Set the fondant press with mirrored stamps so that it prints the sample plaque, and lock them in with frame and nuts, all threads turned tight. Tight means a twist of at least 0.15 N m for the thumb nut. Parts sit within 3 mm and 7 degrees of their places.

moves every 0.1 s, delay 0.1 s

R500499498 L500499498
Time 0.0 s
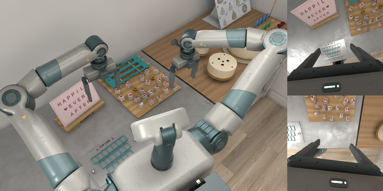C550 R549738476500600500584501554128e626652443 L455721442500600500584500554128e393667385

B498499505
B494497517
B489494534
B484490550
B480488561
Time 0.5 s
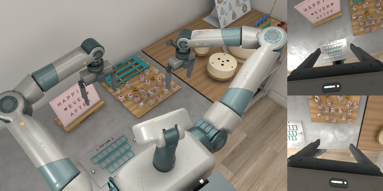C550 R542738476499600499581501559128e622652446 L450721436500600499580500560128e392667378

L500499498 B478486567
B478486569
B479487567
B482489559
R499499499 B486491546
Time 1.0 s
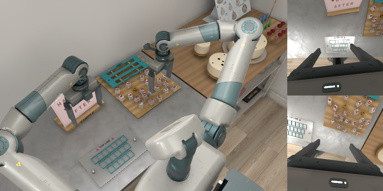C550 R519738472500600499564501577128e604652462 L439721411500600500564500577128e396667341

B491494530
B496498513
hold
hold
hold
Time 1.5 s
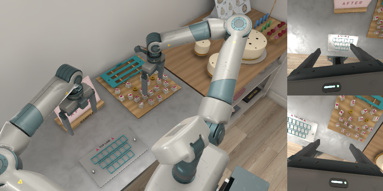C550 R511738470500600499558501581128e594652468 L437721403500600500558500581128e400667327

hold
hold
hold
hold
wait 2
R501498499500501500500
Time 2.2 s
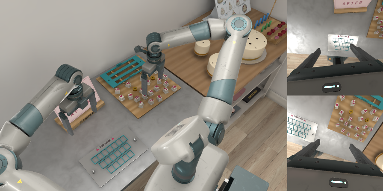C550 R511738470500600499558501581128e595652468 L437721403500600500558500581128e400667327

R502498501500502500500
R504498503501503501500
R505497506501505501500
R507497508501507501500
R508496511501509501500e508501498
R510496513501511501500e510502497
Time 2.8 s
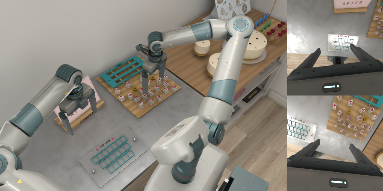C550 R513737472499600500562501578128e597653467 L437721403500600500558500581128e400667327

R511496515501512502500e512503496
R513496516501514502500e514505496
R515496518501515502500e516507496
R516496519501517503500e517508496
R518497520500518503500
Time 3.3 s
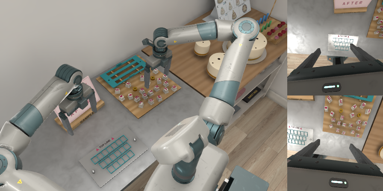C550 R517736479496600501575502566128e603655466 L437721403500600500558500581128e400667327

R519498521500519503500
R521499522500520503500
R522500522500521503500
R522502522499522503500
R523503522498523503500
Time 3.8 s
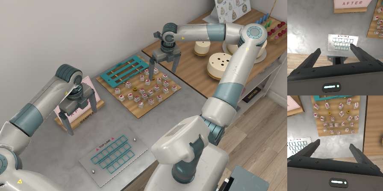C550 R525736488492600502590506543128e612661464 L437721403500600500558500581128e400667327

R523506522498523503500
R522507521497524503500e517521498
R522510520497524503500e515525500
R521512519496525503500e515528501
R519514519496524503500e514529501
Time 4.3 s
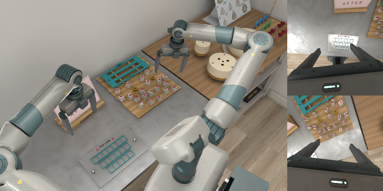C550 R533738496488599502598511515128e620669462 L437721403500600500558500581128e400667327

R517516517495524503500e510530503
R515518516495524502500e509533504
R513519515494524502500e505533506
R510520514494523502500e504533506
R507521513494522501500e500533508
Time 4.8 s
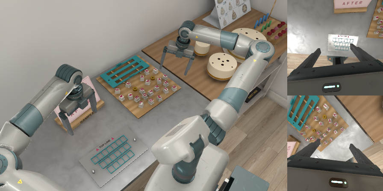C550 R541746505484599499596516476128e626681463 L437721403500600500558500581128e400667327

R505522512494522500500e496533510
R501521512494521500500e495532510
R499521511494521500500e492530511
R496520510494520499500e489528512
R494519509494519499500e486526514
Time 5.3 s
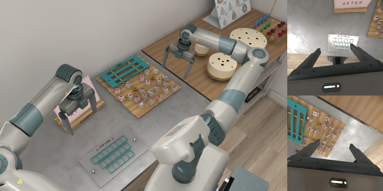C550 R542755511481598495584513447128e625693465 L437721403500600500558500581128e400667327

R492518510494518498500e485524514
R490516510495518498500e482520515
R488514509495517497500e481518514
R488512509496517496500
R487510509497516496500
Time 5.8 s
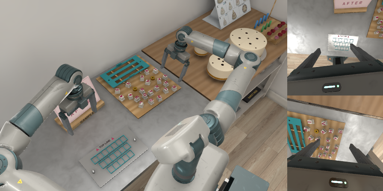C550 R539763515482598491567506426128e620702470 L437721403500600500558500581128e400667327

R487508509498515496500e479511514
R487505510499514496500e478506512 Le501500502
R487503510499514496500e478504513
R487500511499514495500e477502513
R486497512500514495500e475499513 Le501500502
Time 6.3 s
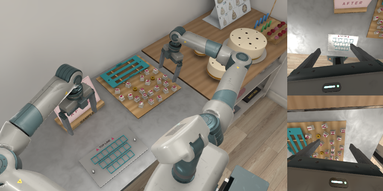C550 R534766519486599491550499414128e612706475 L437721403500600500558500581128e400667327

R488496510501513495500e478498512
R490495510501512495500e480495509 Le501501502
R491494510502511495500e481495508
R492493510502511496500e481494508
R493492509502510496500e483493507 Le501500502
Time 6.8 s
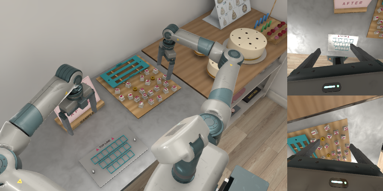C550 R529765524491599493533496406128e604705479 L437721403500600500558500581128e400666327

R494491509502510496500e483492506
R496491509502509496500e484492506
R496490508503508496500e486493505
R497491507503507497500e488493504
R497491506502506497500e489492503
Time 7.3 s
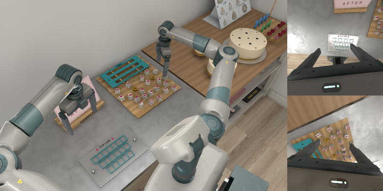C550 R526762529496600496520497402128e598702481 L437721403500600500558500581128e400666327

R498492505502505498500
R498492504502505498500
R499494503
R500495502501503499500
R500496501
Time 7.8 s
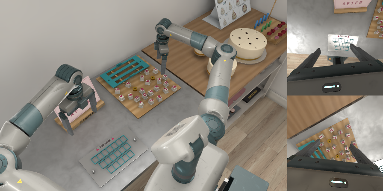C550 R525760531499600499512499401128e595699482 L437721403500600500558500581128e400666327

hold
hold
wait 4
R500497497
hold
hold
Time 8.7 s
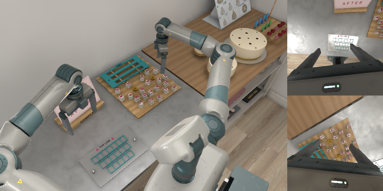C550 R525759532500600499511499401128e595699482 L437721403500600500558500581128e400666327

hold
R501500498501500500460 L500499498
R501504498501500500460 L497499495
R501511498501500500460 L494499490
R501522498500500500460 L486499481
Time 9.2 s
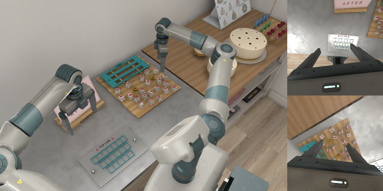C550 R525759532500600500511500401101e595699482 L437721403500600500558500581128e400666327

R501532498500500500460 L479499471
R500539498500500500486 L470499461
R500542498 L464499453
R500542499 L460499448
R501541499e495507501 L458500446500500500500
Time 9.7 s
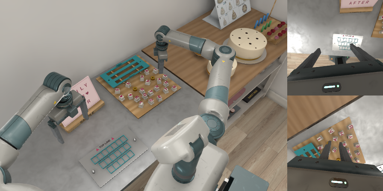C550 R525770531500600500511500401034e596702482 L429721393500600500558500581128e394668314

R501534499 L458500445
R501525499 L458500445
R500514499 L458499444e494505439
L457499444e499499438
L458499445e502500440
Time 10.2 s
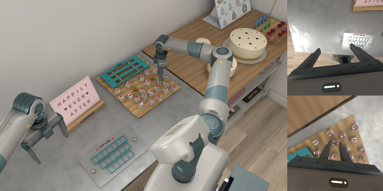C550 R525786531500600500511500401034e595705483 L410721370500600500558500581128e388673289

L459499447e502506446
L463499452e502510454
L468499459e502510462
L476500469
L484500478
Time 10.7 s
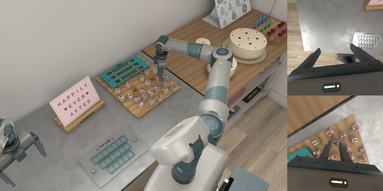C550 R525786531500600500511500401034e595706483 L395721351500600501558499581128e389675267

hold
L497499494
hold
hold
hold
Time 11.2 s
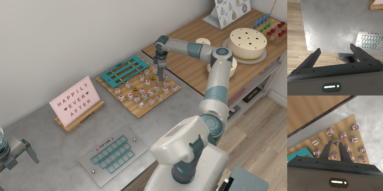C550 R525786531500600500511500401034e595705483 L390721344500600500558500581128e389676262

hold
L500499497
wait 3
L501499498
hold
hold
R500504498
R499509498501499500500
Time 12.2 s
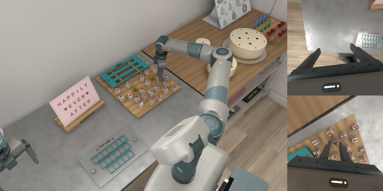C550 R525786531500600500511500401034e595705483 L390720344500600500558500581128e389676262

R499514498
R499515498
R500511499
R501507499
R500503499500500500500
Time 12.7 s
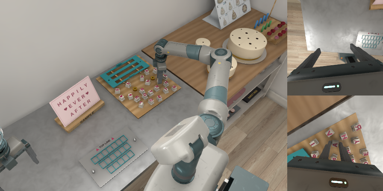C550 R525792531500600501512501401034e594707483 L390720344500600500558500581128e389676262

R500500499500500500466
hold
hold
hold
R500497498
R500493498
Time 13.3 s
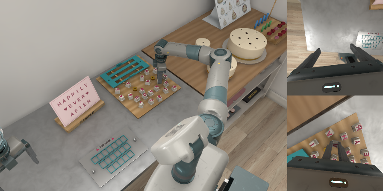C550 R525793531500600501512500401023e594707483 L390720344500600500558500581128e389676262

R500486498
R500475498e501492501
R498466495500499500500e501490499
R494466487500498500500e501491499
R489472476500496500500e501493499
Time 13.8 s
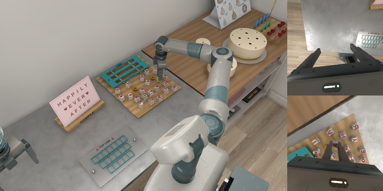C550 R525785531500600501512501401023e595705482 L390720344500600500558500581128e389676262

R482482463500494500500
R475490450499492500500
R468496439499491500500
R464498430499489500500
R462499426499488500500
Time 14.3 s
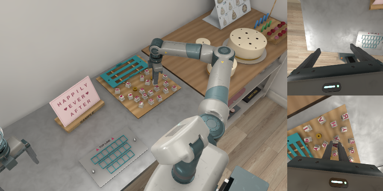C550 R517779516500600501520501402023e596703482 L390720344500600500558500581128e389676262

R461499423499488500500e475496507
R461499423499488500500
R461499423499488500500
R461499424499488500500
R461500423499488500500
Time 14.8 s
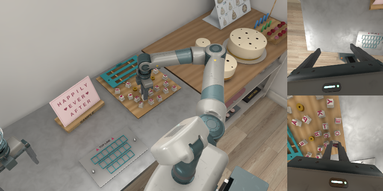C550 R501779486500600501536501407023e586702485 L390720344500600500558500581128e389676262

R461500424499488500500e440495508
R461500423499488500500e434494506
R461500423499488500500e429495503
R461499424499488500500e425497499
R462499426499488501500e421499493
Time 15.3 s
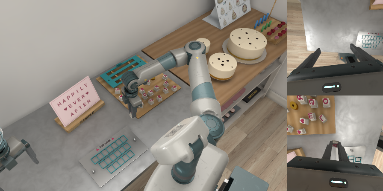C550 R485779456501600501551501414023e562700488 L390720344500600500558500581128e389676262

R464499429499488501500e424499490
R469502437499490501500e429501486
R475508447499492500500
R482517462500494500500
R488526475
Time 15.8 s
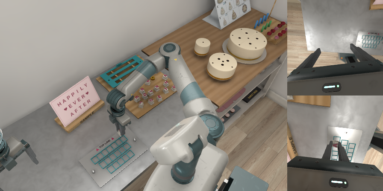C550 R470781426501600501565500424023e533700485 L389720343500600500558500581128e389676262

R494528487500498501500
R498523495
R500514499
hold
R501502500
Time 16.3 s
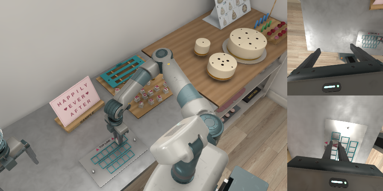C550 R467790422500600501567500425023e525707482 L389721344500600500558500581128e389676262

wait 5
R501499501
hold
hold
hold
R501502500
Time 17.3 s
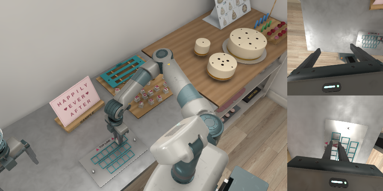C550 R467790422500600501566501425023e525707482 L389721344500600500558500581128e389676262

R501504500
R501507500
R501508500
hold
hold
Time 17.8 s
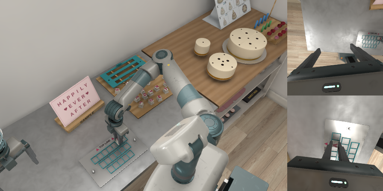C550 R467793422500600501566501425023e525708482 L389721344500600500558500581128e389676262

hold
hold
hold
R501500499499500500511
hold
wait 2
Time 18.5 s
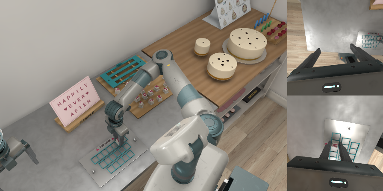C550 R467793422500600500566500425034e525709482 L389721344500600500558500581128e389676262

R501496500
R501490500
R502481502501501500500
R504471504500504500500e506480502 Le500501502
R510468512500511500500
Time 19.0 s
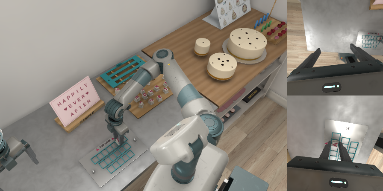C550 R468790422500600500566500425034e526708483 L389721344500600500558500581128e389676262

R517473523500521500500
R526483537500533500500
R534492549500543500500
R539497558500551500500
R543499562500555500500e575501507
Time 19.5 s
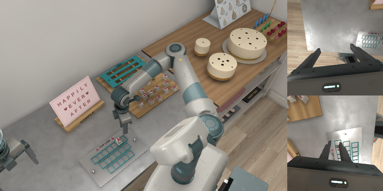C550 R476782435500600500533500405034e540702486 L389721343500600500558500581128e389676262

R544499564500557500500e576500503
R544499564501558500500
R545499564501558499500
R545500564501557499500
R544499564500557499500
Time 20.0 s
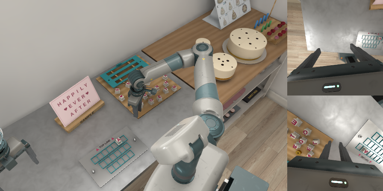C550 R493782461500600500454500411034e571703488 L390720344500600500558500581128e389676262

R544499564501557500500
R544499564501558500500
R544499564501558500500
R544499564501558500500
R544499564501557500500
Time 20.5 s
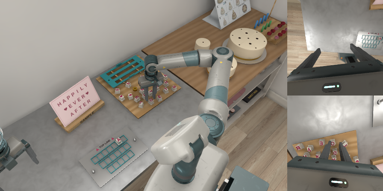C550 R511782488500600499404500473034e594705483 L390720344500600500558500581128e389676262

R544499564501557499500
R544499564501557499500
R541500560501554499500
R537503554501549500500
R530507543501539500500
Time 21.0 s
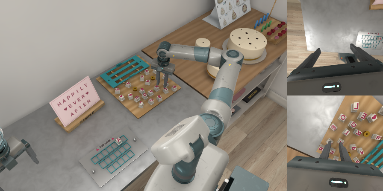C550 R528782514500600499414500551034e605705478 L390720344500600500558500581128e389676262

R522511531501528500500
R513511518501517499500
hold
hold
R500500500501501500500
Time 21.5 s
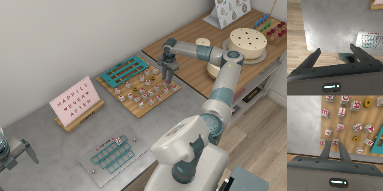C550 R536786525500600499435501576034e606706478 L390720344500600500558500581128e389676262

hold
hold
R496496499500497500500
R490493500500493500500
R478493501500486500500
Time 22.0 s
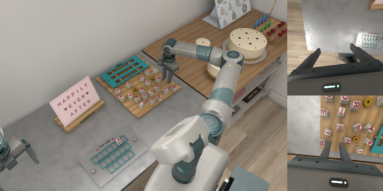C550 R536786525500600500435500576034e606706478 L390720344500600500558500581128e389676262

R467495502501479500500
R454497504501470500500
R446498505500465500500
R446498505500465500500
R452499504500469500500
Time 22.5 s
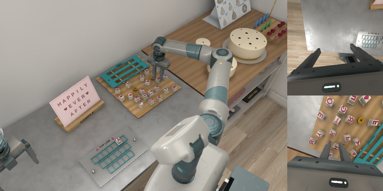C550 R519785527500600500412500548034e595707483 L390720344500600500558500581128e389676262

R464501502501476500500
R476504501501484501500 L501499498
R487504500501491501500
hold
R498499499500499500500
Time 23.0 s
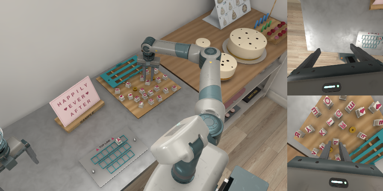C550 R507786528500600500402500521034e582708486 L390720344500600500558500581128e389676262

R500498499
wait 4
R500498498
hold
hold
hold
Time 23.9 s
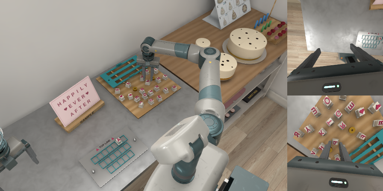C550 R507786528500600500402500521034e581708486 L390720344500600500558500581128e389676262

R500504499
R500510499
R500515498
R501515498
R501512499
R501508499
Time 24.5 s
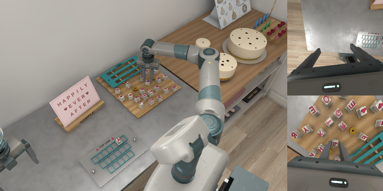C550 R506790528500600500402500521034e580709486 L390720344500600500558500581128e389676262

hold
R500500499500499500466
hold
hold
hold
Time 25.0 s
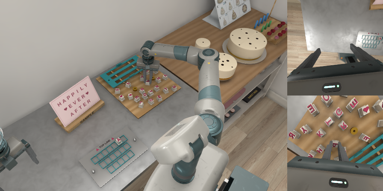C550 R507792528500600500402500521023e580710486 L390720344500600500558500581128e389676262

hold
R501493499
R500486498e500492500
R500475497
R499467495500498500500
R496466487500493500500
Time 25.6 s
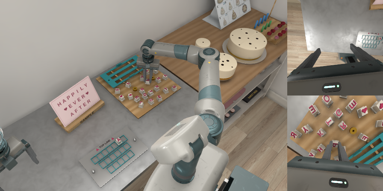C550 R507789528500600500402500520023e581708486 L390721344500600500558500581128e389676262

R491471477500486500500
R485481462500476500500
R480490450500468500500
R475496438500460500500
R472498429499455500500
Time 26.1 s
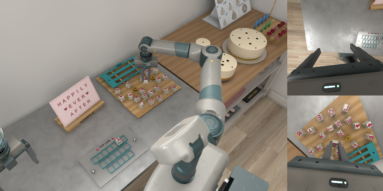C550 R503779520500600501400500503023e582705486 L390720344500600500558500581128e389676262

R470499424499451500500e482498504
R470499421499450500500
R470499421499450500500
R470499420499450500500
R469499421499449500500
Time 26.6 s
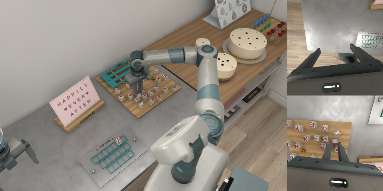C550 R490779488500600501423501436023e576705487 L390720344500600500558500581128e389676262

R469499421499449499500e451500504
R469499421499449499500e442500501
R469499421499450500500e439498499
R469500421499450500500
R470500422499450500500
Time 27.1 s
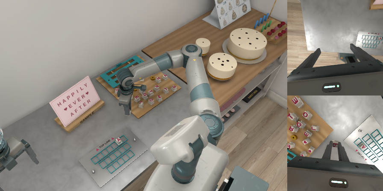C550 R478779456500600501484501401023e556705488 L389721344500600500558500581128e389676262

R471499425499451500500
R473500429499454500500
R477504439499461500500e438503482
R481510450499468500500
R487520465500478501500
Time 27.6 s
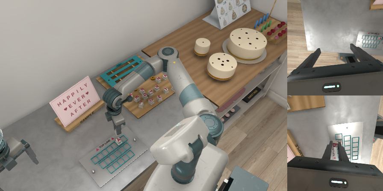C550 R466780426501600501549500413023e528706483 L389721344500600500558500581128e389676262

R493528478500486501500
R497529489
R500524496499497500500
R500514499
hold
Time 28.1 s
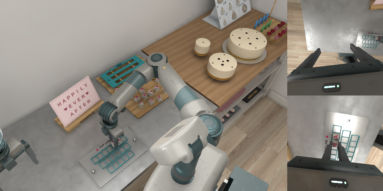C550 R462789417500600500567500425023e518712480 L389721344500600500558500581128e389676262

R501501500
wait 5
R501500501
hold
hold
hold
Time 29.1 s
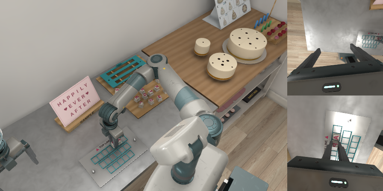C550 R462791417500600500567500426023e519713480 L389721343500600500558500581128e389676262

R501500499
R501502499
R501505499
R502507500
hold
hold
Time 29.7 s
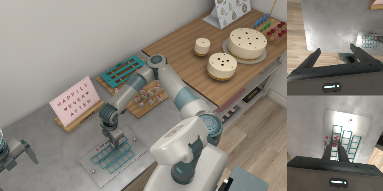C550 R462793417500600500567500426023e518714479 L389721343500600500558500581128e389676262

R501501500
hold
hold
R501501500501500500511
hold
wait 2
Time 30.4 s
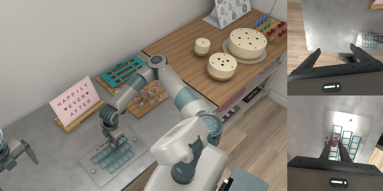C550 R462793417500600500567500426034e518715479 L389721343500600500558500581128e389676262

R501496499
R501490499
R502481502
R503470505
R507468514e517478509
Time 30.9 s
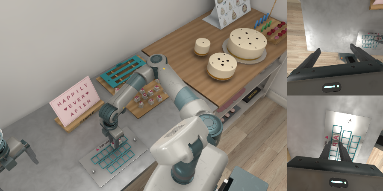C550 R462790417500600501567500426034e518713479 L389721343500600500558500581128e389676262

R512473525e528481512
R519483541500499500500e544486516
R525492555e558494518
R530496568500498500500e568495517
R533498575
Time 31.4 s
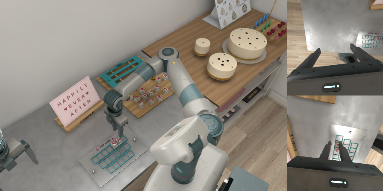C550 R468782431500600500568500426034e531706484 L389721343500600500558500581128e389676262

R534499579500498500500
R535499579
R535500580
R536499580501498500500e557498499
R536499580e550497497
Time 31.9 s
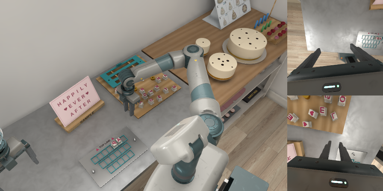C550 R481782464500600499569500428034e561706488 L390720344500600500558500581128e389676262

R535499580501498500500e543496496
R535499580
R535499580501498500500
R535499580
R535499580501498500500
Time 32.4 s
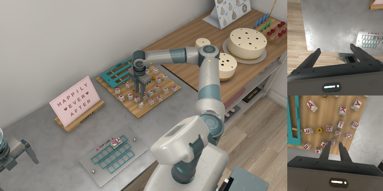C550 R495782497499600499571500430034e579705487 L390720344500600500558500581128e389676262

R535499580
R535499580501498499500
R535498579e492499502
R534498578e484500503
R531500572502498500500e480500504
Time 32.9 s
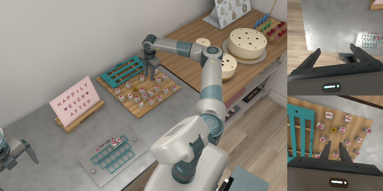C550 R510782530500600499573499431034e583706486 L390720344500600500558500581128e389676262

R526503563
R520507548
R514511534
R508511520
hold
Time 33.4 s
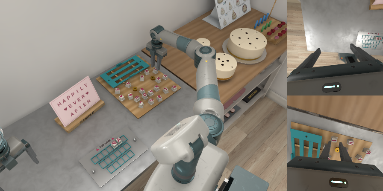C550 R520785552499600499574500432034e576707487 L390720344500600500558500581128e389676262

R500502503
hold
hold
hold
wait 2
R499498497
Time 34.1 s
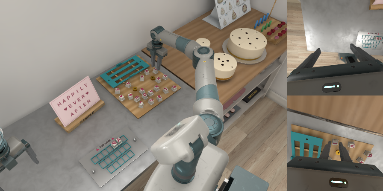C550 R520786554500600500574500432034e574708487 L390720344500600500558500581128e389676262

hold
hold
hold
hold
R500504499
R500510499500501500500
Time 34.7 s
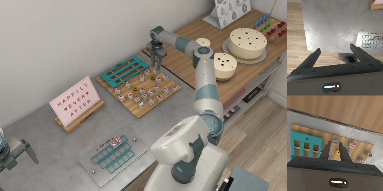C550 R520786554500600500574500432034e574708487 L390720344500600500558500581128e389676262

R500515499
R500515499
R501511499
R501507498
hold
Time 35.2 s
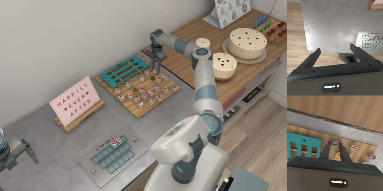C550 R519791554500600500573500432034e573710487 L390720344500600500558500581128e389676262

R500500498500500500466
R500499499
hold
hold
R500497499
R500493499
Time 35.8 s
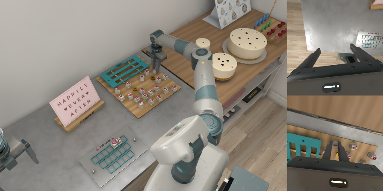C550 R520792554500600500573500432023e573711487 L390720344500600500558500581128e389676262

R500486498
R500475497
R499466494
R495465487
R490471477
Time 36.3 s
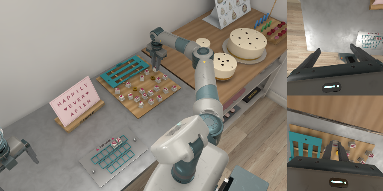C550 R519786553500600500573500432023e574708487 L390720344500600500558500581128e389676262

R483481463500501500500
R477490450
R472495437e514496498
R468498429499501500500e509497499
R466499424e505498499
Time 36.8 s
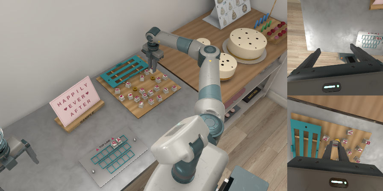C550 R512779539500600501572501431023e581705486 L390720344500600500558500581128e389676262

R464500422499502500500e497499501
R464499421e491500502
R464499421e484500503
R464499421499501500500e478500504
R464499421e472500504
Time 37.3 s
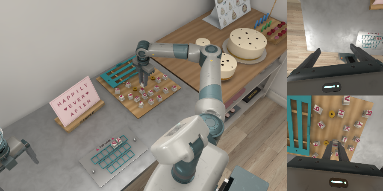C550 R498779508500600501571501430023e581704486 L390721344500600500558500581128e389676262

R464499422499501500500e466499504
R464499421499501501500e459498504
R464499422499502501500
R465499422
R465499422
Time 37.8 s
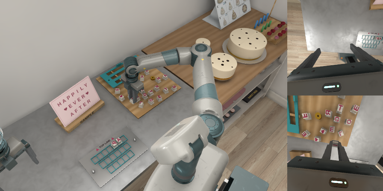C550 R483779477500600501570501429023e568704488 L389721344500600500558500581128e389676262

R465500422499501500500
R465499423499501500500e432502494
R465499423e428501490
R465499423499501500500e426500486
R465499423e424501480
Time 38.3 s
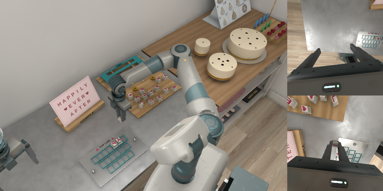C550 R469779446500600501569501427023e543704487 L389720344500600500558500581128e389676262

R466499426499502500500e426501476
R468500430e430502473
R473504439
R479510450
R486520466
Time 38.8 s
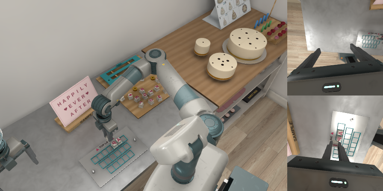C550 R456779419501600500567500426023e513704477 L389721343500600500558500581128e389676262

R492528479
R496529490
R499524496
R500514498500500501500
hold
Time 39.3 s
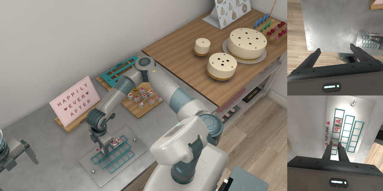C550 R450789407501600500567499426023e504711472 L389721343500600500558500581128e389676262

hold
hold
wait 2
R502499501
R503500502
hold
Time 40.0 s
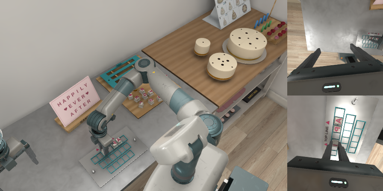C550 R450791406500600500567500426023e504713472 L389721343500600500558500581128e389676262

hold
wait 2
R500500500
R500502500
R500505500
R501507500
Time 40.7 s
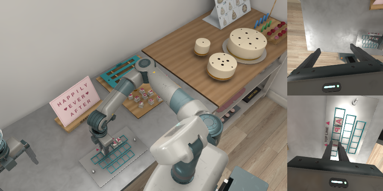C550 R451792407500600500567500426023e504713472 L389721343500600500558500581128e389676262

hold
R501503500
R501501500
hold
hold
R501501500500501500511
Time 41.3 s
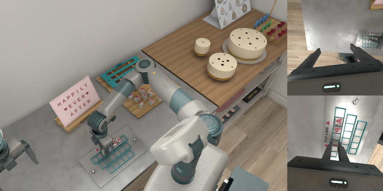C550 R451793407500600500567500426023e504714472 L389721343500600500558500581128e389676262

hold
hold
hold
R501496500
R501491500
R502483501500499500500
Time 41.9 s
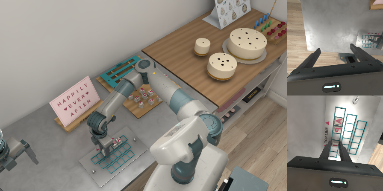C550 R451793407500600500567500425034e504714472 L389721343500600500558500581128e389676262

R503473503500497500500
R507469510500492500500
R512472518500485500500e519480512
R520481530500476500500e532484518
R527489542500466500500e544488522
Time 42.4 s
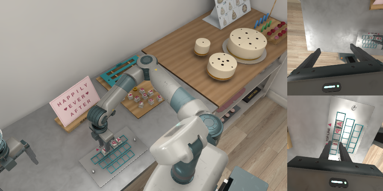C550 R452784410500600500572500431034e507708474 L389721343500600500558500581128e389676262

R533496552500458500500e557492526
R537498559500452500500
R539499562500449500500
R540499564500447500500
R540499564500447500500
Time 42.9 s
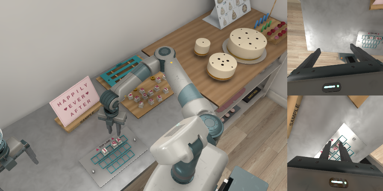C550 R464782430500600500598500481034e530705484 L389721344500600500558500581128e389676262

R540499563501447500500
R539499561501448500500e564497505
R538499561501449499500e560496503
R538499561501449499500e557498500
R538500561501449499500e553500498
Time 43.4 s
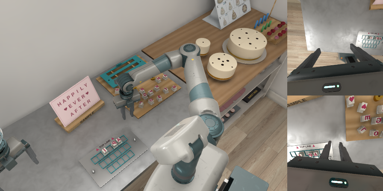C550 R478782453499600499589501545034e559704488 L390720344500600500558500581128e389676262

R537501558501451500500e547501495
R532504551501457500500e537501494
R526508541501465500500
R519511529501475500500
R512511518501483500500
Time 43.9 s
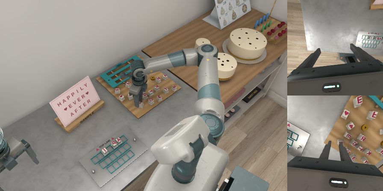C550 R494783479500600499538501593034e578704487 L390721344500600500558500581128e389676262

R507508509
hold
hold
hold
hold
hold
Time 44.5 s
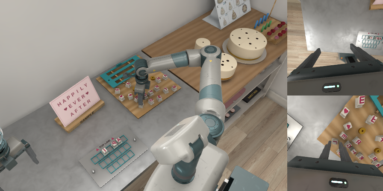C550 R497786484500600500523500597034e582705486 L390720344500600500558500581128e389676262

hold
R499498498
hold
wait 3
R500505499500499500500
R500510499
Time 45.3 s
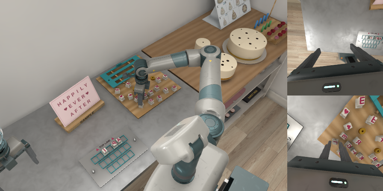C550 R497786483500600500524500597034e581705486 L390720344500600500558500581128e389676262

R500515499
R500516499
R500513499
R500508499
R501503499
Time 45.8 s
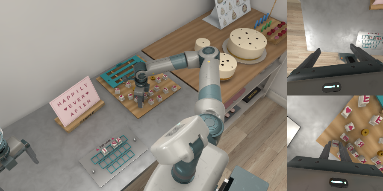C550 R496792483500600500523500597034e580707486 L390721344500600500558500581128e389676262

R501501499500500500466
hold
R501499499
hold
R501498499
R501493499
R500486499
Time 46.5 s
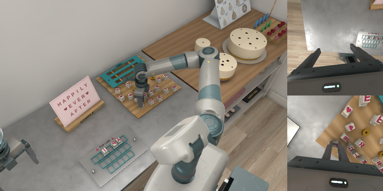C550 R496792483500600500523500597023e580707486 L389721344500600500558500581128e389676262

R499475498500501500500
R498466495500503500500
R493466488500509500500
R487472477500516500500e483488502
R478482464500527500500
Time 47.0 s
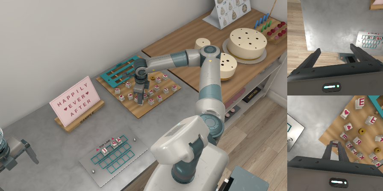C550 R496785482500600500525500597023e581705486 L390720344500600500558500581128e389676262

R470491452500536500500
R464496442500543500500
R461499436499548500500
R460499434499550500500e435499501
R460499433499551500500e432499498
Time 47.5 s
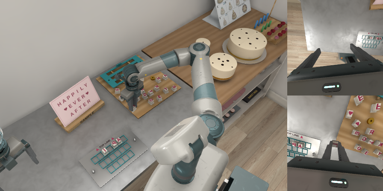C550 R484779463500600501568499573023e565703488 L389721344500600500558500581128e389676262

R459499433500551501500e429499494
R459499433500552501500e426501489
R459499433500552501500e424502484
R458498432499553501500e422502478
R458499432499553501500e422502473
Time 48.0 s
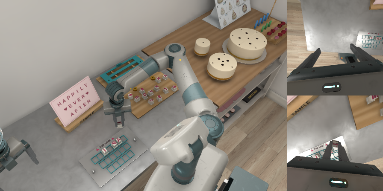C550 R468779439500600501599500517023e535702485 L389721344500600500558500581128e389676262

R459500432499553501500e424504468
R462501436499550501500e432506467
R467505444500543501500e442508469
R474511456500534501500e455510473
R482522470500523501500
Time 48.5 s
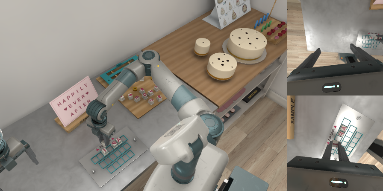C550 R450780410501600500582500442023e506703473 L389721343500600500558500581128e389676262

R490529482499515501500
R496529492
R500522497
hold
hold
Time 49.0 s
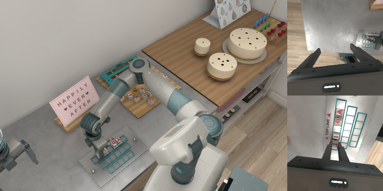C550 R445789402500600500567500426023e497710468 L389721343500600500558500581128e389676262

R501500500
hold
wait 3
R502499501
hold
hold
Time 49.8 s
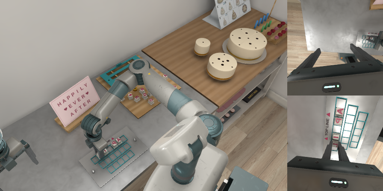C550 R445791402500600500567500426023e497711468 L389721343500600500558500581128e389676262

hold
R501501501
R501503501
R501506501
R501507501
hold
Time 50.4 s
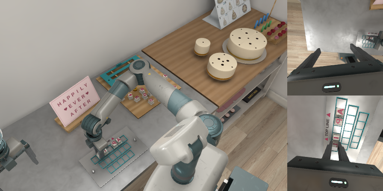C550 R445792402500600500567500426023e498712468 L389721343500600500558500581128e389676262

R501503500
hold
hold
R501501500500500500511
hold
hold
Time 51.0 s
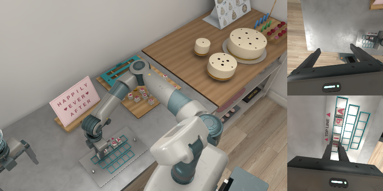C550 R445793402500600500567500426031e498713468 L389721343500600500558500581128e389676262

hold
R502496500
R502491500
R503482501
R504471503
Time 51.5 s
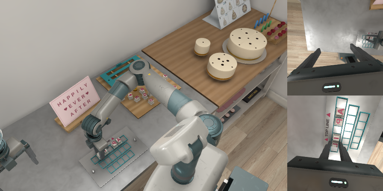C550 R445792402500600500567500426034e498712468 L389721343500600500558500581128e389676262

R509468510
R516472519500501500500
R527482531500502500500
R536490543500503500500e549491528
R545496553500503500500
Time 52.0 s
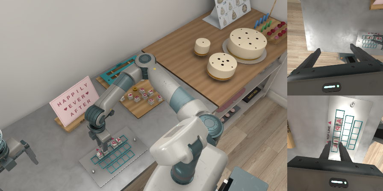C550 R451782409500600500566500425034e504706472 L389721343500600500558500581128e389676262

R550499559500504500500
R554499563500504499500
R555499564500504499500
R555499565500504499500e586499519
R555500564500504500500e586498513
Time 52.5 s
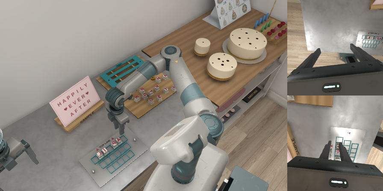C550 R471781434500600500562500421034e534705485 L389721344500600500558500581128e389676262

R555500564501504500500e586498506
R555499564501504500500e583499500
R554499565501504499500e579500496
R554499565500504499500e574501492
R554499564500504499500e569501489
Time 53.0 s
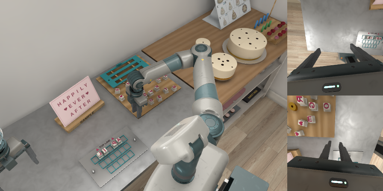C550 R493782460500600500557500418034e570704488 L390720344500600500558500581128e389676262

R554499564501504500500e565501485
R554499564501503500500e558501483
R554499564501503500500e552501483
R554499563501504499500
R553499562501504499500
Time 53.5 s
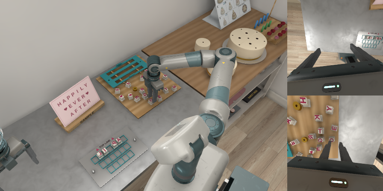C550 R512782484500600499554500416034e598705482 L390720344500600500558500581128e389676262

R548501557501504499500
R542504549501503500500
R533508538
R523511527
R514511516501501500500
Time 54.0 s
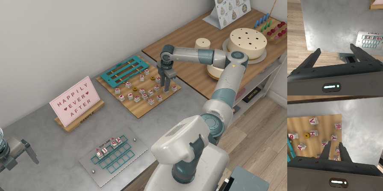C550 R531783507500600499550500413034e610705476 L390720344500600500558500581128e389676262

hold
hold
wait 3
R500499499
R499499498
hold
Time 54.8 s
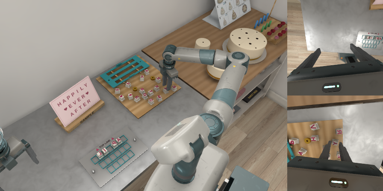C550 R535786511500600500549500413034e612706475 L390720344500600500558500581128e389676262

hold
hold
hold
R500504498
R500509498
R500514498
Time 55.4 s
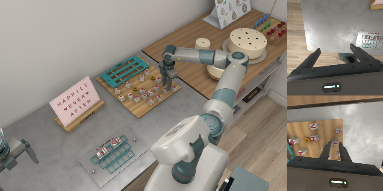C550 R534787511500600500549500413034e611706475 L390720344500600500558500581128e389676262

R500515499
R500512499
R500507499
R500503499
R500500499500500500466
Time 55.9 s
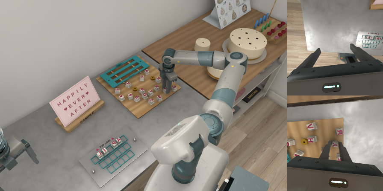C550 R534792511500600500549500413034e610707476 L390720344500600500558500581128e389676262

hold
hold
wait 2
R500493499
R500486498
R499475497
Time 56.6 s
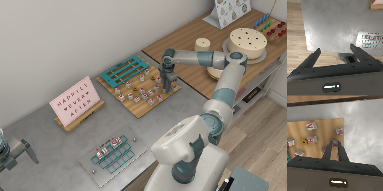C550 R534792511500600500549500413023e610707476 L390720344500600500558500581128e389676262

R498467495
R492466489500499500500
R485471481
R475482468500498499500
R466490458500498499500
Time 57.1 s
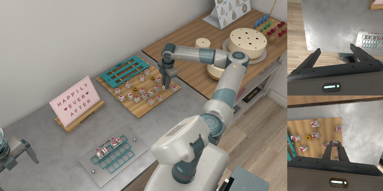C550 R532781508499600500549500413023e611705475 L390720344500600500558500581128e389676262

R457496447500497500500e470497514 Le500500501
R451498440499497500500e463496516
R448498436499496500500e456494518
R447498434499496500500
R447499434500496500500
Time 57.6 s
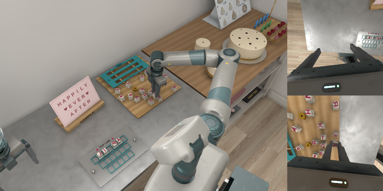C550 R517779491500600501552500415023e599704481 L390721344500600500558500581128e389676262

R447500434500496501500
R447500434499496501500
R447499434499497501500e426499511
R447498434499497501500e421497507
R447499434500497500500e416498503
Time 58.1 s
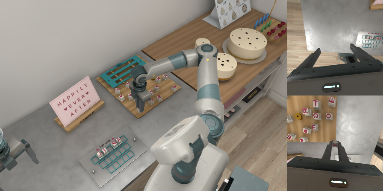C550 R493779462500600500557500418023e573704487 L390720344500600500558500581128e389675262

R447499434500496500500e413499497
R447499434500496500500e413500492
R447499434499496501500e412500484
R447499435499496501500e415501479
R448499435499496501500e415503472
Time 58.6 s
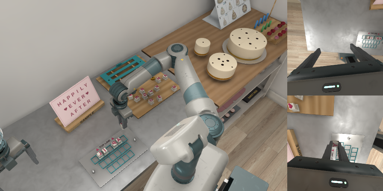C550 R471779435501600501561500421023e538703486 L389721344500600500558500581128e389675262

R448500435500496501500e417503467
R449499437500497501500e422501462
R452500440500497501500
R459503449
R467508458499498501500
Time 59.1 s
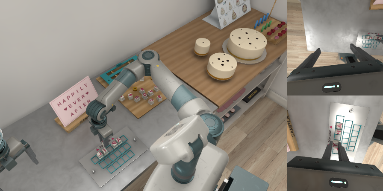C550 R449779409501600501565500424023e505703473 L389721343500600500558500581128e389675261

R478520471499498501500
R487529482
R494530492
R498524497
R500514499
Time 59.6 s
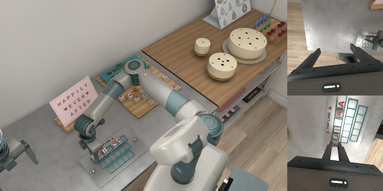C550 R439787397500600500567500426023e492709464 L389721343500600500558500581128e389675262

hold
hold
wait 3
R502499501
R503499502
hold
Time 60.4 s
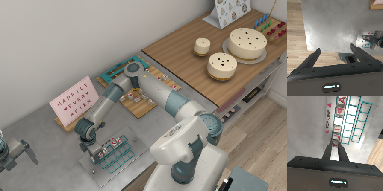C550 R439791397500600500567500426023e491711463 L389721343500600500558500581128e389675261

hold
hold
hold
R501501499
R501503499
R501506499
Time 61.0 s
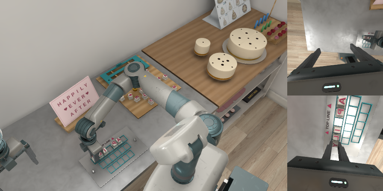C550 R440791397500600500567500426023e492711464 L389721343500600500558500581128e389675261

R501507500
hold
hold
hold
R501502500500500500511
hold
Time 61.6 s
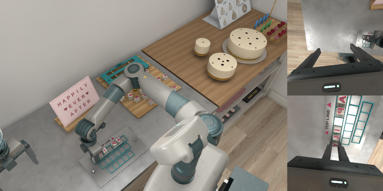C550 R439793397500600500567500426023e492713463 L389721343500600500558500581128e389675261

hold
hold
R502497500
R502492500
R501486501
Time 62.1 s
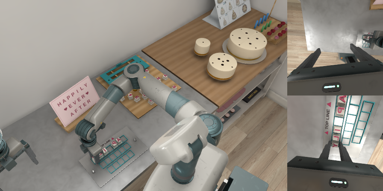C550 R439794397500600500567500426034e492713463 L389721343500600500558500581128e389675261

R502475504
R503468509
R507470520
R511477532500499500500e523482518
R515487549
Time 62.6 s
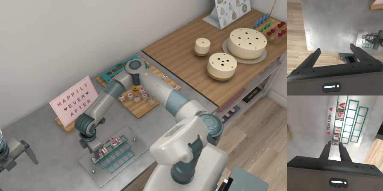C550 R440785399500600500567500426034e494708465 L389721343500600500558500581128e389675261

R519494563500498500500
R522498573500498500500
R524499579500497500500
R525499581
R525499582501497500500
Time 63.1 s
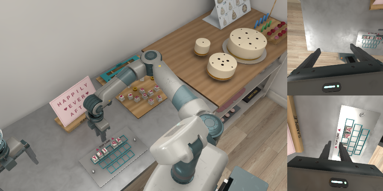C550 R447782424500600500569500427034e513705478 L389721344500600500558500581128e389675261

R525499583e556498520
R525499583501497500500e553497514
R525499583e549496512
R525499582500497500500
R524499581
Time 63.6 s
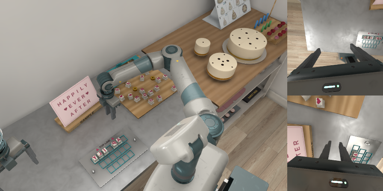C550 R457782458500600500571500430034e537704486 L389721344500600500558500581128e389675261

R523500579501498500500
R521503569501498500500
R518506558
R513510542501498500500
R509512528
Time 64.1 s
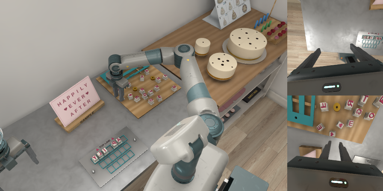C550 R465782486500600499573500432034e551705488 L390720344500600500558500581128e389675261

R505510515
hold
hold
hold
hold
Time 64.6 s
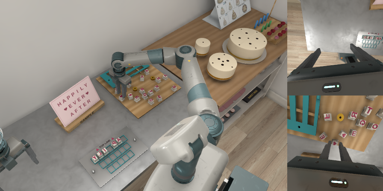C550 R468786496500600500574500433034e552707488 L389721344500600500558500581128e389675261

hold
hold
R499498498
hold
hold
R500499498
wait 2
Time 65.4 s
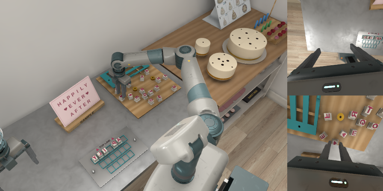C550 R467786496500600500574500433034e552707488 L389721344500600500558500581128e389675262

hold
R501505499500499500500
R501510499
R501515499
R500515499500499500500
R500512499
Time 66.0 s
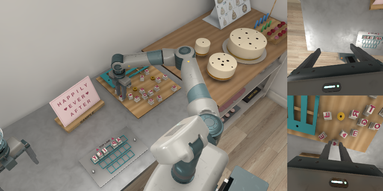C550 R467790496500600500575500434034e552708488 L389721344500600500558500581128e389675261

R500507499
R501503499
R501501499500500500466
hold
hold
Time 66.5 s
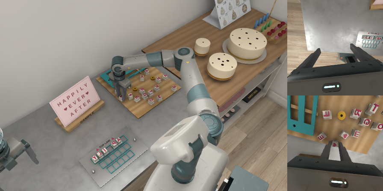C550 R467792496500600500575500434032e551709488 L389721344500600500558500581128e389675261

hold
R501498500
R501494500
R501487499
R500475498e499487500 Le499502502
R501466494
R502465486
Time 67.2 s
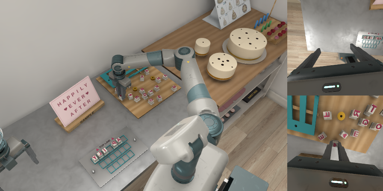C550 R467790496500600500575500434023e552708488 L389721344500600500558500581128e389675262

R504472475500501500500
R506482459500502500500
R508490445500503500500
R510496431500503499500
R511498423499503499500
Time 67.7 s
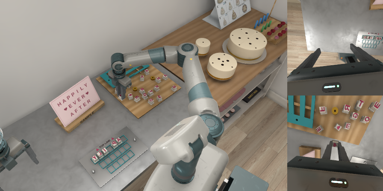C550 R468779484500600501574501433023e554703488 L389720344500600500558500581128e389676262

R512499417499503500500e489498499
R512500415499504500500
R512500414499504500500
R512499415499504499500
R512499417499503500500
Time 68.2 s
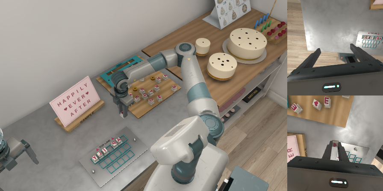C550 R473779452500600501571501429023e550703488 L390721344500600500558500581128e389676262

R512500422499503500500
R510504432499503500500e456505491
R509510444e461508491
R506520460e469513492 Le499501502
R504529474499501500500
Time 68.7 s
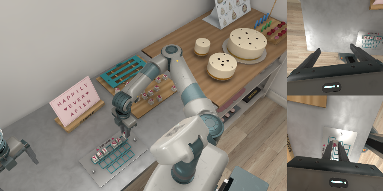C550 R477780422500600501568501426023e533704485 L389720343500600500558500581128e389676262

R503529487
R502524494
R502514498
R501507499
hold
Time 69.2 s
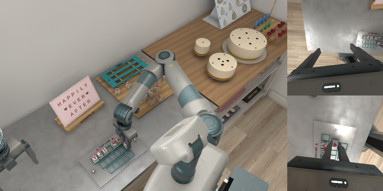C550 R478790416500600500567500426023e528711483 L389721344500600500558500581128e389676262

hold
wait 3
R501499500
R501499501
hold
hold
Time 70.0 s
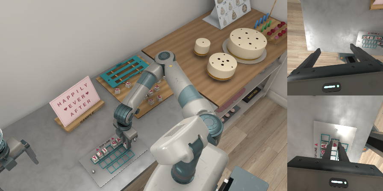C550 R478791416500600500567500426023e528712483 L389721343500600500558500581128e389676262

hold
R501501499
R500503499
R500506499
R500507500
hold
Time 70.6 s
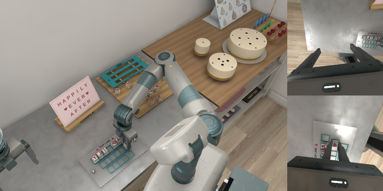C550 R478792416500600500567500426023e528712483 L389721343500600500558500581128e389676262

hold
hold
R501501500500500500511
hold
hold
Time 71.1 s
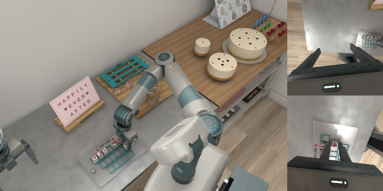C550 R478793416500600500567500426034e528713483 L389721343500600500558500581128e389676262

hold
hold
R501494499
R501488500
R501478502500499500500
R502471506500496500500
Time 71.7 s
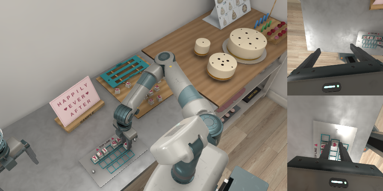C550 R478791416500600500567500426034e528712483 L389721344500600500558500581128e389676262

R504471515500491500500
R506477526500484500500e527480508
R508486541500475500500e540486510
R509493553500468500500e550491510
R511498564500461500500e557496509
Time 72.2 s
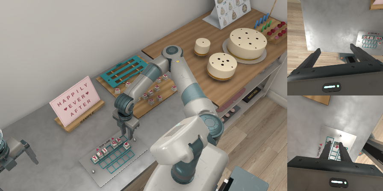C550 R479782425500600500581500441034e536705486 L389721343500600500558500581128e389676262

R513499571500457500500e559497507
R513499574500455500500e556496504
R514499575501454500500e551498502
R514500575501453500500e545499500
R514499575501453500500e538500499
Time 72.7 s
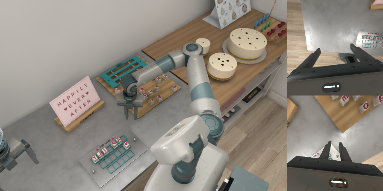C550 R483782451500600499600500490034e560703488 L390720344500600500558500581128e389676262

R513499575501453500500e531499498
R513499573501454500500e525500498
R512502566501459500500e516501498
R510504556501465500500e509502499
R508507542501473500500e505501499
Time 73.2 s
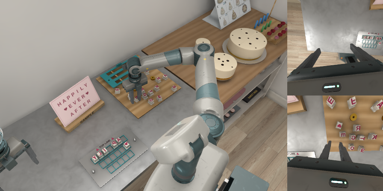C550 R489783484500600499583500556034e573703487 L390721344500600500558500581128e389676262

R505510529501481500500e500504501
R503509516501489500500e498504500
R501506507
hold
hold
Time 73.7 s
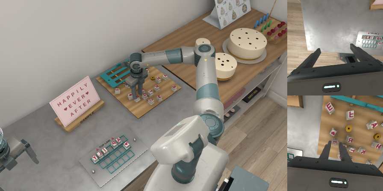C550 R491786494500600499569500572034e575704487 L390720344500600500558500581128e389676262

hold
R501499499
hold
R501501499
R500505499500501500500
R500511498500502500500
R500514499
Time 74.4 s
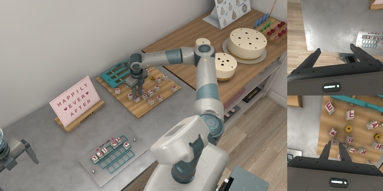C550 R491787494500600500569500572034e575705487 L390720344500600500558500581128e389676262

R501515499
R501511499
R501507499
hold
R500500499501500501466
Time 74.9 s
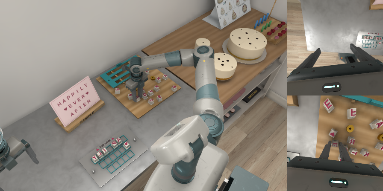C550 R491792494500600500570500571034e574707487 L390721344500600500558500581128e389676262

hold
R500499499500500500500
hold
R500497499
R500492499
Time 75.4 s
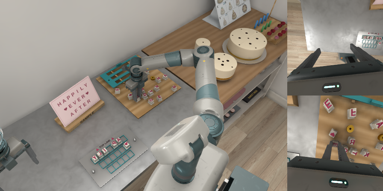C550 R491793494500600500570500571023e574707487 L390720344500600500558500581128e389676262

R500483499
R500472497500501500500
R500465492500504500500
R497467482500510500500
R494474469500517500500e493489501 Le499502502
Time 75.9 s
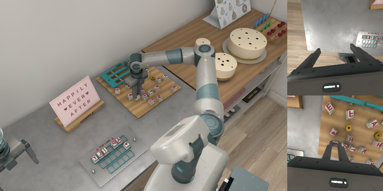C550 R490784493500600500572500570023e575705487 L390720344500600500558500581128e389676262

R490485453500526500500
R487493439500533500500
R485497428500540500500
R484498422500543500500
R484499420499545500500e458498502
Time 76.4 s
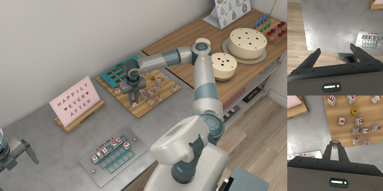C550 R486779475500600501591500541023e570702488 L390721344500600500558500581128e389676262

R484500420499545500500e450498500
R484500421499545500500e446498499
R484500421499544500500e439500495
R483498421499544501500 Le500499501
R484500421499545501500
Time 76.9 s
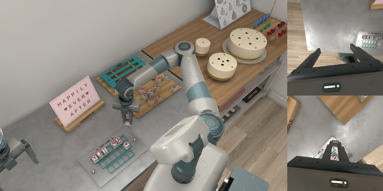C550 R478779440500600501596500473023e550701488 L389721344500600500558500581128e389676262

R485501428499541501500
R488506438499536500500
R492516454499526500500
R495526470499518500500
R498530483500510500500
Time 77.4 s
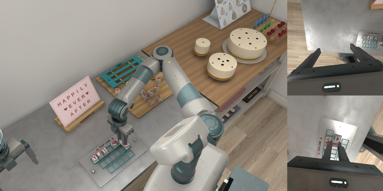C550 R473782414501600500571500430023e524703482 L389721343500600500558500581128e389676262

R500527492
R501518497500502501500
hold
hold
hold
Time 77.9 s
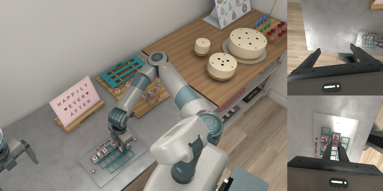C550 R472791411500600500567500425023e520710480 L389721343500600500558500581128e389676262

R500501500
R500503500
R500506500
R500507500
R500506500
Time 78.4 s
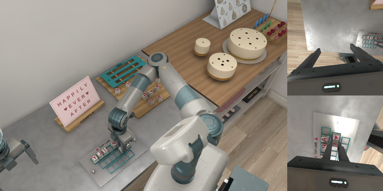C550 R472792411500600500567500425023e520711480 L389721343500600500558500581128e389676262

hold
hold
R501501500
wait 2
R501501500500500500511
hold
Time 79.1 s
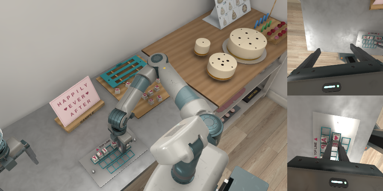C550 R472793411500600500567500426023e519712480 L389721343500600500558500581128e389676262

hold
hold
R501496499
R501491499
R501482501500501501500
R502472504500503500500
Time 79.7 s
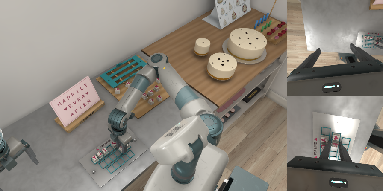C550 R472793411500600500567500426034e519712480 L389721343500600500558500581128e389676262

R506468511500509500500e513477506
R510472521500516500500e526479510
R516481535500526500500e542486514
R522490549500536500500e558495517
R527496560500545500500e570500517
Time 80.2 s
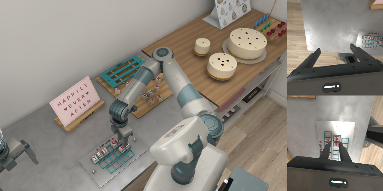C550 R474783415500600500558500418034e527705483 L389721343500600500558500581128e389676262

R530499567500551500500e577500513
R531499570500553500500
R532499571501554500500
R532499571501554500500
R532499572501555500500
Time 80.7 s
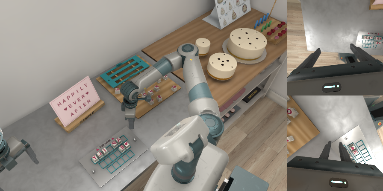C550 R486782443500600499489499401034e558704488 L390720344500600500558500581128e389676262

R532499572501555500500
R532500572501555499500e551499493 Le499502502
R532500571501554499500e543498492
R531499571501554500500e537498492
R531499571501554500500e532500492
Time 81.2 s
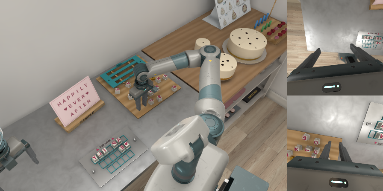C550 R498782473500600499422500438034e582705486 L390720344500600500558500581128e389676262

R532499572501555500500e526500493
R532499572501555500500
R532499572501554500500
R531499571501554499500
R530499570501553499500
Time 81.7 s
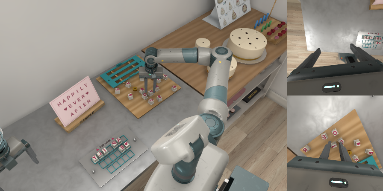C550 R511782502500600499401500510034e594705483 L390720344500600500558500581128e389676262

R528500564501549499500
R524503556501543500500
R519508543502534500500
R513511531502524500500
R507511518502514499500
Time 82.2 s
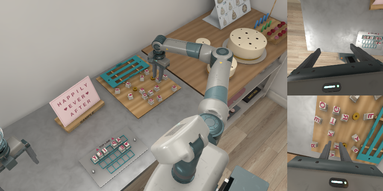C550 R521783526500600499425501567034e594706483 L390720344500600500558500581128e389676262

R504507509501507499500
hold
hold
hold
hold
hold
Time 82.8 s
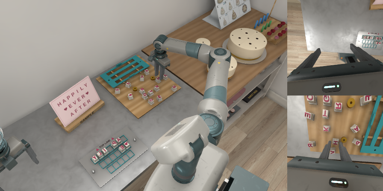C550 R524786533500600500438500579034e593707483 L390720344500600500558500581128e389676262

R499498498
R499498497
hold
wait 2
R501504500
R502509500
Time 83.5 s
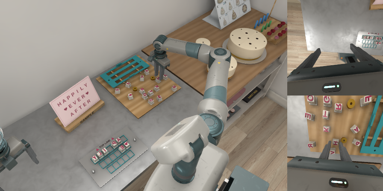C550 R524786533500600500438500579034e593707483 L390720344500600500558500581128e389676262

R502514500
R501515499
R500512499
R500507499
R500503499
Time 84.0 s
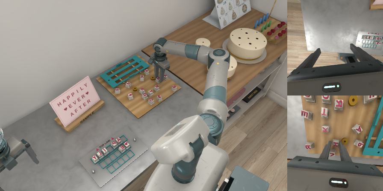C550 R524791533500600500438500579034e592708483 L390720344500600500558500581128e389676262

R500500499500500500466
Re497497501
hold
hold
hold
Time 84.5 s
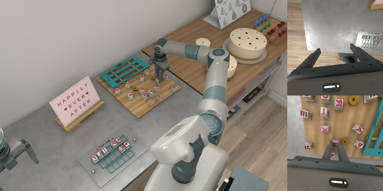C550 R524792533500600500438500579023e592708483 L390720344500600500558500581128e389676262

R500493499
R500486498
R500475497500499500500
R499466494500497500500
R495466487500490500500
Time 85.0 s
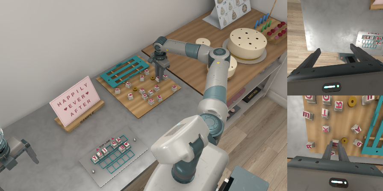C550 R524789533500600500438500578023e592707483 L390720344500600500558500581128e389676262

R490471477500481500500
R483481464500469500500
R477490452500460500500
R473496443500452500500
R471498438499448500500
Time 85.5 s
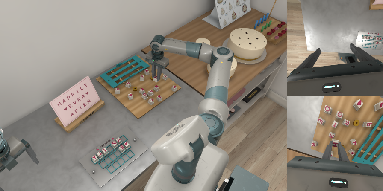C550 R518779521500600501414500551023e594705483 L390720344500600500558500581128e389676262

R470498436499445500500e490498504
R469499434499445500500e484497505
R469499434499445500500e480497507
R469499434499445500500e475499508
R469499435499445500500e471500508
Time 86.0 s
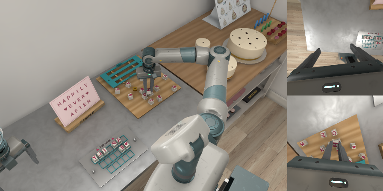C550 R506779495500600501403501477023e591704484 L390721344500600500558500581128e389676262

R469499435499445500500e466500508
R469499435499445500500e462499507
R469499435499444500500e457499507
R470499435499444500500e453499507
R470499435499445500500e448497505
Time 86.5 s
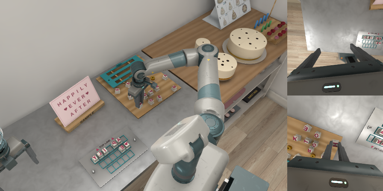C550 R493779469500600501448501415023e578704487 L390721344500600500558500581128e389676262

R470499435499445500500
R470499436499445500500
R470499436499445500500
R471500438499447500500
R474504444499453500500
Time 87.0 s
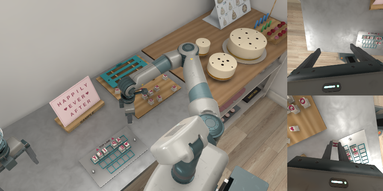C550 R480779443500600500524500403023e555703488 L389720344500600500558500581128e389676262

R479509453500460500500e448504492
R485520466500471500500e461510492
R491528478500481500500e473514494
R496529489
R499524495499496501500
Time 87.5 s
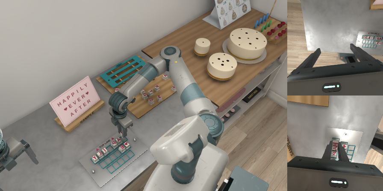C550 R473786427501600501565500424023e534706485 L389721343500600500558500581128e389676262

R500514499
hold
hold
hold
hold
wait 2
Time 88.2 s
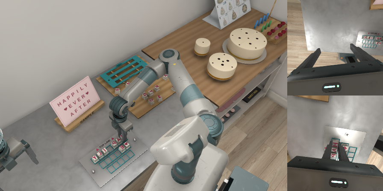C550 R472791427500600500567500426023e533710485 L389721344500600500558500581128e389676262

R501499500
hold
R502500500
hold
R501500500
R501499500
hold
R501500500
R501501499
R501504499
R501506499
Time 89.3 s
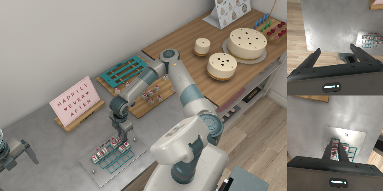C550 R472791427500600500567500426023e534710485 L389721344500600500558500581128e389676262

R501506499
hold
hold
hold
R501501500500500500511
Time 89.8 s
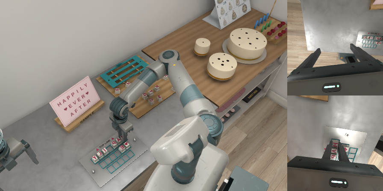C550 R472793427500600500567500426023e533711485 L389721344500600500558500581128e389676262

hold
hold
hold
R502496499
R502491499
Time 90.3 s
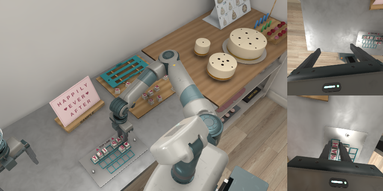C550 R472793427500600500567500426034e533711485 L389721344500600500558500581128e389676262

R502481501
R503471504
R507468512
R513473522500499500500
R521483535500498500500e542488508
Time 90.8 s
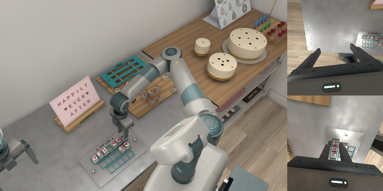C550 R474785429500600500567500426034e535707485 L389721343500600500558500581128e389676262

R528491549500497500500e556491507
R535496560500496500500
R539498568500496500500
R541499572500496500500
R542499573501496499500
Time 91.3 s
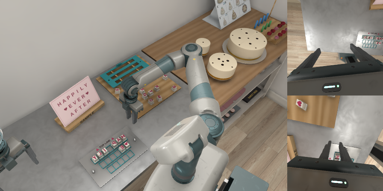C550 R484782448500600500570500428034e559704488 L389721344500600500558500581128e389676262

R542500574501496499500
R542499574501496500500
R542499574501496500500e551499490
R543499574501496500500e543499490
R542499573501496500500e535499491
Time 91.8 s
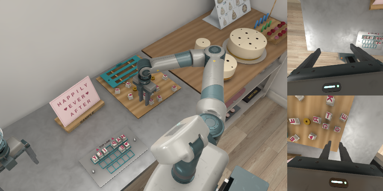C550 R501782478500600499574500432034e586705485 L389720344500600500558500581128e389676262

R542499574501496500500e528501491
R541499573501496500500e521501493
R542499574501496499500e514501495
R541499573501496499500e508501497
R540498572501496499500e502500499
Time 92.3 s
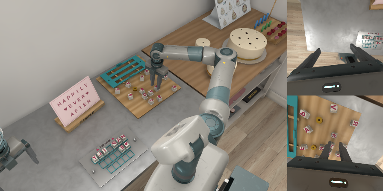C550 R519782512500600499578500437034e598705481 L390720344500600500558500581128e389676262

R537500565501496500500e497501501
R532503557501496500500e493500503
R525508544
R517511531
R510511518502499499500
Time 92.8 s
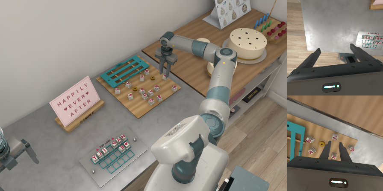C550 R533783536499600499581500441034e598705481 L390720344500600500558500581128e389676262

R505507508
hold
hold
hold
hold
hold
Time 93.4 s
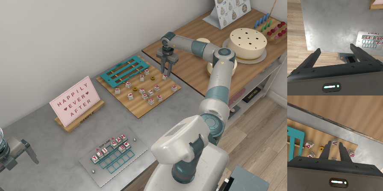C550 R535786540500600500581500442034e597705482 L390720344500600500558500581128e389676262

R499499498
R499498498
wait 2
R500504498
R500509498
R500514498
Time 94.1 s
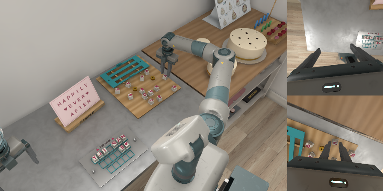C550 R535786539500600500581500442034e597705482 L390720344500600500558500581128e389676262

R500515499
R500512499
R501507499
hold
R500500499500500500466
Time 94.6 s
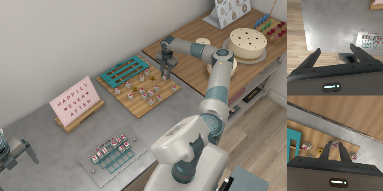C550 R535792539500600500581500442034e596707482 L390720344500600500558500581128e389676262

hold
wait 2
R500498499
R500493499
R500486499
R500474497500499501500
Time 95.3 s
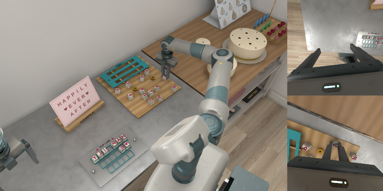C550 R535792539500600500581500442023e596707482 L390720344500600500558500581128e389676262

R499466494500498500500
R495466486500493500500
R488471476500486500500
R481482463500477500500
R475490450500469500500
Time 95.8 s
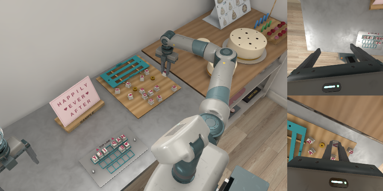C550 R534782537500600500584500445023e599705481 L390720344500600500558500581128e389676262

R470496438499462500500
R465498429499457500500
R463499425499454500500e492497503 Le499502502
R462499423499453500500
R461499423499452500500
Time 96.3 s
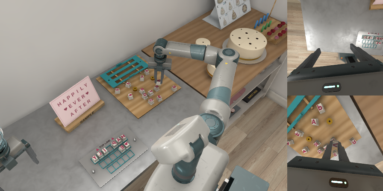C550 R521779512500600501600500496023e600705480 L390720344500600500558500581128e389676262

R461499422499452500500
R461499422499452500500
R462499422499452500500e459497512 Le500500501
R462499422499452500500e453497513
R462499422499452500500e445496512
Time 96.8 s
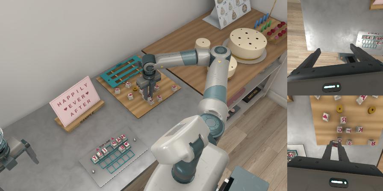C550 R505779482500600501580499560023e590704484 L390721344500600500558500581128e389676262

R461499422499452500500e437497511
R462500423499452500500e429497508
R462499423499452500500e424497505
R462499423499453500500e419498501
R463499423499453500500e414499495
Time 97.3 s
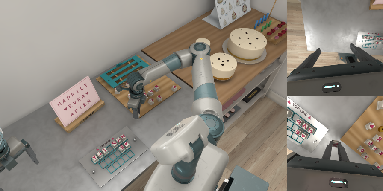C550 R489779451500600501524499597023e565702488 L389721344500600500558500581128e389676262

R463499424499453500500e410498488
R464499426499454500500
R465500430499457500500
R470503439499462500500
R476509450500469501500
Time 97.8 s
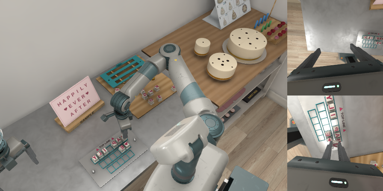C550 R474779420501600500460500592023e529701484 L389721344500600500558500581128e389676262

R484520466500478501500
R491529478500487501500
R496530489499493500500
R499524495
R500514499
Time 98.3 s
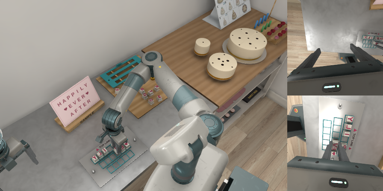C550 R467787406500600500434500575023e511708477 L389721343500600500558500581128e389676262

R501506500500500501500
hold
hold
hold
hold
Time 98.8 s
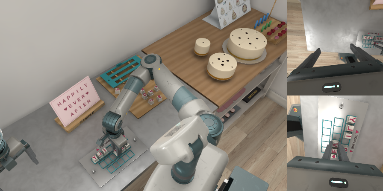C550 R466791405500600500433500574023e511710476 L389721343500600500558500581128e389676262

hold
R502500501
hold
R502500501
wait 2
R501501501
R501503501e500499500
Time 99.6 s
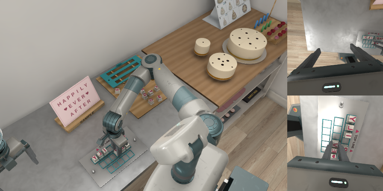C550 R467791406500600500433500574023e512710477 L389721343500600500558500581128e389676262

R501506501
R501507500
hold
hold
hold
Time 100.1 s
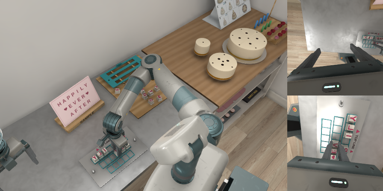C550 R467793406500600500433500574023e512711477 L389721343500600500558500581128e389676262

R501502500500500500511
hold
R501501500
hold
R502498499
R501493499
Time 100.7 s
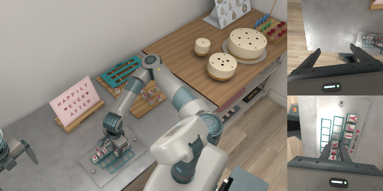C550 R467794406500600500433500574034e512711477 L389721343500600500558500581128e389676262

R501487500
R502476502500503500500
R505469506500507500500
R510470514500516500500
R516477524500525500500
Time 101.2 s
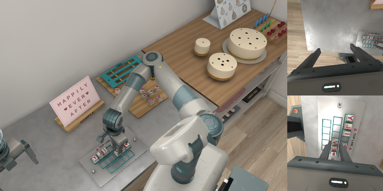C550 R467787407500600500435500576034e513707477 L389721343500600500558500581128e389676262

R524486535500537500500
R529494543500546500500e555496519
R532497548500552500500
R533499549500554500500
R534499550500555500500
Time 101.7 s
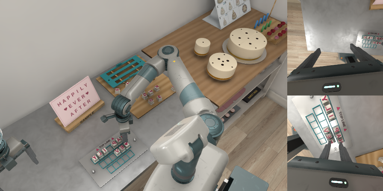C550 R477782423500600500488500599034e531704484 L389721344500600500558500581128e389676262

R534500550500555500500
R534499550500555499500
R534500550500555499500e564500503
R534499550501555499500e561498499
R533500550501555500500e559499496
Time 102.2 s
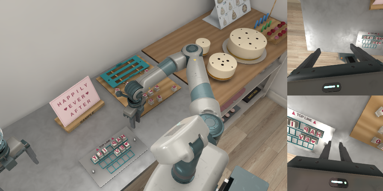C550 R490782443500600499562501579034e560705488 L389721344500600500558500581128e389676262

R533499550501555500500e557500494
R533499550501555500500
R533499550500555500500
R533499550500555500500
R533499550500555500500
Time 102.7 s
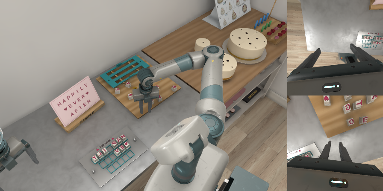C550 R504782464500600500599500512034e584705486 L390720344500600500558500581128e389676262

R534499550501555499500
R534499550501555499500
R533500549501554500500
R530502545501550500500
R527506540501544500500
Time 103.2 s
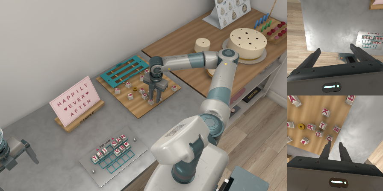C550 R517782485500600499579500439034e601706480 L390720344500600500558500581128e389676262

R520510530501534500500
R514512521501523500500
R508509511501513500500
hold
hold
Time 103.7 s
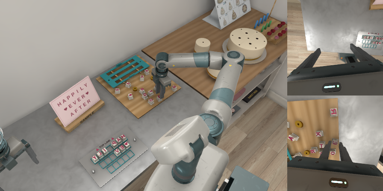C550 R524786495500600500550500413034e607706478 L390720344500600500558500581128e389676262

hold
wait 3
R499499498
hold
hold
hold
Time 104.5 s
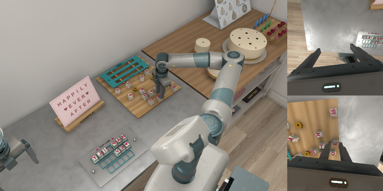C550 R524786495500600500548500413034e607706478 L390720344500600500558500581128e389676262

hold
R501504498500501500500
R500510498500502500500
R500514498
R500515499
R501512499
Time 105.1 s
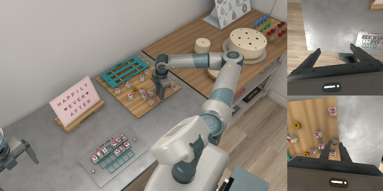C550 R524789495500600500547500412034e606707478 L390720344500600500558500581128e389676262

R501508499
hold
R500500499500500500466
hold
hold
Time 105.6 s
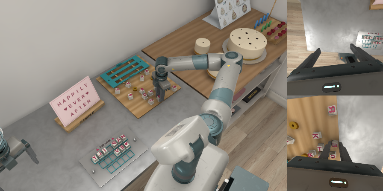C550 R524792495500600500547500412032e606708478 L390720344500600500558500581128e389676262

hold
R500498499
R501493499
R500486499
R500474498500498500500
R497466495500496500500
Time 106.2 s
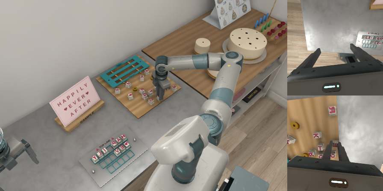C550 R524791495500600500547500412023e606707478 L390720344500600500558500581128e389676262

R493466487500488500500e495492502 Le499501502
R486472477500478500500
R478483465500465500500
R471491456500455500500
R467497449500448500500
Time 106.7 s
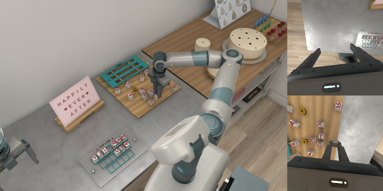C550 R519779487500600500569500428023e605705479 L390721344500600500558500581128e389676262

R465498445500445500500e460498516
R464499444499444500500e454498516
R464499443499444500500e449497515
R464499443499444500500e445498513
R464499444500443500500e442498512
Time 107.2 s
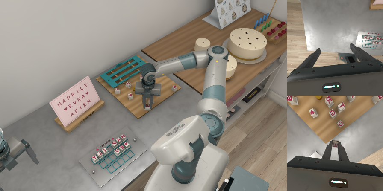C550 R504779466500600500600500497023e589704484 L390721344500600500558500581128e389676262

R464499444500443500500e437498510
R464499444500443500500e433498507
R464499444499443500500e430498504 Le501497500
R464499444499443500500
R464499444499443500500
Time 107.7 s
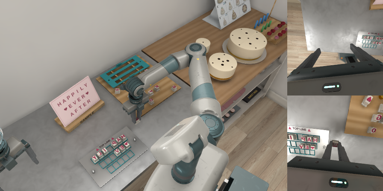C550 R489779443500600501571499571023e563703488 L389721344500600500558500581128e389676262

R465499443499444500500
R465499443500444500500e424500487
R465499444500443500500e424498482
R464499445500443500500e426498479
R465500446499444500500e430498474 Le499501501
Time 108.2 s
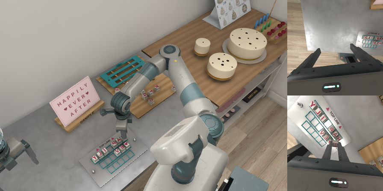C550 R474779420501600501498499600023e532703485 L389721344500600500558500581128e389676262

R468503450499449501500
R473509456499456501500
R480518468500467501500
R487528479500478500500
R494530489
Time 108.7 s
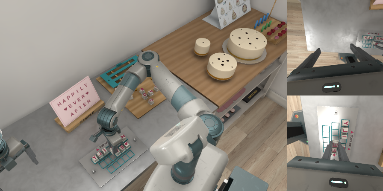C550 R463782403501600500441500581023e508704475 L389721343500600500558500581128e389676262

R498525495499495501500
R500515499
hold
hold
hold
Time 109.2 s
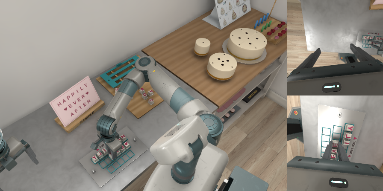C550 R461791401500600500433500574023e505711473 L389721343500600500558500581128e389676262

hold
hold
R502499500
R502499501
hold
R502500501
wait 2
R501501500
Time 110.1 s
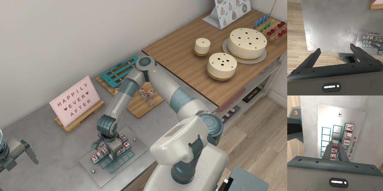C550 R461791401500600500433500574023e505711473 L389721343500600500558500581128e389676262

R501503500
R501505501
R501507500
hold
R501503500
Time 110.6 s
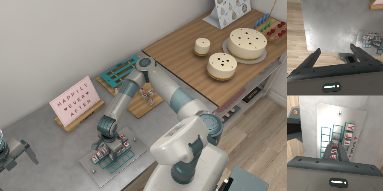C550 R461793401500600500433500574023e505712473 L389721343500600500558500581128e389676262

hold
hold
R501501500500500500511
hold
hold
R501494500
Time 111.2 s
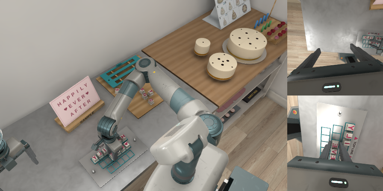C550 R461794401500600500433500574034e505713473 L389721343500600500558500581128e389676262

R502486500
R503475503500502500500
R506468507500505500500
R513470516500512500500
R521477525500520500500e532484518
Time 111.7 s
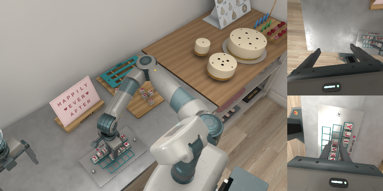C550 R462787402500600500435500576034e506709474 L389721343500600500558500581128e389676262

R531487539500531500500e550490524
R540494550500540500500e567494528
R547498560500547500500
R550499564500550500500
R552499567500552499500
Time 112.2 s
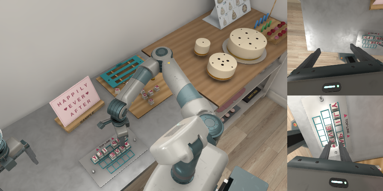C550 R473782418499600500473500596034e527704483 L389721343500600500558500581128e389676262

R553499567500553499500
R553499567500553499500e597500505
R553499567501553500500e594499497
R553499567501553500500e590499491
R552499568501553500500e584500486
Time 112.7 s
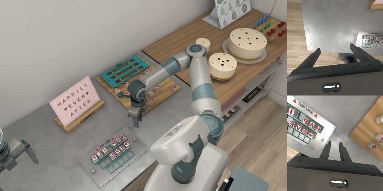C550 R494782445500600499545501589034e568705488 L390721344500600500558500581128e389676262

R552499568500553500500e576500482
R552499567500553499500
R552500567501553499500
R553500567501553499500
R553499567501553500500
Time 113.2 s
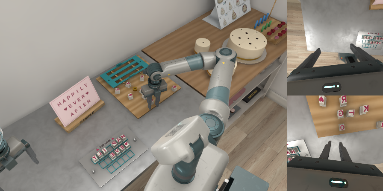C550 R515781473500600499594500534034e600705481 L390720344500600500558500581128e389676262

R552499567501553500500
R551499566501552500500
R549499564501550499500
R544502556501545499500
R536505546501537499500
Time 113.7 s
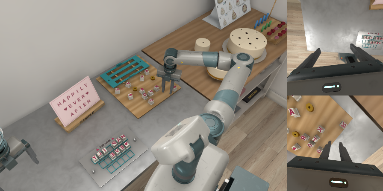C550 R536782501500600499592500461034e617705472 L390720344500600500558500581128e389676262

R526510534501527500500
R517512522501518500500
R509509512501510500500
hold
R501501501
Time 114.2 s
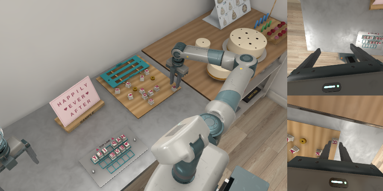C550 R547786515500600499570500429034e619706470 L390720344500600500558500581128e389676262

hold
hold
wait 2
R500498498
R499498497
hold
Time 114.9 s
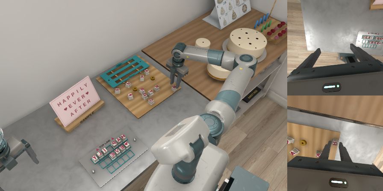C550 R547786516500600500569500428034e619706471 L390720344500600500558500581128e389676262

hold
hold
hold
R500504499500501500500
R500509499500503500500
R500514499
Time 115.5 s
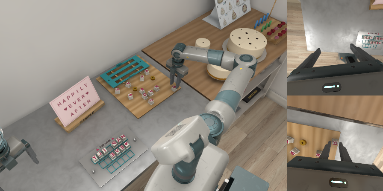C550 R547787515500600500569500428034e619706471 L390720344500600500558500581128e389676262

R500515499
R500512499
R501508498
hold
R500500499501500500466
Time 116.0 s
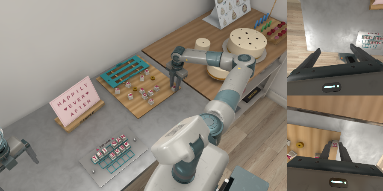C550 R547792515500600500567500426034e618706471 L390720344500600500558500581128e389676262

hold
hold
hold
R500497499
R500493498
R500486498
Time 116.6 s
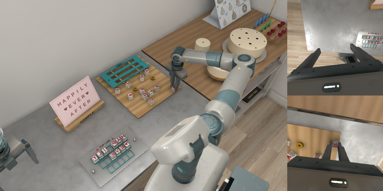C550 R547792515500600500567500426023e618706471 L390720344500600500558500581128e389676262

R500475497500499500500
R498466495500497500500
R492466488500492500500
R485472479500485500500
R475482466500476500500
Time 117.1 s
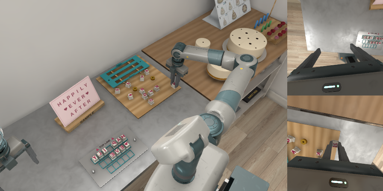C550 R546783514500600500570500428023e620705470 L390720344500600500558500581128e389676262

R467491455499467499500
R458496445499459500500
R453498437499454500500
R450499433499451500500e467499519 Le500500500
R449499431499450500500e459498521
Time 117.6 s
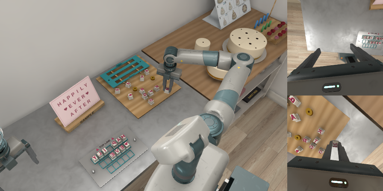C550 R533779497500600500594500467023e615705473 L390720344500600500558500581128e389676262

R449498431500449500500e451496523
R449498431499449500500e444497524
R449499431499449500500e436497523
R449499431499449500500e428498522
R449499431499449500500e420499519
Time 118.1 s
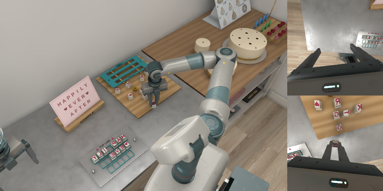C550 R511779469500600501593499537023e595704482 L390720344500600500558500581128e389676262

R449499431499449500500e414499515
R449499431499449500500e410498510
R449499432499450501500e405498502
R449499432499450501500e404499496
R449499432499450501500e402499488
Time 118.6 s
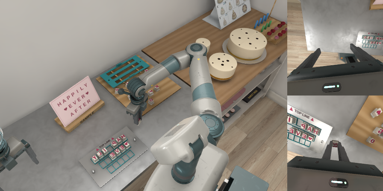C550 R492779444501600500551499586023e560703488 L389721344500600500558500581128e389676262

R449499431499449500500
R449500432500449500500
R451500433500451501500
R453500437500454501500e418500465
R460503445499460501500
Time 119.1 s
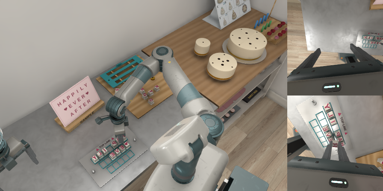C550 R469779414501600501475500597023e520703481 L389721344500600500558500581128e389675262

R467508456499467501500
R478520469499477501500
R486528481499485501500
R494529491
R499524497
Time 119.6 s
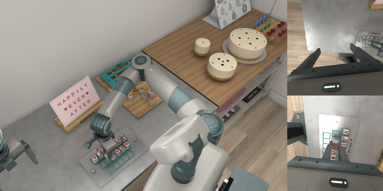C550 R456784396500600500436500576023e499707469 L389721343500600500558500581128e389675261

R501514499
R501507499
hold
R501500500
hold
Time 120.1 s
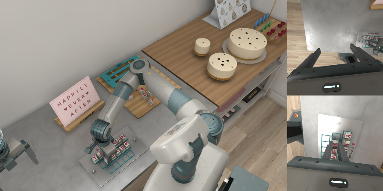C550 R455791395500600500434500575023e498711468 L389721343500600500558500581128e389675261

hold
hold
hold
R502499501
R503499502
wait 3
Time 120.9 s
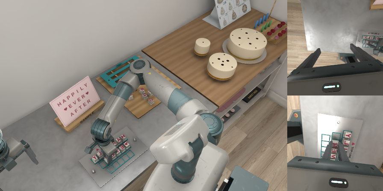C550 R456791396500600500434500575023e499711469 L389721343500600500558500581128e389675261

R501500500
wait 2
R501502500
R501504500
R501506500
R501506500
R501504500
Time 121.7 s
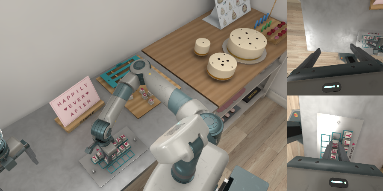C550 R456792396500600500434500575023e499712468 L389721343500600500558500581128e389675261

hold
hold
R501501500500499500511
hold
hold
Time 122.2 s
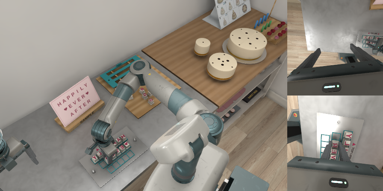C550 R456793396500600500434500575028e498713468 L389721343500600500558500581128e389675261

R501499500500500500500
R501496500
R501491500
R501482501500502500500
R502472504500504500500
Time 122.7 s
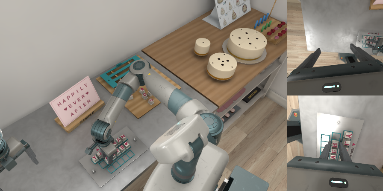C550 R455792396500600500433500574034e498713468 L389721343500600500558500581128e389675261

R504468511500511500500
R507473521500521500500
R510481533500532500500
R513490545500543500500
R514496553500550500500
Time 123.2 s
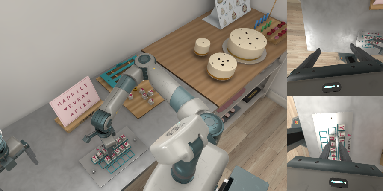C550 R457782403500600500454500589034e504706472 L389721343500600500558500581128e389675261

R515499557500555500500e550499524
R516500558500556500500
R516499558501556500500
R515498558501556500500
R515499558501556500500
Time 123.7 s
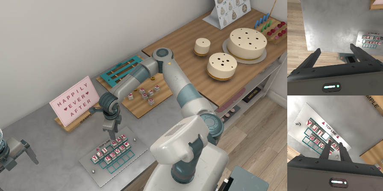C550 R462782424500600500521500598034e524706482 L389721343500600500558500581128e389675261

R515499558500557500500e545500511
R516499557500557500500e543498509
R515499557500557500500
R516500557501556500500
R515500558501556500500
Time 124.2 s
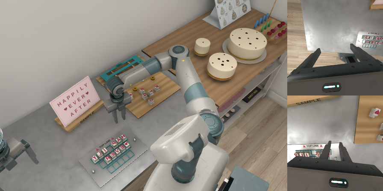C550 R469781450500600499589500545034e544706487 L389720344500600500558500581128e389675261

R515499558501556500500
R515499558501556500500
R515499557501556500500e525499501
R515499557501557500500e524497501
R515499558501557501500
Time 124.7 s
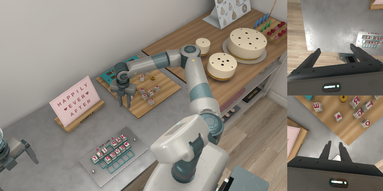C550 R474782472501600499597499475034e557706488 L389721344500600500558500581128e389675261

R515500556501555500500
R514502551501550500500
R511506542501542500500
R509512531501531500500
R506512519501520500500
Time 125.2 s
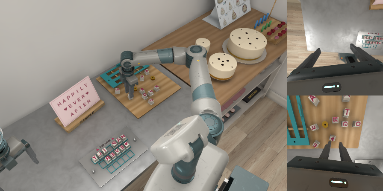C550 R480783495500600499550499413034e564706488 L390720344500600500558500581128e389675262

R503509510
hold
hold
hold
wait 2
R500499498
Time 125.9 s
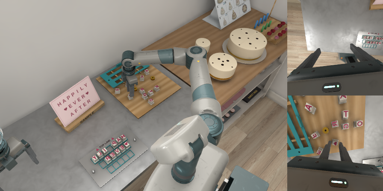C550 R481786499500600500539500408034e565708488 L390720344500600500558500581128e389675262

hold
R500498497
hold
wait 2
R500505500
R500511500500499500500
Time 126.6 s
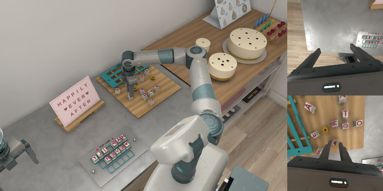C550 R480786498500600500539500408034e565708488 L390721344500600500558500581128e389675262

R500516500
R501516500
R501512500
R501507499
hold
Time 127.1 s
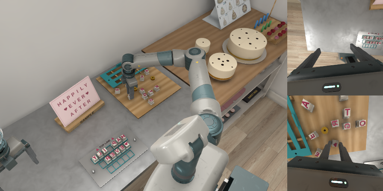C550 R480792499500600500540500408034e564710488 L389721344500600500558500581128e389675262

R500500499500500500466
R500499499
hold
hold
R501498499
R501494499
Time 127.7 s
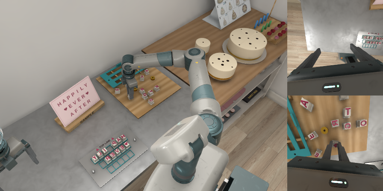C550 R480792499500600500540500408023e564711488 L390721344500600500558500581128e389675262

R501487499
R500476498500499501500
R499467496500496500500
R497466488500490500500
R495471479500481500500
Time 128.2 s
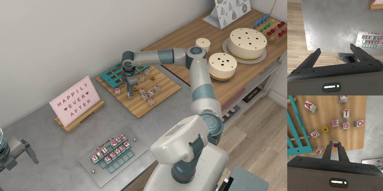C550 R480785498500600500542500409023e565709488 L390720344500600500558500581128e389675262

R491481466500470500500
R488490455500460500500e486494501
R486496447500452499500
R485499443500448499500
R484498441499447500500
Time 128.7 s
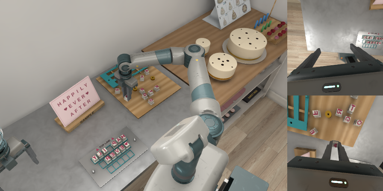C550 R476779485500600501575500434023e562705488 L390721344500600500558500581128e389676262

R484499440499446500500
R484499440499446500500
R485500440499446500500
R484499440500446500500e462499496
R484499441500446500500e458497494
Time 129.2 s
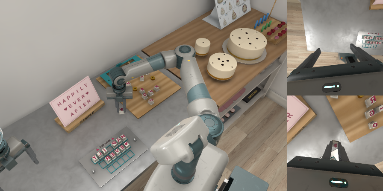C550 R469779459500600500599500512023e551706488 L389721344500600500558500581128e389676262

R484499441500446500500
R484499441499446499500
R484499441499446500500
R484499441499446500500
R485499441500446500500
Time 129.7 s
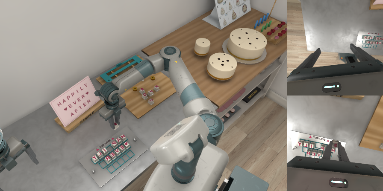C550 R462779435500600500563500578023e533705485 L389721344500600500558500581128e389675262

R485499440500446500500e448499481
R485499440500446500500e446498477
R484499441499446500500e447497475
R485499441499446500500
R485500443499448500500
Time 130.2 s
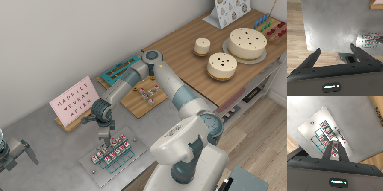C550 R456779413500600501499499600023e512705477 L389721343500600500558500581128e389675262

R487504448500453500500
R489510456500460500500
R493521469500471500500
R496529481499481501500
R499529491
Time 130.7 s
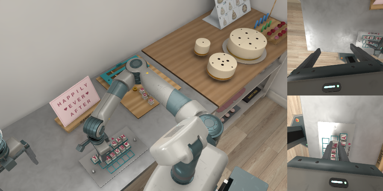C550 R450783392501600501438500578023e494707465 L389721343500600500558500581128e389676262

R500523496
R501513498
R501506499500500500500
hold
hold
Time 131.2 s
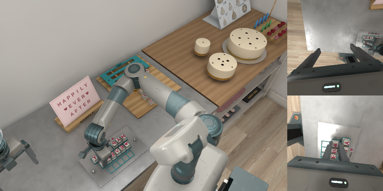C550 R450791390500600500433500575023e492713464 L389721343500600500558500581128e389676262

hold
hold
hold
R502499501
R502499502
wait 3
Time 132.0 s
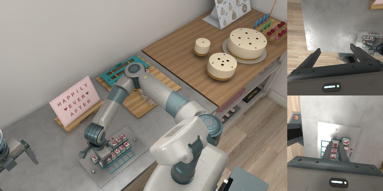C550 R450791391500600500433500575023e492713464 L389721343500600500558500581128e389676262

hold
R501501500
R501503500
R501506500
R501507500
hold
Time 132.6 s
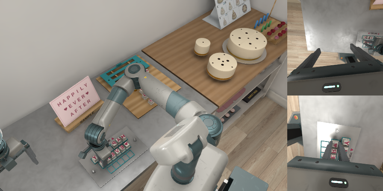C550 R450792391500600500433500575023e492714464 L389721343500600500558500581128e389676262

hold
hold
R501501500500500500511
hold
hold
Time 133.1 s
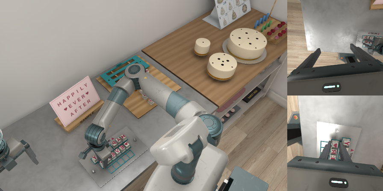C550 R450793391500600500433500575034e493715464 L389721343500600500558500581128e389676262

hold
R502496500
R502491500
R502482502500501500500
R502472504500503500500
R505468512500509500500
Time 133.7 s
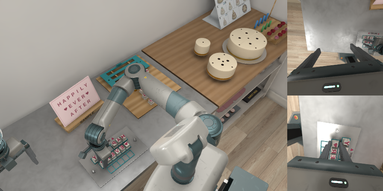C550 R450791391500600500434500575034e493714464 L389721343500600500558500581128e389676262

R509473522500517500500
R514481536500527500500e533486525
R518490550500538500500
R521496561500546500500
R524498568500551500500
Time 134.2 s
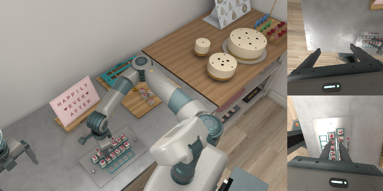C550 R453782401500600500456500590034e502707471 L389721343500600500558500581128e389676262

R525499571500553500500
R525499572501554500500
R525499572501555500500e564497522
R525499572501555500500
R525499572500555500500
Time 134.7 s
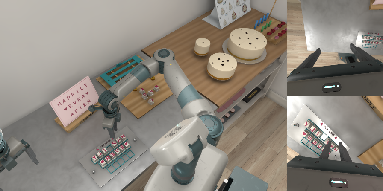C550 R461782427500600500521500598034e528707483 L389720344500600500558500581128e389676262

R525500571500555500500
R525500571500554500500
R525499572501554500500
R525499572501554500500e544497503
R525499572501555500500
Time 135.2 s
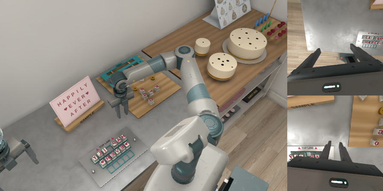C550 R472782459500600499588501548034e553707488 L389721344500600500558500581128e389676262

R524499571501555500500
R524498571501555500500
R524499571500554500500
R525499571501554500500
R525499572501554500500e512499499
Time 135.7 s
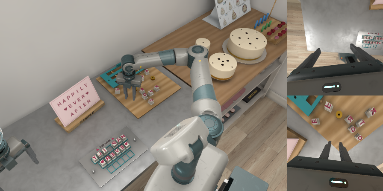C550 R482782489500600499596500473034e567707488 L390720344500600500558500581128e389676262

R525499571501555500500e506498500
R524499571501555500500e501497500
R524499570501554500500
R522500565501550500500
R520504557501544500500
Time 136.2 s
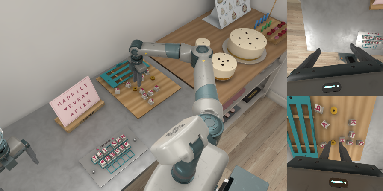C550 R492782518500600499549499413034e571706488 L390720344500600500558500581128e389676262

R515508545502535500500
R511512532502525500500
R506511519502515500500
R503507509
hold
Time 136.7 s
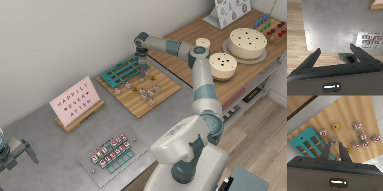C550 R498785536500600499503499400034e568708488 L390721344500600500558500581128e389676262

hold
hold
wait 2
R500498498
R499498497
hold
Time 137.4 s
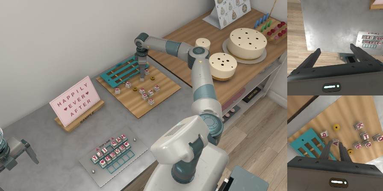C550 R498786537500600500501500400034e568708488 L390720344500600500558500581128e389676262

hold
hold
hold
R500504498
R500510498
R500515498
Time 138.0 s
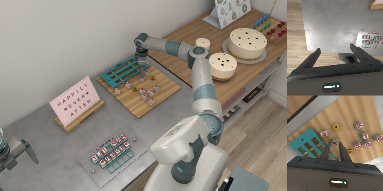C550 R498786537500600500501500400034e568709488 L390720344500600500558500581128e389676262

R501515499
R500512499
R501507499
R500503499
R501500499500500500466
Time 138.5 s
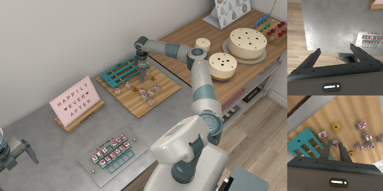C550 R497792537500600500501500400034e567711488 L390720344500600500558500581128e389676262

hold
hold
hold
R500498499
R500493499
R500486499
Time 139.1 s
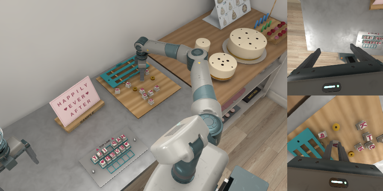C550 R498792537500600500501500400023e567711488 L390720344500600500558500581128e389676262

R500475498
R500467495500499500500
R499466486500498500500
R498471475500496500500
R496481459500494499500
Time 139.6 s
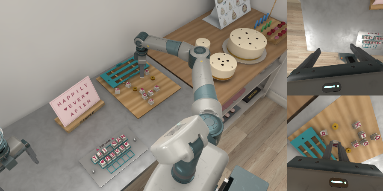C550 R497782535500600500502500400023e569708488 L390720344500600500558500581128e389676262

R495490446499492500500
R493496433499490500500e514496499
R493498424499488500500
R491499418499487500500
R491499415499487500500
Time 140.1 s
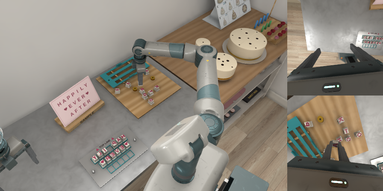C550 R495779511500600501515501401023e576705487 L390720344500600500558500581128e389675262

R491499414499487500500
R491499414499487500500
R491499415499487500500e484499503
R491500415498487499500
R491500415498487499500
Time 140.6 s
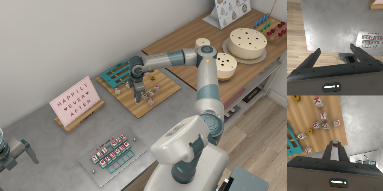C550 R491779477500600501533502406023e576706487 L390721344500600500558500581128e389676262

R491499415499487499500
R492500415499487500500
R492500415499487500500
R492500415499487500500e437501498
R491499415499487500500
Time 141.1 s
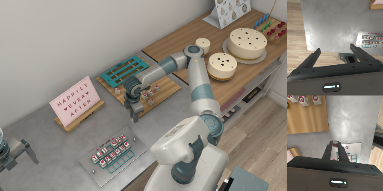C550 R487779447500600501548501412023e561707488 L389721344500600500558500581128e389676262

R491499418499487500500
R492500423499488500500
R494504434499490500500
R496510446499492500500
R497520462499494500500e460517486
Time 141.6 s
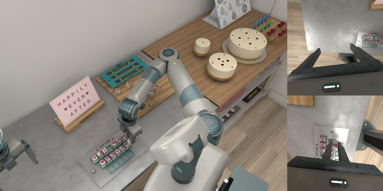C550 R483780413500600501563501423023e531708484 L389721343500600500558500581128e389675262

R498529476499496500500e476522490
R500529488
R501524495
R501514499
hold
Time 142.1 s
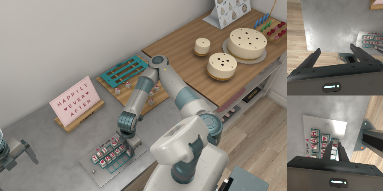C550 R483790405500600500567500425023e520716480 L389721344500600500558500581128e389675262

hold
hold
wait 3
R502500501
hold
hold
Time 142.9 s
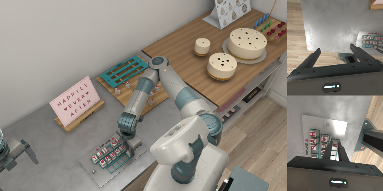C550 R483791405500600500567500425023e521717480 L389721343500600500558500581128e389675262

hold
hold
R501501500
R501502500
R501505500
R501507499
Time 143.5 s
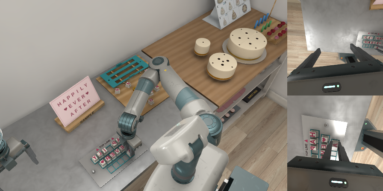C550 R483792405500600500567500425023e521717480 L389721343500600500558500581128e389675262

hold
hold
hold
R501501500500500500511
hold
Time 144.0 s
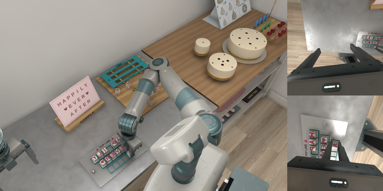C550 R483793405500600500567500425023e521719480 L389721343500600500558500581128e389675262

hold
hold
R501498499
R501493499
R501486500
R501476503
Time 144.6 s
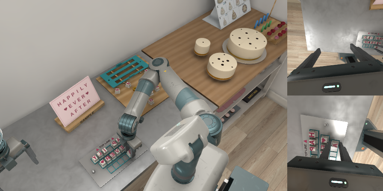C550 R483793405500600500567500425034e521719480 L389721343500600500558500581128e389675262

R500469509500499500500
R500470521500498500500
R499478534500497500500e534478513
R498488551500496500500e551483517
R497494566500495500500
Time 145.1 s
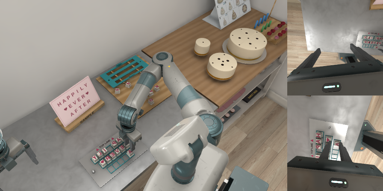C550 R482783410500600500568500427034e527711483 L389721343500600500558500581128e389675262

R497498577500494500500
R497499583500494500500
R497499585500494500500
R497499586501493500500
R497499587501493500500
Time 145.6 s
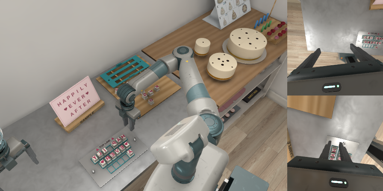C550 R481782440500600499573499432034e551707488 L389721344500600500558500581128e389675261

R496499587501493500500e527495501
R496499587501493500500
R496499586501493501500
R496499586501493501500
R496499586502493500500
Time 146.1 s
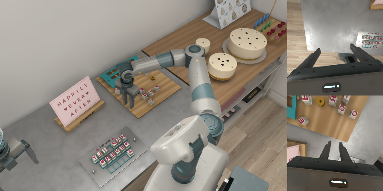C550 R479782472501600499579499439034e563706488 L389721344500600500558500581128e389675262

R496499585502493500500
R496500582502493500500
R496503573501494500500
R496506560501495500500e476502499
R497510543
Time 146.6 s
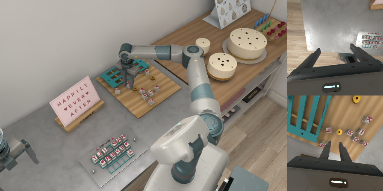C550 R477782510500600499585499447034e560707488 L389721344500600500558500581128e389675262

R497512529502498500500
R498510515
R499506506502499500500
hold
hold
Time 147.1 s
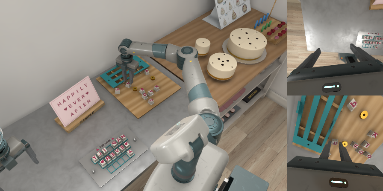C550 R477786523500600500587499450034e554708488 L389721344500600500558500581128e389675261

hold
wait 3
R500498498
hold
hold
hold
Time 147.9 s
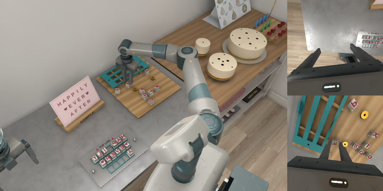C550 R476786523500600500587500450034e554708488 L390720344500600500558500581128e389675261

R500504499
R500510499500501500500
R500515499
R500516499
R500512499
R500507499
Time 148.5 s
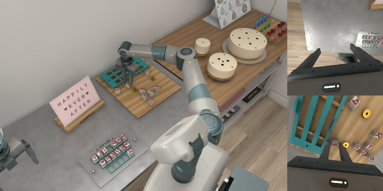C550 R476790523500600500586500450034e554710488 L390721344500600500558500581128e389675261

R501503499
R501500499500500500466
hold
R501499499
hold
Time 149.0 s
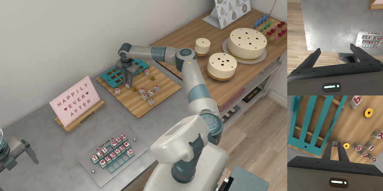C550 R476792523500600500586500450023e553711488 L390720344500600500558500581128e389675261

R501498499
R501493499
R501486499
R500474497
R500466494500497500500
R500466485500491500500
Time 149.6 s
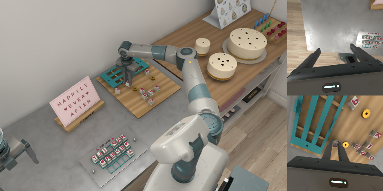C550 R476788522500600500586500450023e554710488 L390721344500600500558500581128e389675261

R500472474500483500500
R501482457500473500500
R501490443500463500500
R502496429499454500500e512496501
R501499421499448500500
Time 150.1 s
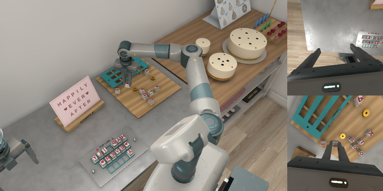C550 R476779508500600501598500480023e559706488 L390721344500600500558500581128e389675261

R502499416499445499500
R501499414499444499500
R502499413499444499500
R502500413498444499500
R502500413498443499500e477500500
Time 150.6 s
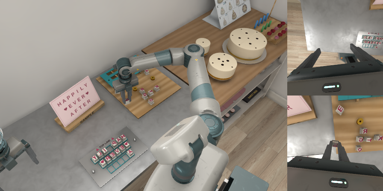C550 R476779475500600501584499554023e561705488 L390720344500600500558500581128e389676262

R502500413499443499500e469499499
R501500413499443499500e461500498
R501500413499443499500e452500496
R501500413499443499500e446501493
R502499414499444500500e439500489
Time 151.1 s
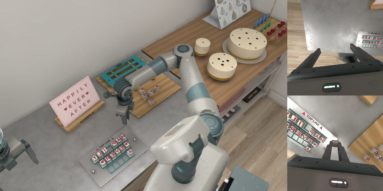C550 R477779440500600501520499598023e549705488 L389721344500600500558500581128e389675262

R502499416499445500500
R502500420499448499500
R502504431499455499500
R502509443499463499500
R502520460499474500500
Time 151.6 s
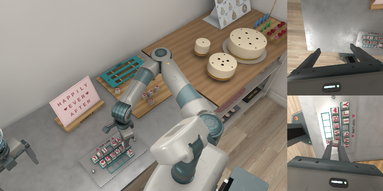C550 R477780408500600501450499586023e522705481 L389721343500600500558500581128e389676262

R502529475499483500500
R502530487
R502525494
R501514498500499501500
hold
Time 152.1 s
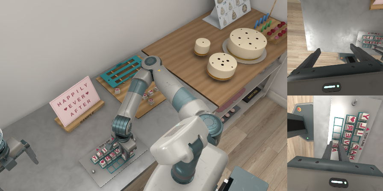C550 R477789400501600500434500575023e512714476 L389721343500600500558500581128e389676262

hold
R501500500500500500500
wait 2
R502500501
R502501501
R502502501
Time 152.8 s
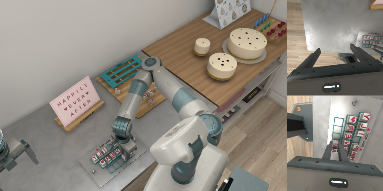C550 R477791400500600500433500575023e512715476 L389721343500600500558500581128e389676262

R501503501
R501504501
R501506500e501500501
R501505500e500502499
hold
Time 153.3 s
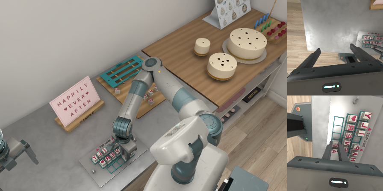C550 R477793400500600500433500575023e513716477 L389721343500600500558500581128e389676262

hold
hold
R501502500500500500511
hold
hold
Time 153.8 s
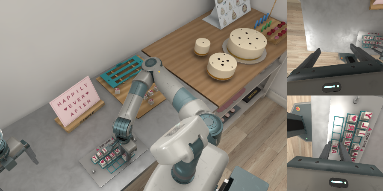C550 R477794400500600500433500575034e513716476 L389721343500600500558500581128e389675262

hold
R501497499
R501493499
R501487500
R502477503500501500500
R503469507500503500500
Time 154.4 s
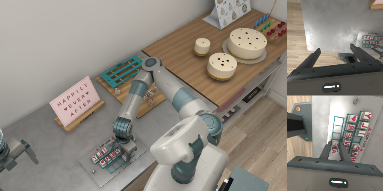C550 R477792400500600500433500574034e512715476 L389721343500600500558500581128e389675262

R507470517500508500500
R510476528500513500500
R515486544500520500500e554486522
R519493556500526500500
R523497567500531500500
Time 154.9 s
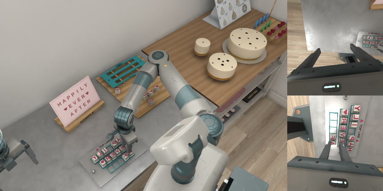C550 R480782408500600500443500582034e522708481 L389721343500600500558500581128e389675261

R525499574500534500500
R526499577500535500500e589498512
R527500578500536500500e583497505
R526499578501536500500e577496501
R526500579501536500500e568499496
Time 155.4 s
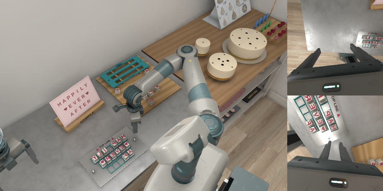C550 R489781437500600499486501599034e557706488 L390720344500600500558500581128e389675262

R526499579501536500500e561498494
R526499579501536500500
R527499579501536500500
R527499578501536499500
R526499576501535499500
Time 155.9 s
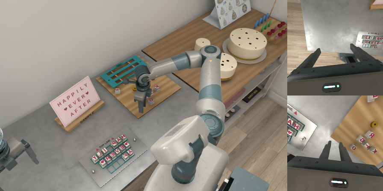C550 R499782470500600499537501593034e583705486 L390721344500600500558500581128e389676262

R524500573501534499500
R521503564501530500500
R518506553501525500500
R513510538502518500500
R508512525502512500500
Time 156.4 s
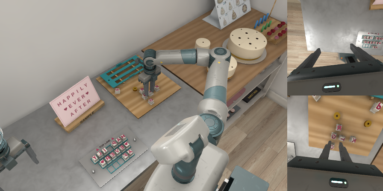C550 R509783498500600499574501567034e592706483 L390720344500600500558500581128e389676262

R504509513e498499501
R502504506
hold
hold
R500499499500500500500
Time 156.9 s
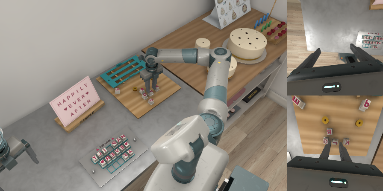C550 R511786505500600500581500559034e593706483 L390720344500600500558500581128e389675262

hold
hold
R500505498500501500500
R500510498
R500515499
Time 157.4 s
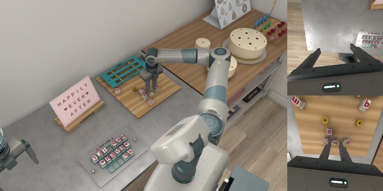C550 R511787505500600500581500558034e593706483 L390720344500600500558500581128e389675262

R500515499
R500512499
R500508499
hold
R500500499500501500466
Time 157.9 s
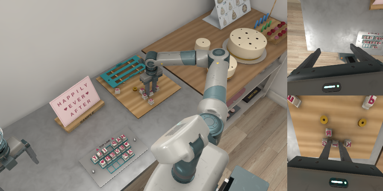C550 R511792505500600500582500558034e592708483 L390720344500600500558500581128e389675262

hold
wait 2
R501498499
R501493499
R501487499
R500476498500499500500
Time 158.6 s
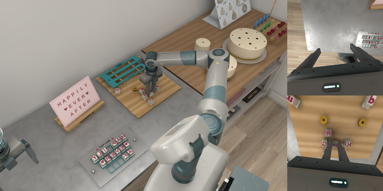C550 R511793505500600500582500557023e592708483 L390720344500600500558500581128e389675262

R499467495500498500500
R496466487500495500500
R493471477500491500500
R488481463500484500500
R483490451500479500500
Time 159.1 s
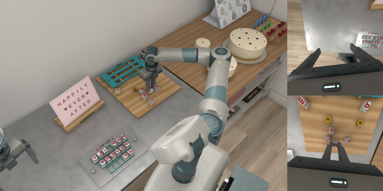C550 R510781502500600500579500561023e593705483 L390720344500600500558500581128e389675262

R478496438500473500500e481498506
R475498429500470500500e474497508
R474498423499467500500
R474499422499466500500
R474499421499466500500
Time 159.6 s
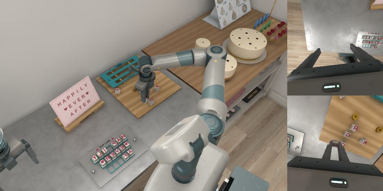C550 R502779482500600501556499583023e586704485 L390720344500600500558500581128e389675262

R473500421499466500500e445500509
R473499420499466500500e436499506
R473499421499465500500e428498504
R473499421499465500500
R474499421499466500500
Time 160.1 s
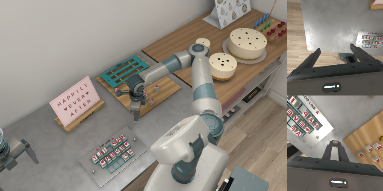C550 R490779447500600501506499600023e563704488 L389720344500600500558500581128e389675262

R474499421499466500500
R474499422499466500500
R475500424500467500500e410500476
R476500429500469500500
R480504439500474500500
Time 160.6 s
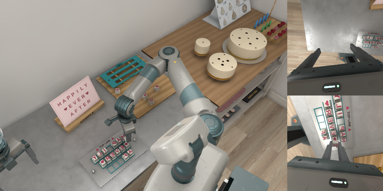C550 R479779415500600500459500591023e528705483 L389721344500600500558500581128e389675262

R484510451499479500500
R490521466499485500500
R494529479499491501500
R498529490
R500523496
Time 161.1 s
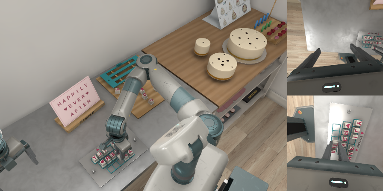C550 R472785396501600500434500575023e505709473 L389721343500600500558500581128e389675262

R501514499
hold
hold
hold
hold
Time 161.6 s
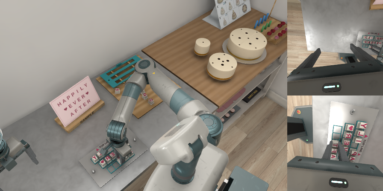C550 R471791395500600500434500575023e504715472 L389721343500600500558500581128e389675262

hold
hold
R502499501
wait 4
R501501500
R501503500
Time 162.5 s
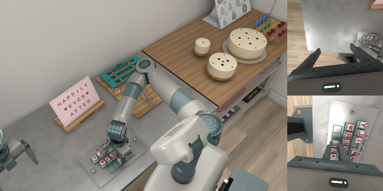C550 R472791395500600500434500575023e505715472 L389721343500600500558500581128e389676262

R501505500
R501507500
R501505500500499500500
hold
R501501500
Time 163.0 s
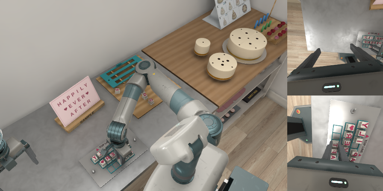C550 R472793395500600500433500575023e505716472 L389721343500600500558500581128e389676262

R501501500500500500500
hold
hold
R501501500500500500511
hold
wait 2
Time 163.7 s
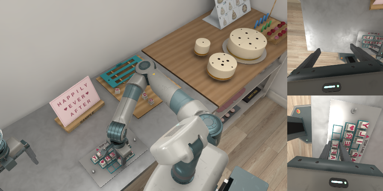C550 R472794395500600500433500574034e505716472 L389721343500600500558500581128e389676262

R501496500
R501490500
R501481502500501500500
R501471505500503500500
R500469514500508500500
R499473526500515500500
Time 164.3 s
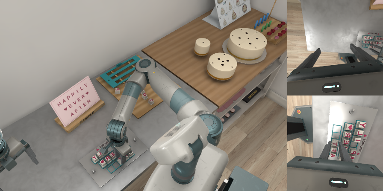C550 R472789395500600500434500575034e505713473 L389721343500600500558500581128e389676262

R497483541500523500500e537485520
R496491557500532500500e550491524
R494496569500539500500e556493524
R494499578500544500500
R493499583500547500500
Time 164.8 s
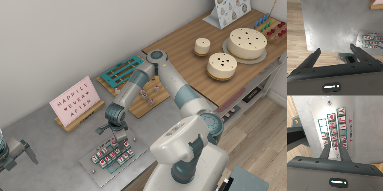C550 R470782412500600500462500593034e520707481 L389720343500600500558500581128e389675261

R493498585501548500500
R493499585501548500500
R493499585501548500500
R492500585501548501500
R492499585501549501500e520498503
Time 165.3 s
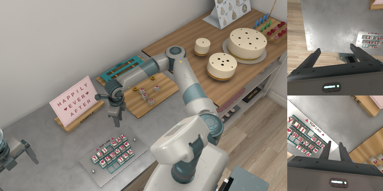C550 R466782447501600499528501596034e541707487 L389720344500600500558500581128e389675261

R493500585501549500500
R492499585501549500500
R492499584502548500500
R492499582502547500500
R493501575502543500500
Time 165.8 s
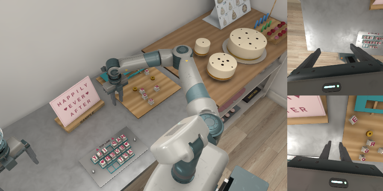C550 R463782478500600499579501561034e548706488 L389720344500600500558500581128e389675261

R494504565502537500500
R495508550502529501500
R496512535501520501500
R497511521501512501500
R498507510501506500500
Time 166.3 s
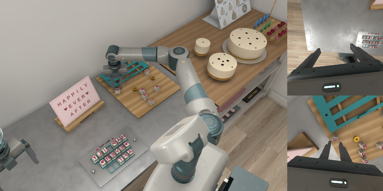C550 R461784507500600499600500508034e544708487 L389721344500600500558500581128e389675261

hold
hold
hold
hold
hold
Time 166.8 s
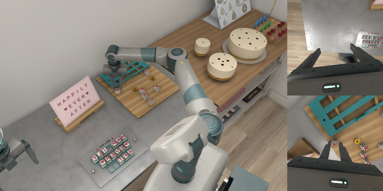C550 R460786510500600500600500503034e542709487 L389720344500600500558500581128e389675261

R500499498
hold
R500499498
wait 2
R501504499
R501510499
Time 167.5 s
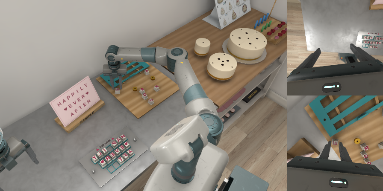C550 R460786510500600500600500503034e542709487 L389721344500600500558500581128e389675261

R501515499
R500516499
R500512499
R500507499
R501503499
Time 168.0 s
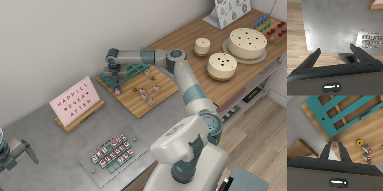C550 R460792510500600500600500503034e542712486 L389721344500600500558500581128e389675261

R501500499500500500466
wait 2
R500499499
R500498499
R500493499
R501486499
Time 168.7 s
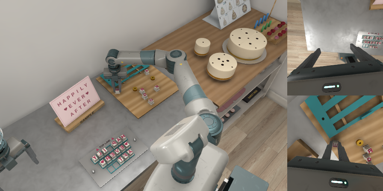C550 R460793510500600500600500503023e541712486 L389721344500600500558500581128e389675261

R501475498500499501500
R501467494500498500500e500482501
R501466486500493500500e502482501
R502471476500487500500
R503482460500479500500
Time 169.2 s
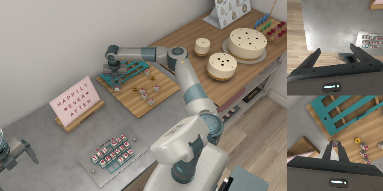C550 R460783508500600500600500506023e543707487 L390721344500600500558500581128e389676261

R504490446500471500500
R504496432500464500500
R505499423499459499500
R505499418499456499500
R505500416499455499500
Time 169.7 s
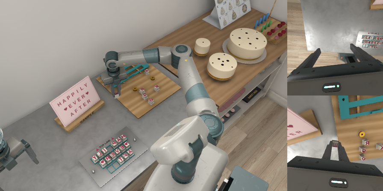C550 R461779487499600501589500545023e547705487 L390720344500600500558500581128e389676262

R505500415499454499500
R506500414499454499500e476499496
R505500414499454499500e470498495
R505499414499454500500
R505500415499454500500
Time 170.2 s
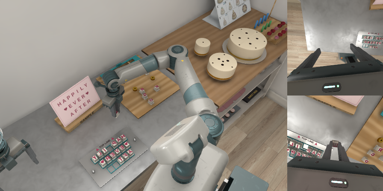C550 R463779453500600501545499589023e541705487 L389720344500600500558500581128e389675262

R505499415499454500500
R505500415499454499500
R505500415499454499500
R505500418499456499500e438501474
R505500423499459500500e439499470
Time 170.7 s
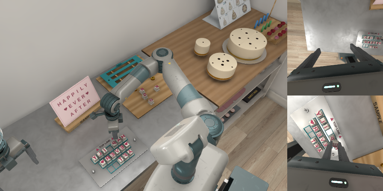C550 R464779418500600501481499598023e521706481 L389721344500600500558500581128e389676262

R505503434499465500500e446501470
R505509446499471500500e456510473
R504520463499480500500e471518481
R503529477499487500500
R502530489
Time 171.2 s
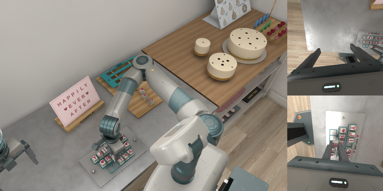C550 R466782392500600500438500578023e500707470 L389721343500600500558500581128e389675262

R501524495500497500500
R501514499
R501506500
hold
R502500500
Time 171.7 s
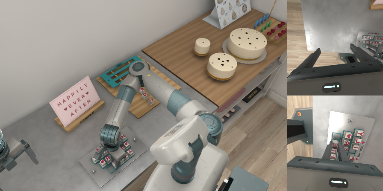C550 R466791390500600500433500574023e497714467 L389721343500600500558500581128e389675261

hold
hold
hold
hold
R502499501
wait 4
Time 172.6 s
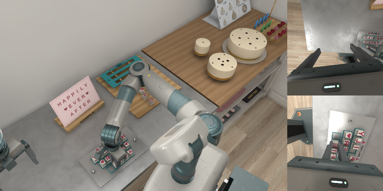C550 R466791390500600500433500574023e498714468 L389721343500600500558500581128e389675261

R501501500
R501503501
R501506501
R501507500
R501506500
R501503500
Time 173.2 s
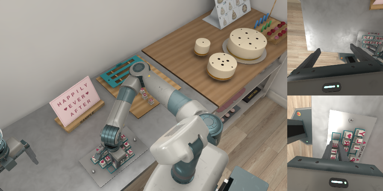C550 R466793390500600500433500574023e498715468 L389721343500600500558500581128e389675261

hold
hold
R501502500500500500511
hold
hold
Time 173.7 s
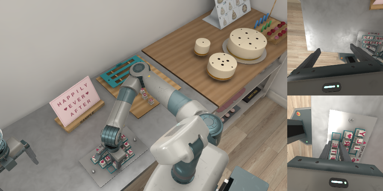C550 R466794390500600500433500574034e498716468 L389721343500600500558500581128e389675262

hold
R501497500
R501492500
R501486501
R502475504500503500500
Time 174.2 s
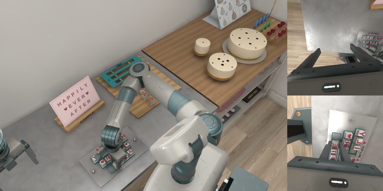C550 R466793390500600500433500574034e498716468 L389721343500600500558500581128e389675261

R503468509500507500500
R507470520500515500500
R510478533500525500500
R515488549500537500500
R518494562500546500500e566496534
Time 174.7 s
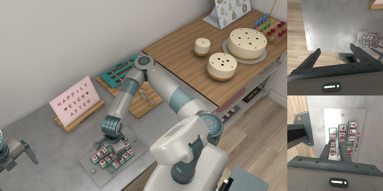C550 R468782397500600500448500586034e503709472 L389721343500600500558500581128e389675261

R520498571500552500500e575497534
R521499575500556500500e581497531
R522500576500557500500e581499525
R522498576500558500500e577497518
R522499576501557500500
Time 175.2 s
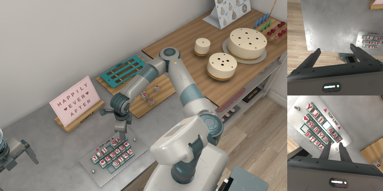C550 R475782423500600499513501599034e533707485 L389721344500600500558500581128e389676262

R522499576501557500500
R521499576501557500500
R521499577501558500500
R521499577501558500500
R522500576501558500500e543497498
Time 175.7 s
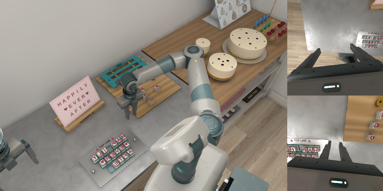C550 R484782457500600499586500552034e561707488 L390720344500600500558500581128e389676262

R522500576501557500500
R521499576501557500500
R521498576501557500500
R521499574501556500500
R519502567501551500500
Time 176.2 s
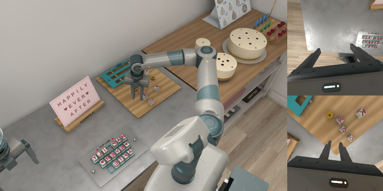C550 R492782489500600499596500473034e577707487 L390720344500600500558500581128e389676262

R516505558501544500500
R512510543501533500500e499502500
R508512529501522500500e498502500
R504510515501512500500e498502500
Re496500501
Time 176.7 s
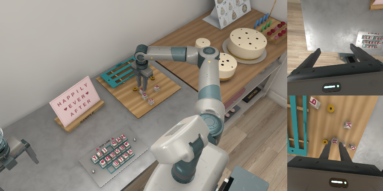C550 R498785509500600499569499428034e580707486 L390720344500600500558500581128e389675262

hold
R500499499501500500500
hold
hold
R501504499500499500500
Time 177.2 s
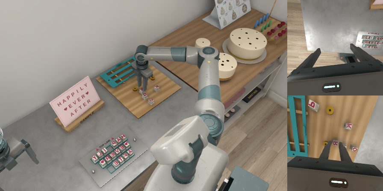C550 R498786510500600500567500426034e580707486 L390720344500600500558500581128e389676262

R500509498500498500500
R500514498
R500515498
R500512499
R501508499
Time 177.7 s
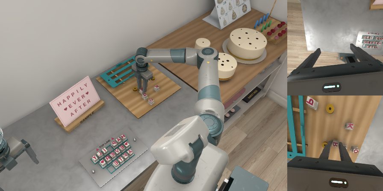C550 R498791510500600500569500427034e579709487 L390720344500600500558500581128e389676262

R500503499
R500501499500500500466
hold
hold
hold
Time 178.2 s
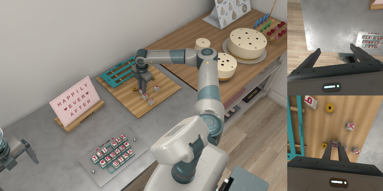C550 R498793510500600500569500427023e579709487 L390720344500600500558500581128e389676262

R501498499
R501493499
R500487498
R500475497
R499467495
R497466488
R494471478
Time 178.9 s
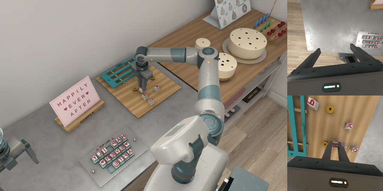C550 R498787510500600500569500427023e580708486 L390720344500600500558500581128e389676262

R490481463
R486490450
R482495437
R479498428
R477499422500501500500e472499504
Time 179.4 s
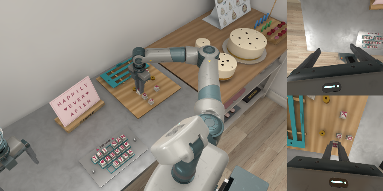C550 R493779495500600500568500427023e578706487 L390720344500600500558500581128e389676262

R477500420e465499504
R477499420e460498504
R477499420
R477499420
R477499420
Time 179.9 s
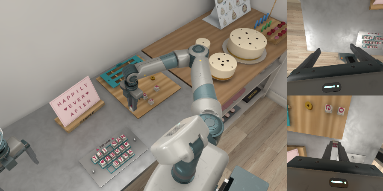C550 R484779463500600501568501426023e565706488 L389721344500600500558500581128e389676262

R477499420
R477499419e429504491
R477499420499501500500e425504486
R477499420e421502480
R477500420e419503474
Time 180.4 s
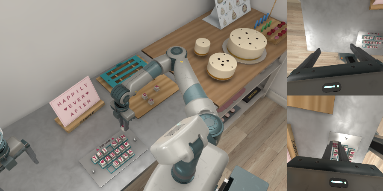C550 R474779431500600501568500426023e538707486 L389720344500600500558500581128e389675262

R477499421
R478499424
R480500429
R484504439
R487511451499501501500
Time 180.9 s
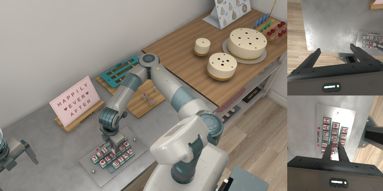C550 R465779402501600501567500426023e505709473 L389721343500600500558500581128e389675262

R492521467
R495529480e485521486
R499529491
R500524496
R501514499
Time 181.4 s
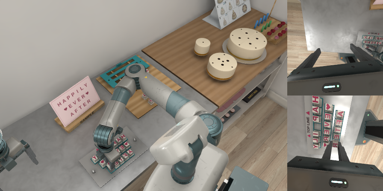C550 R460787385501600500566500425023e493715464 L389721343500600500558500581128e389675262

hold
hold
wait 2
R502500500
R503501500
hold
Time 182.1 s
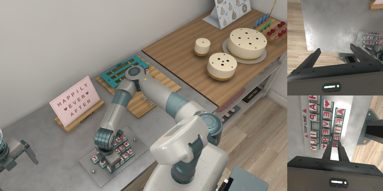C550 R460791385500600500566500425023e493718463 L389721343500600500558500581128e389675261

R502502500
R502504500
R501506500
R501505500
hold
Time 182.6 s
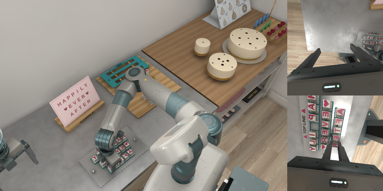C550 R461792385500600500566500425023e493719463 L389721343500600500558500581128e389675261

hold
R501502501500500500511
hold
hold
hold
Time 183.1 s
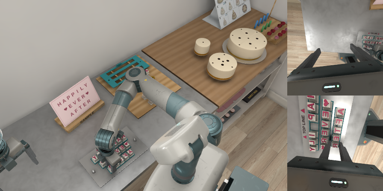C550 R461794385500600500567499425034e493720463 L389721343500600500558500581128e389675261

R502498500
R502493500
R501486500
R501475503500502500500
R503468508500504500497
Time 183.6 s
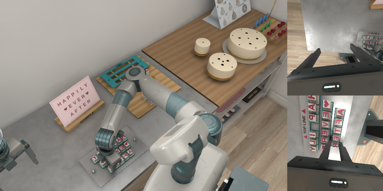C550 R461792385500600500567500425034e493719464 L389721343500600500558500581128e389675261

R507470519500511500500
R511477532500518500500
R515487548500529500500
R519494561500537500500e560492537
R521498572501543500500e571494539
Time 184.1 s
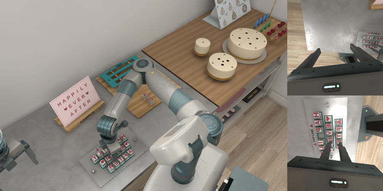C550 R464782396500600500548500412031e501712470 L389721343500600500558500581128e389675261

R523499579501547500500
R524499582501548500500
R525499583500549500500
R525499583500549500500
R525499583501550500500e574496513
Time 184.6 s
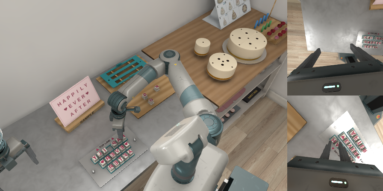C550 R472782429500600499483499401031e533711485 L389721343500600500558500581128e389676261

R524499583501550500500e568494508
R524499583501549500500
R524499582501549500500
R524499582501549500500
R524499582501549500500
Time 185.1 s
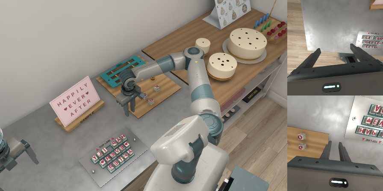C550 R482782463500600499423499436031e562709488 L389720344500600500558500581128e389675261

R524500583501549500500
R524499582501549500500e526498497
R524499582501549500500e517496498
R524499582501550500500
R524499582501549500500
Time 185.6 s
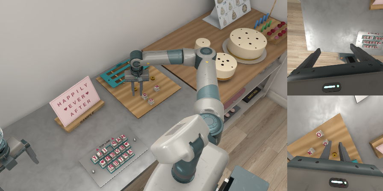C550 R492782497500600499400500501031e576709487 L390720344500600500558500581128e389675261

R524499583501549499500
R523499582501549499500
R522499580501549499500
R521499577502547500500
R519501569502541500500
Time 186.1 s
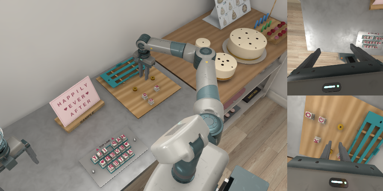C550 R501782531500600498424501565031e575709487 L390720344500600500558500581128e389675261

R516505558502534500500
R511509542502525499500
R506512527502517499500
R502510514
R500505505501504500500
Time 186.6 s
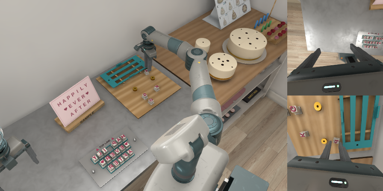C550 R507785551500600499457501590031e565711488 L390720344500600500558500581128e389675261

R500501501501501500500
hold
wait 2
R499498498
R498498497
hold
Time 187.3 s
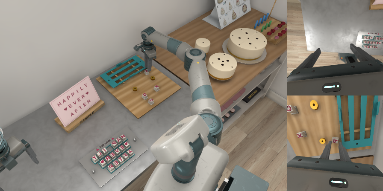C550 R507786552500600500459500591031e564711488 L390720344500600500558500581128e389675261

hold
hold
R500503498
R500509498
R501514498
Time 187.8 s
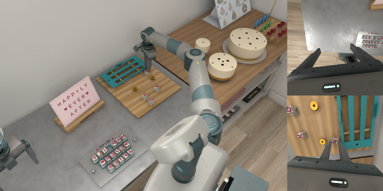C550 R506787552500600500459500591031e564711488 L390720344500600500558500581128e389675261

R501515499
R501512499
R500507499
R500502498
R500500498500501500469
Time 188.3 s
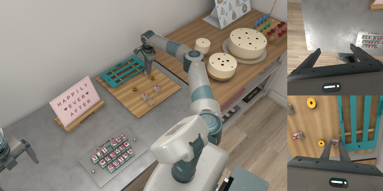C550 R507792552500600500459500591031e563714488 L390720344500600500558500581128e389675261

hold
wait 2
R500498499
R500493499
R500486499e498492500
R500474497501499500500
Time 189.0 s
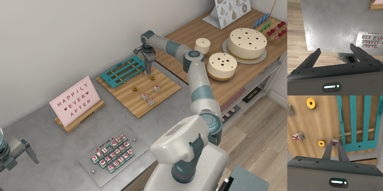C550 R507792551500600500460500592023e563714488 L390720344500600500558500581128e389675261

R499466494500497500500
R496465485500491500500
R492471474500483500500
R486482460500472500500
R482491447500463500500
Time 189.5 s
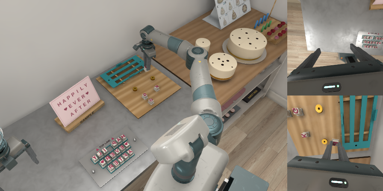C550 R506782549500600500455500589023e567708488 L390720344500600500558500581128e389675261

R477496434499455500500
R474498426499449500500
R472499421498446500500
R471499419499444500500e499500500
R471499418499444500500e493499501
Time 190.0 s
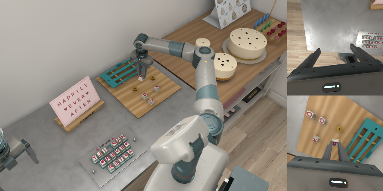C550 R496779523500600501410499544023e574708487 L390720344500600500558500581128e389675262

R471499418499443500500e484498502
R471499418498443499500
R471499418498443499500
R471499419499444500500
R471500419499444500500
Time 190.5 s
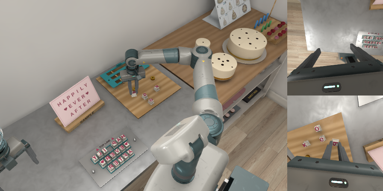C550 R485779494500600501403500474023e570707488 L390721344500600500558500581128e389675262

R471499419499444500500e454502500
R471499419499444500500e449500499
R471499419499444500500
R471500419499444500500
R472499420499444500500
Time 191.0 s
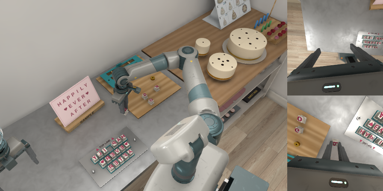C550 R472779458500600501458501409023e552708488 L390721344500600500558500581128e389676262

R472499420499444500500
R473499422499446500500e430501481
R474500426499449500500e432500478
R478503436500456500500
R482509448500464500500
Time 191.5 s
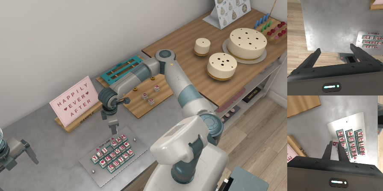C550 R460779426500600500534500406023e524709482 L389720344500600500558500581128e389675262

R488520463499474500500
R493529477499483500500
R497530488
R499524496
R501514499
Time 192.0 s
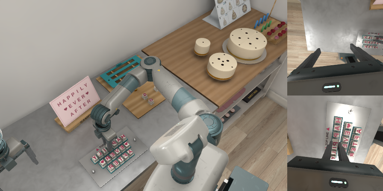C550 R455787411501600500566500425023e510714475 L389721343500600500558500581128e389675261

R501507500
hold
hold
hold
hold
hold
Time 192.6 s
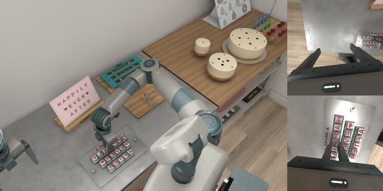C550 R455791411500600500567500425023e510717475 L389721343500600500558500581128e389675261

R502499500
R503499501
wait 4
R501501500
R501503501
R501506501
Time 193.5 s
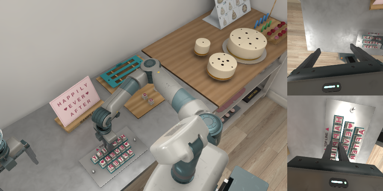C550 R455791411500600500567500425023e510717475 L389721343500600500558500581128e389675261

R501507501
R501505500
hold
hold
hold
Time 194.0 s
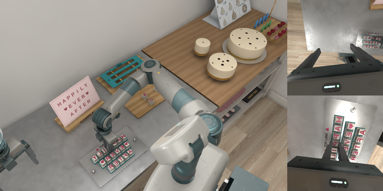C550 R455793411500600500567500425023e511718475 L390720343500600500558500581128e389675261

R501503500500500500511
hold
hold
hold
R501495499
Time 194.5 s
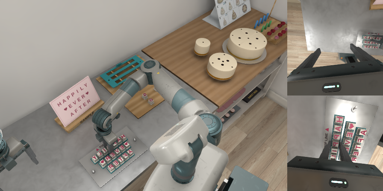C550 R455794411500600500567500425034e511718475 L389721344500600500558500581128e389675262

R501489500
R501480502
R502470505500502500500
R504468513500505500520
R507473525500509500500e521482512
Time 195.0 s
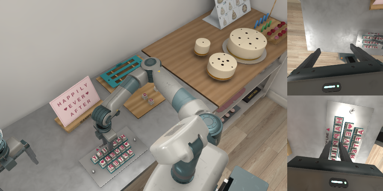C550 R455787412500600500566500425034e511715476 L389721343500600500558500581128e389675261

R510483541500514500500e534485517
R513491557500520500500
R516496570500524500500
R518498578500527500500
R519499583500529500500
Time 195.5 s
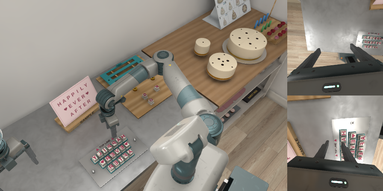C550 R459782432500600500546500411054e525710482 L389721343500600500558500581128e389675261

R519500584500530500500
R519500585501530500500
R519499585501530500500e541495506
R519499585501530500500
R518498585501530500500
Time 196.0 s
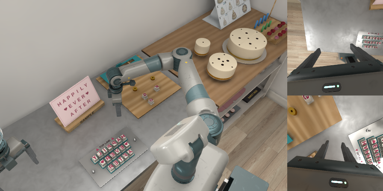C550 R467782466500600499505499400054e548709487 L389720344500600500558500581128e389675261

R519499584501530500500
R519499584501530500500
R519499584501530500500
R518499585502529500500
R518499584502529500500
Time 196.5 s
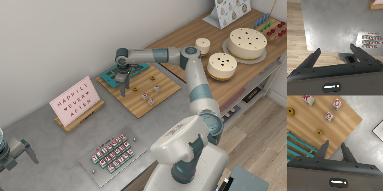C550 R474782501500600499463499407054e558709488 L390721344500600500558500581128e389675261

R517499582502529500500
R516500575501527500500e480500499
R514503565501523500500e477500498
R511507551502518500500
R507511536502513500500
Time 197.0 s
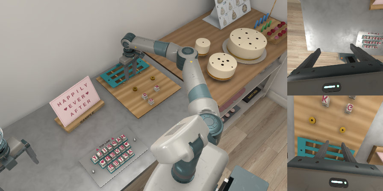C550 R481783533500600498432499427054e554709488 L390720344500600500558500581128e389675261

R504511521502508500500
R501508510
R500503503
hold
hold
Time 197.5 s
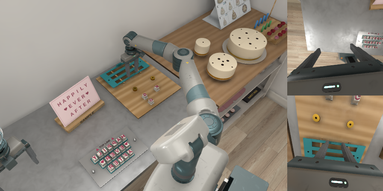C550 R482786540500600500425500434054e549710488 L390720344500600500558500581128e389675261

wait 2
R500499498
R499498497
hold
R500498498
hold
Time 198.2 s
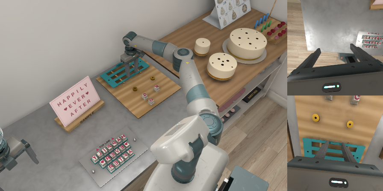C550 R482786540500600500425500434054e550710488 L390720344500600500558500581128e389675261

hold
R501503499
R501507499
R500511499
R500512499
R500510499
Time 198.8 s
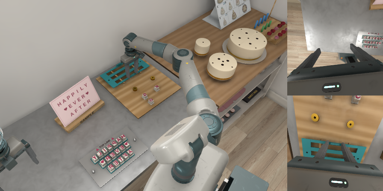C550 R482788540500600500425500434054e549711487 L390720344500600500558500581128e389675261

R500506499
hold
R501500498
hold
R501499498500500500460
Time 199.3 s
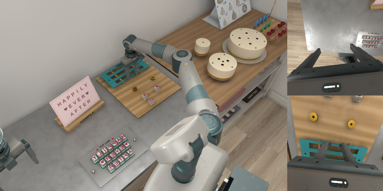C550 R482791540500600500425500434054e549713487 L390720344500600500558500581128e389675261

R501499499500500500460
R500499499500500500460
R500499499500500500490
R500496499500500500490
R501491499500500500490
R501481497
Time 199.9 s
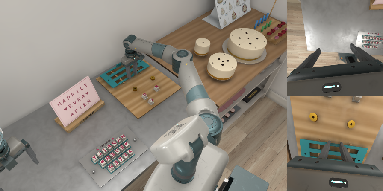C550 R482791540500600500425500434039e549713487 L390720344500600500558500581128e389675261

R501471495
R503468489
R506472481
R509482470
R511490459
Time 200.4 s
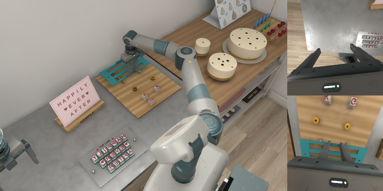C550 R483781536500600500425500434039e553709488 L390720344500600500558500581128e389675261

R512495448
R513498439
R513498432
R513499429
R511499428
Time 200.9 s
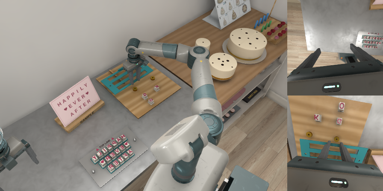C550 R488780515500600501425501434039e568708488 L390720344500600500558500581128e389675261

R510499427e519498498
R508499427e511497499
R506499426
R504499426
R502498426
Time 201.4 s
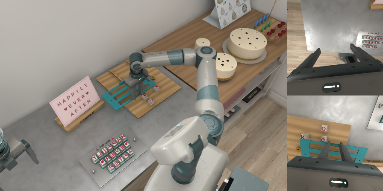C550 R491780486500600501425501434039e576707487 L390721344500600500558500581128e389676262

R501499427
R499500427499499500500
R497500427
R495499426
R493499427
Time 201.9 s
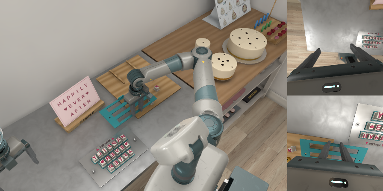C550 R491780456500600501425501434039e571708488 L390720344500600500558500581128e389676262

R491499427e445502500
R489499428
R487499428
R486499429
R485499429
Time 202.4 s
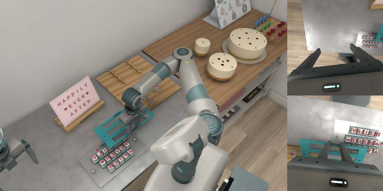C550 R486780427500600501425501433039e549710488 L389721344500600500558500581128e389675262

R484499431e420507478
R483499433e421504474
R483499440
R484499448
R487503459
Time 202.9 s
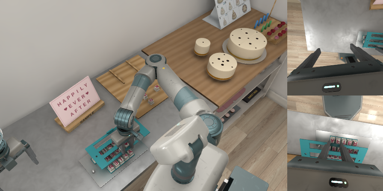C550 R480780403500600501425501433039e516712479 L389721343500600500558500581128e389675262

R491509469
R494515480
R497517490
R499514496
R501509499
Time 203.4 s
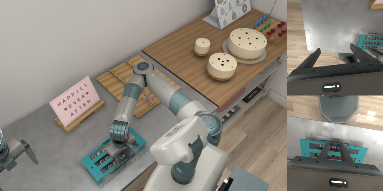C550 R475785390501600500425501433039e502717470 L389721343500600500558500581128e389676262

hold
hold
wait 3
R502499501
hold
R502499501
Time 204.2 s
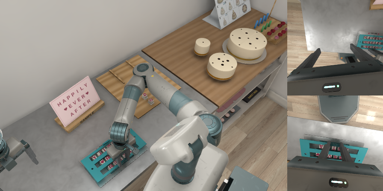C550 R476787390500600500425500433039e502719470 L389721343500600500558500581128e389676262

hold
R501499501
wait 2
R501499500500500501500
R502500500
R502501500
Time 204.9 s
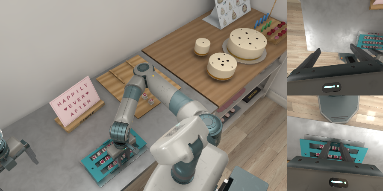C550 R476787390500600500426500433039e503719470 L389721343500600500558500581128e389676262

R502503500501500501500
R501503500
R501504500
R501504500
R501504500
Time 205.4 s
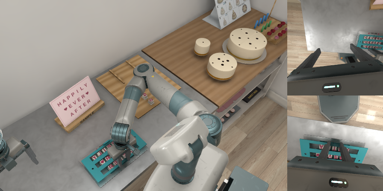C550 R476788390499600501426500433039e503720470 L389721343500600500558500581128e389676262

hold
hold
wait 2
R501502500500500500500
R501506500
R501508500
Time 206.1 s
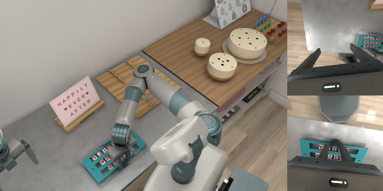C550 R476789390499600501426500433039e503721470 L389721343500600500558500581128e389676262

R501508500
R501506500e501501500
R501505500
hold
hold
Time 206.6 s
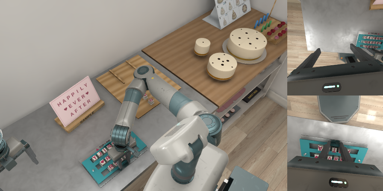C550 R476793390500600500426500433039e503723470 L389721343500600500558500581128e389675262

hold
R501500500500500500513
hold
hold
hold
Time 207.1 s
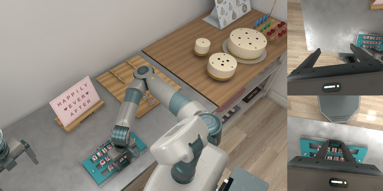C550 R476793390500600501426500433052e503723470 L389721343500600500558500581128e389675262

R501498500
R501494500
R501487500
R502477503499500500500
R502470508499499500490
R503471519500498500500
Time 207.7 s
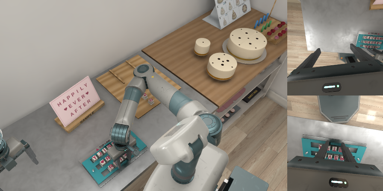C550 R476789391500600500426500433052e503721470 L389721343500600500558500581128e389675262

R504478532500497500500
R505487548500495500500
R507494562500494500500
R508497572500493500500e576490531
R509499578500493500500e578489526
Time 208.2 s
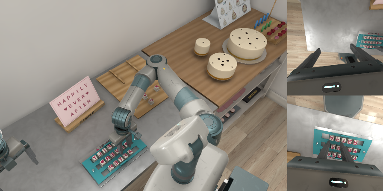C550 R477782407500600500430500429042e517714479 L389721343500600500558500581128e389675261

R508499582500493500500e576489520
R509499583501492500500e572490515
R508499583501492500500
R509499583501492500500
R509500583501492500500
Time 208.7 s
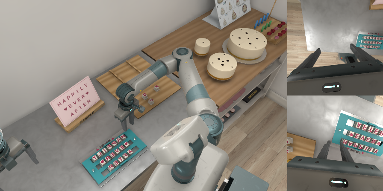C550 R480782441500600500438500422042e548709488 L389720344500600500558500581128e389675261

R509499583501492501500
R508499583501492501500
R508499582501492501500
R508499582501492500500e517497499
R508499582501492500500e512497499
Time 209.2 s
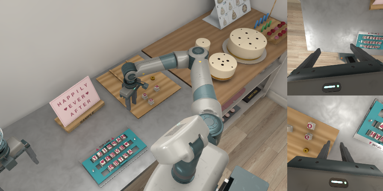C550 R483782471500600499446499416042e567709488 L390720344500600500558500581128e389675262

R507499581501492500500e503496500
R507499578501492500500
R507502568501493500500
R505505556502494500500
R504510540502496500500
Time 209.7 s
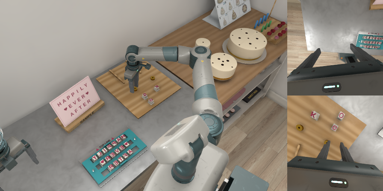C550 R486782506500600499456499410042e570708488 L389721344500600500558500581128e389675261

R502512526502497500500
R500510514
hold
hold
hold
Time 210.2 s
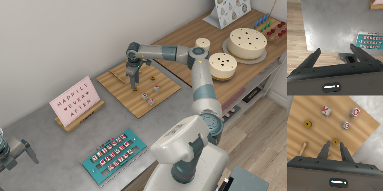C550 R487786516500600500459500409042e568709488 L390720344500600500558500581128e389675262

hold
hold
hold
R500498497
hold
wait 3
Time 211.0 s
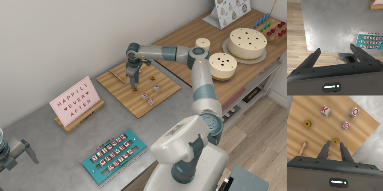C550 R487786515500600500459500409042e568709488 L390720344500600500558500581128e389675262

R500505499
R501510499
R501516499
R501518499
R500516499
R500513499
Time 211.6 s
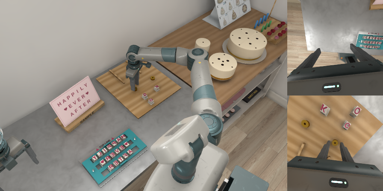C550 R487791515500600500459500409042e567711488 L390720344500600500558500581128e389675262

R500509499
R501505499
hold
R501500499500500500460
R501499499500500500460
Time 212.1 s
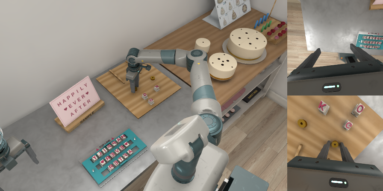C550 R487795515500600500459500409042e567713488 L390721344500600500558500581128e389675262

R500499499500500500466
hold
R500498499
R500493499
R500487499
R500475498
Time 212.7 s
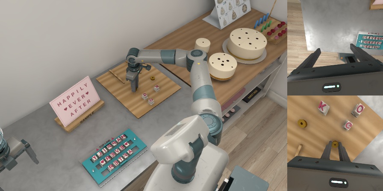C550 R487794515500600500459500409027e567713488 L390721344500600500558500581128e389675262

R499467495
R496467487500499500500
R493473476500498500500
R488483462500497500500e493492501
R483491449500496500500
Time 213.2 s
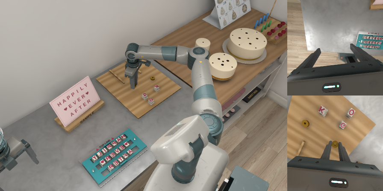C550 R485783511500600500460500408027e568709488 L390720344500600500558500581128e389675261

R478496437499496500500
R475498428499495500500
R474499423499495500500
R473499421499494500500e466501500
R473499421499494500500
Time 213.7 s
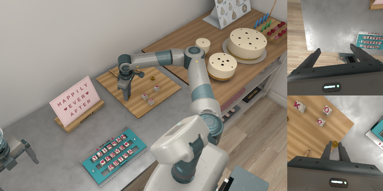C550 R476782484500600501466501406027e562708488 L390721344500600500558500581128e389675262

R473499421499494500500
R473499420499495500500
R473499420499495500500
R473499421500495500500e440504489
R473499421500494500500e437501486
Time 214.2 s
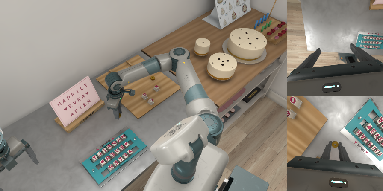C550 R465782455500600500473500404027e544709487 L389721344500600500558500581128e389675262

R473499421500494500500
R473499421499494500500
R473499421499495500500
R473499422499495501500
R473499422500495501500e431503462
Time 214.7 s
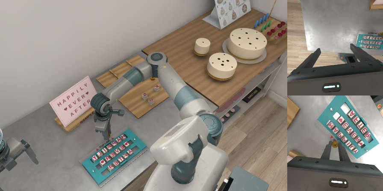C550 R453782420501600500481501402027e517710479 L389721344500600500558500581128e389675262

R474499423500494501500
R475499427500495500500
R478500433499495500500
R482506445
R487513458499497501500
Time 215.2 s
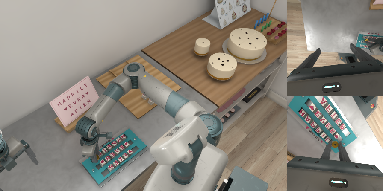C550 R442782390501600501488501401027e491711462 L389721343500600500558500581128e389676262

R492517474
R497517486
R499511494
hold
hold
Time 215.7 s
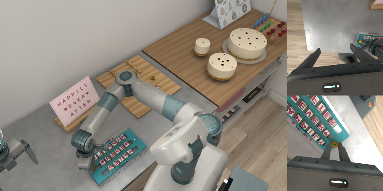C550 R439788381500600500490500400027e483716454 L389721343500600500558500581128e389675262

hold
hold
hold
R502499502
hold
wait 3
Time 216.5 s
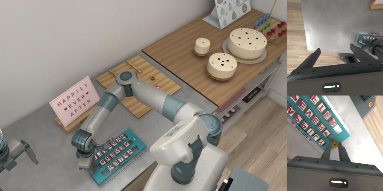C550 R439789381500600500490500400027e483717454 L389721343500600500558500581128e389676262

R502500500
hold
R503501500
R502501501
R502503500
R501504500
R501505500
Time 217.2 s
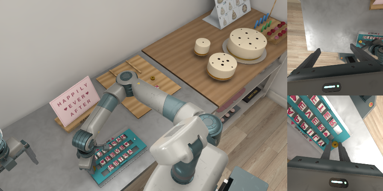C550 R439789382500600500490500400027e483717455 L389721343500600500558500581128e389676262

R501505500500503500500
R501504500500524500500
R501502500500547500500
R501501500500566500500e502510500
R501501500500574500500
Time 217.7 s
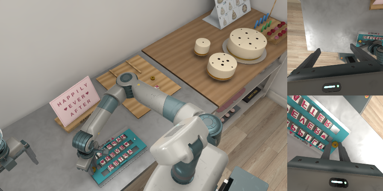C550 R439791381500600500461500408027e483719454 L389721343500600500558500581128e389675262

R501501500500576500500
R501501500500573500500
R501501500500553500500
R501501500500530500500
hold
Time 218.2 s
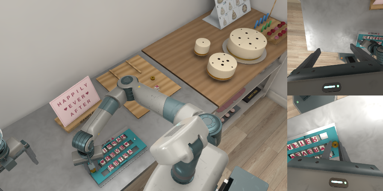C550 R439791381500600500403500477027e484724454 L389721343500600500558500581128e389675262

hold
hold
hold
R502501500500500500514
hold
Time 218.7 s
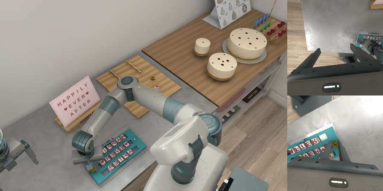C550 R439791381500600500402500482030e484724454 L389721343500600500558500581128e389675262

hold
hold
R501496501
R501490501
R502482503500499501500
R505473508500497501500
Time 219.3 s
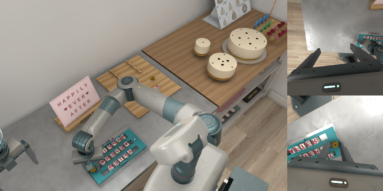C550 R439791381500600500402500482041e484724454 L389721343500600500558500581128e389675262

R510472518500492500500
R516478530500486500500
R523488545500479500500
R529494558500472500500
R534497568500468500500e561489546
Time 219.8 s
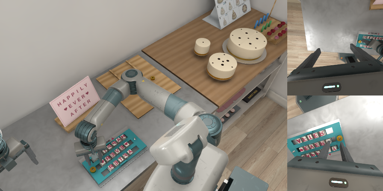C550 R442782388500600500404500472041e490718461 L389721343500600500558500581128e389675262

R537498573500465500500
R538499575500464500500
R538499576500463499500
R538500577501463499500
R538499577501463500500
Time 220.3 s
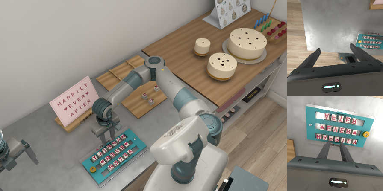C550 R457782419500600500430499429041e518715479 L389721343500600500558500581128e389675261

R539499576501463500500e576492520
R539499576500463500500e574490515
R538499576500463500500e570490510
R538500577501463500500
R538499577501463500500
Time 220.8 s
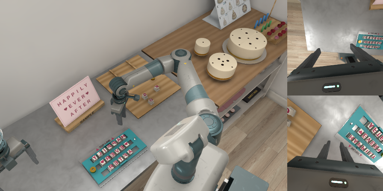C550 R472782450500600499475499403041e550711488 L390721344500600500558500581128e389675261

R538499577501462500500
R538499576501462500500
R538499576501462500500
R538499576501463500500
R538499576501463500500e528494496
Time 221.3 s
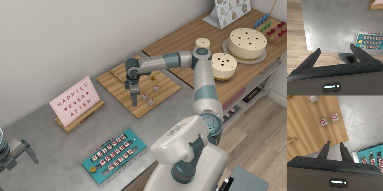C550 R486782479500600499522500402041e573709487 L390720344500600500558500581128e389675261

R537499576501463500500
R537499576501463500500
R537499575501463499500
R537499574501463499500
R534500568501466500500
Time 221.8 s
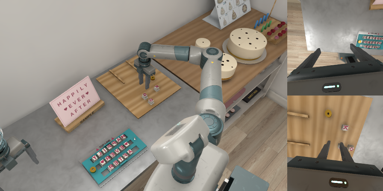C550 R502782513499600499571500429041e583708486 L390720344500600500558500581128e389675262

R530503559501471500500
R523507545501477500500
R516511531502484500500
R509511518502490500500
R504508509
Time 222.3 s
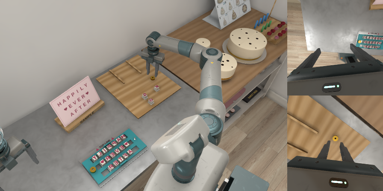C550 R514784537499600499592500462041e583709486 L390720344500600500558500581128e389675262

hold
hold
hold
hold
hold
R499498497
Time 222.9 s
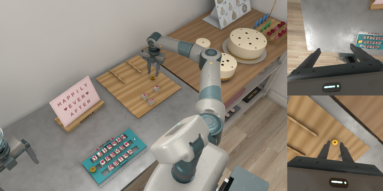C550 R515786539500600500594501466041e582710486 L390720344500600500558500581128e389675262

hold
R499497497
hold
R499498498
hold
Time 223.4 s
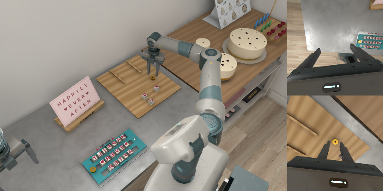C550 R515786539500600500594501465041e582710486 L390720344500600500558500581128e389675262

hold
R501504498
R501510498
R501516498
R501518499
R501517499
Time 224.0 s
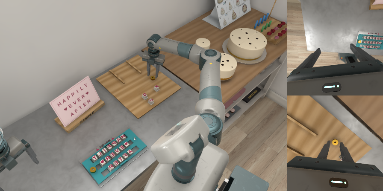C550 R515789538499600500594501465041e582711486 L390720344500600500558500581128e389675262

R500513499
R500508498
R500504498
hold
R501500499500500500460
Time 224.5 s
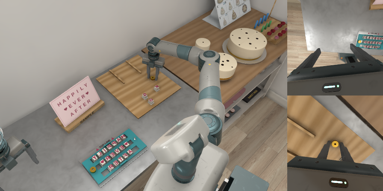C550 R515795538500600500594500465041e581713486 L390720344500600500558500581128e389675262

R500499499500500500460
R500499499500500500472
hold
R500498499 L501500499500499500460
R500493499 L503505500500496500460
R500487499 L506512503500491500460
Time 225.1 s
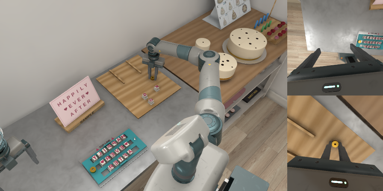C550 R515795538500600500594500465027e581713486 L390720344500600500558500581128e389675262

R500475497500499500500e498489502 L511525507501481500460
R500467494500497500500 L517537511501470500460
R498467486500491500500 L523548515500459500460
R495473475500485499500 L528553519500452500460
R492483460500475499500 L530555521500448499460e493513523
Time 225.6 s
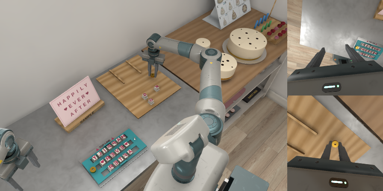C550 R514786537499600500595501469027e583709486 L394731347500600500531500595086e388678264

R488491447500467500500 L531552522501447500487e494511526
R485496434499458500500 L531543521501446500500e495507528
R483498424499453500500 L532531521501446500500e496504530
R482498419499449500500 L532517521501445499500e498498531
R481499416499448500500 L531508522501445499500e500492532
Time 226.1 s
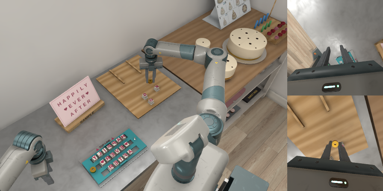C550 R509782516500600501599500515027e589707484 L407751357499600500459500591042e386682274

R481499416499447500500 L531502522501445500500
R481499416499447499500 L531501522500445500500
R481499416499447499500 L531506522500445500500
R481499416499447499500 L531514522500445499500e503496537
R481499416498447500500 L531527522501445500500e503502539
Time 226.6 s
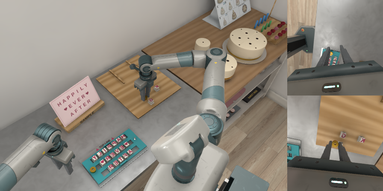C550 R502782483500600501563499578027e587708485 L419754366500600500407500536042e386678289

R481499416498447500500e457502508 L531539521501445500500e503510542
R481499416499447500500e448502507 L531550521501445500500e503519545
R481499417499448500500e439503506 L530554521501446500500e504526547
R482500421499451500500e435505504 L528554520501450500500e504529544
R484501428499455500500 L525550517501456500500e505532539
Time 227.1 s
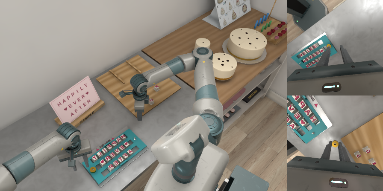C550 R494782450500600501494499600027e570709488 L432770376500600500408499461042e388682306

R487506441499463500500 L519540513501467500500e504527529
R491512454499472500500 L514528509501477500500e502520518
R494516470499482500500 L508515504501487500500
R497517482500489500500
R499511491500495500500
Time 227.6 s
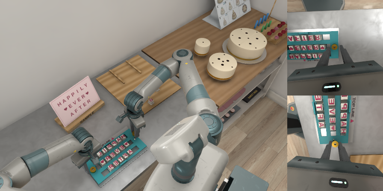C550 R489785427500600500446500584027e548713487 L439785381500600500435500424042e389691318

hold
R500501498 L500499499
hold
hold
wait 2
R501499499
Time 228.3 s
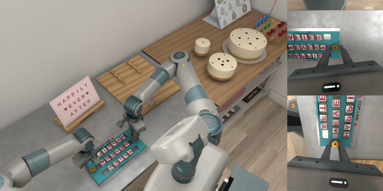C550 R488789425500600500443500582027e546715487 L439786381500600500436500423042e389692318

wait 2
R501500500 L500504499
L499508500
R501501500 L499511500
R501502499 L500511500
R501503499 L501509499
R501504499 L501507498
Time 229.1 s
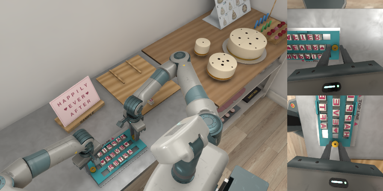C550 R488789426500600500443500582027e547715487 L439789382500600500436500423042e389694319

R500505499
R500505499 L500501499
hold
hold
hold
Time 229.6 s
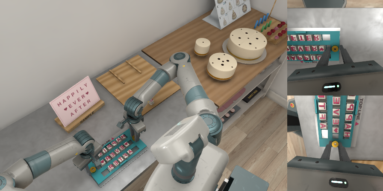C550 R489791426500600500443500582027e547716487 L439791382500600500436500423042e389695319

hold
hold
hold
L500499500
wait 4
L500500499500500500460
L500500499500500500460
L500500499500500500460
L500499499500500500490
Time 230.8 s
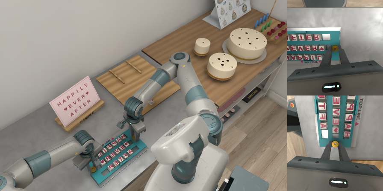C550 R489791426500600500443500582027e547716487 L439791382500600500436500423027e389695319

R500501499500504500500 L500500499500503500490
R500500498500523500500 L500500499500518500490
R500500498500545500500 L500500499500535500500e500498500
R500500498500563500500 L500500499500548500500
R500500498500571500500e501509499 L500500499500554500500
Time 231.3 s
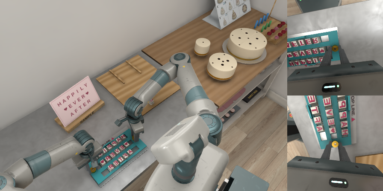C550 R489791426500600500468500595027e547717487 L439791382500600500420500440027e389695319

R500500498500573500500 L500500499500556500500
R500500498500574500500 L500500499500556500500e501495502
R500500499500574500500 L500500499500557500500
R500500499500576500500e500508498 L500500499500558500500
R500500499500577500500 L500500499500559500500
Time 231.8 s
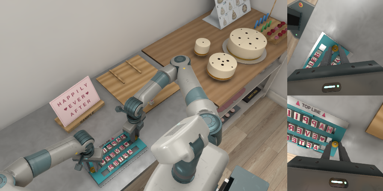C550 R489791425500600500557500582027e548721486 L439791382500600500400500506027e390693320

R500500499500577500500 L500500499500559500500
R500500499500577500500 L499500499500559500500e500497500
R500500499500577500500 L499500499500559500500
R500500499500577500500e500509498 L499500499500559501500
R500500499500577500500 L499500499501559501500
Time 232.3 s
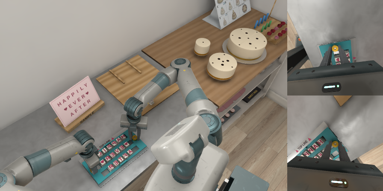C550 R488791425500600500598500478027e548725486 L439791382500600500444500583027e390692320

R500500499500577500500 L499500499501560501500e501497501
R501500499500578500500 L499500499500560500500
R501500499500578500500 L499500499500560501500
R501500499500578500500e501509498 L499500499501559501500
R501500499500577500500 L499500499501559501500
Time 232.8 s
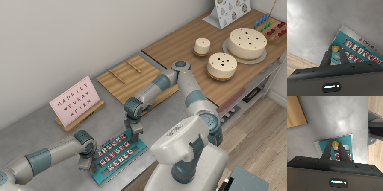C550 R488791425500600500525500403027e549729485 L439791382500600500524500597027e390691320

R501500499500577500500 L499500499501559500500e501498501
R501500499500577500500 L499500500501559500500
R501500499500577500500 L499500500501559500500
R501500499500577500500e501511497 L499500500501560500500e501498501
R501500499500577500500 L499500500501560500500
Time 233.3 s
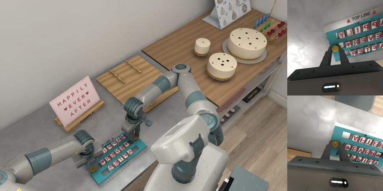C550 R488791426500600500426500432027e549733484 L439791382500600500588500547027e391690321

R501500499500577500500 L499500500501560500500
R501500498500577500500e500511497 L500500500501559500500
R501500498500560500500 L500500500501546500500
R501500498500537500500 L500500500501528500500
hold
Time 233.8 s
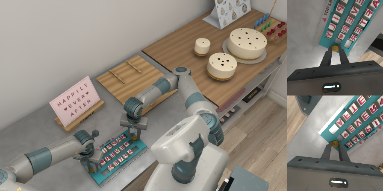C550 R488791426500600500403500526027e550737483 L439791382500600500596500472027e391689321

hold
hold
hold
R500500498500499500511 L500500500501499500511
hold
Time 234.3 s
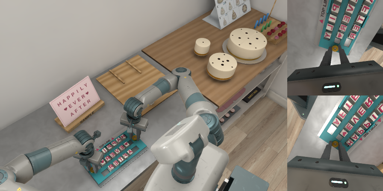C550 R488791426500600500406500534027e550737482 L439791382500600500594500466027e391689321

hold
R500499499
R500499499500493500500 L500499499500493500500
R500499499500472500500 L500499499500472500500e500498500
R500499499500450500500 L500499499500450500500
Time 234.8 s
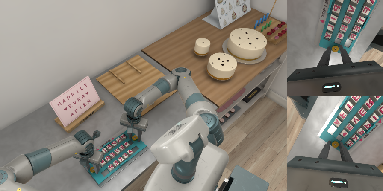C550 R488792426500600500405500532038e549738482 L439791382500600500595500467038e391689321

R500499499500434500500 L501499499500435500500
R501499499500427500500e500489503 L501499498500429500500
R501499498500425500500 L501499498500427500500
R500499498500425500500 L500499499500426500500e499503499
R500499499500425500500 L500500499500426499500
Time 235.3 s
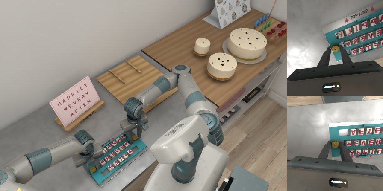C550 R488792426500600500419500442038e549734483 L439791382500600500582500557038e391690321

R500499499500425500500e499489503 L500500499500426499500
R500499499500425500500 L501500499500426500500
R501499498500425500500 L501499499500426500500e499503499
R501499499500425500500 L501499499500426500500
R501499499500425500500 L500499499501426500500
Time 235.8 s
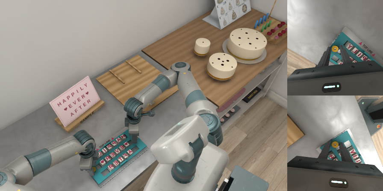C550 R488792426500600500500500400038e549730484 L439791382500600500503500600038e390691320

R500499499500425500500e498489502 L500499499500426500500e498505498
R500499499500425499500 L500499499500426500500
R500499499500425499500 L500499499500426500500
R500499499500425500500 L501500499500426500500e499505499
R500499499500425500500 L501500498500426500500
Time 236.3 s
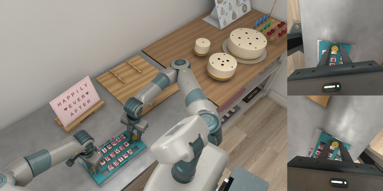C550 R488792426500600500592500461038e548726485 L439791382500600500410500544038e390693320

R500499499500425500500e498489502 L501500498500426500500
R500499499500425500500 L501499499500426500500
R501499499500425500500 L500499499500426500500e500504500
R500499499500425500500 L500499499500426500500
R501499499500425500500 L500499499500426500500
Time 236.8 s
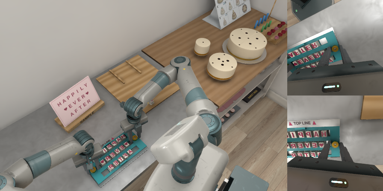C550 R488792426500600500585500552038e548722486 L439791382500600500412500453038e389695319

R500499499500425500500e496491500 L500499499500426500500
R500499499500425500500 L500499499500426500500
R500499498501425500500 L500499499500425500500e500505500
R501499499501430500500 L500500499500431500500
R501499499501446500500 L500499499500447500500
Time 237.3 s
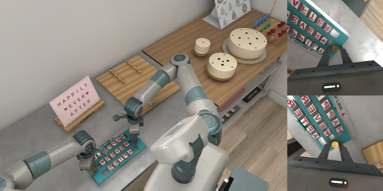C550 R488792426500600500486500599038e547719487 L439791382500600500507500400038e389697318

R501499499500465500462e498493500 L500499499500465500462
hold
R500499499500493500500
hold
R500499498500506500500 L500500500500506500500
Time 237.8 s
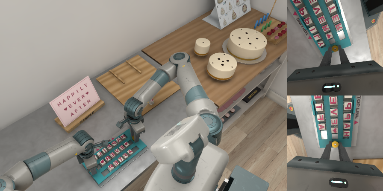C550 R488792426500600500448500586027e547716487 L439791382500600500545500411028e389698318

R500499498500527500500 L500500500501527501500
R500499498500549500500 L500500499501550501500e502496503
R500499498500565500500 L500500499501566500500
R500499499500572500500 L500500499501572500500
R500499499500573500500e502508499 L500500499501573500500e501495501
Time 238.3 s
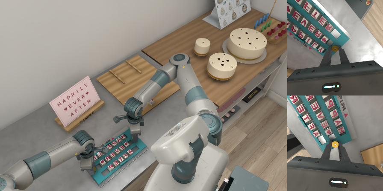C550 R488792426500600500497500600027e547718487 L439791382500600500494500400028e389697318

R500499499500574500500 L500500499501573500500
R500499499500574500500 L500500499501573500500
R500499499500574500500 L500500499501574500500e501496501
R500499499500573500500 L500500499501574500500
R500499499500573500500e502508499 L500500499501574500500
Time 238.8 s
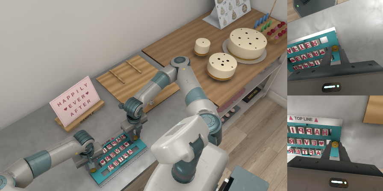C550 R488792425500600500585500553027e548722486 L439791382500600500411500454028e389695319

R500499499500574500500 L500500499501573500500
R500499499500574500500 L500500499500573500500e501496502
R500499499500574500500 L500500498500574500500
R501499499500573500500 L500500498500574500500
R501499499501573500500e500507498 L499500499500574500500e502496500
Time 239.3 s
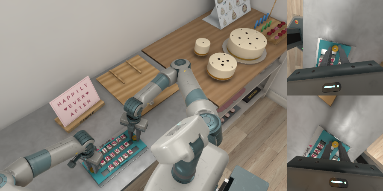C550 R488792425500600500589500454027e548726485 L439791382500600500415500553028e390693320

R501499499500574500500 L499500499500573501500
R501499499500574500500 L499500499500573501500
R501499499500574500500 L499500499500573501500e501496502
R501499499500573500500 L499500499500574501500
R501499499500573500500 L499500499501574501500
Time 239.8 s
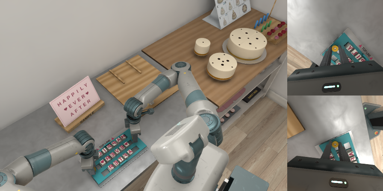C550 R488792425500600500516500401027e549730485 L439791382500600500492500600028e390692320

R501499499500573500500e500508498 L499500499501574501500e500496501
R501499499500574500500 L499500499501573500500
R501499499500574500500 L499500500501573500500
R501499498500574500500 L499500500501573500500e501497501
R501499498500573500500 L499500500501574500500
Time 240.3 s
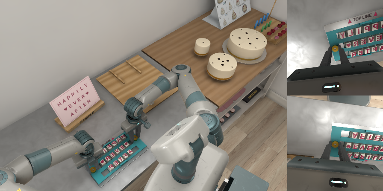C550 R488792426500600500417500444027e550734484 L439791382500600500587500549028e391690321

R501499498500573500500e500509497 L499500500501574500500
R501499498500571500500 L500500500501571500500
R500499498500553500500 L500500500501553500500
R500499498500531500500
L500500500501512500500
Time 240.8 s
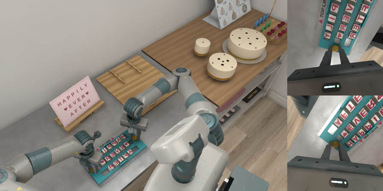C550 R488792426500600500406500533027e550738482 L439791382500600500591500460028e391689321

hold
hold
hold
R500499498500499500510 L500500500501500500510
hold
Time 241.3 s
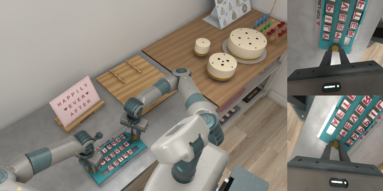C550 R488792426500600500408500539027e550738482 L439791382500600500589500454028e391689321

hold
hold
R501499499500489500500 L501499499500489500500
R501499499500467500500 L501499499500466500500e501500502
R500499499500445500500 L501499499500445500500
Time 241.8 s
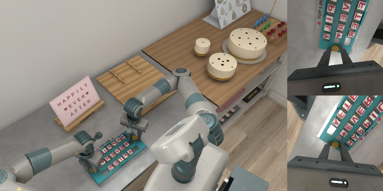C550 R488792425500600500406500533037e550738482 L439792382500600500591500459038e391689321

R500499499500432500500 L500499499500431500500
R500499499500426500500e499488504 L500499499500426500500e499504498
R500499499500425500500 L500499498500425499500
R500499499500424500500 L500499498500424499500e499503498
R501498499500424500500 L501499499500424500500
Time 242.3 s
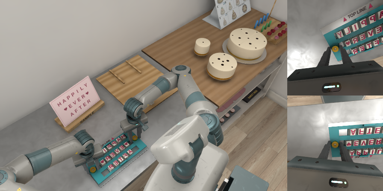C550 R488792426500600500418500442037e549735483 L439791382500600500586500551038e391690321

R501499499500424500500 L501499499500424500500
R500499499500424500500e499488503 L501499499500424500500e500505499
R500499499500424500500 L500499499501424500500
R500499499500424500500 L500500499500424500500
R500499498500425500500 L500500499500425500500e499505499
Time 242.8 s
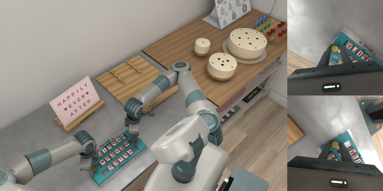C550 R488792426500600500501500400037e549730485 L439791382500600500507500600038e390691321

R501499499500425500500 L500500499500425500500
R500499499500424500500e498489502 L500499499501425500500
R501499499500424500500 L501499499501424500500
R501499499500424500500 L501499499501424500500e498504497
R501499499500424500500 L501499499500424499500
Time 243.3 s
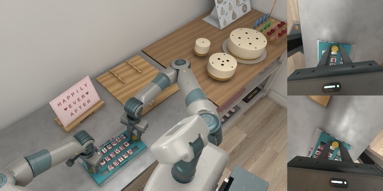C550 R488792426500600500593500462037e548726485 L439791382500600500411500545038e390693320

R500499499500424500500 L500499499500424500500
R500498499500424500500e496489501 L500499499500424500500e498505499
R500499498500425499500 L500499498500424500500
R500499499501425500500 L500499499500424500500
R500499499501424500500 L501499499500424500500e499506499
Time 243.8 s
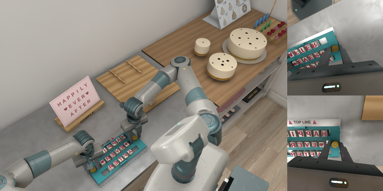C550 R488792425500600500578500563037e548722486 L439791382500600500418500443038e389695319

R500499499500424500500 L500500499500424500500
R500499499500424500500e497489501 L500500499500425500500e499504498
R501499499500424500500 L500500498500425500500
R501499499500433500500 L500499499500433500500
R501499499500450500500 L501499499500449500500
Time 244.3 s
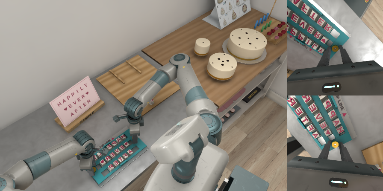C550 R488792426500600500493500600037e547718487 L439792382500600500499500400038e389697318

R500499499500469500462 L501499499500468500462
R500499499
R500499499501494500500
hold
R500499499500510500500 L500499499501510500500e501496501
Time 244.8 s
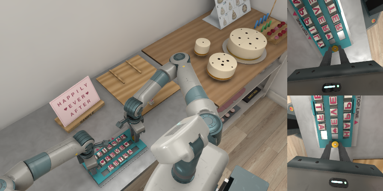C550 R488792426500600500448500586028e547717487 L439791382500600500545500411028e389699318

R500499499500532500500 L500499499501532500500
R500499499500553500500e500505499 L500499499500553500500
R500499499501566500500 L500499499500567501500
R500499499501571500500 L500499499501572501500e502495503
R500499499500573500500 L500499499501573500500
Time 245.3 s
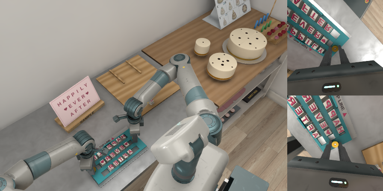C550 R488792426500600500492500600028e547718487 L439791382500600500500500400028e389697319

R500499499500574500500 L500499499501573500500
R500499499501574500500e501508499 L500499499501573500500e502495500
R500499499501574500500 L500499499501574500500
R500499499501574500500 L500499499501574500500
R500499499500574500500 L500500499501574500500e501495501
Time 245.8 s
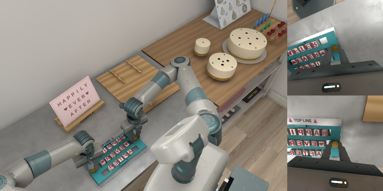C550 R488792425500600500587500549028e548722486 L439792382500600500409500458028e389695319

R500499499500573500500 L500500499500574500500
R500499499500573500500e500507498 L500500499500574500500
R500499499500573500500 L500500499500573500500
R501499499500574500500 L500500499500573500500
R501499499500574500500 L500500499500573500500e501496502
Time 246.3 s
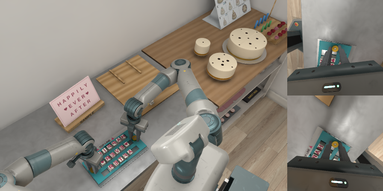C550 R488792425500600500587500450028e548726485 L439792382500600500418500557028e390693320

R501499499500574500500 L500500499500574500500
R501499499500573500500e500508498 L500500499500574500500
R501499499500573500500 L500500499500574500500
R501499499500573500500 L500500499500573500500e500496500
R501499499500574500500 L500500499501573500500
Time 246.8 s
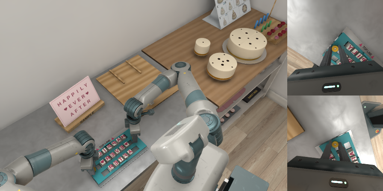C550 R488792425500600500501500400028e549730485 L439792382500600500507500600028e390692320

R501499499500574500500 L500500499501573500500
R501499499500574500500e501510497 L500500499501574501500e501496501
R501499499500574500500 L500500499501574501500
R501499499500574500500 L500500499501574500500
R501499499500573500500e501510497 L500500499500574500500e501497501
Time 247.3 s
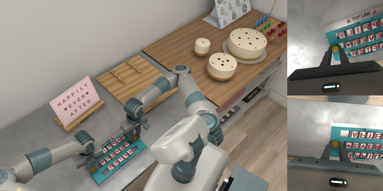C550 R488792426500600500414500448028e549734483 L439792382500600500589500545028e391690321

R501499498500573500500 L500500499500574500500
R500499498500568500500 L500500499500568500500
R500499498500549500500 L500500499500548500500
L500500499501526500500
hold
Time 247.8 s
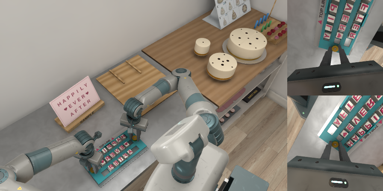C550 R488792426500600500406500535028e550739482 L439792382500600500591500458028e391689321

hold
hold
R500499499500500500510 L500499499500500500510
hold
hold
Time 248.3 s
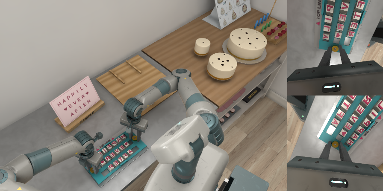C550 R488792426500600500408500539038e550739482 L439792382500600500589500454038e391689321

hold
hold
R501499499500485500500 L500499499500485500500e500499500
R501499499500462500500e500492503 L500500499500462500500
R501499498500441500500 L500500499500441500500
R500499498500430500500 L501500499500430500500
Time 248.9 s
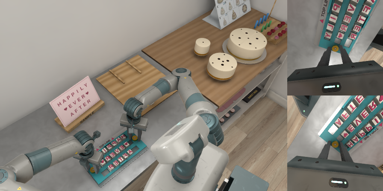C550 R488792426500600500402500517038e550738482 L439792382500600500597500475038e391689321

R500499499500426500500 L501499499500426500500e498504498
R500499499500425500500 L500499499500425500500
R500499499500424500500e499487504 L500499499500424500500
R500499499500424500500 L500499499500424500500
R500499499500424500500 L501499499500424500500e499504499
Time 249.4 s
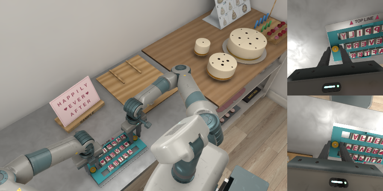C550 R488792426500600500427500431038e549734483 L439792382500600500578500563038e391690321

R500499499500424500500 L501499499500424500500
R501499499500424500500 L501499499500424500500e499503499
R501499498499425500500 L501499499501424500500
R501499498499425500500e499488503 L500500498501424500500e497504498
R500499499500425500500 L500500498501424500500
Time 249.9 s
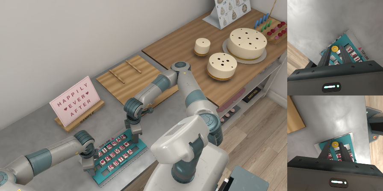C550 R488792425500600500536500407038e549730485 L439792382500600500472500596038e390692321

R500498499500424500500 L500499499500424500500
R500499499500424500500 L500499499500424499500e499506498
R500499499500424500500 L500499499500424499500
R501499499500424500500e499490502 L500500499500424500500
R501499499500424500500 L501499499500425500500
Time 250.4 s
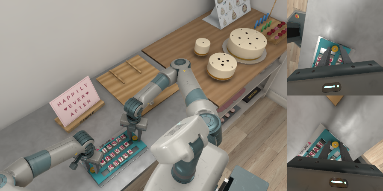C550 R488792426500600500599500486038e548726486 L439792382500600500402500521038e390694320

R501498499500424500500 L501499499500425500500e499505499
R500499499500424500500 L501499499500424500500
R500499499500425500500e496488501 L500499499500424500500
R500499499501425500500 L500500499500424500500
R500499499501425500500 L500500499500424500500e500506500
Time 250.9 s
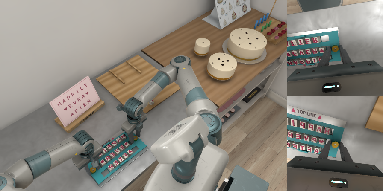C550 R488792426500600500568500573038e548722486 L439792382500600500427500432038e389696319

R500499498500424500500 L500500499500424500500
R501499499500424500500 L500499499500424500500
R500499499500435500500 L500499499500436500500
R500499499500453500462 L501499499500453500462e500503500
R500499499500473500500 L501499499500473500500
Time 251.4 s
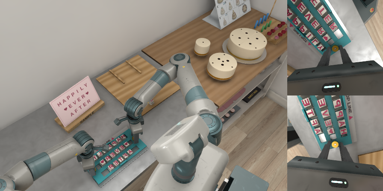C550 R488792426500600500464500593035e547718487 L439792382500600500529500404035e389699318

R500499499500487500500
hold
hold
R500499499500514500500e498499499 L500499499500514500500
R500499499500537500500 L500499499500537500500
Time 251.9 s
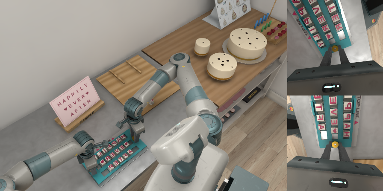C550 R488792426500600500449500586027e547717487 L439792382500600500544500410027e389699318

R500499499500558500500 L500499499500557500500
R500499499500569500500 L501499499500568500500e501497502
R500499499500572500500 L501499499500572500500
R500499499500573500500e500507499 L501499499501573500500e501493503
R500499499500573500500 L501499499501574500500
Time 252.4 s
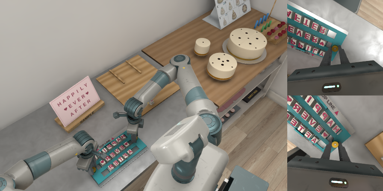C550 R488792426500600500528500596027e547720486 L439792382500600500466500406027e389697319

R500499499500573500500 L500499499501574500500
R500499499500574500500 L500499499501574500500e501495501
R500499499500574500500 L500499499500574500500
R500499499500574500500 L500499499500573500500
R501499499500573500500e501508499 L500499499500573500500e500496502
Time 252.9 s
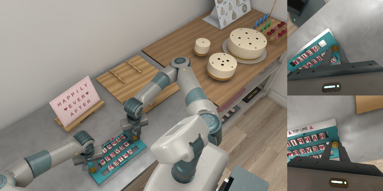C550 R488792425500600500594500535027e548723486 L439792382500600500404500472027e390695320

R500499499500573500500 L500499498500573500500
R500499499500574500500 L500499498500574500500e500495500
R500499499500574500500 L500499498500574500500
R500499499500574500500 L499499499500574500500e500495500
R501499499500573500500 L499499499500573500500
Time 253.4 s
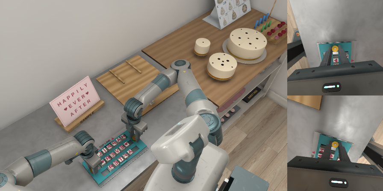C550 R488792425500600500571500430027e548727485 L439792382500600500434500576027e390693320

R501499499500573500500e501508498 L499499499501573501500e501495502
R501499499500574500500 L499499499501573501500
R500499499500574500500 L499499499501574501500
R500499499500574500500 L499499499501574501500e501496501
R500499499500573500500 L499499499501574500500
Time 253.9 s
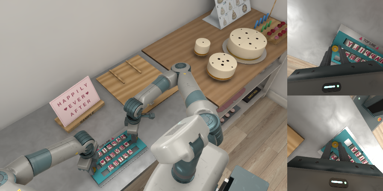C550 R488792425500600500475500403027e549731484 L439792382500600500532500595027e390691321

R500499499500573500500e501509498 L499499499501573500500e501495501
R500499499500573500500 L499499500501573500500
R500499499500574500500 L499500500501573500500
R500499499500574500500 L499500500501574500500e501497501
R500499499500574500500 L500500500501574500500
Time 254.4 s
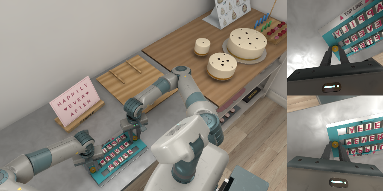C550 R488793425500600500404500472027e550735483 L439792382500600500598500521027e391690321

R500499499500565500500e500508497 L500500500501565500500
R500499499500544500500 L500499500501544500500
hold
hold
hold
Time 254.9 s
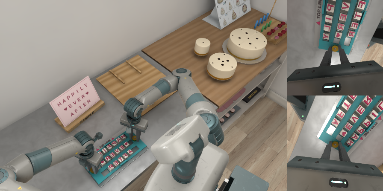C550 R488793425500600500408500538027e550739482 L439792382500600500589500455027e391688321

hold
R500499499500500500511 L500499500500500500511
hold
hold
hold
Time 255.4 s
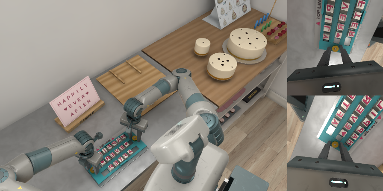C550 R488793426500600500408500540038e550739482 L439792382500600500588500453038e391688322

R501499499501499500500 L501499498501498500500
R501499499501481500500 L501500498500481500500
R501499499500458500500 L500500499500457500500
R500499498500438500500 L500500499500438500500e499503499
R500499499500428500500 L500499499500428500500
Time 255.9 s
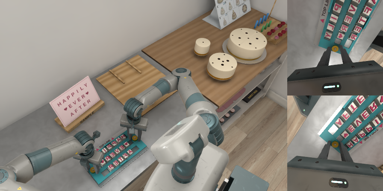C550 R488793426500600500401500515038e550738482 L439792382500600500598500478038e391689321

R501499499500425500500e498488503 L501499499500425500500
R500499499500424500500 L501499499500424500500
R501499498500424500500 L500499499500424500500e499504499
R500499499500424500500 L500499498500424500500
R500499499500424500500e498488503 L500499498500424500500
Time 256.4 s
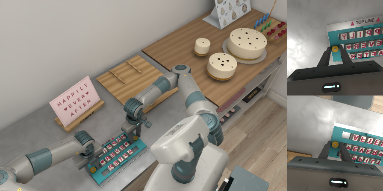C550 R488793426500600500430500428038e549734484 L439792382500600500575500566038e391690321

R500499499500425500500 L501499499500424500500
R500499499500425500500 L501500499501424500500e499505499
R501499498500424500500 L500500499501424500500
R501499499500424500500 L500499499501425500500e498504497
R501499499500424500500 L500499499500425499500
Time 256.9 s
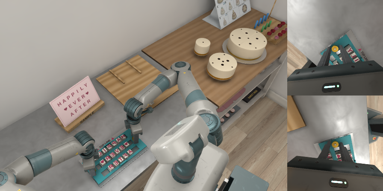C550 R488793426500600500539500408038e549729485 L439792382500600500467500595038e390692321

R500499499500424500500 L500499499500424499500e499505498
R500499499500424500500e497488502 L500500499500424499500
R500499499500424499500 L501499499500424500500
R500498499500425500500 L501499499500424500500
R501499498500425500500 L501499499500424500500e499506499
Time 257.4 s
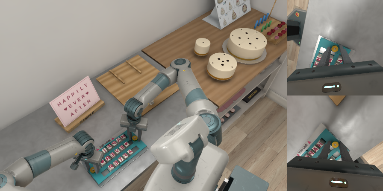C550 R488793426500600500600500490038e548725486 L439792382500600500401500517038e390694320

R501499499500424500500 L500500498500424500500
R500499499500424500500 L500499499500424500500
R500499499500424500500e496489501 L500499499500424500500e499506499
R500499499500424500500 L500499499500424500500
R500499499501424500500 L500499499500424500500
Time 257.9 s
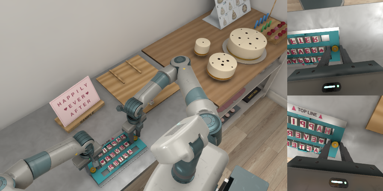C550 R488793426500600500557500582038e548722486 L439792382500600500438500422038e389697319

R500499499501424500500 L501499499500424500500e499507499
R501499499501426500500 L501499499500426500500
R500499499500439500500 L500499499500439500500
R501499499500457500462 L500500499500457500462
R501499499500476500500 L500500498500476500500
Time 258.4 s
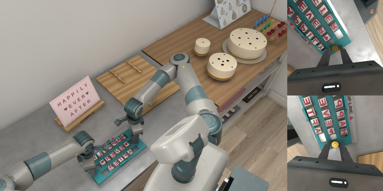C550 R488793426500600500462500593038e547718487 L439792382500600500531500405038e389699318

hold
hold
R500499499500501500500 L500500499500501500500
R500499499500519500500e498499500 L500500499500519500500e500496502
R500499499500542500500 L500500499500542500500
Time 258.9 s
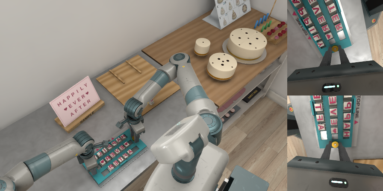C550 R488793426500600500450500587028e547717487 L439792382500600500544500410028e389700318

R500499499500561500500 L500500499500561500500
R500499499500570500500 L500500499500570501500e502494504
R500499499500573500500 L500500499501574501500
R500499499500575500500e501508499 L500500499501575500500e501493503
R500499499500575500500 L500500499500575500500
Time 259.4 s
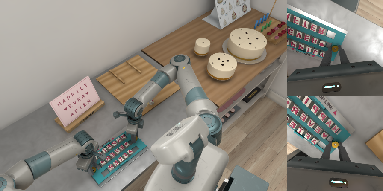C550 R488793425500600500533500594028e547720486 L439792382500600500460500408028e389698319

R500499499500575500500 L500500499500575500500
R500499499500575500500 L500500499501575500500e501495501
R500499499500575500500 L500500499501575500500
R500499499500575500500e501508499 L500500499501575500500
R500499499500575500500 L500500499500575500500
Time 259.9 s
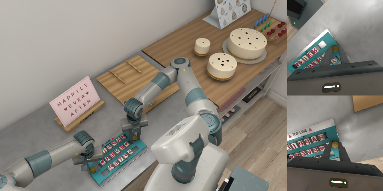C550 R488793425500600500598500518028e548724486 L439792382500600500401500489028e390695320

R500499499500575500500 L500500499500574500500e501496502
R501499499500575500500 L500500499500574500500
R501499499500575500500 L500500499500575500500
R501499499500575500500 L500500499500575500500e501495502
R500499499500575500500 L500500499500575500500
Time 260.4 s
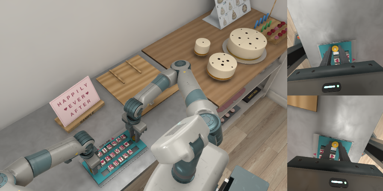C550 R488793425500600500572500430028e549728485 L439792382500600500433500574028e390693320

R500499499500575500500e500508498 L499500499501575501500
R500499499500575500500 L499500499501575501500
R500499499500575500500 L499500499501575501500e501495501
R500499499500575500500 L500500499501576500500
R500499499500576500500 L501500499500576500500
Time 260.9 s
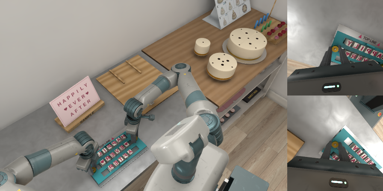C550 R488793426500600500466500406028e549732484 L439792382500600501540499592028e390691320

R501499499500576500500e501510497 L501500499500576500500e502496503
R501499499500574500500 L501499498500575501500
R501499499501558500500 L500499498500558501500
R500499499501535500500 L500499498500535501500
hold
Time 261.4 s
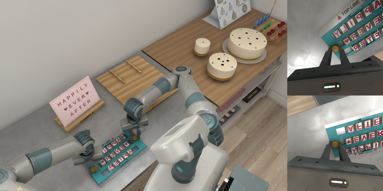C550 R488793426500600500405500469028e550736483 L439792382500600500597500525028e391689321

R500499499500506500500
hold
hold
R501499499500502500517 L500499499500502500517
hold
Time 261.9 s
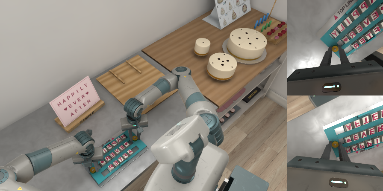C550 R488793426500600500402500480027e550736483 L439792382500600500599500513028e391689321

hold
hold
R500497499 L500498499
R500491499 L500493499
R500480499 L500485498
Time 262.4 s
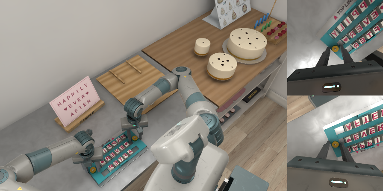C550 R489793426500600500402500481044e550736483 L439792382500600500599500512045e391689321

R500465498 L500473496
R500450498500500500540e487464507 L499462492
R500439498500500500540e486451509 L497450485
R500433499500500500540e488440509 L495443478500500500540
R501434498500500500540e489445506 L492440469500500500540
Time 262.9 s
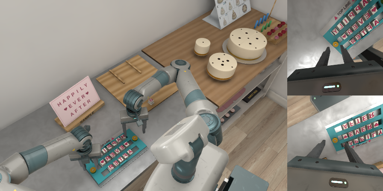C550 R488776426500600500402500481093e547727485 L438779379500600500599500512045e391682317

R501441498500500500535e493446504 L491442464500500500540
R501456498e496457502 L491448464500500500540
R500470499e498468501 L492458469500500500540
L494471477499500500514
R500493500 L496483485
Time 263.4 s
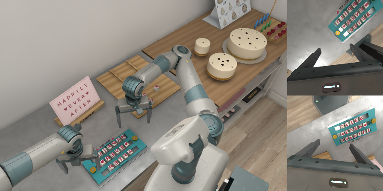C550 R488757425499600500402499481128e544706487 L435759367500600501599500512125e391668299

hold
L500497496
R501499499
hold
hold
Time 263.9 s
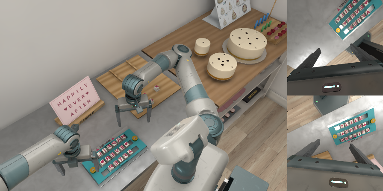C550 R488755426500600500402500481128e544704487 L434755364500600500599500512128e391666294

hold
hold
hold
hold
hold
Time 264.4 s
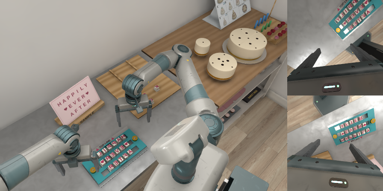C550 R488755426500600500402500481128e544704487 L434755364500600500599500512128e391666294

hold
hold
hold
hold
hold
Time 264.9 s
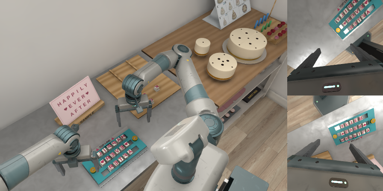C550 R488755426500600500402500481128e544704487 L434755364500600500599500512128e391666294

done
